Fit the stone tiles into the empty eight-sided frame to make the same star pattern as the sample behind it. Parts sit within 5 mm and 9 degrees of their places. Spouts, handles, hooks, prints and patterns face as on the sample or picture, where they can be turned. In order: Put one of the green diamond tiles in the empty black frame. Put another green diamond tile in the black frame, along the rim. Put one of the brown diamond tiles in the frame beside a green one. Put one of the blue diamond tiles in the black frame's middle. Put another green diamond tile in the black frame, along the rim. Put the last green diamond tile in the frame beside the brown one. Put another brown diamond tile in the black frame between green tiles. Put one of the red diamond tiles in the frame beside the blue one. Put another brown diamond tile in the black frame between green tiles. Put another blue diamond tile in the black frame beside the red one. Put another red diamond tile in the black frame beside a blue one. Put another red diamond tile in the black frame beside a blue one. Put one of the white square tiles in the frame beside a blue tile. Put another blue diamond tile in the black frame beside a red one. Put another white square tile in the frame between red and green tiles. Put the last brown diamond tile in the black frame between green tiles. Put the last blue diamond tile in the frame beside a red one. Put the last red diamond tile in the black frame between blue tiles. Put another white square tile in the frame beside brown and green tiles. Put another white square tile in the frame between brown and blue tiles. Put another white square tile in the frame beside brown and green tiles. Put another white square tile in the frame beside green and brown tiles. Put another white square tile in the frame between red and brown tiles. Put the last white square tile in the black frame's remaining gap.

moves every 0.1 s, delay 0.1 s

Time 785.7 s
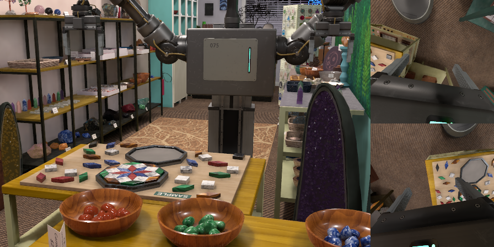C513 R414525619500600500599500484110e423455681 L623530609500600500599500484110e669453655

hold
R500497500 L500497500
R500490500e501491500 L500490500e500491500
R500482500e500482500 L500482500e500482500
R500477500e500478500 L500478501e500478500
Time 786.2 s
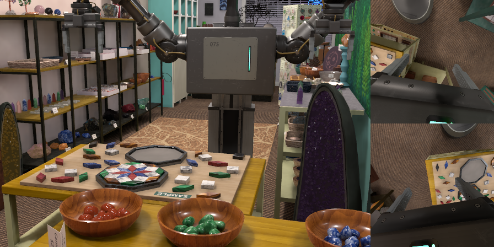C513 R414521619500600500599500484110e423451681 L623525609500600500599500484110e669449655

R500478501e501479500 L500478501e500479501
R500481500e499481500 L500481500e500480500
R500488500e497486500 L500488500e501485498
L500496500
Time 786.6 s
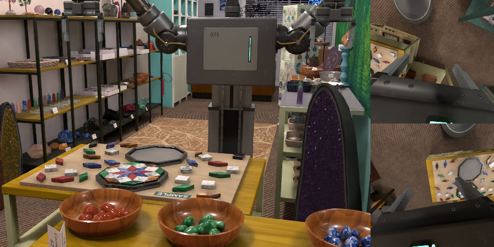C513 R414513619500600500599500484110e423443681 L623517609500600500599500484110e669440655

hold
hold
hold
hold
B500500498
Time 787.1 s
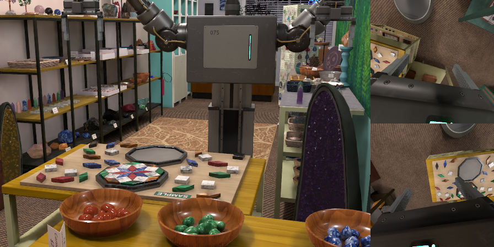C513 R414513619500600500599500484110e423443681 L623518609500600500599500484110e669440655

R500500500 B500500491
B500500480
B500500468
R498500501 L498499500 B500500457
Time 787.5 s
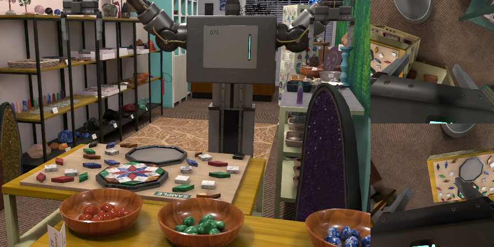C513 R410513624500600500598500480110e422443688 L619518606500600500598500480110e666440648

R498500502 B500500448
B500500441
R500500501 L499500500 B500500434
R500500501 B500500429
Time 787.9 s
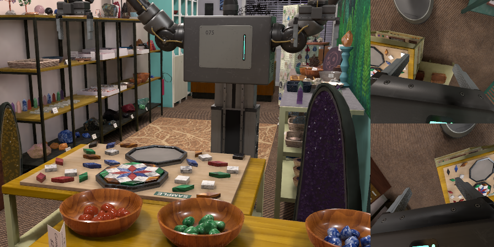C513 R398513649500600500593500464110e420443712 L601517597500600500593500464110e653440629

B500500425
B500500423
B500500423
B500500423
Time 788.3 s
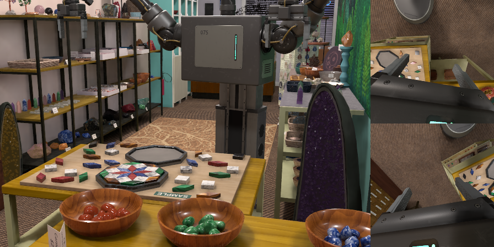C513 R388513686500600500582500443110e424443743 L573518588500600500583500444110e631440607

B500500428
B500500432
B500500437
B500500445
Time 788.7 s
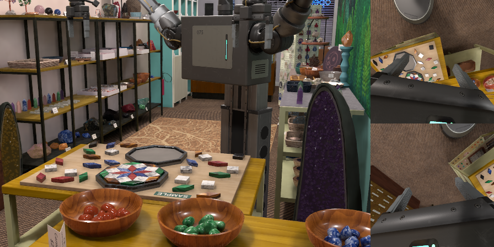C513 R387513722500600500568500427110e434443769 L546518586500600500568500427110e608440593

B500500454
L501500499 B500500463
R500499498 B500500474
L502500499 B500500486
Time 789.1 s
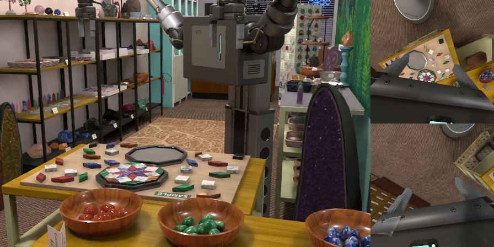C513 R390513742500600500559500419110e441443780 L532517588500600500559500419110e596440587

R501500498 B502500496
R501500498 B510500500
B524500501
B537500502
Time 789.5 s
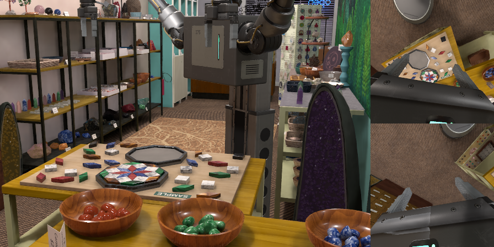C513 R390512745500600500556500417110e438443780 L528517587499600500557500418110e589440583

B547500502
B556500502
B559500501
L501500500 B559500501
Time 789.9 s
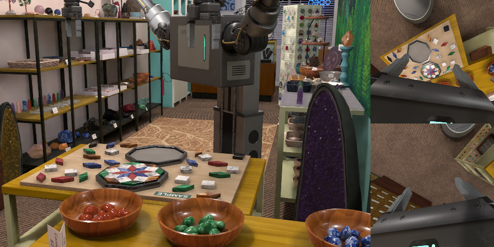C513 R370513731500600500557500418110e419443766 L508518574500600500557500418110e571440570

B556500501
B550500502
B541500501
B530500501
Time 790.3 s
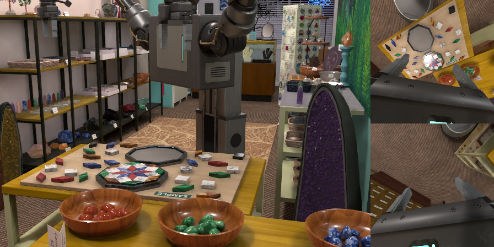C513 R350513716500600501557500418110e400443753 L489518560500600500557500418110e553440558

B516500500
B505500503
B499500511
B499500523
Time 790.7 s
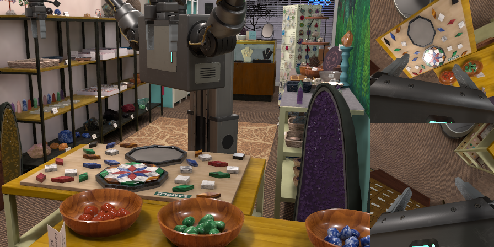C513 R345513712500600500558500418110e396443749 L485518557500600500558500418110e551440556

L501500499 B500500536
R498501496 B500500547
B500500556
R501499498 B500500564
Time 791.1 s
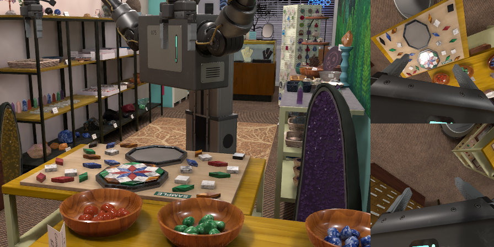C513 R342513693500600500567500426110e387443733 L500518555500600500567500426110e567440563

L503499501 B500500570
B500500574
L501500500 B500500576
B500500577
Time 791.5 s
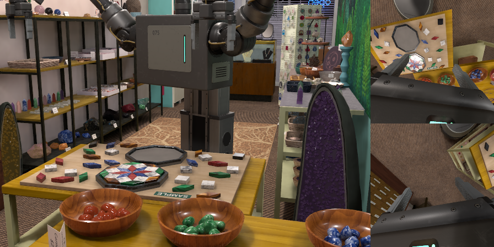C513 R343513657500600500581500442110e378442705 L528517557500600500582500442110e592441580

B500500573
L500500501 B500500570
B500500563
B500500556
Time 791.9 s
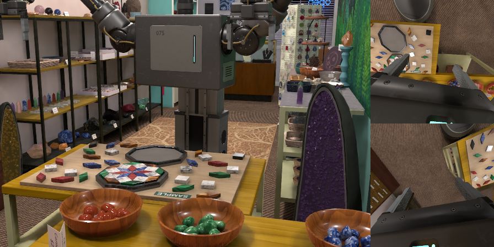C513 R352513621500600501592500461110e375442677 L554518564500600500592500462110e611441600

B500500547
B500500536
R499500501 L499500500 B500500524
L498499500 B500500512
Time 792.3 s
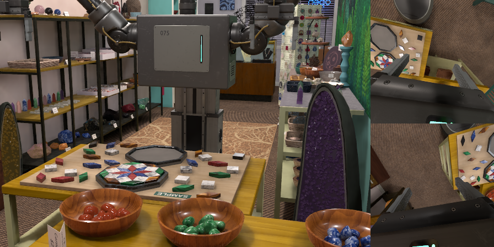C513 R361513601500600501597500474110e376442662 L568518572500600500597500474110e619441613

R498500502 L498499500
hold
hold
hold
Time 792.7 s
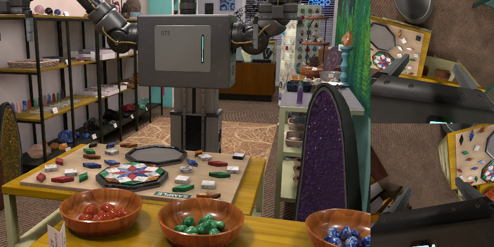C513 R361513600500600500597500475110e376443661 L569517573500600500597500475110e619440614

hold
hold
L501500499
L505499497499499502500
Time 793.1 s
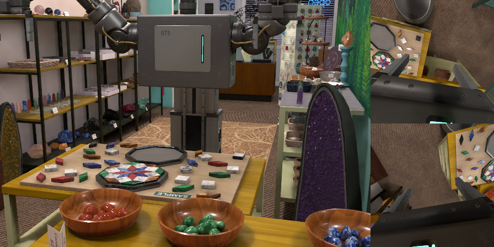C513 R362513600500600500597500475110e376443661 L569518572500600500597500475110e619440613

L510499495497498504500
L515500493496497506500e519511512
L520501491495497507500e523514515
L523502489494496508500e528521516
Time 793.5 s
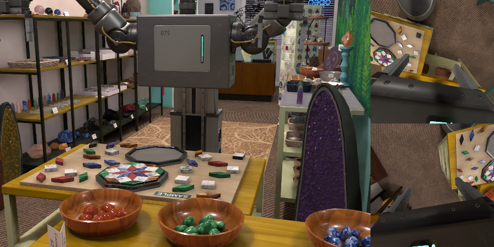C513 R361513600500600500597500475110e376442661 L574517570493600496597506478110e627445618

L525505487493496509500e532527517
L527509486493496510500e534533517
L528514485492496511500e535541515
L526520484492497512500e534548512
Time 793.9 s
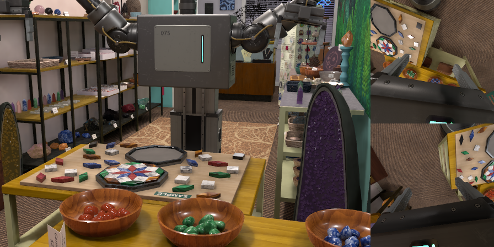C513 R361513600500600500597500475110e376443661 L585520564478596485597519483110e642461625

L522526483493499512500e531553507
R500500500 L515531482493500512500e526559500
L506536480493502511500e521562494
L495539477494505510500e514564483
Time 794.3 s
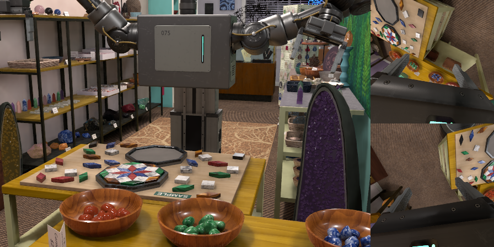C513 R362513600500600500597500475110e376443661 L594533556461588474592535481110e654486625

L484540476494507508500e506562475
L473541475494509507500e498558468
L462538475494512505500e491554462
L453534476493514503500e484546456
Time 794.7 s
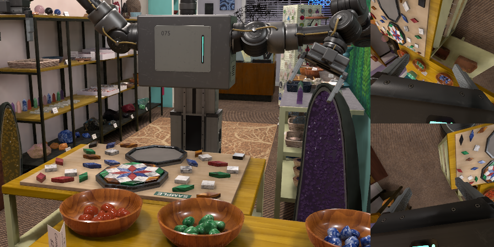C513 R362513600500600500597500475110e376442661 L585551545446580473583545466110e654513611

L446527477492515500500e476537452
L442522480492517498500e471529451
L441517482491518497500e467520452
L443513486490517495500e465510454
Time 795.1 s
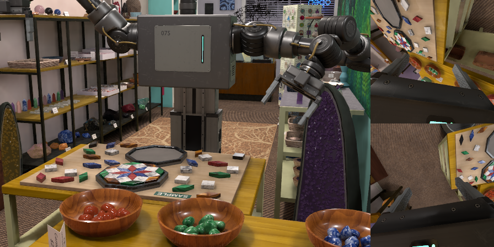C513 R361513600500600500597500475110e376443661 L561562536440577479571539442110e641526590

L445509489490517493500e464502457
L451505491490516493500e463498461
L457502493490515493500e466493467
L463501495490513493500e470491473
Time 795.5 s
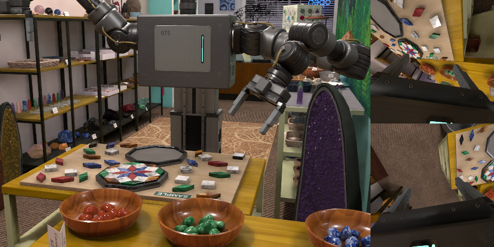C513 R361513600500600500597500475110e376442661 L537566531443580482556522420110e625526572

L469500496491511493500e472491477
L476499497493509494500e478490483
L483499498494507495500e482491487
L489499499496505497500e490494493
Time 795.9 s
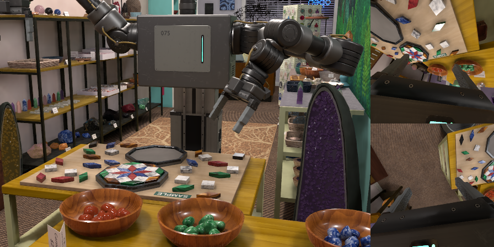C513 R361513600500600500597500475110e376443661 L524566529448583480544506410110e614521564

L494499500498502498500
hold
hold
hold
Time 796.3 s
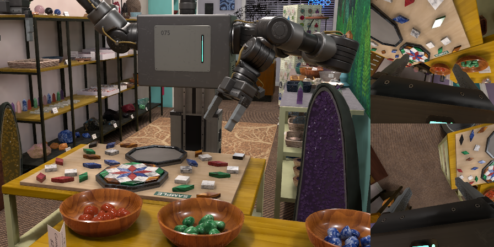C513 R361513600500600500597500475110e376442661 L522566529449584479541502409110e612520563

hold
hold
R498502504
R495506512498499499500
R493512520497497497500e485510528
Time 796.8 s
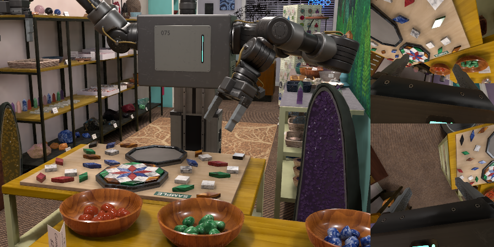C513 R361514602500600499597500476110e374444665 L522566529449584480541503409110e612520563

R492520527495495495500e481515537
R496528531494493493500e476524545
R505535529492491492500e473533547
R516540524491488490500e472541546
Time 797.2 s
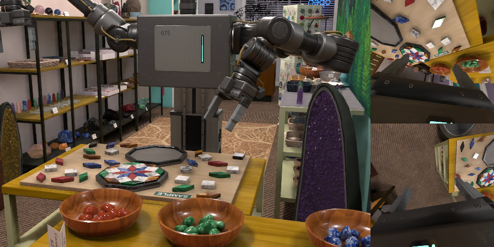C513 R360526614511599490598488487110e364454684 L522566529449584480541503409110e612520563

R527541517489486489500e474547539
R537540509488484489500e476552532
R543535503488484490500e480552522
R545527499489485491500e484546513
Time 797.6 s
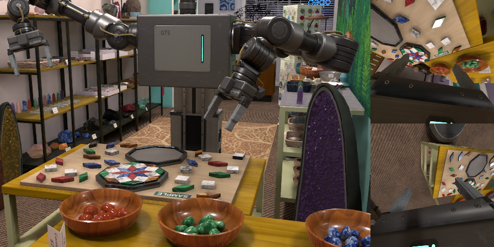C513 R375543619530593478595473513110e354476698 L522566529449584480541503409110e612520563

R541519498490486493500
R532512498492489495500
R519506498495494496500
R508502499
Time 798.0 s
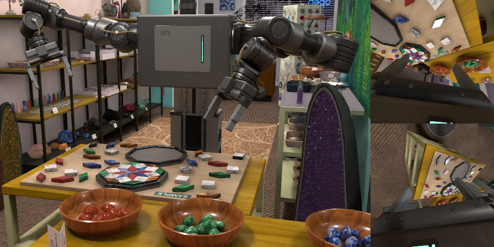C513 R389549618541587473589468532110e350489700 L522566529449584480541503409110e612520563

R502500500
hold
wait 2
R500501500
R500505498499500499500
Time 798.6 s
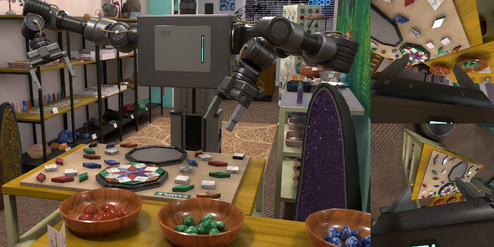C513 R389550618542587473589467532110e350490700 L522566529449584480541503409110e612520563

R500511495498501498500e496517498
R502516491497501498500e493527496
R505521487496500497500e493534491
R509526483496500497500e492541486
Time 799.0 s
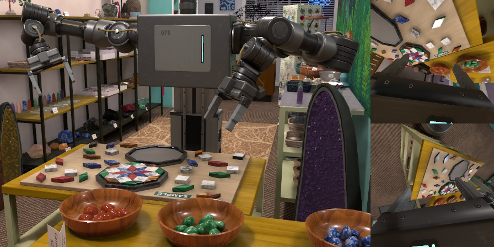C513 R390556614545584469588465533110e347501697 L522566529449584480541502409110e612520563

R515530478495498497500e493547478
R523531474495496498500e495548470
R530531470495494499500e498546460
R536528467495491501500e501540451
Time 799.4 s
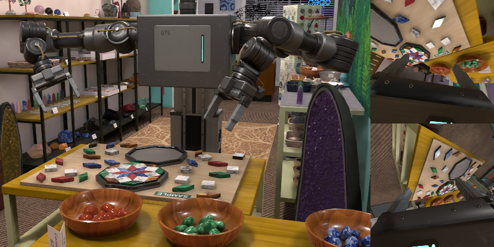C513 R400570603549580465585465540110e345521684 L522566529449584479541502409110e612520563

R541526467495489503500e505533446
R544521468495488505500e509526442
R544517471495487507500e513519439
R542513474494486509500e516511440
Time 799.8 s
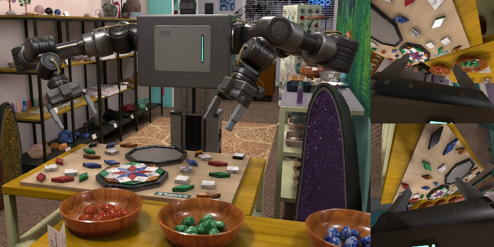C513 R418580588550581469577474558110e348534659 L522566529450584479541502409110e612520563

R537510477494487510500e517503445
R531507481494488510500e517499453
R525504485494489510500e516495460
R518502489495492508500e513493470
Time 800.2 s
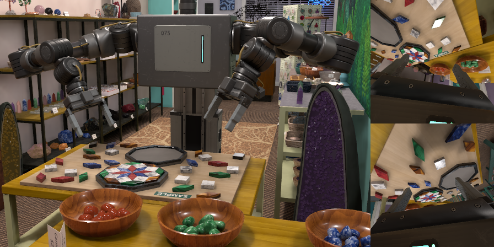C513 R432584579543585470567491574110e356534637 L522566529449584480541502409110e612520563

R512501493497495505500e509494480
R506501497498497503500
R502500499
hold
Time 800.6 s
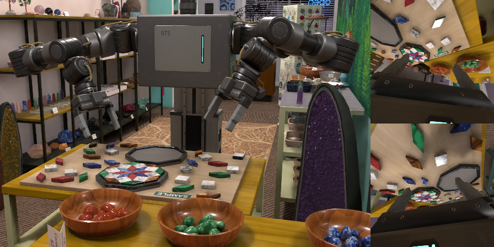C513 R436584577540587470563498577110e358532631 L522566529449584480541503409110e612520563

hold
R497502503501497503460e500492497 L496505496499503497460e493494496
R493505505502494507460e500484493 L492511492499506494460e484488491
R490508507503492510460e503481489 L487515488500507491460e474483484
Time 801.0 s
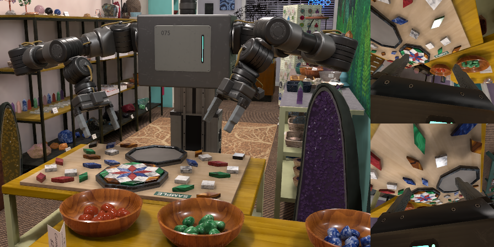C513 R434585578537589473560500580109e358529630 L521568527452586481537500407106e609518561

R488509508504492512500e505480486 L484518485501507488460e464479482
R487509509505492512460e507480485 L484519484501507487460e459480483
R487509510505491512460e508480485 L484520484501507488460e457483485
R488509510506490512463e510480483 L484520485502508488470e453482487
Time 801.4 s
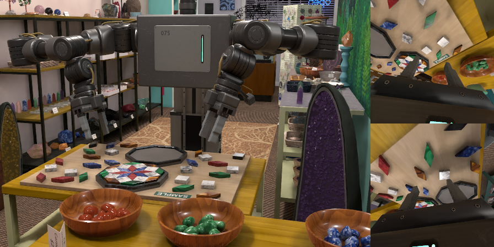C513 R429589582523596483549504587062e361520624 L513577521467593487526496403048e592510554

R487509510506491512500e511481483 L484520484502508488500e448481489
R487510509506491512500e512483483 L484519484502508488500e447487492
R487511509507490511500e513484483 L483519484502508488500
R489512509506490509500e512487485 L484522485503508488500e438499499
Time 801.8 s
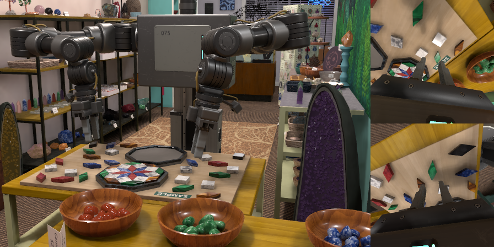C513 R423594587508600495535502594033e366513617 L506586514483598494513496401033e568504550

R492510507505491508500e512488487 L484523485503508488500e434503502
R495507504503494505500e509491491 L487522486502508490500e437510507
R498503502e505492496 L489520489502508492500
R500501501e502496499 L493513494501506496500
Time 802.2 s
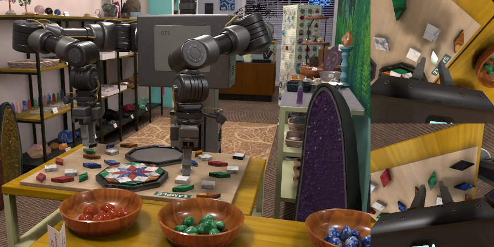C513 R421597589501600500526500597033e369508613 L500595508498600500499500400033e540508553

Re501501500 L496505498500502498500
L500502499500500499500
hold
hold
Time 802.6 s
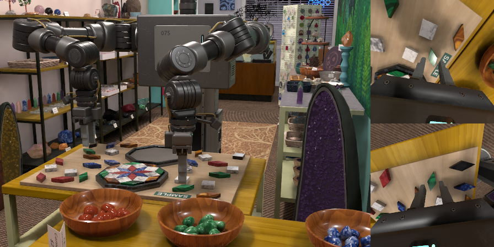C513 R421597589501600500526500597033e369509613 L499597507500600500497500400033e535510555

hold
hold
R500504500
R500508500500501501500e502500497
R500510500e503497496
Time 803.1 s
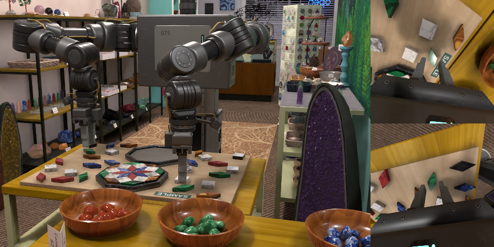C513 R421599589500600500526500596033e370509612 L499597507500600500497500400033e535510555

R500509499e503499497
R500508500e500502499
R500505500e501502499
R500503500
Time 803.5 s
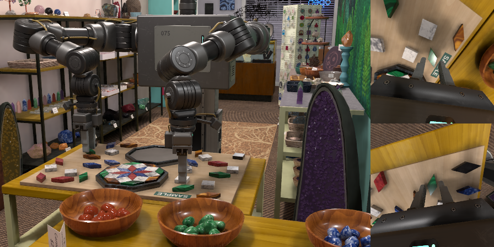C513 R421602588500600500527500596033e371509611 L499597507500600500497500400033e535510555

hold
hold
R500500500500500500483
hold
hold
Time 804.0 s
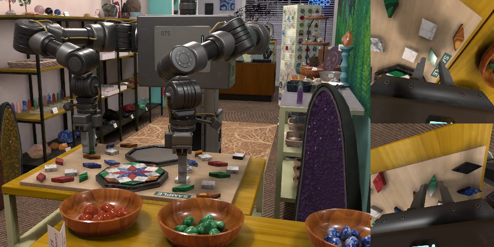C513 R421603588500600500527500596032e371509611 L499597507500600500497500400033e535510555

hold
R500498501
R501492501e502488499
R502486500500499500500e503478498
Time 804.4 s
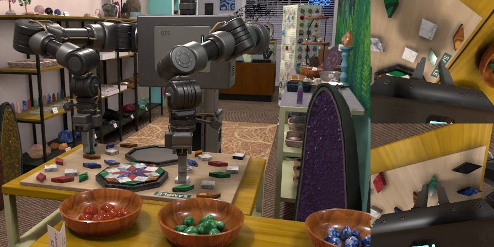C513 R420602589500600500527500596022e371507611 L499597507500600500497500400033e535510555

R511482501500494500500e508480494
R523481503500489500500e514484488
R535484505501485500500e524487480
R543488506501483500500e534490474
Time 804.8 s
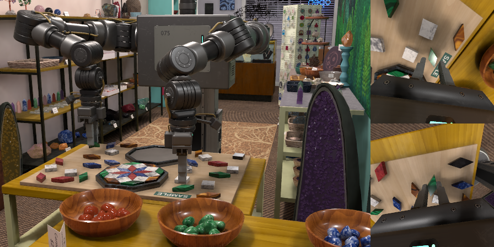C513 R427594589500600500515500599022e377500606 L499597507500600500497500400033e535510555

R547494506500483500500e539494472
R547498507500483500500
R547500508500482499500
R547500507500483499500
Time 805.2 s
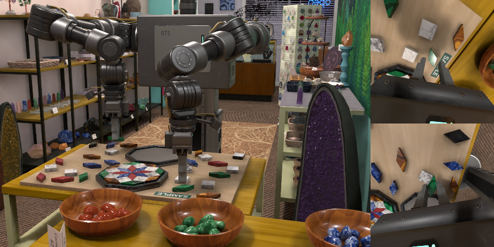C513 R448592592500600500489500599022e395498594 L499597507500600500497500400033e535510555

R547501507500483500500
R546503506500483500500
R540507506500483499500
R532509505500484499500
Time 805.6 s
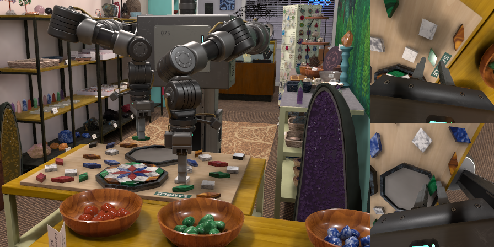C513 R468593594500600501463499593022e415501586 L499597507500600500497500400033e535510555

R519507503500489500500
R508503501500495500500
hold
hold
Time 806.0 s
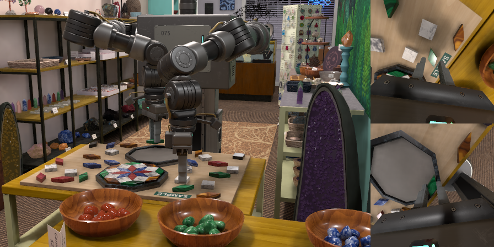C513 R475596596500600501451499587022e421503584 L499597507500600500497500400033e535510555

hold
R500500500
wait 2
R499502500 L501504500
R499505500500501500500e501502500 L502508500500499500500
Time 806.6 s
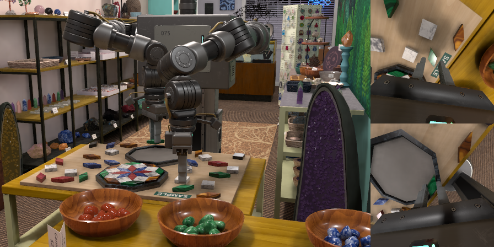C513 R475596595500600501451499587022e421503584 L499597507500600500497500400033e535511555

R500507499e500502499 L502510500
R500507499 L501510500
R500507501 L500509500
R500506502 L500506500
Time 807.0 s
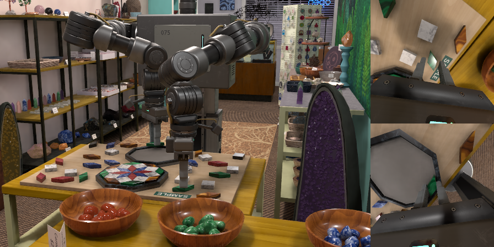C513 R475599595500600501451499587022e422505584 L500601507500600500498500400033e535513555

R500504502 L500502500
R500502501
hold
L500500500
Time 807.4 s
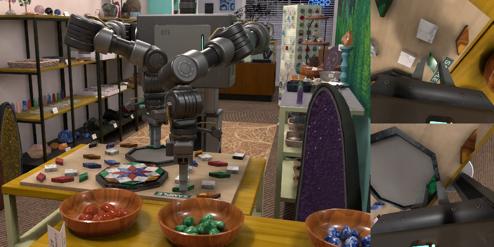C513 R475601596500600501451499587022e422506584 L500602507500600500498500400033e535514555

R500501500500500500510 L500500500500500500483
R500500500500500500507
hold
hold
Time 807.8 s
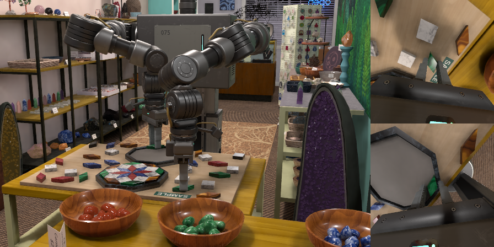C513 R475601596500600501451499587029e422506584 L500602507500600500498500400022e535514555

hold
hold
R500496500 L500496500
R500490500 L500489500
R494485498500501500504 L498483506500501500500
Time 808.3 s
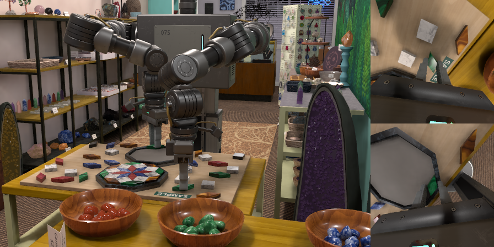C513 R475599596500600501451499587029e422504584 L500600507500600500498500400022e535512555

R485484494500504500500 L494481516500503500500
R475487489500506500500 L489482528500504500500
R464494484500507500500 L485485537500505500500e520480496
R459499481500507500500 L483491542500506500500e511481499
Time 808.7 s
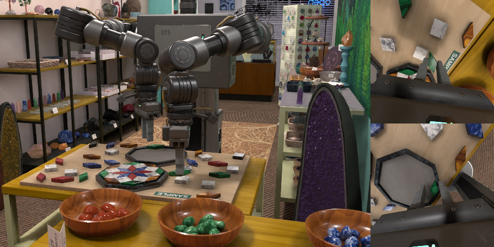C513 R465593591500600501459499591033e409500588 L496593518500600499492499400022e543504553

R458500481500507500500 L482496545501506500500
R457500481499508500500 L482499546501506500500
R459500482499507500500 L483500544501505500500e495493502
R458501480500507500500 L483501545501505500500e491492503
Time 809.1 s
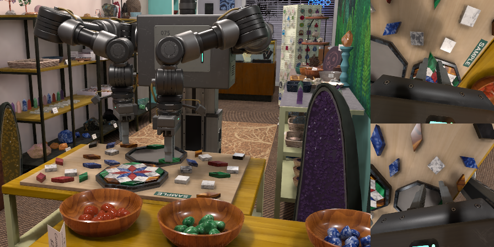C513 R446594583500600500469500595033e392500595 L488592537500600500484499401022e543500553

R457503481500508500500 L483503545501506500500e487495504
R461506483500508500500 L484506541501506500500
R467508485500507501500 L486509535500505500500
R478508489500506501500e491502506 L491508524500504500500
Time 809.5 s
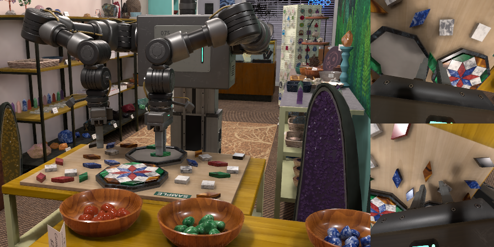C513 R430595576501600501479499598033e383501601 L482594554500600500476500403022e539499554

R489505494 L496505512
L499502504
R500500500
hold
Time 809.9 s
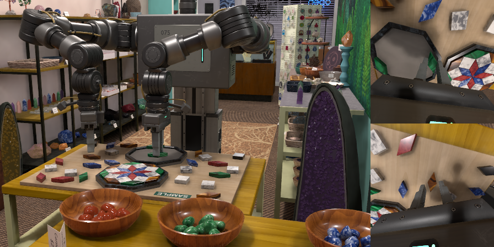C513 R426597574500600501483499598033e380502603 L480596559500600500474500404022e536501555

L500499500500501500500
hold
hold
hold
hold
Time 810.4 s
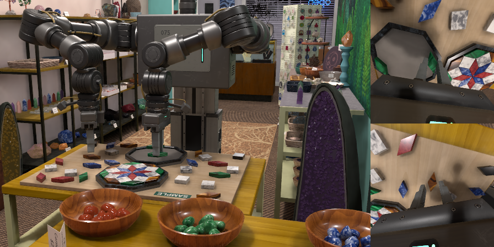C513 R426597574500600501483499598033e380502603 L480596559500600500473500404022e536501555

R500503500 L501503500
R500507500 L501505500
R500510500 L501507500
R501509500 L500507500
R501507501 L500507500
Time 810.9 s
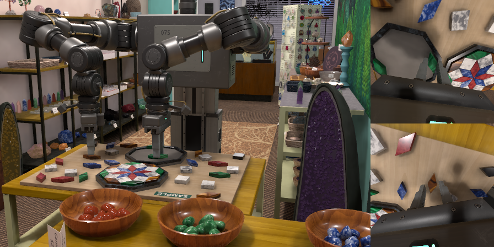C513 R426601574500600501483499598033e380504603 L481598558500600500473500404022e536503555

R500505501 L501506499
R499503500
L500502500
hold
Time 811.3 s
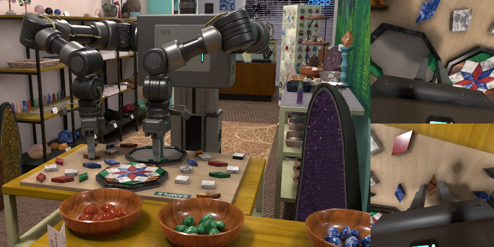C513 R426602574500600501483499598033e380505603 L481600558500600500473500404022e536505555

hold
R501500500500501500483 L500500500500499500510
L500500500500499500507
R500500500
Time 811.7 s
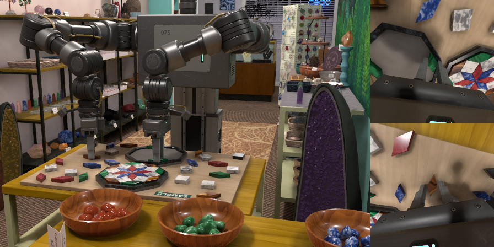C513 R426603574500600501483499599026e381506602 L481600558500600500474500404029e536505555

hold
hold
hold
R500496500 L500496500
R500489500 L500489500
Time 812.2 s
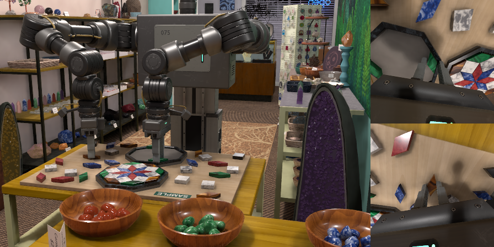C513 R426602574500600501484499599022e380505603 L481600558500600500474500404029e536504555

R506483499500502500500 L506484497500502500504
R515481497500506500500 L517484491500505500500
R527482493500509500500 L530488483500507500500
R538485489500510500500 L542495476500508500500
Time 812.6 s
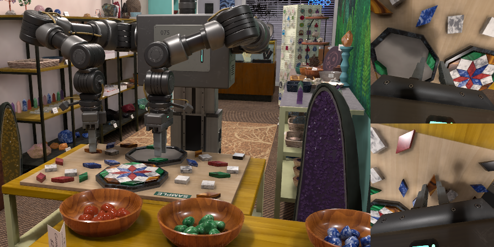C513 R430595573500600500490500599022e384501600 L485594555500600500469500405033e543499553

R543491488500511500500e536492479 L548499473500508500500e544493494
R543497488500512500500e541488479 L548501473500509500500e543493497
R542500489500512500500e542492481 L548501473500509500500e542495498
R542502489500511500500 L547502473500508500500e541496500
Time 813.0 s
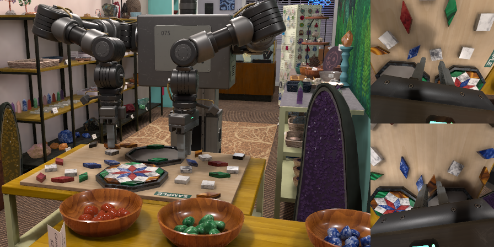C513 R448592567500600500507500600022e401497591 L506594543499600500457500410033e562497551

R540506490500511500500 L543505475500508500500
R533509491500512500500 L537508478500509500500
R523508493500509499500 L526508484500507500500
R511505497500505499500 L513505492
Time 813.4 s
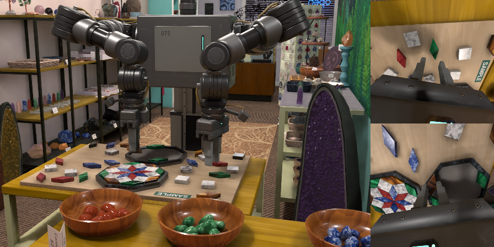C513 R464595563500600501524499597022e415501586 L523596533499600500446500416033e575498552

R503502499 L504501498499501499500
R500500500
L499500500500500500500
L500500500
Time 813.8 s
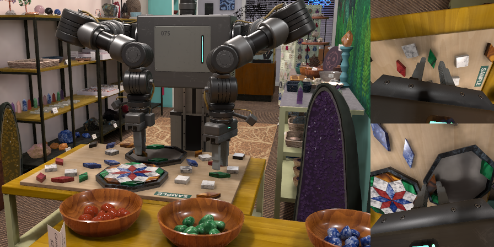C513 R466596562501600501527499596022e416502586 L525597532500600500444500417033e575498552

hold
hold
hold
hold
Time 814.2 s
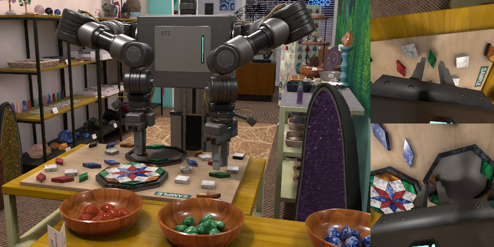C513 R466596562500600501527499596022e416502586 L525597532499600500444500417033e576498552

hold
R500502501498501496500
R500505501497501492500
R500507501498501493500
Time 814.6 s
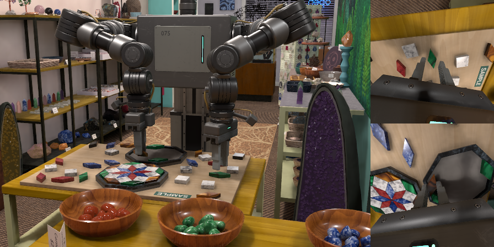C513 R466597562504600499527500596022e411504587 L526597532499600500444500417033e576498552

R499508500
R500507499
R501506499
R500504499
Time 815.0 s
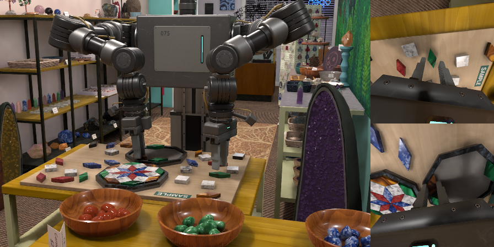C513 R466600562509600498528500596022e409507587 L525597532499600500444500417033e576498552

R499503500500500500510
R499503500500500499507
hold
hold
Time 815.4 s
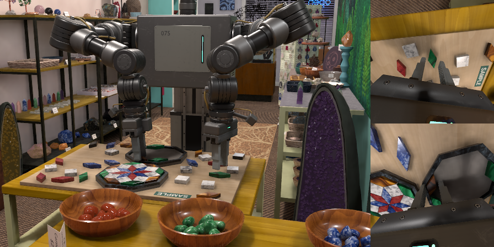C513 R466600562509600498528499596029e409507587 L525597532499600500444500417033e576498552

R500500499
R500494499
R497488499500499501504
R482486497500496502500e493483504
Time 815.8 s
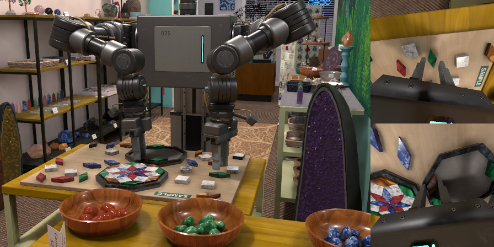C513 R466599562509600498528499596029e409505587 L525597532499600500444500417033e576498552

R467489495501492504500
R456497493501490505500
R454505492501489505500
R468506494501493504500
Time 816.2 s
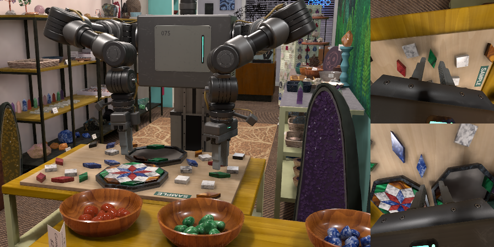C513 R451596560503600500516500599033e402501590 L525597532499600500444500417033e576498552

R486503498500497502500
R497501500
hold
L500500500
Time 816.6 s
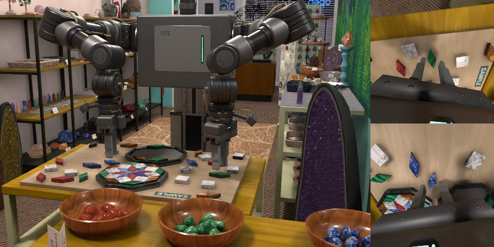C513 R445597559501600500511500599033e400501591 L525597532499600500444500417033e576498552

hold
hold
hold
hold
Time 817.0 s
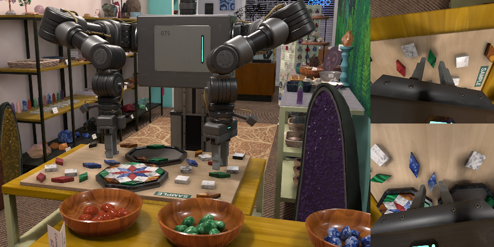C513 R445597559500600500511500599033e400501591 L525597532499600500444500417033e576498552

hold
R500503500
R500507500
R500509501
R500509500
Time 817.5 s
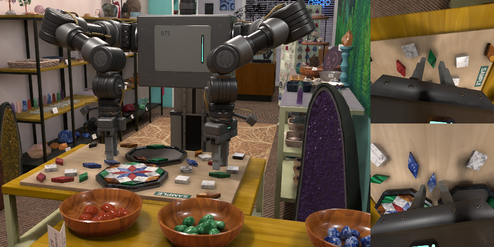C513 R445600559501600500511500599033e401503591 L525597532499600500444500417033e576498552

R499507500
R499505500
R500503500
hold
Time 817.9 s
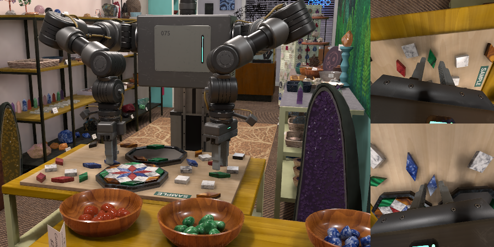C513 R445602559501600500511500599033e401505590 L525597532499600500444500417033e576498552

hold
R500500500500500500483
hold
hold
hold
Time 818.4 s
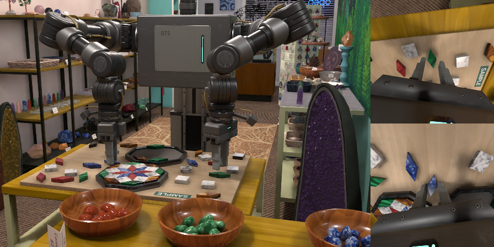C513 R445603559501600500511500599022e401505590 L525597532499600500444500417033e576498552

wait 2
R500498501
R500492501
R501486500
R509482503500502500500
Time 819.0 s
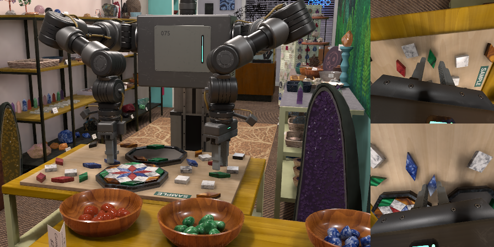C513 R445600559501600500511500599022e400503591 L525597532499600500444500417033e576498552

R520481508500503500500
R531484511500503501500e519487494
R538489514501504501500
R541494514501504500500
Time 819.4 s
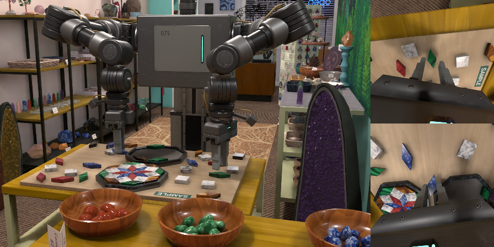C513 R455593562500600500516500599022e408498588 L525597532499600500444500417033e576498552

R542498515500504499500
R541501515500504500500
R539504515500504500500
R535507512500504500500
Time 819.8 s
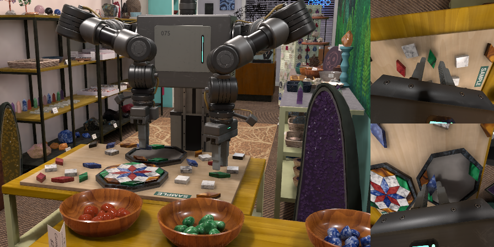C513 R473592569500600500522500598022e422500584 L525597532500600500444500417033e576498552

R528509510500504500500
R517507506500503499500
R507504503
hold
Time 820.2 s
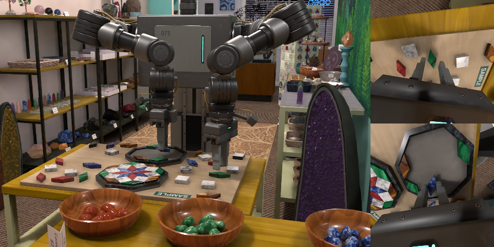C513 R484596572500600500527500596022e428504583 L526597532499600500444500417033e576498552

hold
hold
hold
hold
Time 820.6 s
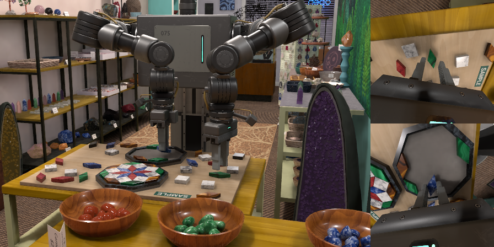C513 R484596572501600500527500596022e428504583 L525597532499600500444500417033e576498552

hold
R499502500e502499500 L500503501
R500505500500501500500e504499500 L500507501
R501506500e504502500 L500509500
R500507500e502506500 L500510500
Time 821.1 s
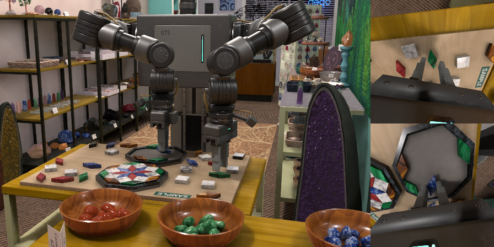C513 R484597572500600500527500596022e429504583 L525599532499600500444500417033e575500551

R499507500 L499507500
R499506500 L499505501
R500503500
R501502501
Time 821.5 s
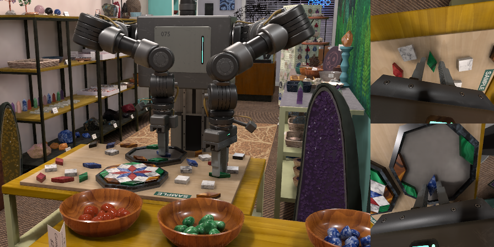C513 R483600572501600500528500596022e429506583 L525602532500600500444500417033e575502551

L500500500
hold
R499500500500500500510 L500500500500500500483
R499500500500500500507
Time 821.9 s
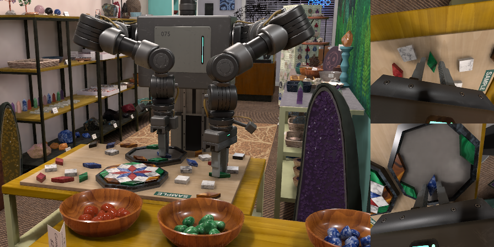C513 R484600572501600500528500596022e429506583 L525602532499600500444500417033e575502551

hold
hold
hold
hold
R500498500 L500499500
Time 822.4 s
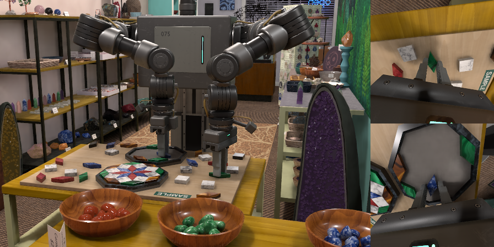C513 R483601572501600500528500596029e429506583 L525602532499600500444500417022e575502551

R500492500 L500493500
R499486499500499500504 L500485501500501500500
R493484495500493500500 L497481507500507500500
R486486489500487500500 L492481513500512500500
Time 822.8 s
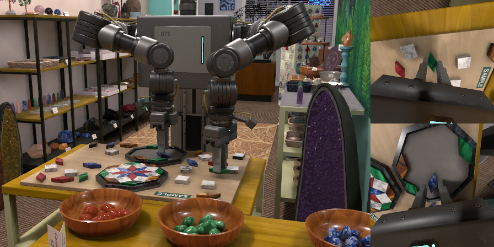C513 R482596571500600500523500597029e428502583 L525597533499600500440500420022e576498552

R478492482500484500500 L487484519500515500500
R473498477500482500500 L485489523500518499500e489485501
R471500475500481500500 L484494525500518499500
R470500475499481500500 L483498526500518500500
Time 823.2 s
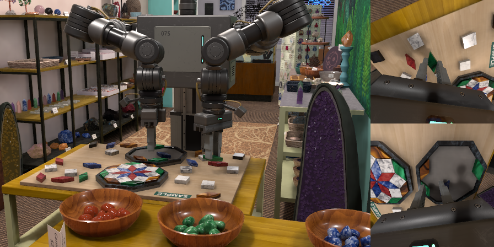C513 R473594563500600501500499600033e423499584 L520592541500600500424500435022e573493552

R471500475499481500500 L484500527500518500500
R472500475500480500500 L484500526500518500500
R471500476500481500500 L484500525501518500500
R471500475499481500500 L484500526501518500500
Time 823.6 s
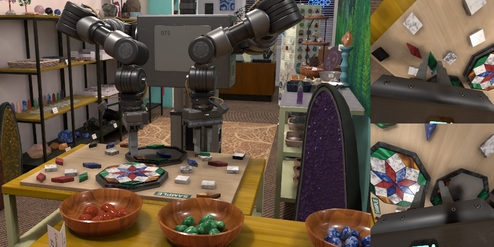C513 R459594551501600501468499595033e416497586 L512592554500600500408500461022e564491552

R471500475499480500500 L484500527500519500500
R471500475500480500500e500494501 L484499526500519501500
R471499475499481500500 L484499526500518501500
R471499475499481501500 L484500526500517500500
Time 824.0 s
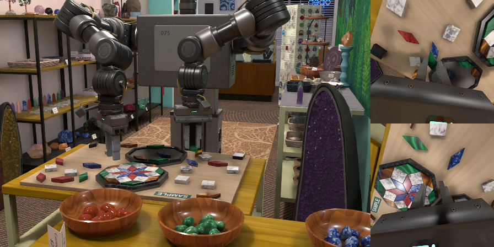C513 R446594540501600501442500581033e415495587 L505592566499600500401499489022e556491553

R471502476499481501500e503509498 L484502526500518500500e474498504
R472504476499481500500e502516497 L485504525501518500500
R475508479500481500500e505520496 L486507522500518500500
R481509483500482500500e507519496 L489509517500517500500
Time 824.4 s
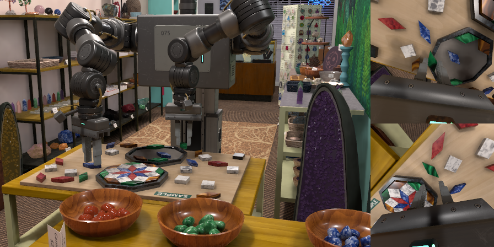C513 R434595531500600500423500564033e416499586 L499593575499600500401499513022e548490554

R489507490500487500500e504514497 L494507511500511500500
R495503496499494500500e500508500 L498503505500505500500
R499500499
R500500500500500501500
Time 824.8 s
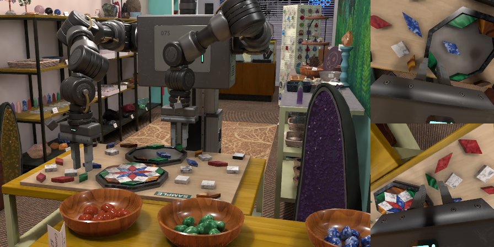C513 R430597527501600500414500551033e418505585 L497596579500600500404500527022e541493555

R500500500
hold
hold
hold
R500503500 L499502500
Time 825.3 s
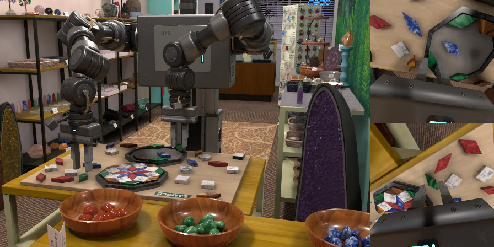C513 R430597527500600501414500551033e419505585 L496596579500600500404500527022e542493555

R500507500 L499505500
R500509500 L500507500500501500500
R500509500 L500507500
R500508500 L501506500
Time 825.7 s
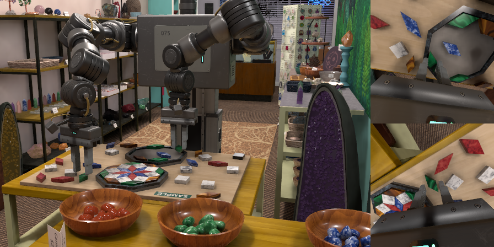C513 R430600527500600500414500551033e419508584 L496598579500600500404500527022e541495555

R500505500 L502505501
R500502500 L501504501
L500502500
R500500500
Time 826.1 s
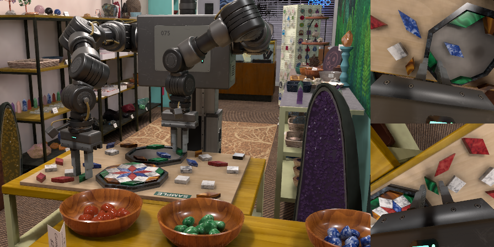C513 R430602527500600501414500551033e420509584 L497600579500600500404500528022e541496554

hold
R500500501500499500483 L500500500500500500510
L501500500500500500507
hold
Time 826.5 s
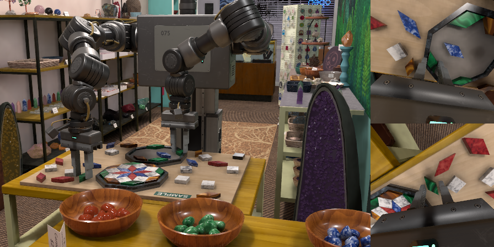C513 R430603527500600501414500550023e419509584 L497600579500600500404500528029e541497554

hold
R500498500 L500499500
R500492500 L500493500
R501485501 L502486501500499500504
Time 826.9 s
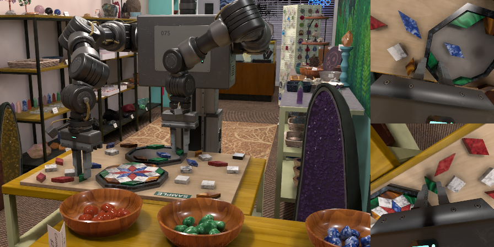C513 R430601527500600500414500550022e419508584 L497599579500600500404500528029e541496554

R506482510500499500500 L512487503500494500500
R512481521500496500500 L524493505500488500500
R519483531500495499500 L532500505500485500500
R523488537500495499500 L533504505500485500500
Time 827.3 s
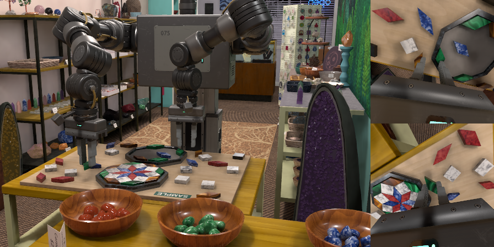C513 R435594535500600500411500546022e411500587 L506596581499600500401500513033e549493553

R524494541501494500500 L523504504500489500500
R524498542501494500500 L510502502500495500500
R524500542501495500500e493494504 Le500498500
R524501541501495500500e497494502
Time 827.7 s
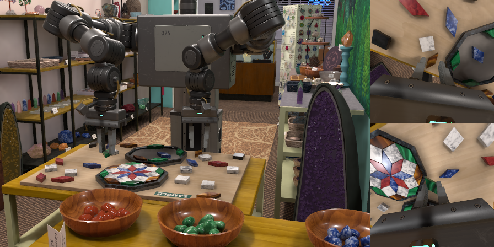C513 R446592553500600500408500539022e405496590 L512597581499600500400499502033e554494552

R525502541501494500500 L500500500
R525504540500494500500
R521507535500494500500
R516509528501495499500
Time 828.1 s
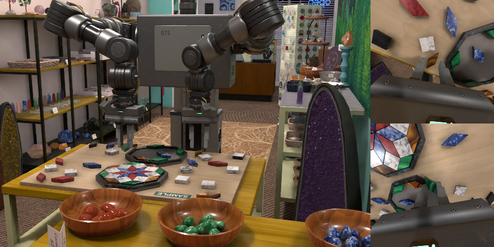C513 R456594570500600499405500530022e406496589 L512597581499600500400499502033e554494552

R510507518501497499500
R504504508501498500500
hold
R501500500500500500500
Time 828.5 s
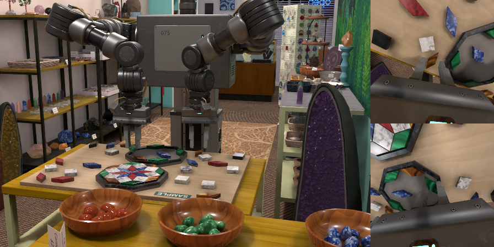C513 R459596575500600501404500527022e407498589 L512597581499600500400499502033e554494552

hold
hold
hold
R499502500 L500504500
R499505500 L500507500500501500500
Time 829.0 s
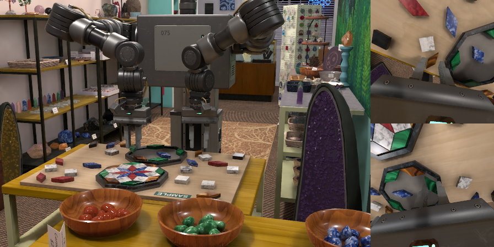C513 R459596575500600501404500527022e407498589 L512597581499600500400499503033e554495552

R500507500 L500509501
R500507500 L500509500
R499507500 L500508500
R499505500 L500505500
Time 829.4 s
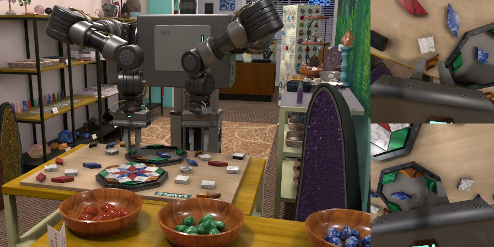C513 R459599575500600501404500527022e407501588 L512601581499600500400499503033e553498552

R499503500 L500503500
R500502500
hold
hold
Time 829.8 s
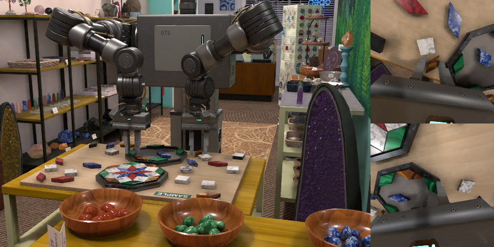C513 R459601575500600501404500527022e407502588 L512602581499600500400499503033e553499551

R500500500500500500510 L500500500500500500483
R500500500500500500507
hold
hold
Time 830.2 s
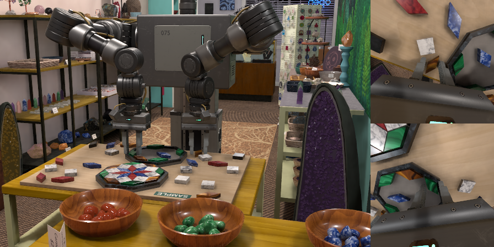C513 R459601575500600501404500527032e407502588 L512602581499600500400499503026e553499551

hold
hold
R500498500 L500498501
R500492500 L500492501
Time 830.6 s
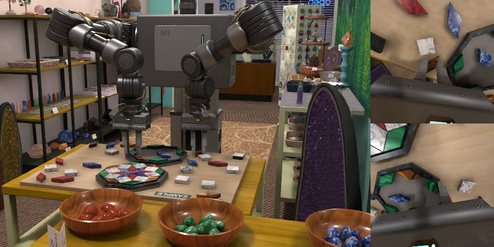C513 R459600575500600501404500527029e407502588 L512602581499600500400499503022e553499552

R498486500500499500504 L499486499500501500500
R489484498500496500500e490483506 L491482492500504500500
R477486495500493500500 L481482483500507500500
R465492490500490500500 L471486474500509500500
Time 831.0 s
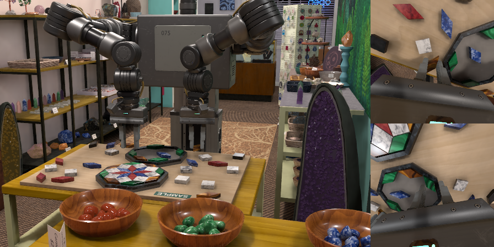C513 R454594573500600500402500521033e403496591 L508595578499600500400499509022e553493553

R456498487500489500500 L464492469500510500500e481491505
R453500487500489500500 L466501470500510500500
R453500488500489500500 L473507476500510500500
R454500488500489500500 L485507486500507500500
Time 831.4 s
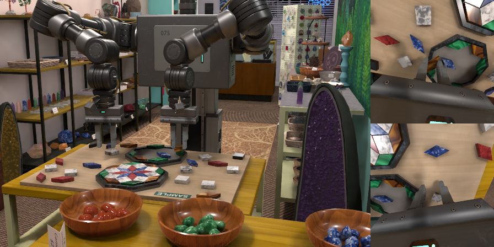C513 R433594568501600501400500504033e390494598 L494595565500600501403500525022e544492554

R455500487499490500500 L494503494
R455501487499490500500e483497513
R455503488500489501500 L500500500499500501500
R459507489500489501500
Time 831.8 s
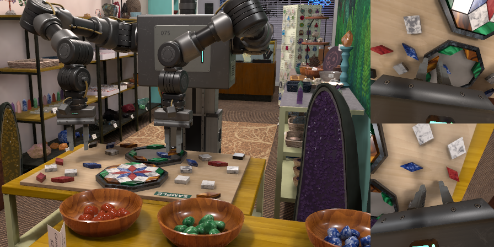C513 R413594563500600501401500488033e381493604 L492596564499600500404499527022e543493554

R469509491500490500500 L501500500500500500500
R481506494500493500500
R492503497
R498501500499499500500
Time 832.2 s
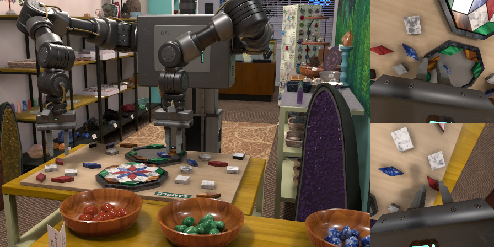C513 R404597560501600501402501478033e379495606 L492596564499600500404499527022e543493554

L500500501
hold
hold
hold
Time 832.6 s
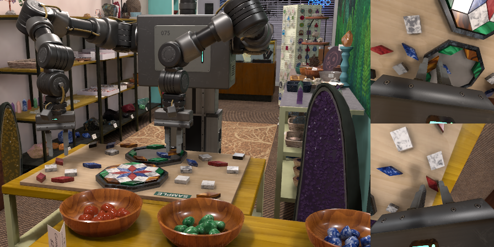C513 R404597560501600500403501477033e378495606 L492596564499600500404499527022e543493554

hold
hold
R500503500 L500502500
R500507499e500509498 L500505499
R500509499e498513499 L500507499
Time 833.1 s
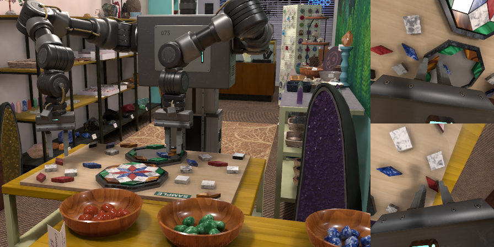C513 R404599560500600500403501477033e378497606 L492597564499600500404500527022e543494554

R501509500e499511499 L500507500
R500508501e500507499 L501507500
R500505500e500506499 L501505500
L501503499
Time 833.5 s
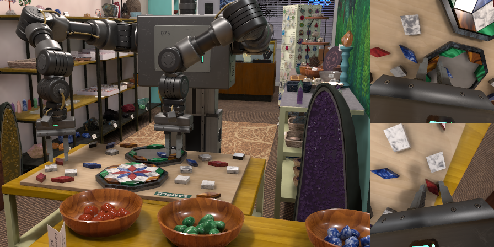C513 R404602560501600500403501477033e378500605 L492600564499600500404499527022e543496554

R500501501 L501502500
hold
L500500500
R500500500500500500483 L500500500500501500510
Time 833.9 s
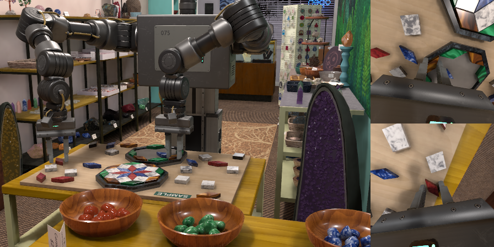C513 R404602560501600500403501477033e377501606 L492600563499600500404499527022e543496554

L500500500500501500507
hold
hold
R501498500 L500499500
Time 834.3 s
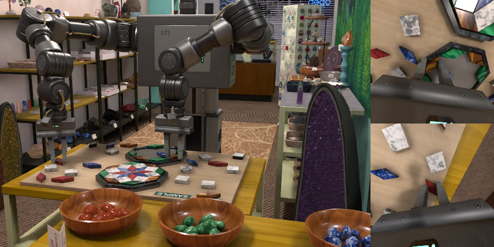C513 R404603560501600500403501477022e377501606 L492600563499600500404499528029e543496554

R501492500 L500492500
R502486500 L501486498500500500504
R512482502500503501500 L505484489500505500500
R526481503500507501500 L509486478500510500500
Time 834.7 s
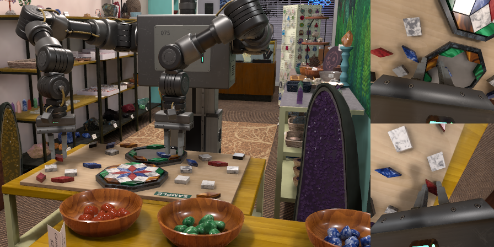C513 R406597560500600500402500479022e378498606 L493596561500600500405500531033e545493554

R540484504500508500500 L514492464500512500500
R549489505501509500500 L517497455500514500500
R553494505501509500500 L518500451500515500500e512496499
R553498506500509500500 L518500451500514500500e509499499
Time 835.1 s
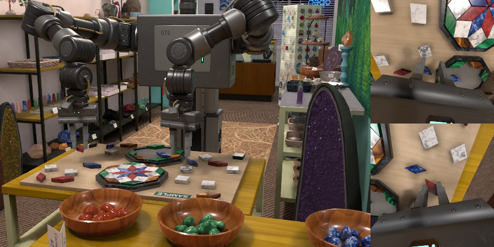C513 R426592562500600500400500493022e387496600 L500594543500600500413499550033e551490553

R553500507500509499500 L518499451500514500500e509508497
R553500506500510499500 L518500451499515500500e507511497
R553500505500510500500e538501482 L519501451499515500500e502513497
R553500506501509500500 L518501451499515500500e497518497
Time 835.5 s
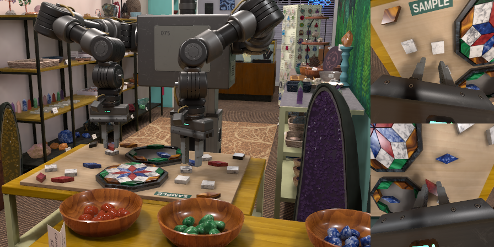C513 R449592564500600500400500507022e401497591 L507594521499600500426499567033e553494552

R554501506501509500500 L518501450499515500500e489521498
R551504506500509500500 L517504453500515500500e482525499
R544507505500509499500 L515508459500515500500e474530501
R535509504500509499500 L512510468499514499500e469533505
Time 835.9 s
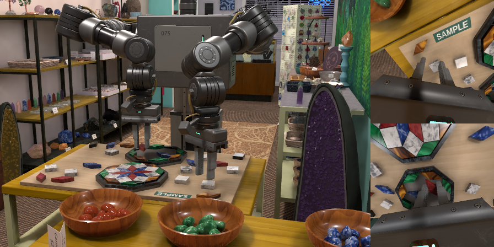C513 R472594566500600501402500521022e419500585 L515595501499600501443499582033e546506552

R521507503500506500500 L506507480499509499500
R509503501 L501503491499504500500
hold
L500499500
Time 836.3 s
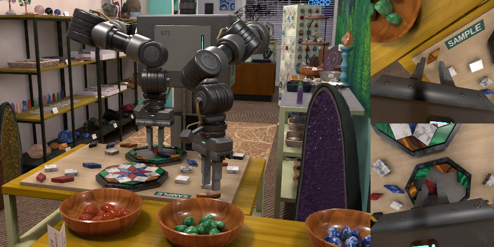C513 R478596567500600501404500526022e425502584 L517597495499600500450500587033e539512554

R500500501500501500500
hold
hold
hold
R500502500 L500503501
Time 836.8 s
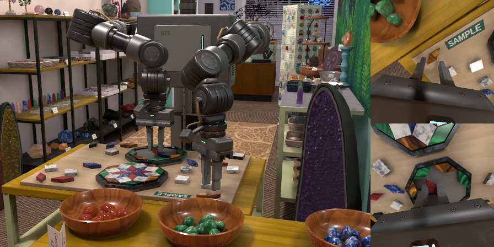C513 R478596567500600501404500527022e425502584 L517597495499600500450500587033e539512553

R500504500500499500500 L500507501
R500506500 L500510500
R500507500 L500510500
R500507501 L500508500
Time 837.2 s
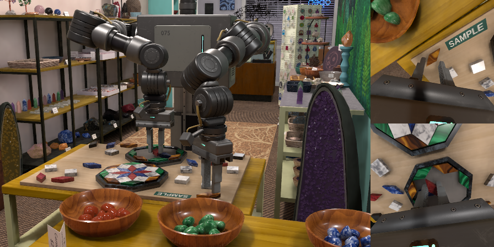C513 R478598567500600501404500526022e425504583 L517600495499600500450500587033e539515554

R501506501 L500504500
R501504501 L500502500
hold
R500501500
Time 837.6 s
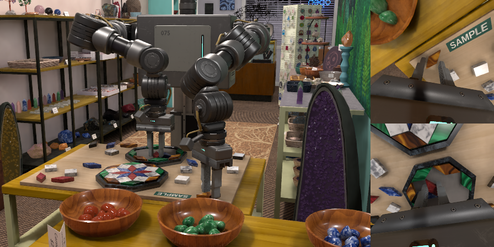C513 R478600567500600501404500526022e425505583 L517602495499600500450500587033e538516554

R500500500500500500510 L500500500500500500483
R500500500500500500507
hold
hold
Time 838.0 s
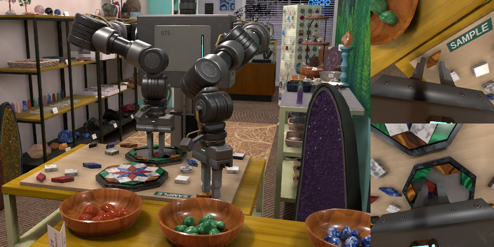C513 R478600567500600501404500526030e425506583 L517602495499600500450500587023e538516554

hold
hold
R500498501 L500499501
R500492501 L500493501
R499486501500501500504 L500486502500501500500
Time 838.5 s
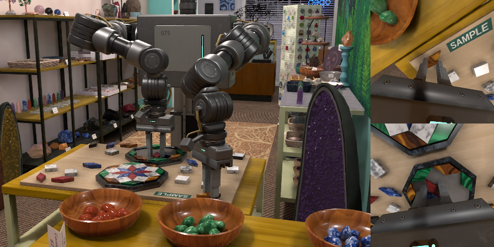C513 R478600568500600501404500526029e425505583 L517602495499600500450500587022e539515554

R491484508500504500500 L497482512500504500500
R482486516499508500500e480484505 L493482526500508500500
R472492524500510500500e472482508 L489483539500510500500
R465496531500512500500e465490510 L486486549500511500500
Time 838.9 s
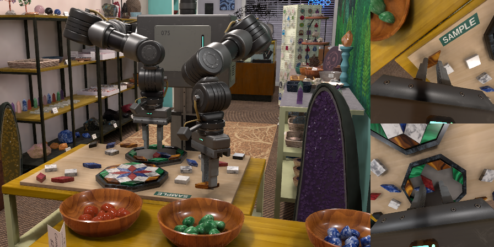C513 R473594572500600500406500534033e417498586 L515595502500600499458500591022e551503551

R462499534500512500500e460497512 L485492553501512500500
R461500533500512500500e460497514 L484497554501512500500
R462501533501512500500 L485501554501512500500
R462500533501512500500 L486500554501511500500
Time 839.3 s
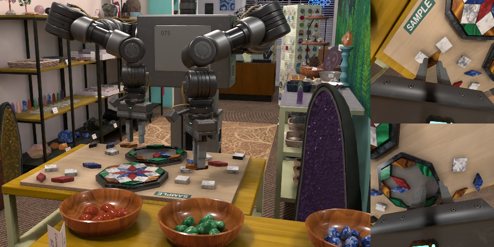C513 R456593587500600500414500551033e400497592 L509592525500600499474501597022e560499551

R463502533501512500500 L486500553501511500500
R464504532501511500500 L485501553501512500500
R468507528500512500500 L485501554501512500500
R475509522500511501500 L485500553501511500500
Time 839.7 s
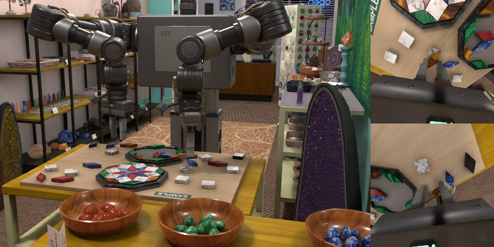C513 R440595601501600500425501566033e384500601 L502592549499600499492501600022e558498551

R485506513501507501500 L486501553501511499500
R493503506501503500500 L487501552501511500500
L486502552501512500500e469499505
L486504551500512500500
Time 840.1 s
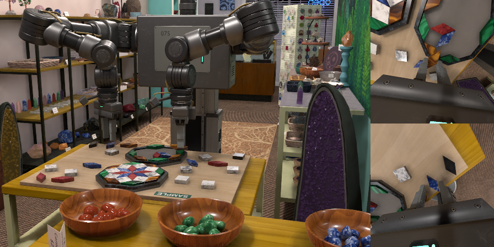C513 R434597606501600501431500573033e379502604 L496592572499600500509500600022e546498553

L488507545500511500500
L490509536501511500500
L494507521501507500500
L498503509500503500500
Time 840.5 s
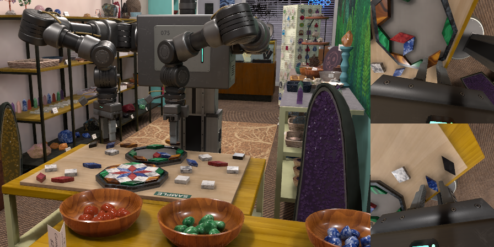C513 R434597606501600501431500572033e380502604 L491595590500600500526500597022e534501556

L500501503
hold
hold
hold
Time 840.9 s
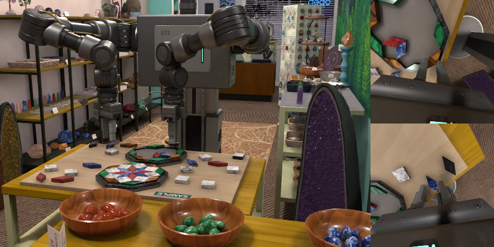C513 R434597606501600501431500572033e380502604 L491596591500600500527500596022e533501556

hold
R500503500 L500502500
R500507500 L499505500
R500509500 L499507500
R500509500 L500507500
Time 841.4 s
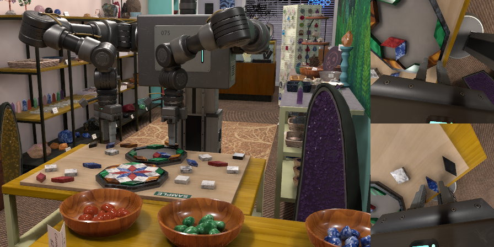C513 R434600606500600501431500572033e380504603 L491598591500600500527500596022e533503556

R500508500e503504498 L501507500
R500505500 L501506501
R500502500 L501503501
R500501500 L500502501
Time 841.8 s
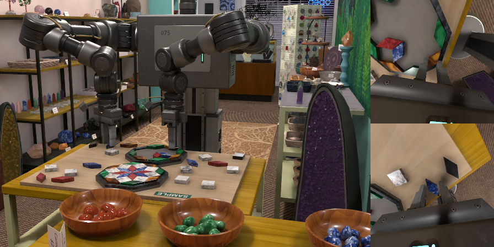C513 R434602606500600501431500572033e380506603 L491600591499600500527500596022e533505556

L500501500
hold
R500500500500500500483 L500500500500500500510
L500500500500500500507
hold
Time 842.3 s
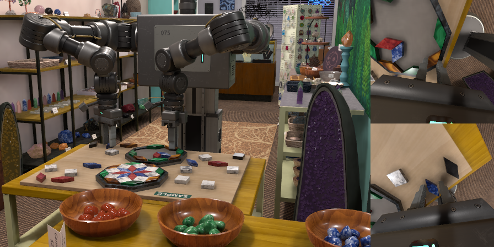C513 R434602606501600501431500572028e380506603 L491600591500600500527500596022e533505556

hold
R500499500 L500499500
R500493500 L501493500
R502485499 L502486499500500500504
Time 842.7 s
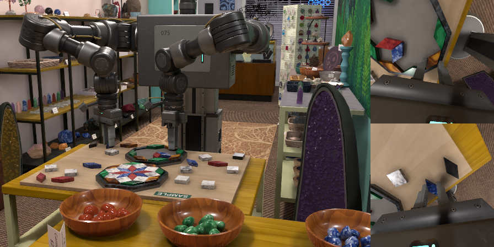C513 R434602606501600501431500572022e380505603 L491600591500600500527500596029e533504556

R510481492500502500500 L509484492500496500500
R519482482500504501500 L519486483500491500500
R530484471500506501500 L530492473500489500500
R537488464500507500500 L537498466500488500500
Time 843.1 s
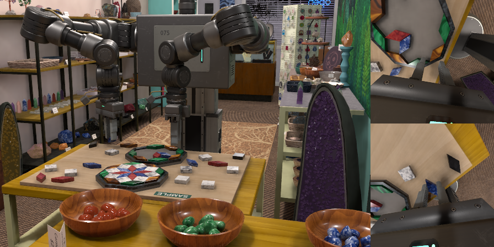C513 R439594601500600500434500575022e388497598 L496594586500600500519500598033e544499553

R540494462500507500500 L540500463500488500500e553496493
R539498463500506500500 L539500464500488500500e554496496
R538502463500506499500 L538502465500487500500e553500499
R537504464499506499500 L537504465500487500500
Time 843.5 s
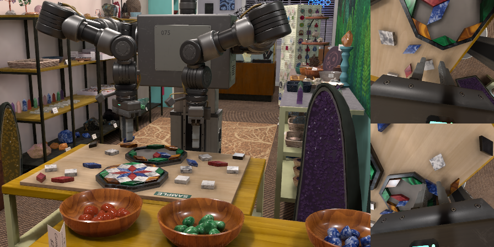C513 R457592584500600501442499581022e405497590 L514594570499600500500500600033e568499551

R533507469499507500500 L533506469500488500500
R526509474499506500500 L527508476500489500500
R515507484499504500500e517503495 L516507486500492499500
R505504494 L505503494
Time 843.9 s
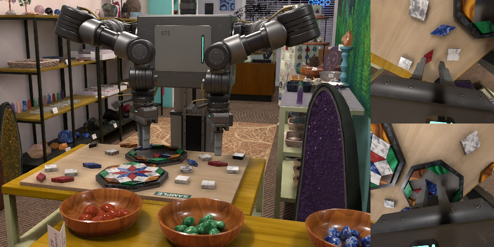C513 R470595571500600501450499586022e417500585 L527597558499600501482499598033e582501552

R501501499 L500500499499499500500
hold
hold
hold
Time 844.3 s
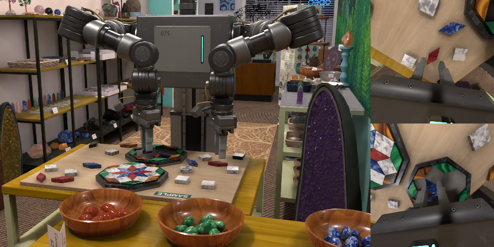C513 R471596570500600500450500587022e418500585 L528597557499600500480500598033e582501552

hold
hold
hold
L500500500
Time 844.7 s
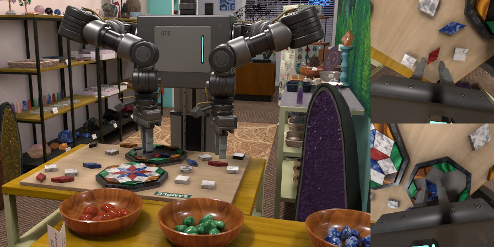C513 R471596570500600500450500587022e418500585 L528597557499600500480500598033e582501552

R500501500 L500502500
R500503500 L500505500
R499505500 L500508500
R499507500 L500509500
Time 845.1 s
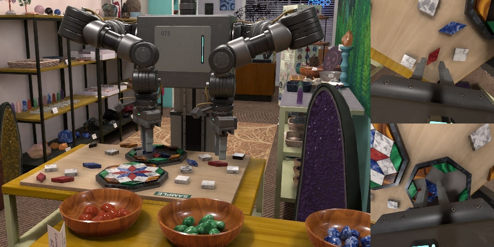C513 R471596570500600500450500587022e418501585 L528598557499600500481500598033e582502552

R500507500 L500509500
R501506500 L500507500
R501505500 L500504500
R501503500
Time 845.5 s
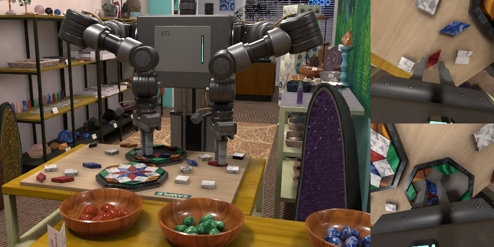C513 R471600570500600500450500587022e419503585 L528602557499600500481500598033e582505552

hold
hold
R500500500500501500510 L500500500500501500483
R500500500500501500507
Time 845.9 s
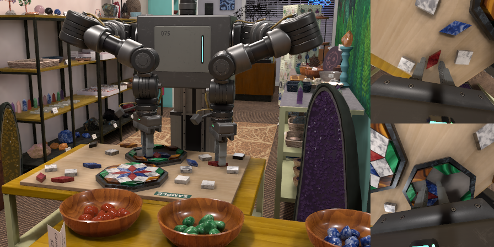C513 R471600570500600500451500587022e419504585 L528602557499600500481500598033e582506552

hold
hold
R500499501 L500499501
R500493501 L500493501
R498486499500500500504 L498485501500499500500
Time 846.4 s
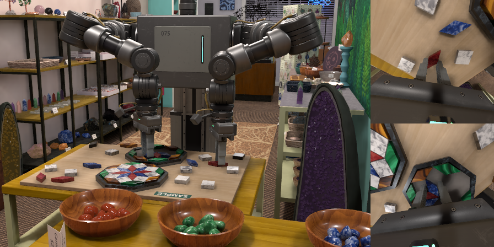C513 R471600570500600500451500587029e419503585 L528602557499600500481500598022e582505552

R490484492500505500500 L490481506500497500500
R481486484500510500500 L479481512500494500500e479485498
R471492475500513500500 L468485517500492499500e465486497
R462498469501514500500 L460489521501492499500
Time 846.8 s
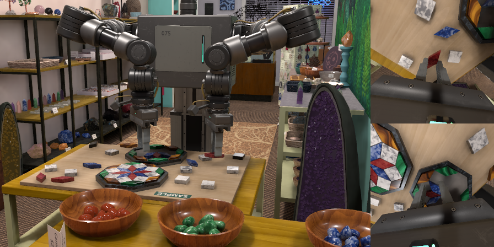C513 R465593565500600500460500592033e413499587 L522594560499600499475500597022e573499551

R459501466500514499500 L457494522500492500500
R460500465500515500500 L457498523500492500500
R461500466500515500500 L457501524500492500500
R462500467499515500500 L459503523500492501500e452498507
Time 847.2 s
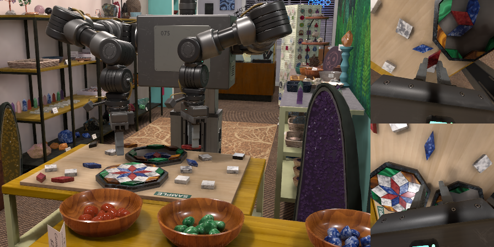C513 R447594550500600501482499598033e406501589 L503592571500600500463500593022e552499552

R460500466499515501500 L464507520500491501500e457495509
R460500466500514501500 L471509516500492500500e467501507
R461502465500515500500 L483507510500495500500e479505505
R463504466500515500500 L493503503500498501500e494502501
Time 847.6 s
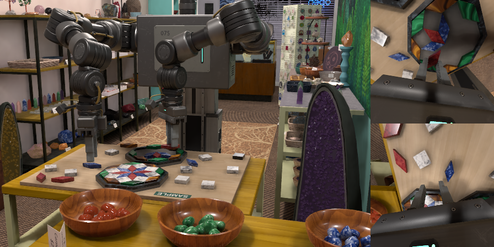C513 R429594535501600501504499600033e408504588 L488595579500600500452500588022e536499555

R468508472500514501500 L499501501
R474509476499514501500
R485507485499509501500
R493502493499504501500
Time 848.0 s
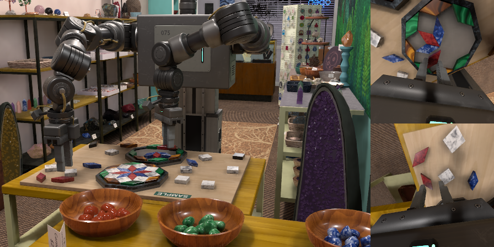C513 R416597524501600501525499597033e420512584 L487596579499600500451500587022e536499555

L500500500
hold
hold
hold
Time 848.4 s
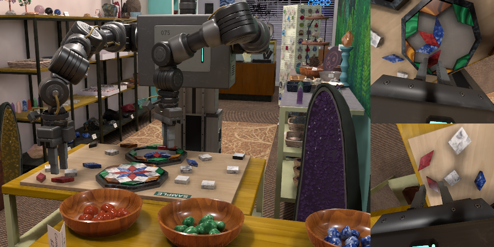C513 R415597523500600500527500596033e421513584 L487596579499600500451500587022e536499555

hold
R500504500 L500502500
R500508500 L500504500
R501510500 L500506500
R500509500 L500507500
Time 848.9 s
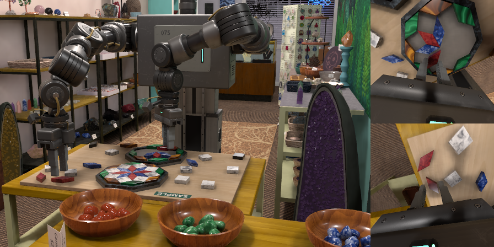C513 R415599523500600500527500596033e421515584 L487597579499600500451500587022e536501555

R500507500 L500507500
R500505501 L499506499
R500503501 L500504499
R500501500 L500502500
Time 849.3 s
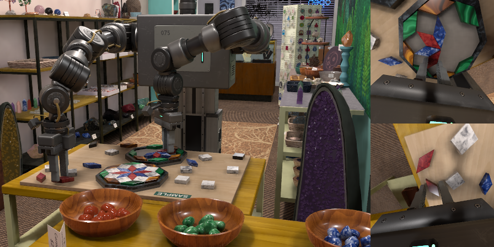C513 R415602523500600500527500596033e422517584 L487600579499600500451500587022e536503555

hold
hold
hold
R500500500500501500483 L500500500500500500510
L500500500500500500507
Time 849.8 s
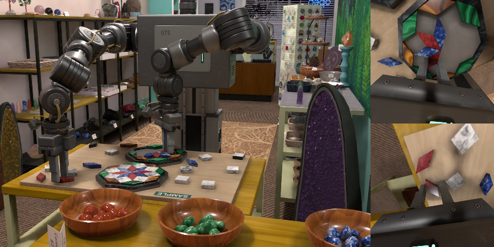C513 R415603523500600500527500596033e422517584 L487600579499600500451500587022e536503555

hold
hold
R500496500 L500496500
R500489500 L500489501
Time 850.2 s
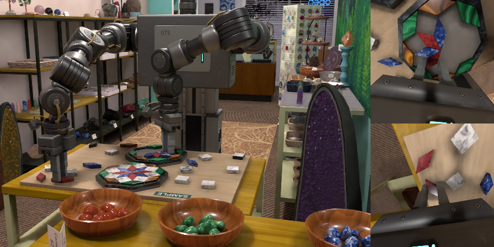C513 R415603523500600500528500596022e422517584 L487600579499600500451500587029e536502555

R504483506 L502484495500497500514
R513481515 L504484483500492500500
R523482524e463474511 L506488470500487500500
R532485533e465475512 L509495460500484500500
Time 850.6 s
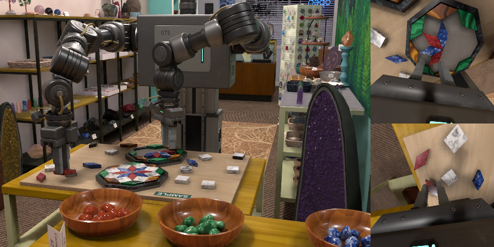C513 R419596527500600500528500596022e411507587 L488594574499600500444500583043e541498554

R536490538501499499500e475481510 L511499454500484500500
R538495540e484489507 L511500451500484500500
R538499540e493490504 L511500452500483500500
R538500541e499489502 L511500452500483500500
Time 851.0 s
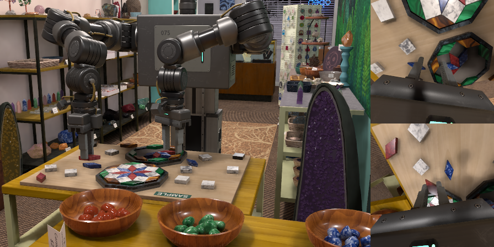C513 R435592543500600500527500596022e402501590 L493593553499600500425499567043e549499552

R538501541e502494500 L510501452500484500500
R538501541e508500497 L510503453499484500500
R538502541 L510505456499484500500
R538504539e517497494 L508508463500484500500
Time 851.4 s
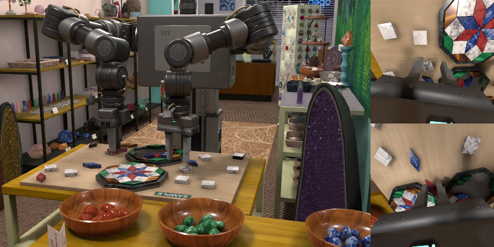C513 R452592560500600499527501596022e405499589 L497594532500600500411499546043e550501552

R535506537e523494493 L505508474500487500500
R528509532e522501493 L503505487499493500500
R520509522 L501502495499497500500
R511505512
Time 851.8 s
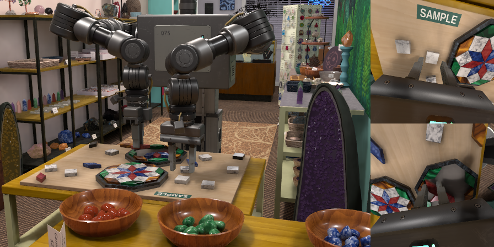C513 R466595575500600500527500596022e413499587 L499597522499600501405499531043e548504552

R504502505 L499500500
hold
hold
hold
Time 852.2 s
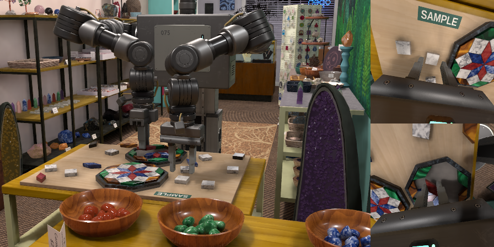C513 R468596577500600500527500596022e414500586 L499597522499600500405499531043e548504552

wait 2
R500502500 L500503500
R500505500 L500507500
R500507500 L500509500
R500507500 L500509500
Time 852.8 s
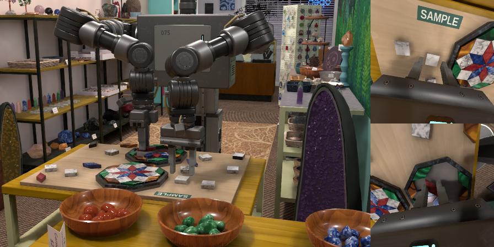C513 R468598577500600500527499596022e414501586 L499599522499600500405499531043e547506552

R500507500 L500507501
R500506499 L500505501
R501504499 L500503500
R501502500
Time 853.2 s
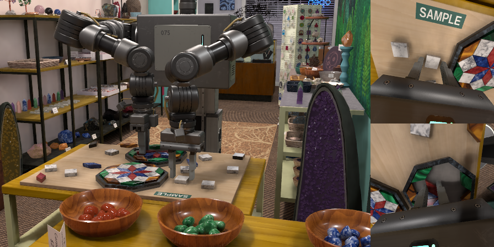C513 R468600576500600500527500596022e414503586 L499602522499600500405499531043e547508552

hold
hold
R499500500500500500510 L500500501500500500483
R499500500500500500507
L500500500
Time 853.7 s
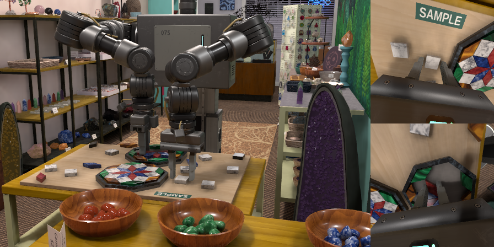C513 R468601576500600500527500596022e414504586 L499602522499600500405499531033e547508552

hold
R501498500 L500498500
R501492500 L500492500
R499486499500499500504 L499486502
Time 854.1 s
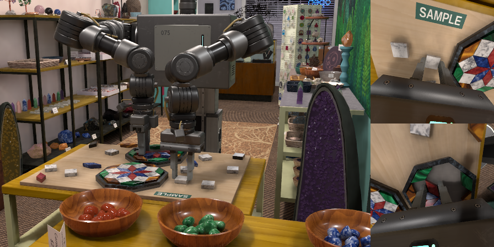C513 R468600576500600500527499596029e414503586 L499602522499600500405499531032e547507552

R491484495500496500500 L496482511
R482486489500493500500 L493481522
R472491481500491500500 L489484532500499500500
R465497476500490500500e478491509 L486488541
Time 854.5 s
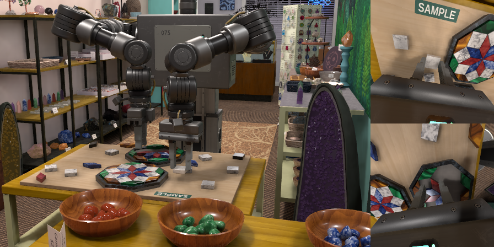C513 R463594573500600500520500598033e408498588 L497594529499600500405499530032e550502552

R462500474500489500500 L485495544500499500500e495492502
R462500474500489500500 L485498545e487488504
R463502475499489500500 L485501545501499500500e485492504
R464504475499489500500 L486504544
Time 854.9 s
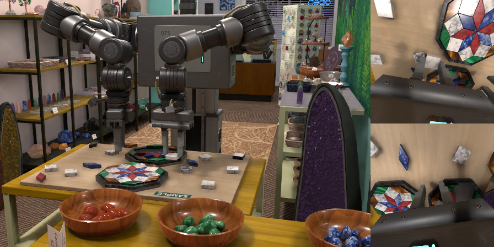C513 R446594562501600501503499600033e400496592 L490592548499600499404500529032e546498553

R469507478500489500500 L487507537501499500500
R475509482500489501500 L490509530
R485507489499493501500 L494507518500499500500
R494503495499497500500 L498503508
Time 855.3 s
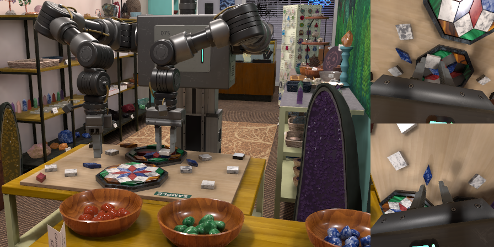C513 R433597553500600501487499599033e397498593 L485595563500600500404500527032e540501554

R498500499 L500501503
L500500501
hold
hold
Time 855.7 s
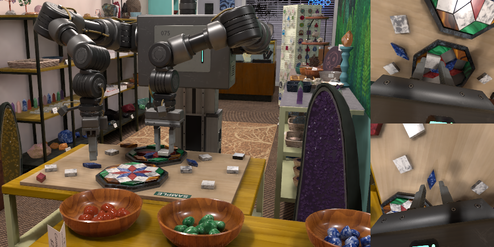C513 R432597552500600500486500599033e397498593 L485596564499600500404500527032e540501554

hold
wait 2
R500504501 L501501501
R500508501 L501503501
R500509500 L500505500
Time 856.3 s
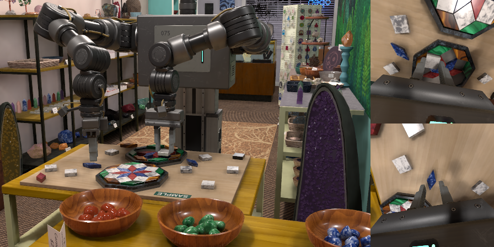C513 R432599553500600500486500599033e397499593 L485596565499600500404500527032e540502554

R501509500 L500506500
R501508500 L500505501
R500505500 L500504500
R500502500 L500502500
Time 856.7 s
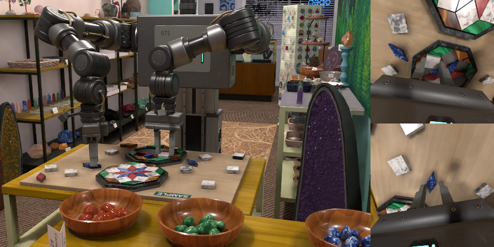C513 R432602552500600500486500599033e397501592 L485599564500600500404500527032e539503554

R500501500 L500501500
R500500500500500500483 L499500500500501500510
L500500500500501500507
L500500500500500500500
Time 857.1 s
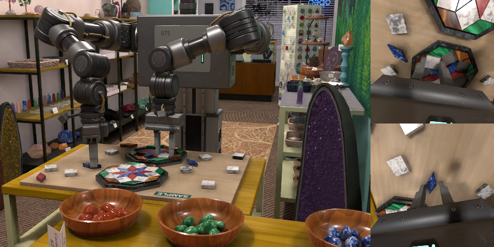C513 R432602552500600500486500599032e398502592 L485599564500600500404500528032e539504554

hold
hold
hold
hold
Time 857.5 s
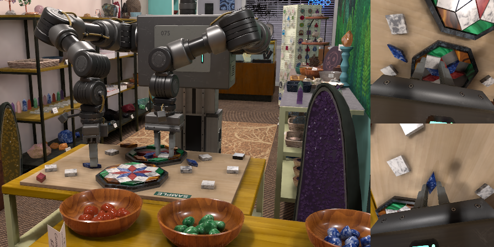C513 R432602552500600500486500599022e398502592 L485599564500600500404500528039e539504554

hold
R500499501 L500498500
R500493501 L500492500
R502486501500499500500 L501487499500500500504
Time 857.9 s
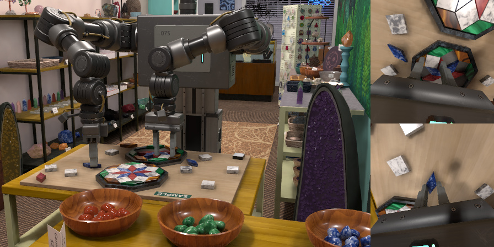C513 R432601553500600500486500599022e397501593 L485598564500600500404500527039e539503554

R508482505500494500500 L507487491500499500500
R515481510500488500500 L514491480500498500500
R523484515500483500500 L521495468500498500500
R529488519500481500500e514484497 L526499459500498500500
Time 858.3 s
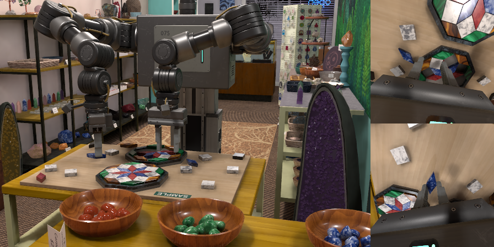C513 R438594557500600500470500595022e398495593 L490593556500600500403500525043e546500553

R531494520500481500500e517489495 L527500456500498500500
R532497521500481500500 L528500455500498500500
R531499521501481500500 L527500456500498500500
R530500521501481500500 L526500457500498500500
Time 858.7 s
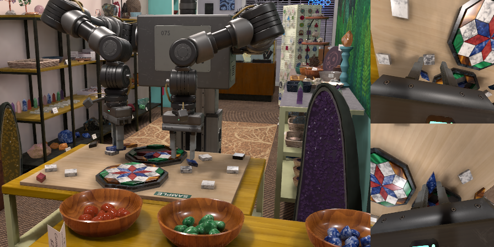C513 R452592565500600500443500582022e406491590 L502593536499600501403499522043e556499551

R531500521500481500500 L526502457499497500500e511500499
R531500520500481499500 L526504457499497500500e506500500
R531500520500482499500 L523507463500498500500e502506499
R530500521500482500500 L518508471500498500500e499509499
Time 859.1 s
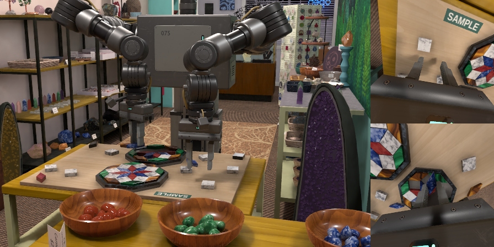C513 R466592574500600500422500563022e415490588 L513595518499600501402499519043e559501551

R530501521500481500500 L510506483
R530504521500481500500 L504503493
R527506518500481500500 L501500497
R521509514500482500500
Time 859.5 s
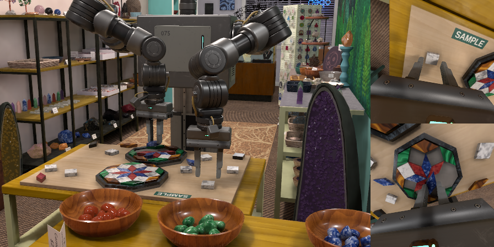C513 R479594583500600500407500537022e428491585 L516597513499600501402499518043e559502551

R512507508500488499500
R505504504500495499500
hold
hold
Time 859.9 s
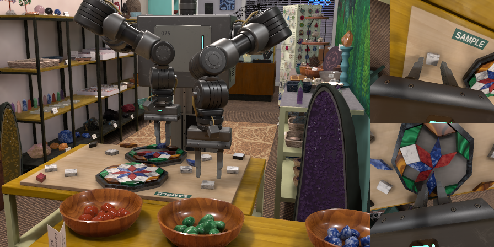C513 R482596585501600500404500527022e431493584 L516597513499600500402499518043e559502551

hold
hold
hold
hold
R500502500 L500503501
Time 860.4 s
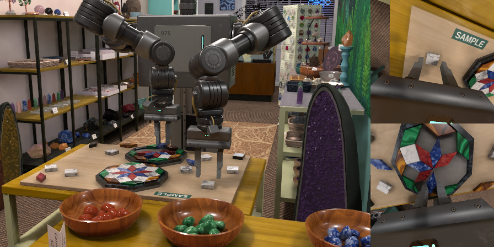C513 R482596585501600500404501527022e431493584 L516597513499600500402499518043e559502551

R500505500 L500506501
R500507500 L500509500
R501507500 L500510500
R501507500e504503499 L500508500
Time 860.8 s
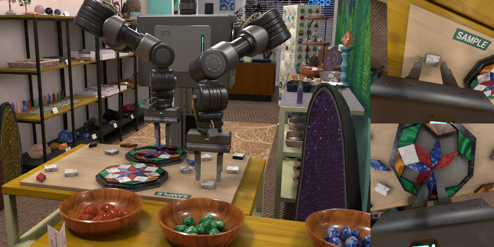C513 R482598585501600500404500527022e431495584 L516601513499600500402499518043e558505550

R501506500 L500504500
R500504500 L500502501
R500502500
hold
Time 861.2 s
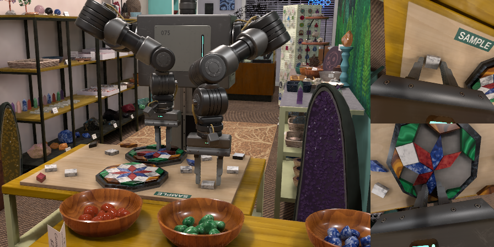C513 R483600585501600500404500527022e432496584 L516602513499600500402499518043e558506550

R500500500500500500510 L499500500500500500483
R500500500500500500507
L500500500
hold
hold
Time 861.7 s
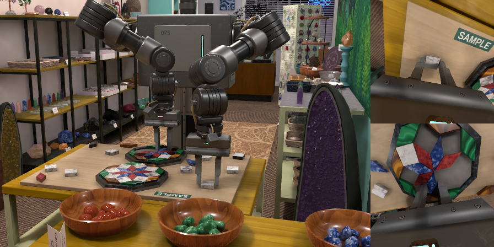C513 R483600585501600500404500527029e432496584 L516602513499600500402499518032e558506550

hold
R500499500 L500498500
R500493500 L500492500
R499486501500501500504 L499486502500499500500
R493483505500506501500 L493482509500495500500
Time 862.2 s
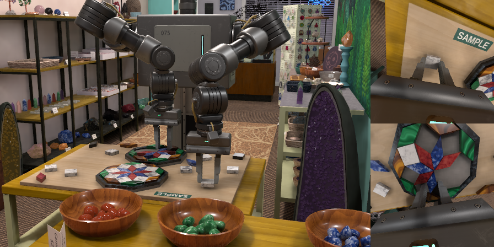C513 R483597585501600500404501528029e432493584 L516599513499600500401499517032e559504550

R487485510500512501500 L485481517500491500500
R480491514500516500500 L477484526500489499500
R474498517500519500500 L471488533500488499500
R472500519501519500500 L469494536500488500500
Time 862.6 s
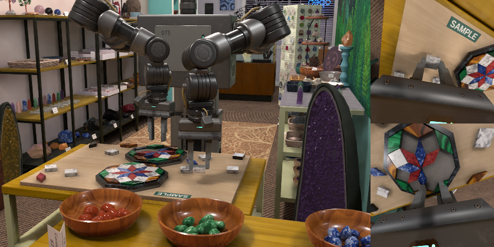C513 R476593589500600500411500545033e426490585 L509593522500600500400500504032e558500551

R472500519501519500500e474498505 L469498536500487500500
R473500519500519500500e476497506 L469500536501487500500e480497503
R474500519500519500500e477499506 L470500536501488500500e478493505
R473502519500519500500e477501507 L470499536500488500500e476497504
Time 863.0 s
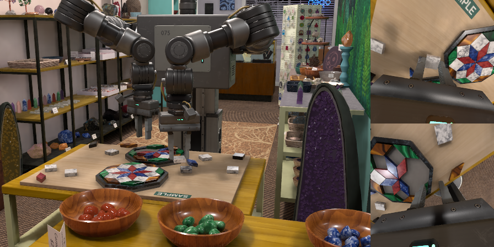C513 R463593599501600500431500572033e413490588 L494592540500600500402500482032e549499552

R473504518500519500500 L469500536500487500500e474503505
R477507516501518500500 L469502536501487500500e471500507
R482509513501517501500 L470504535501487501500e469498509
R489507508500512501500 L475506530500487500500e473504508
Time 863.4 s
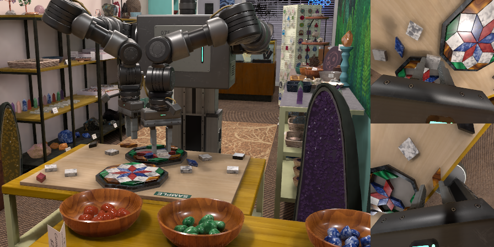C513 R452596606500600500454500589033e404493591 L480593556500600500407500463032e536499555

R496503503500505500500 L481508524500488500500e479510506
R499500501 L488507514500492501500e487508504
L495503506
L499501502
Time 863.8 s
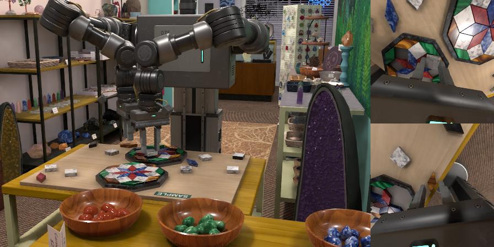C513 R451597607501600500458500591033e403494591 L474595563499600500412499452032e530502557

hold
hold
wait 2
R500504500 L500501500
R501508500 L500503500
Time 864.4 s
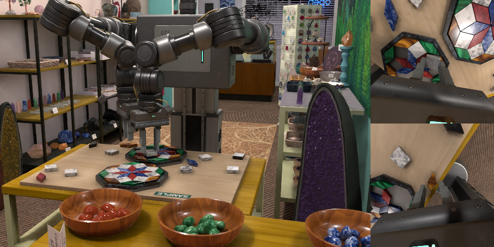C513 R451597607501600500458500591033e403494591 L474596563499600500412499452032e530502557

R501509500 L500505500
R500509500 L500506500
R500508500 L500505500
R500506500 L500503500
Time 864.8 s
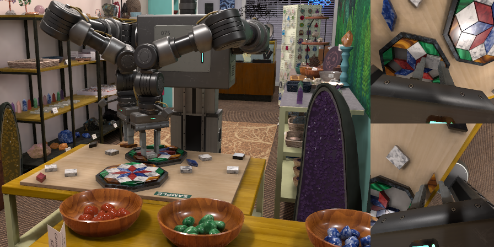C513 R451601607500600500458500591033e403498590 L474598563499600500412499452032e530504557

L500502500
hold
R500500500
R500500500500501500483 L500500501500500500510
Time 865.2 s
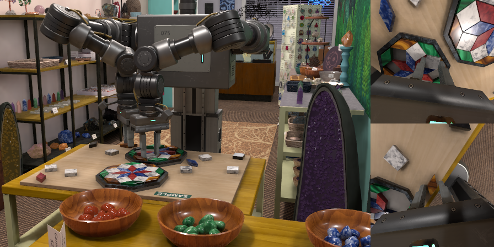C513 R451602607500600500458500591033e403499590 L474599563499600500412499452032e530504557

L500500500500500500507
L500500500
hold
R500499501 L500499501
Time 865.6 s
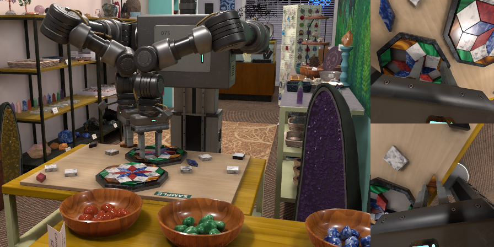C513 R451602607501600500458500591022e403499590 L474599563499600500412499452039e529504557

R500493501 L500493500
R500486499500499500500 L502486500500500500494
R503482496500493500500 L511486500500503500500
R506481493500487500500 L522491499500507500500
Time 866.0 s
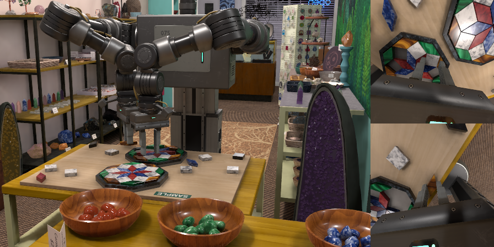C513 R451599607501600500458500591022e403496591 L474596563499600500412499452033e530502557

R508485489500484501500 L533496497500509500500
R510490485500482500500 L541499496500509500500
R511495483500481500500 L545502497500510500500e539494492
R510498484500481500500 L543504497500510499500
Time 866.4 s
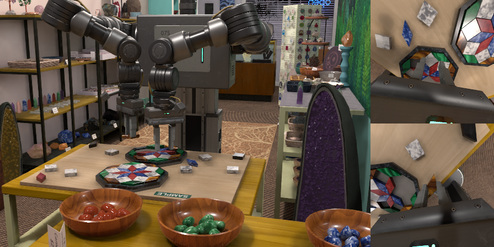C513 R455593601500600501435500576022e405490591 L490594562499600500406499465033e547499553

R509500485499481500500 L537507498500510499500
R510501484499481499500 L530509499500509500500
R510502484500481500500e509498497 L518507499501506500500
R510503484500481500500 L508503499
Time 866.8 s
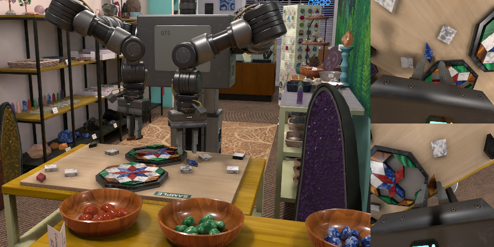C513 R459593594500600500416500554022e409490590 L505597561499600500402499479033e559500551

R508506487499481500500 L502501500
R506508490499482500500
R504506494500488500500
R502502497500495500500
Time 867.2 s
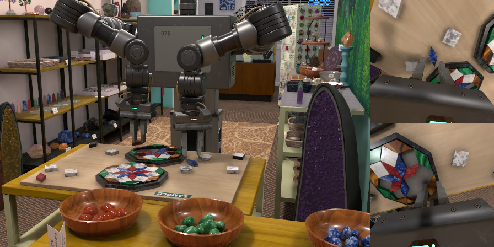C513 R462595589500600500404500529022e412492588 L506597561500600500402500480033e559500551

hold
R500500500
hold
hold
hold
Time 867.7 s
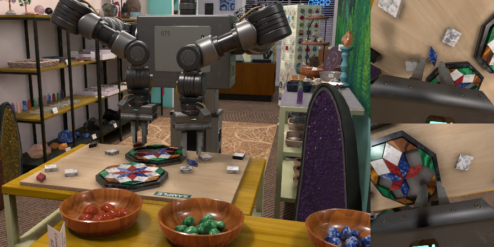C513 R463596588500600500404500527022e412492588 L506597561500600500402500479033e559500551

R500502501 L500503500
R500505501500501500500 L500507500500501500500
R500507500 L500509500
R500507500 L500509500
R500507501 L500507500
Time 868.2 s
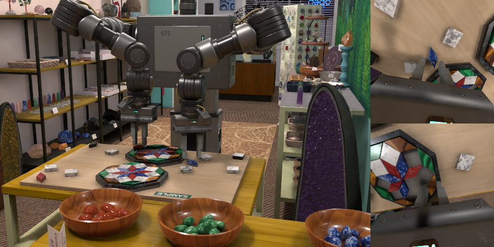C513 R463598588500600500404500528022e412494588 L506600561500600500402500480033e559502551

R499506501 L500505500
R499504501 L500503501
hold
L500500500
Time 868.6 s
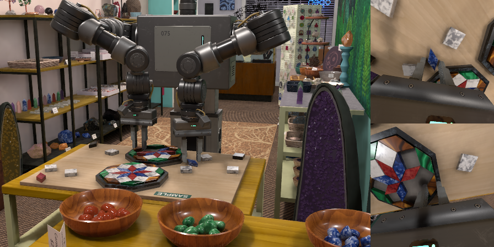C513 R463600589500600500404500528022e412496587 L506602561500600500402500480033e559504550

R500500500500500500510 L500500500499500500483
R500500500500500500507
hold
hold
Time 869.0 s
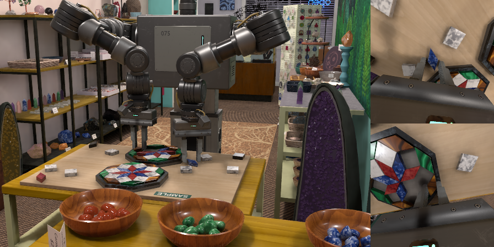C513 R462600589500600500404500528032e412496587 L506602561500600499402499480023e558504550

R500499500 L500499500
R500493500 L500493500
R499486499500500500504 L500487500
R491484491500499500500 L500490500
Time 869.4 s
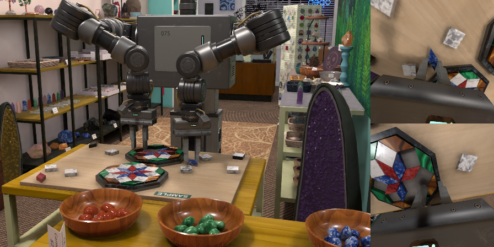C513 R462598589500600500404500528029e412494588 L506600561500600500402500480022e559502551

R482486482500497500500 L499495501500499500500
R472491470500496500500e477489510 L491491506501497500500
R465498464500496500500e477494510 L481485511501495500500
R462500461500496500500 L472485517500493500500
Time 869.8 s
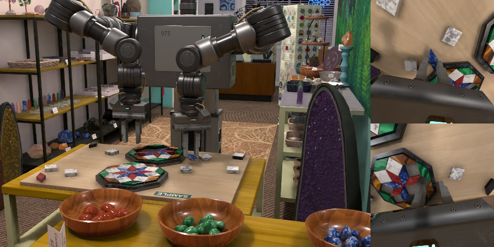C513 R453593579500600500403500524033e403490592 L503596562499600500403499477022e556499551

R461500461500496500500 L466488523500492500500
R462500461500496500500 L464493525500492500500e459494509
R462500461500496500500 L463498524500492500500e458500510
R463500461499496500500 L463502523500492500500e461505510
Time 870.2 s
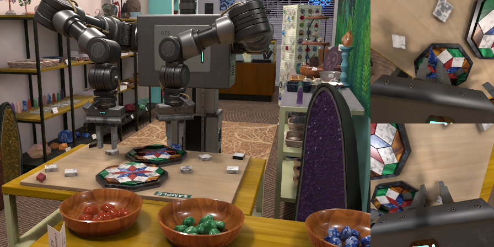C513 R436594562500600501402500518033e396491595 L489592572500600500406500466022e539497555

R463500460499495500500e495511500 L464504524500492500500
R463500460499495500500e498514498 L469507521500491500500
R462501461499496501500e505517494 L475509517500492500500
R463502461500496501500e512518491 L485507510500495501500
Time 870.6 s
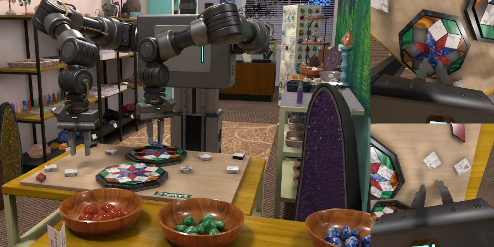C513 R419594544501600501401501511033e396496594 L474594582500600500411500454022e524501560

R464505462500496500500e521523487 L494504504
R470507466499496501500e524529486 L499501501
R476509473499496501500
R485507485
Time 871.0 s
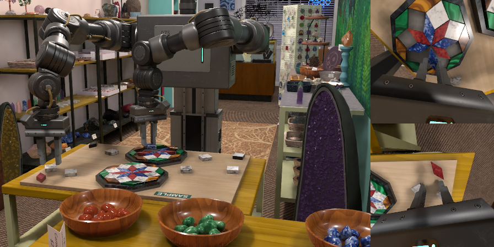C513 R405595530501600501400501506033e403505589 L471596584499600500413499451022e522502561

R494503493
R499501497
R501500499500499500500
hold
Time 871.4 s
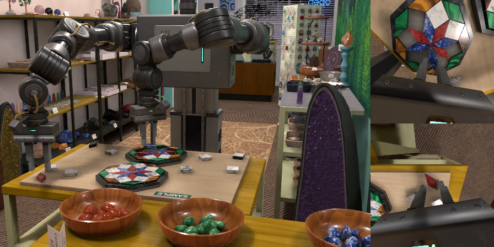C513 R401597526501600500400501503033e411510586 L471596584499600500413499451022e522502561

hold
hold
hold
R500503501 L500502500
R500507501 L500505500
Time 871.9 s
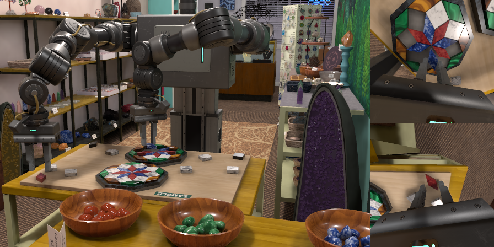C513 R401598526501600500400501503033e411511586 L471596584499600500413499451022e522502561

R500510500 L500507500
R500510500 L500507499
R501508500 L500506499
R501505500 L500505499
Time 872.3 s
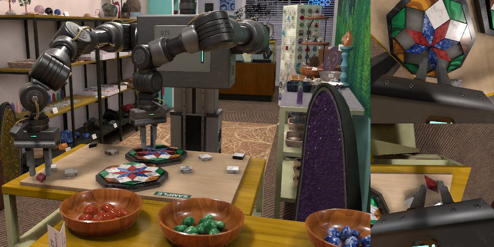C513 R401602526501600501400501503033e411514586 L471599583499600500413499451022e522505561

L500504500
R500501500
L500501500
hold
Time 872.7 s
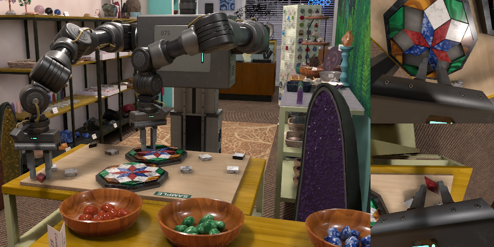C513 R401603526501600501400501503033e411514586 L471600583499600500413499451022e522506561

hold
R500499500500500500483 L500500500500500500510
L500500500500500500507
R500500500
hold
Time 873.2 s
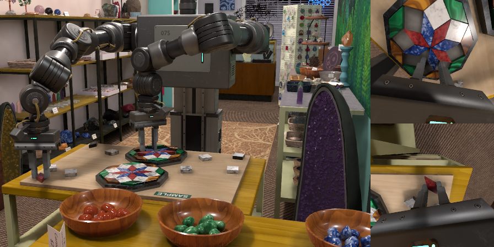C513 R401603526501600501400501503022e412514586 L471600583499600500413499451031e521506561

R500499500 L500499500
R500493500 L501492500
R502486502 L502486499500500500514
R510482509500501500500 L511484494500504500500
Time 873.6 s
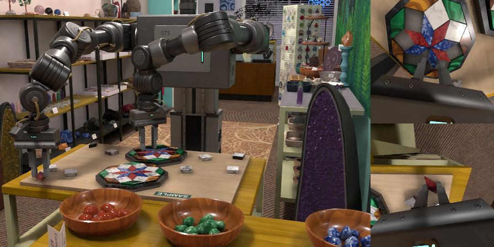C513 R401600526500600501400500503022e410512587 L471597583499600500413499451029e522503561

R519481516500502500500 L523486487500508500500
R530483524500503500500 L535491479500511500500
R538487530500504500500 L544497473500512500500
R542492532501504500500 L548500471500512500500e549492487
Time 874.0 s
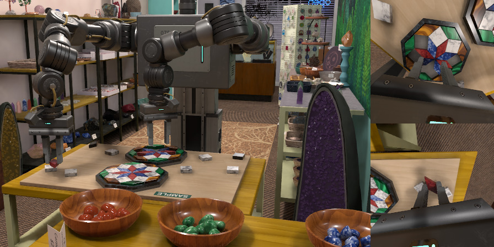C513 R413593536500600500400500507022e398502592 L485593574499600500406499465043e538499555

R542497532501503499500 L547501472500512500500
R541500533501503499500 L546500472500512499500
R540500534501504500500e502493500 L547500471500513499500
R541500534501504500500e507489498 L547500471500513500500
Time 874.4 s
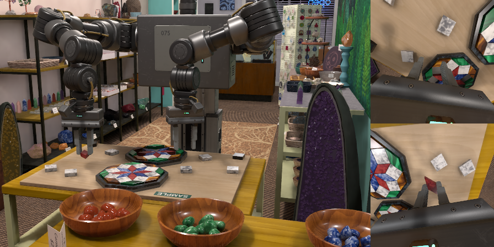C513 R431592550500600500401500513022e396500593 L506593561500600500401500484043e560497551

R542500533501504499500 L547501472500512500500
R542501533501503500500 L548502472500512500500
R541501533501503500500 L546503471500512500500
R540500533500504500500e522492492 L539506475499512500500e533499506
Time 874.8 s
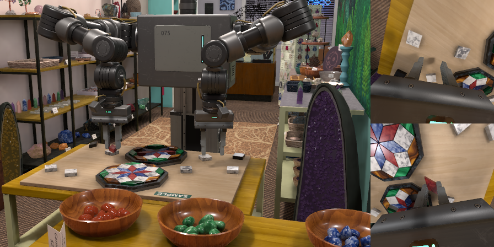C513 R450592564500600500402500518022e401499591 L526594548499600501400499502043e581497552

R540500533500504500500e528489491 L531509481499512499500
R540502533501503499500e527497491 L519506489500508499500
R539504532501503499500e529506490 L509503495
R534507528501504500500e529508491 L502501498500501500500
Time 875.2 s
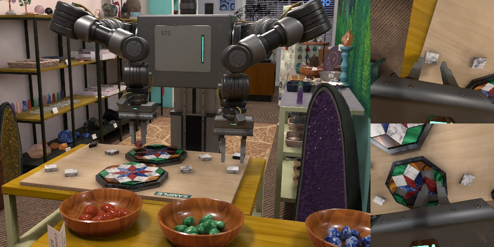C513 R468593578500600500403500523022e413498587 L536597543500600500401500514043e587497554

R527510522500504500500
R517508514
R508503506
R502501503
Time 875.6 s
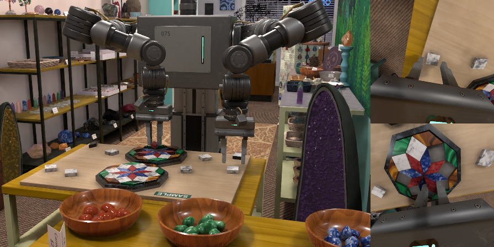C513 R476596585500600500404500526022e421501584 L536597543499600500401499514043e588497554

hold
hold
hold
hold
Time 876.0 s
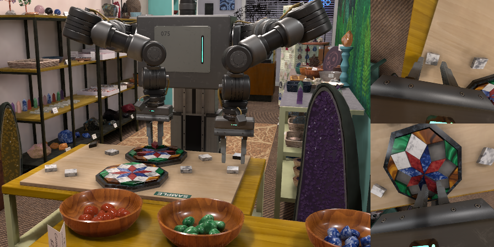C513 R476596585500600500404500526022e421501584 L536597543500600500401500514043e588497554

R500501500 L500503500
R501503501 L499507500
R501505501 L499509500
R500505500 L500509500
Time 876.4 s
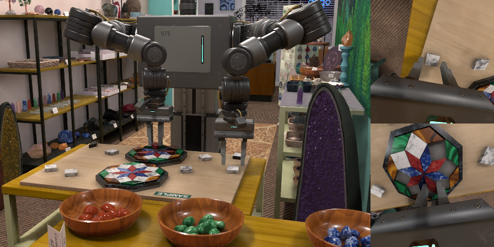C513 R476597585500600500404500526022e422502584 L536600543500600501401500514043e587499553

R500504499 L500507500
R500504499 L500505500
hold
R500501500
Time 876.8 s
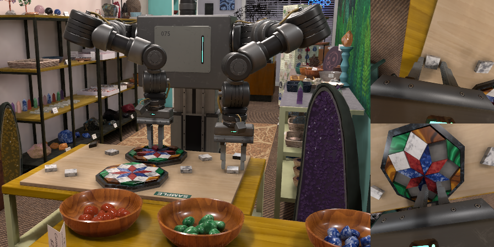C513 R476599585500600500404500526022e422503584 L536602543500600500401499514043e587501553

R500501500500500500510 L500500501500500500483
R500500500500500500507
hold
hold
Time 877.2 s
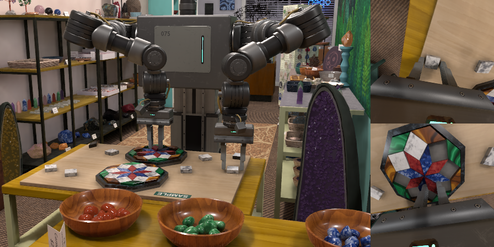C513 R476599585500600500404500526029e422503584 L536602543500600500401499514033e587501553

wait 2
R500499500 L500499500
R500493500 L500493500
R499487499500500500514 L499485501499501500500
R491487492500497500500 L491482508499506500500
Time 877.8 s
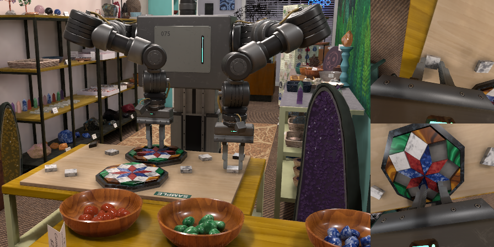C513 R476597584500600500404500526029e421501584 L536600543500600500401500515032e587499554

R480490484500494500500 L481481517500511500500
R469495475500492500500 L470485526501515500500
R461499467500490500500 L462489531500517500500
R458500465500490500500 L460494533500517500500e458492496
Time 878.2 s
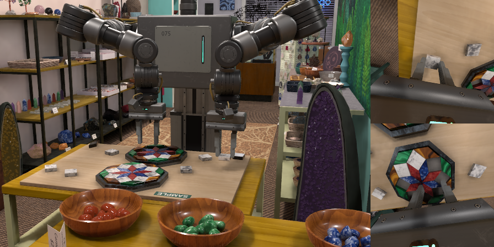C513 R466593576500600500401500517043e411498587 L526593551499600500405499532032e578494553

R458500465500490500500 L460498535500517500500
R459500465499490500500 L461499535500517500500
R459500465499490500500e485495507 L462500535501517500500
R459500464500490500500 L460500535501517500500
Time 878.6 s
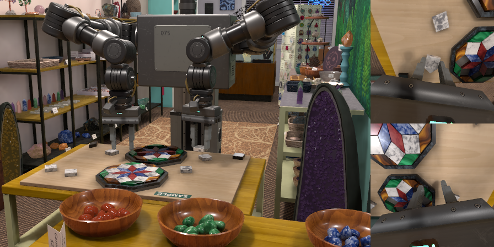C513 R448594561500600501400500502043e402497591 L509592567500600500417500556032e557493552

R459500465500490500500 L461500534500517500500
R459502465499490500500 L461501534500517500500
R460504466499490500500 L462504534500517500500e450502513
R466507470499490501500 L467507530500517501500e458503513
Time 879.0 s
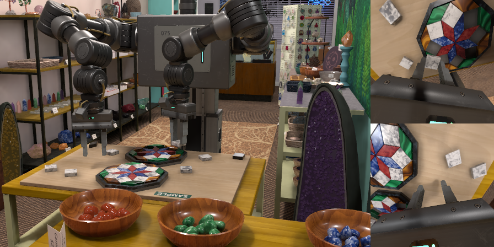C513 R429594545501600501401501487043e400498592 L491593582500600500434500576032e535494557

R473508476499491501500 L474508523500516501500
R485507486500494500500 L485506514500511500500
R495504494500497500500 L493503505500505500500
R498501498
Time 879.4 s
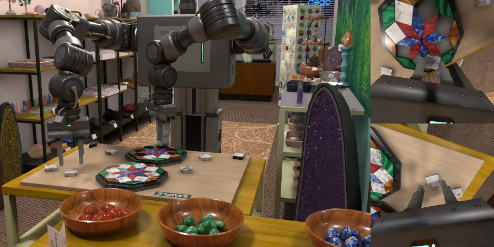C513 R419597537501600501403501476043e403500590 L482595591500600500451500587032e525495561

hold
hold
hold
hold
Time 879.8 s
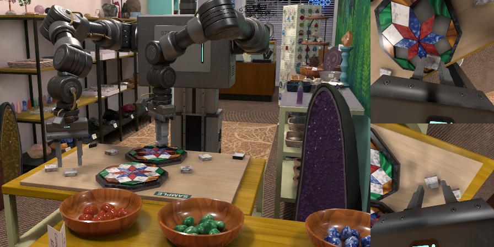C513 R419597536500600501403501475043e403501590 L481596591500600500451500587032e525496560

R501503500 L501502501
R501506500 L502503501
R501509500e500509499 L501504501
R500509500e497512500 L500505500
R500508500 L500505500
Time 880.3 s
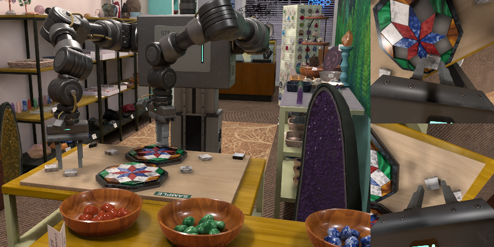C513 R419600536500600501403501475043e403504590 L482597591500600500451500587032e525497560

R500505500 L500504501
L500503501
hold
R500500500
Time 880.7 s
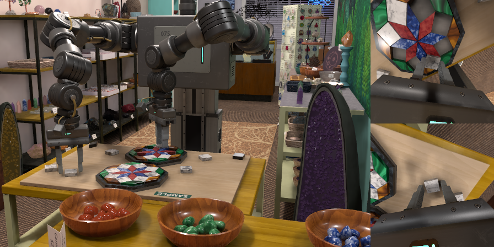C513 R419602536500600501403501475043e403505590 L482599591500600500451500587032e524498560

R500501500500500500483 L500500500500500500510
L500500500500500500507
hold
hold
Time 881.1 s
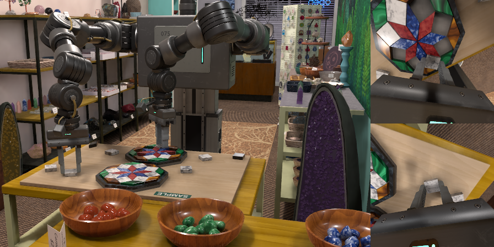C513 R419602536500600501403501475032e403506590 L482599591500600500451500587039e524499560

R500498500 L500499500
R500492500 L500493500
R502485501 L501486498500501500504
R509482508500504500500 L506486489500504500500
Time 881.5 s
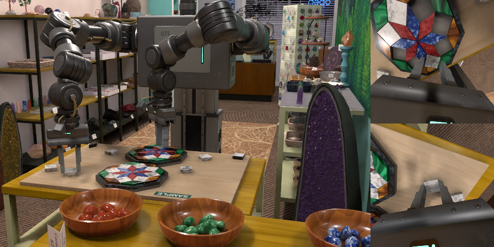C513 R419600536500600500403501475032e402503590 L482597591500600500451500587039e525496560

R518481515500508500500 L511490477500508500500
R529484521500510500500 L516496463500511500500
R536489526501511500500 L520499454500512500500
R540494528501511500500 L522500449500513500500e535494490
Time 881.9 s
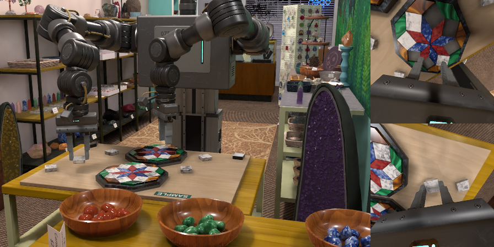C513 R429593544500600500401500487032e400499592 L487593578500600500463500593043e537493556

R539498529501511500500 L522500450500513500500e530495493
R539500530500512500500 L521502450500513500500e528497494
R539500530500512500500 L520504452500513500500
R538501529501511500500 L518506458499513500500
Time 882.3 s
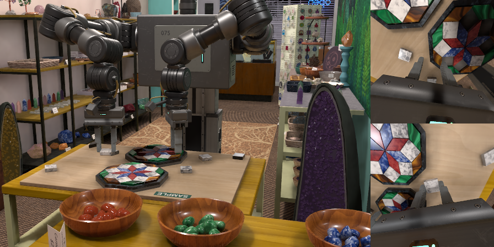C513 R446592556500600500400500505032e403499590 L496594556500600501482499598043e549492553

R538504529501511499500e521496493 L515509466499512501500
R533507525500512500500e522496493 L509507480500508500500
R526509520500511500500e517504494 L504502491
R516507513501507499500 L500500498499501500500
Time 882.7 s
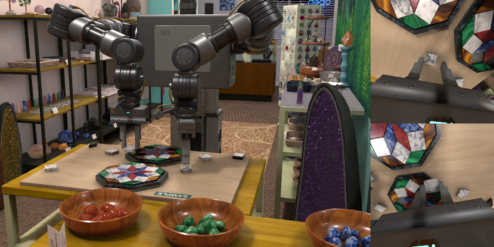C513 R462594567500600500402500522032e411500587 L502597544500600501497499600043e552493553

R506503506501504499500
R502501502 L500500500
hold
hold
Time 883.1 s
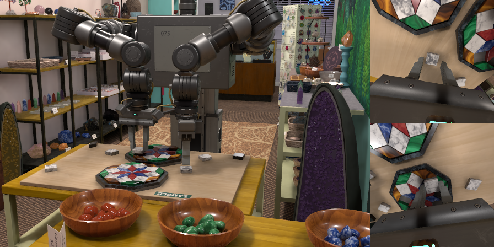C513 R465596570501600501404500527032e412501587 L502597543500600500497500600043e553493553

hold
hold
R499501500 L499503500
R500503500 L499507500500501500500
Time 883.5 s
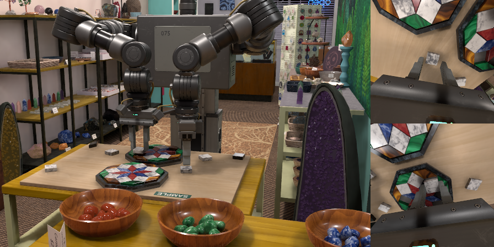C513 R465596570501600501404500527032e412501587 L502597543500600500497500600043e553494552

R500505500 L500509501
R500505500 L500509500
R500505500 L500507500
R500504500 L500505500
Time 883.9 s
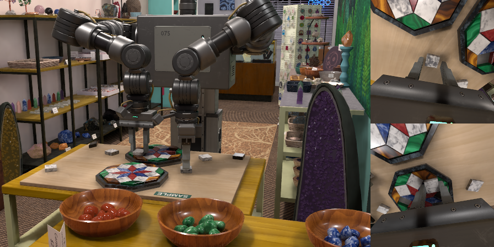C513 R465598570501600501404500527032e412502586 L502601543500600500498500600043e552497552

L500503500
R500501500
hold
R500500501500500500510 L500500501500500500483
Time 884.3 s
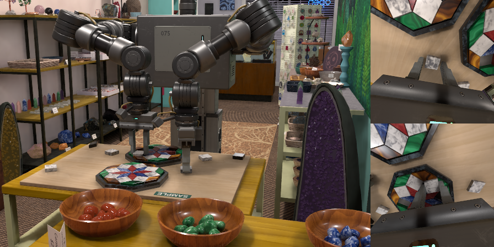C513 R465599570501600501404500527032e413503586 L502602543500600500498500600043e552497552

R500500501499500500507
hold
hold
R500496500 L500496500
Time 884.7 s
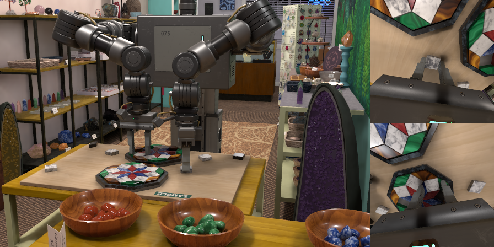C513 R465599570501600500404501527039e412503586 L502602543500600500498500600032e552497552

R500489500 L500489500
R494486498500498500504 L500487500
R484488494500495500500
R472493490500491500500 L498494506500502500500
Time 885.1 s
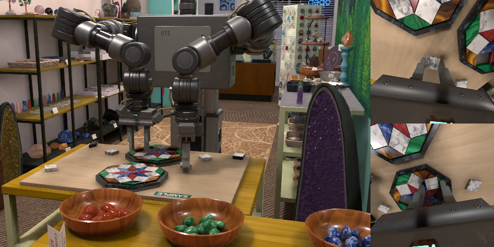C513 R463595569500600500403500525043e409499588 L502598543499600500498500600032e553495552

R462498485500489500500 L495488515500504500500
R456500483500489500500 L492484526500506500500
R454499483500489500500 L490486536500507500500
R455499483500489500500 L489491542500508500500e485489505
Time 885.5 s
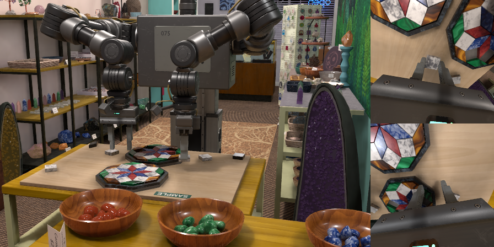C513 R446594563501600500400501509043e398498593 L499593552499600500505500600032e551490554

R455500483500489500500 L488496543500508500500
R455501483500489501500 L488501543501507499500
R454500482500488501500e486495509 L488503543501508500500
R456501483499488500500e488496508 L489505539501508500500
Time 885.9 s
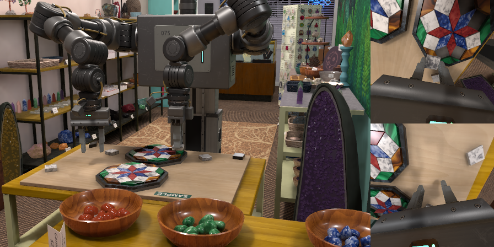C513 R426594555500600501400500492043e390496597 L494592571500600500517500599032e541488556

R456502483499489500500e491498506 L491509533500508500500
R459505484500489500500 L494509524500506500500
R465508486500489500500 L497505512
R476508490499491501500e495512501 L499502504500501500500
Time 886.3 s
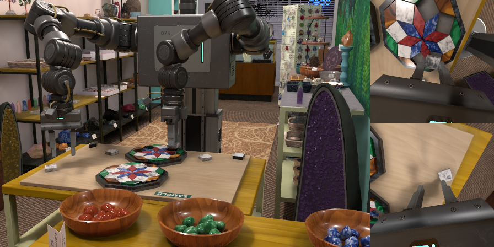C513 R409595549501600501403501477043e387496599 L491595583500600500526500596032e534491558

R488505495499495501500 L500500501
R496502499
R499500500
R500499500500500500500
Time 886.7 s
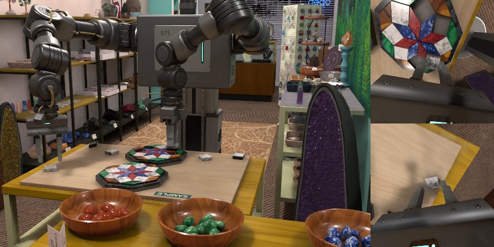C513 R402597546500600500405500468043e386500599 L490596584500600500527500596032e533491558

hold
hold
hold
hold
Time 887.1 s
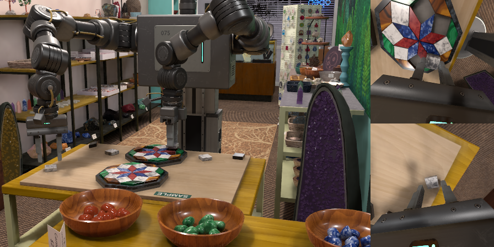C513 R402597546500600500405500468043e386500599 L490596584500600500527500596032e533491558

hold
R501504500 L500502500
R501507500 L500504500
R500509500 L500505500
R500509500 L500505500
R500507500 L500504500
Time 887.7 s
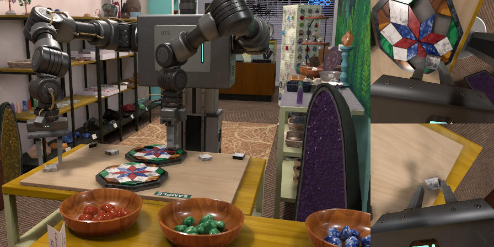C513 R402600546500600500405500468043e386501599 L490597584500600500527500596032e533492558

R500505500 L500504500
hold
R500501501 L501501500
R500500501500500500483 L501500501500501500510
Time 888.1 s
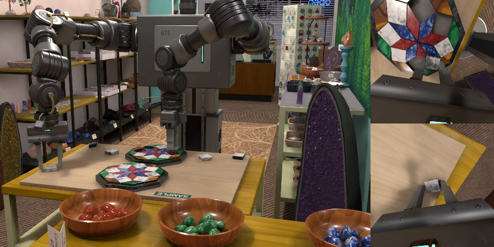C513 R402602546500600500405500468043e387503598 L490599584500600500527500596032e533494557

L500500501500501500507
L500500500
hold
R500499500 L500499500
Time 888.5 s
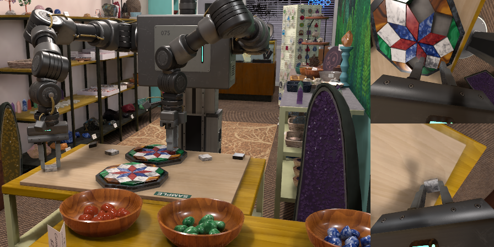C513 R402602546500600500405500468032e386503598 L491599584500600500528500596039e533494557

R500492500 L500493500
R502485501 L501487500500499500504
R511482506500499500500 L507486498500494500500
R522481512500498500500 L514490495500488500500
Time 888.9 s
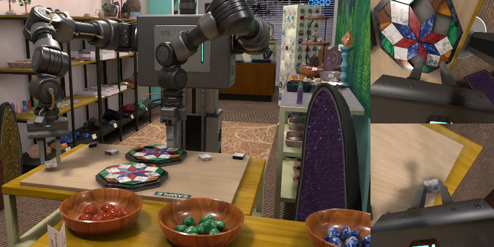C513 R404597547500600500405500468032e386499599 L492595584500600500524500597043e535490557

R533484519500497500500 L522495491500485500500
R541488523500496500500 L527499488500484500500e528496493
R544494525501496500500 L528500487501483500500
R545498526501496500500 L528500488500483500500
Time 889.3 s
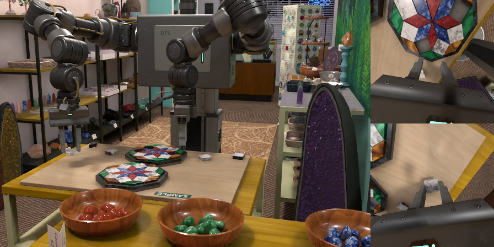C513 R418592555500600500407500463032e386495600 L501593579500600500504500600043e543489555

R545500526500496500500 L528502488500483500500
R544500525500496499500 L527504488500483500500
R544500525501497499500 L524507490500483500500
R544500526501497500500 L519509492500484500500
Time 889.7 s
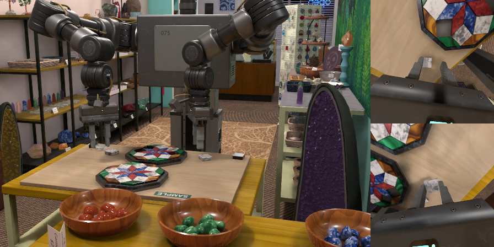C513 R440592568500600500409500458032e393495596 L514595574499600500474500597043e560491552

R544502525500496500500 L511507495500490500500
R543504525500496500500 L505503498500496500500
R536506522501496500500e527502488
R529508517500497499500
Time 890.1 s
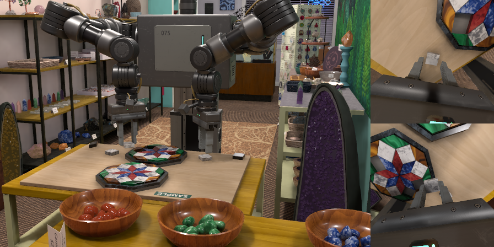C513 R458594578500600500412500452032e406497589 L517597572499600500465500594043e563493552

R518507511500498499500
R508503505
R502501501
R500500500 L500500500
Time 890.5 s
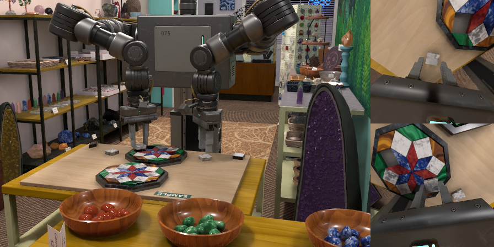C513 R463596581500600500413501451032e410498588 L517597572499600500465500594043e563493552

hold
hold
hold
R500502500 L500503500
R500504500500499500500 L499507500
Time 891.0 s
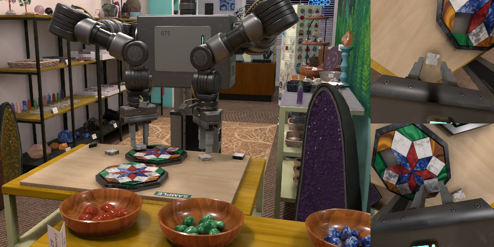C513 R463596581500600500413501451032e410498588 L517598572499600500465500594043e563493552

R500505501 L499509500e495505499
R500505501 L500509500
R500504500 L501507500
R500504500 L500505501
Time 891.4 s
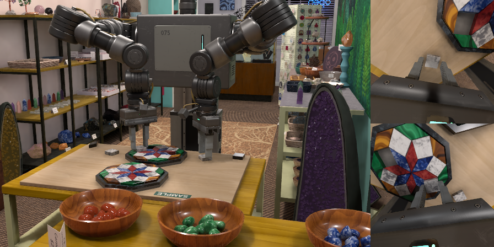C513 R463598581501600500413501450032e410500587 L517601572499600500465500594043e562496551

R500503500 L500503500
L500501500
hold
R499500500500500500510 L500500500500500500483
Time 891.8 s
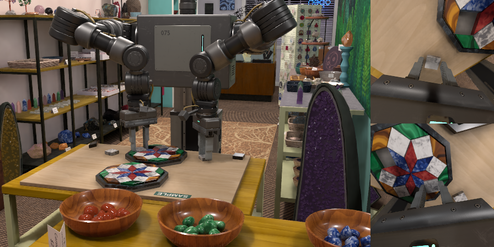C513 R463599581501600500413501450032e410501587 L517602572499600500465500594043e562497551

R500500500500500500507 L500500500
hold
hold
R500498500 L500498501
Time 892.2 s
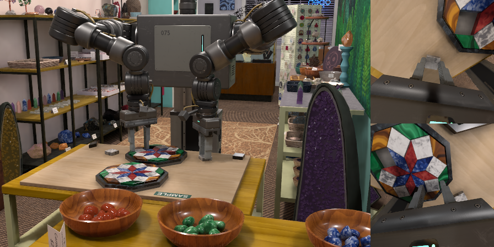C513 R463599581501600500413501450039e410501587 L517602572499600500465500594032e562497551

R499492501 L500492501
R498487501500499500504 L498486500
R489487503500495500500 L488482500500498500500
R478491506500489500500 L477481501500495500500
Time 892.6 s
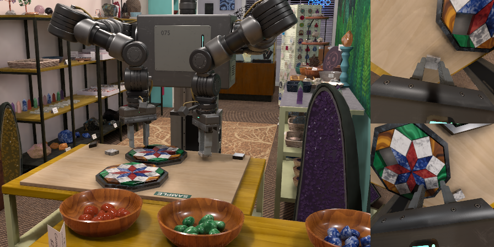C513 R461595581500600500415500447043e408497589 L515597572499600500464500593032e561493552

R465497508500485500500 L463486501500494499500
R457503509500483500500 L454493502500493499500
R459507509500483500500 L456501502500493500500e461502506
R468509507500484500500 L466507501500494501500e470505505
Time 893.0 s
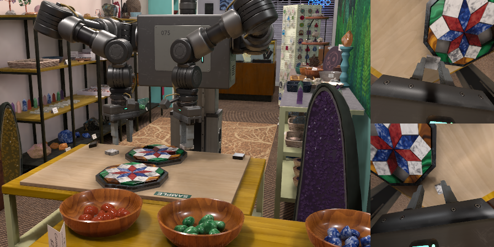C513 R445595585501600500430501428043e393497596 L497594573500600500455500589032e545491554

R482506504500489500500 L481506500500496501500e482505503
R493503502 L492503500e492504501
R499501501500499501500
hold
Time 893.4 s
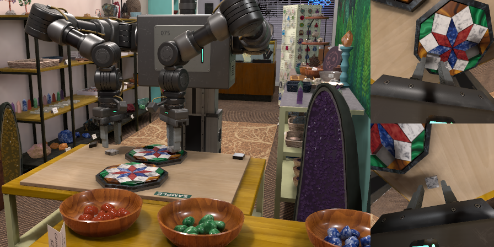C513 R440597586500600500438500421043e388498598 L492596573499600500452499587032e540492555

hold
hold
L500500500
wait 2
R500503500 L500502500501500497500
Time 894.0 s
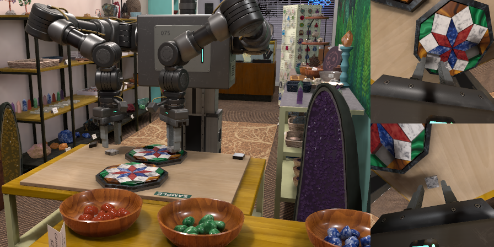C513 R440597586500600500438500421043e388498598 L492596573499600500452500587032e540492555

R500507500 L500503500503500494500
R500509500 L500504500
R500509500 L500505500
R500507500 L501505500
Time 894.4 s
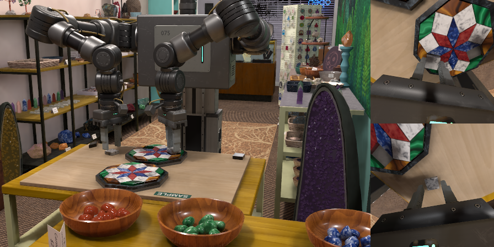C513 R440600586500600500438500421043e389501597 L492597573505600503452500588032e537494556

R501505500 L501504501
R501503500 L501503501
hold
L500500500
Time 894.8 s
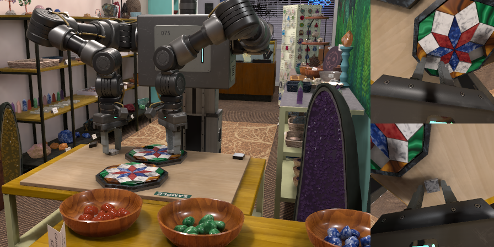C513 R440602586500600500438500421043e389502597 L492599573505600503452500587032e537495556

R500500501500500500483 L500500500500500500510
Re500497500 L500500500500500500507
R500500500
hold
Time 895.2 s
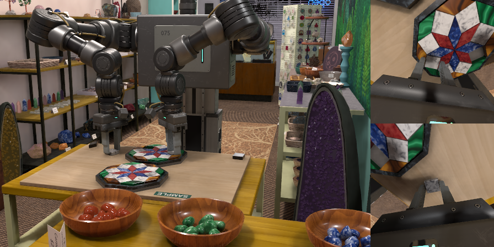C513 R440602587500600500438500421032e389502597 L492599573505600503452500587040e537495556

R500498500 L500498500
R500492500 L500492500
R501486501 L502486500500500500540
R510482502500496500500 L511482498500500500540
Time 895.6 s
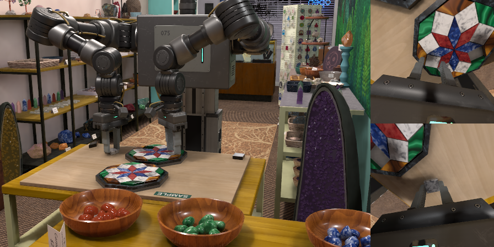C513 R440600586500600500438500421032e389499597 L492597573505600503452500587039e538493556

R521481502500491500500 L521481495499500501540
R532484503500488500500 L533483492499500502540
R540488504500487500500 L542485489499500502537
R543495505500487500500e540494483 L545486488499500502500e550485499
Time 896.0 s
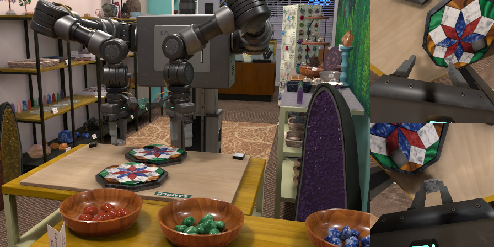C513 R450593587500600500450500414032e400494592 L503589570503600502452500587095e554486554

R541502505500487500500 L543486489499500502500e549485502
R534507504500487500500 L536485491
R527509503500488499500 L529486493500500501500
R517507502500492499500 L517490496
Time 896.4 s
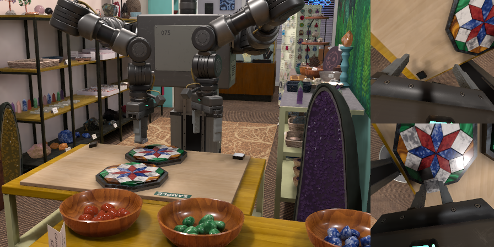C513 R467594589500600500468500405032e415496587 L520582565500600500452500587110e573481555

R508503501500496500500 L507495498
R502501501
hold
L500500500
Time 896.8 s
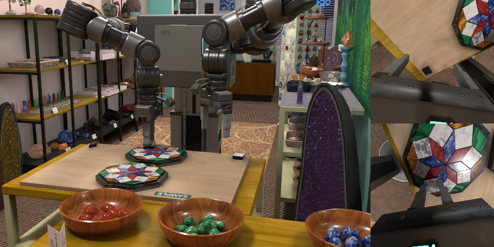C513 R470596589500600500473500404032e418496586 L524581565499600500452499587110e576480556

hold
R500500500
hold
hold
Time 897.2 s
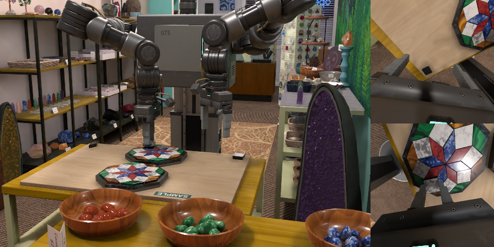C513 R470596589500600500473500404032e418496586 L524581564500600500451499587110e576480556

R499501501501500503500
R498503501502500507500
R499504500
R501505500500500502500
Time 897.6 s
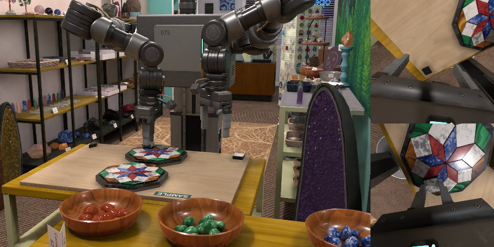C513 R470597590494600502473501404032e422497585 L524581564500600500451499587110e576480556

R500505500
R499504500
hold
R500501500500500500510
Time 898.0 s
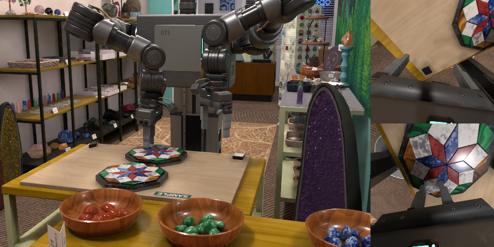C513 R470599590493600502473500404032e423498584 L524581564500600500451499587110e576480556

R500501500500500500507
hold
hold
R500498501
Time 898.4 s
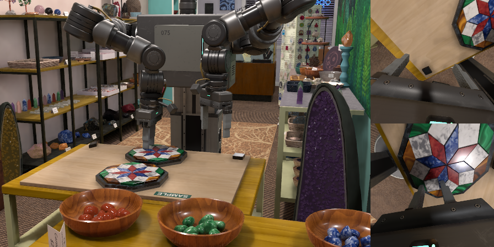C513 R470599590493600502473500404039e423498584 L524581564500600500451499587110e576480556

R500492501
R498486500500500500540
R488483502500500500540
R476481504500500499540
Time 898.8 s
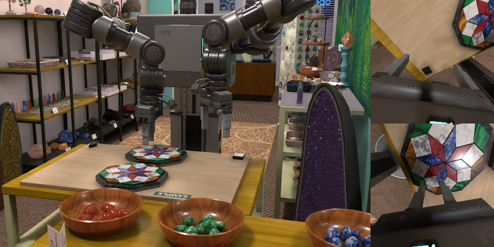C513 R468594590493600502473500404040e420494586 L524581564500600500451499587110e576480556

R463483507500500498540
R453485508500500497540e447484522
R449485509499500497540e443486528
R452485509499500497527e443489532
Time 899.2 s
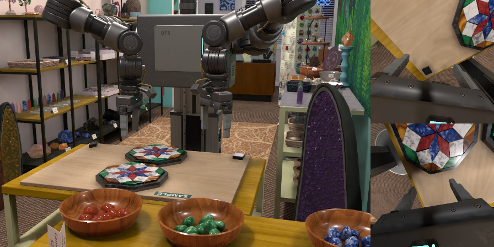C513 R449586593498600501473500404098e398487595 L524581564500600500452499587110e576480556

R458485508
R467486506500500499500
R480490503
R492496501
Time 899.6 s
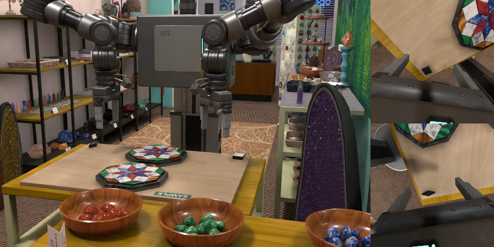C513 R434581596500600500473500404110e381484607 L524581565500600500451500587110e576480556

R498499500
hold
R500500500
hold
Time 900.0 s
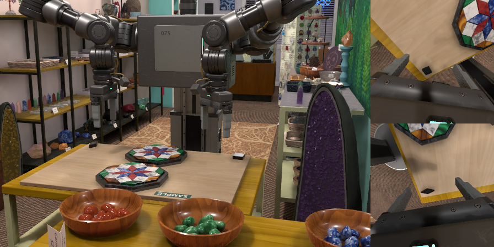C513 R434580596500600500473500404110e381484608 L524581564500600500451499587110e576480556

hold
hold
hold
hold
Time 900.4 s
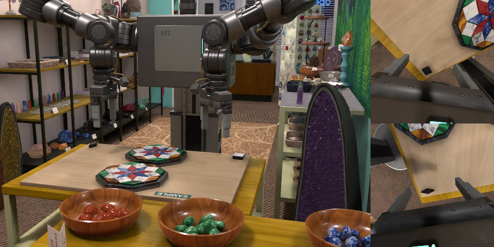C513 R434580596500600500473500404110e381484608 L524581564500600500451499587110e576480556

hold
hold
hold
hold
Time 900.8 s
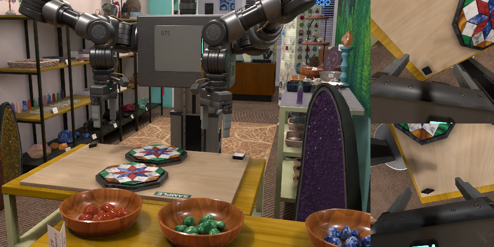C513 R434580596500600500473500404110e381484608 L524581565500600500452499587110e576480556

done
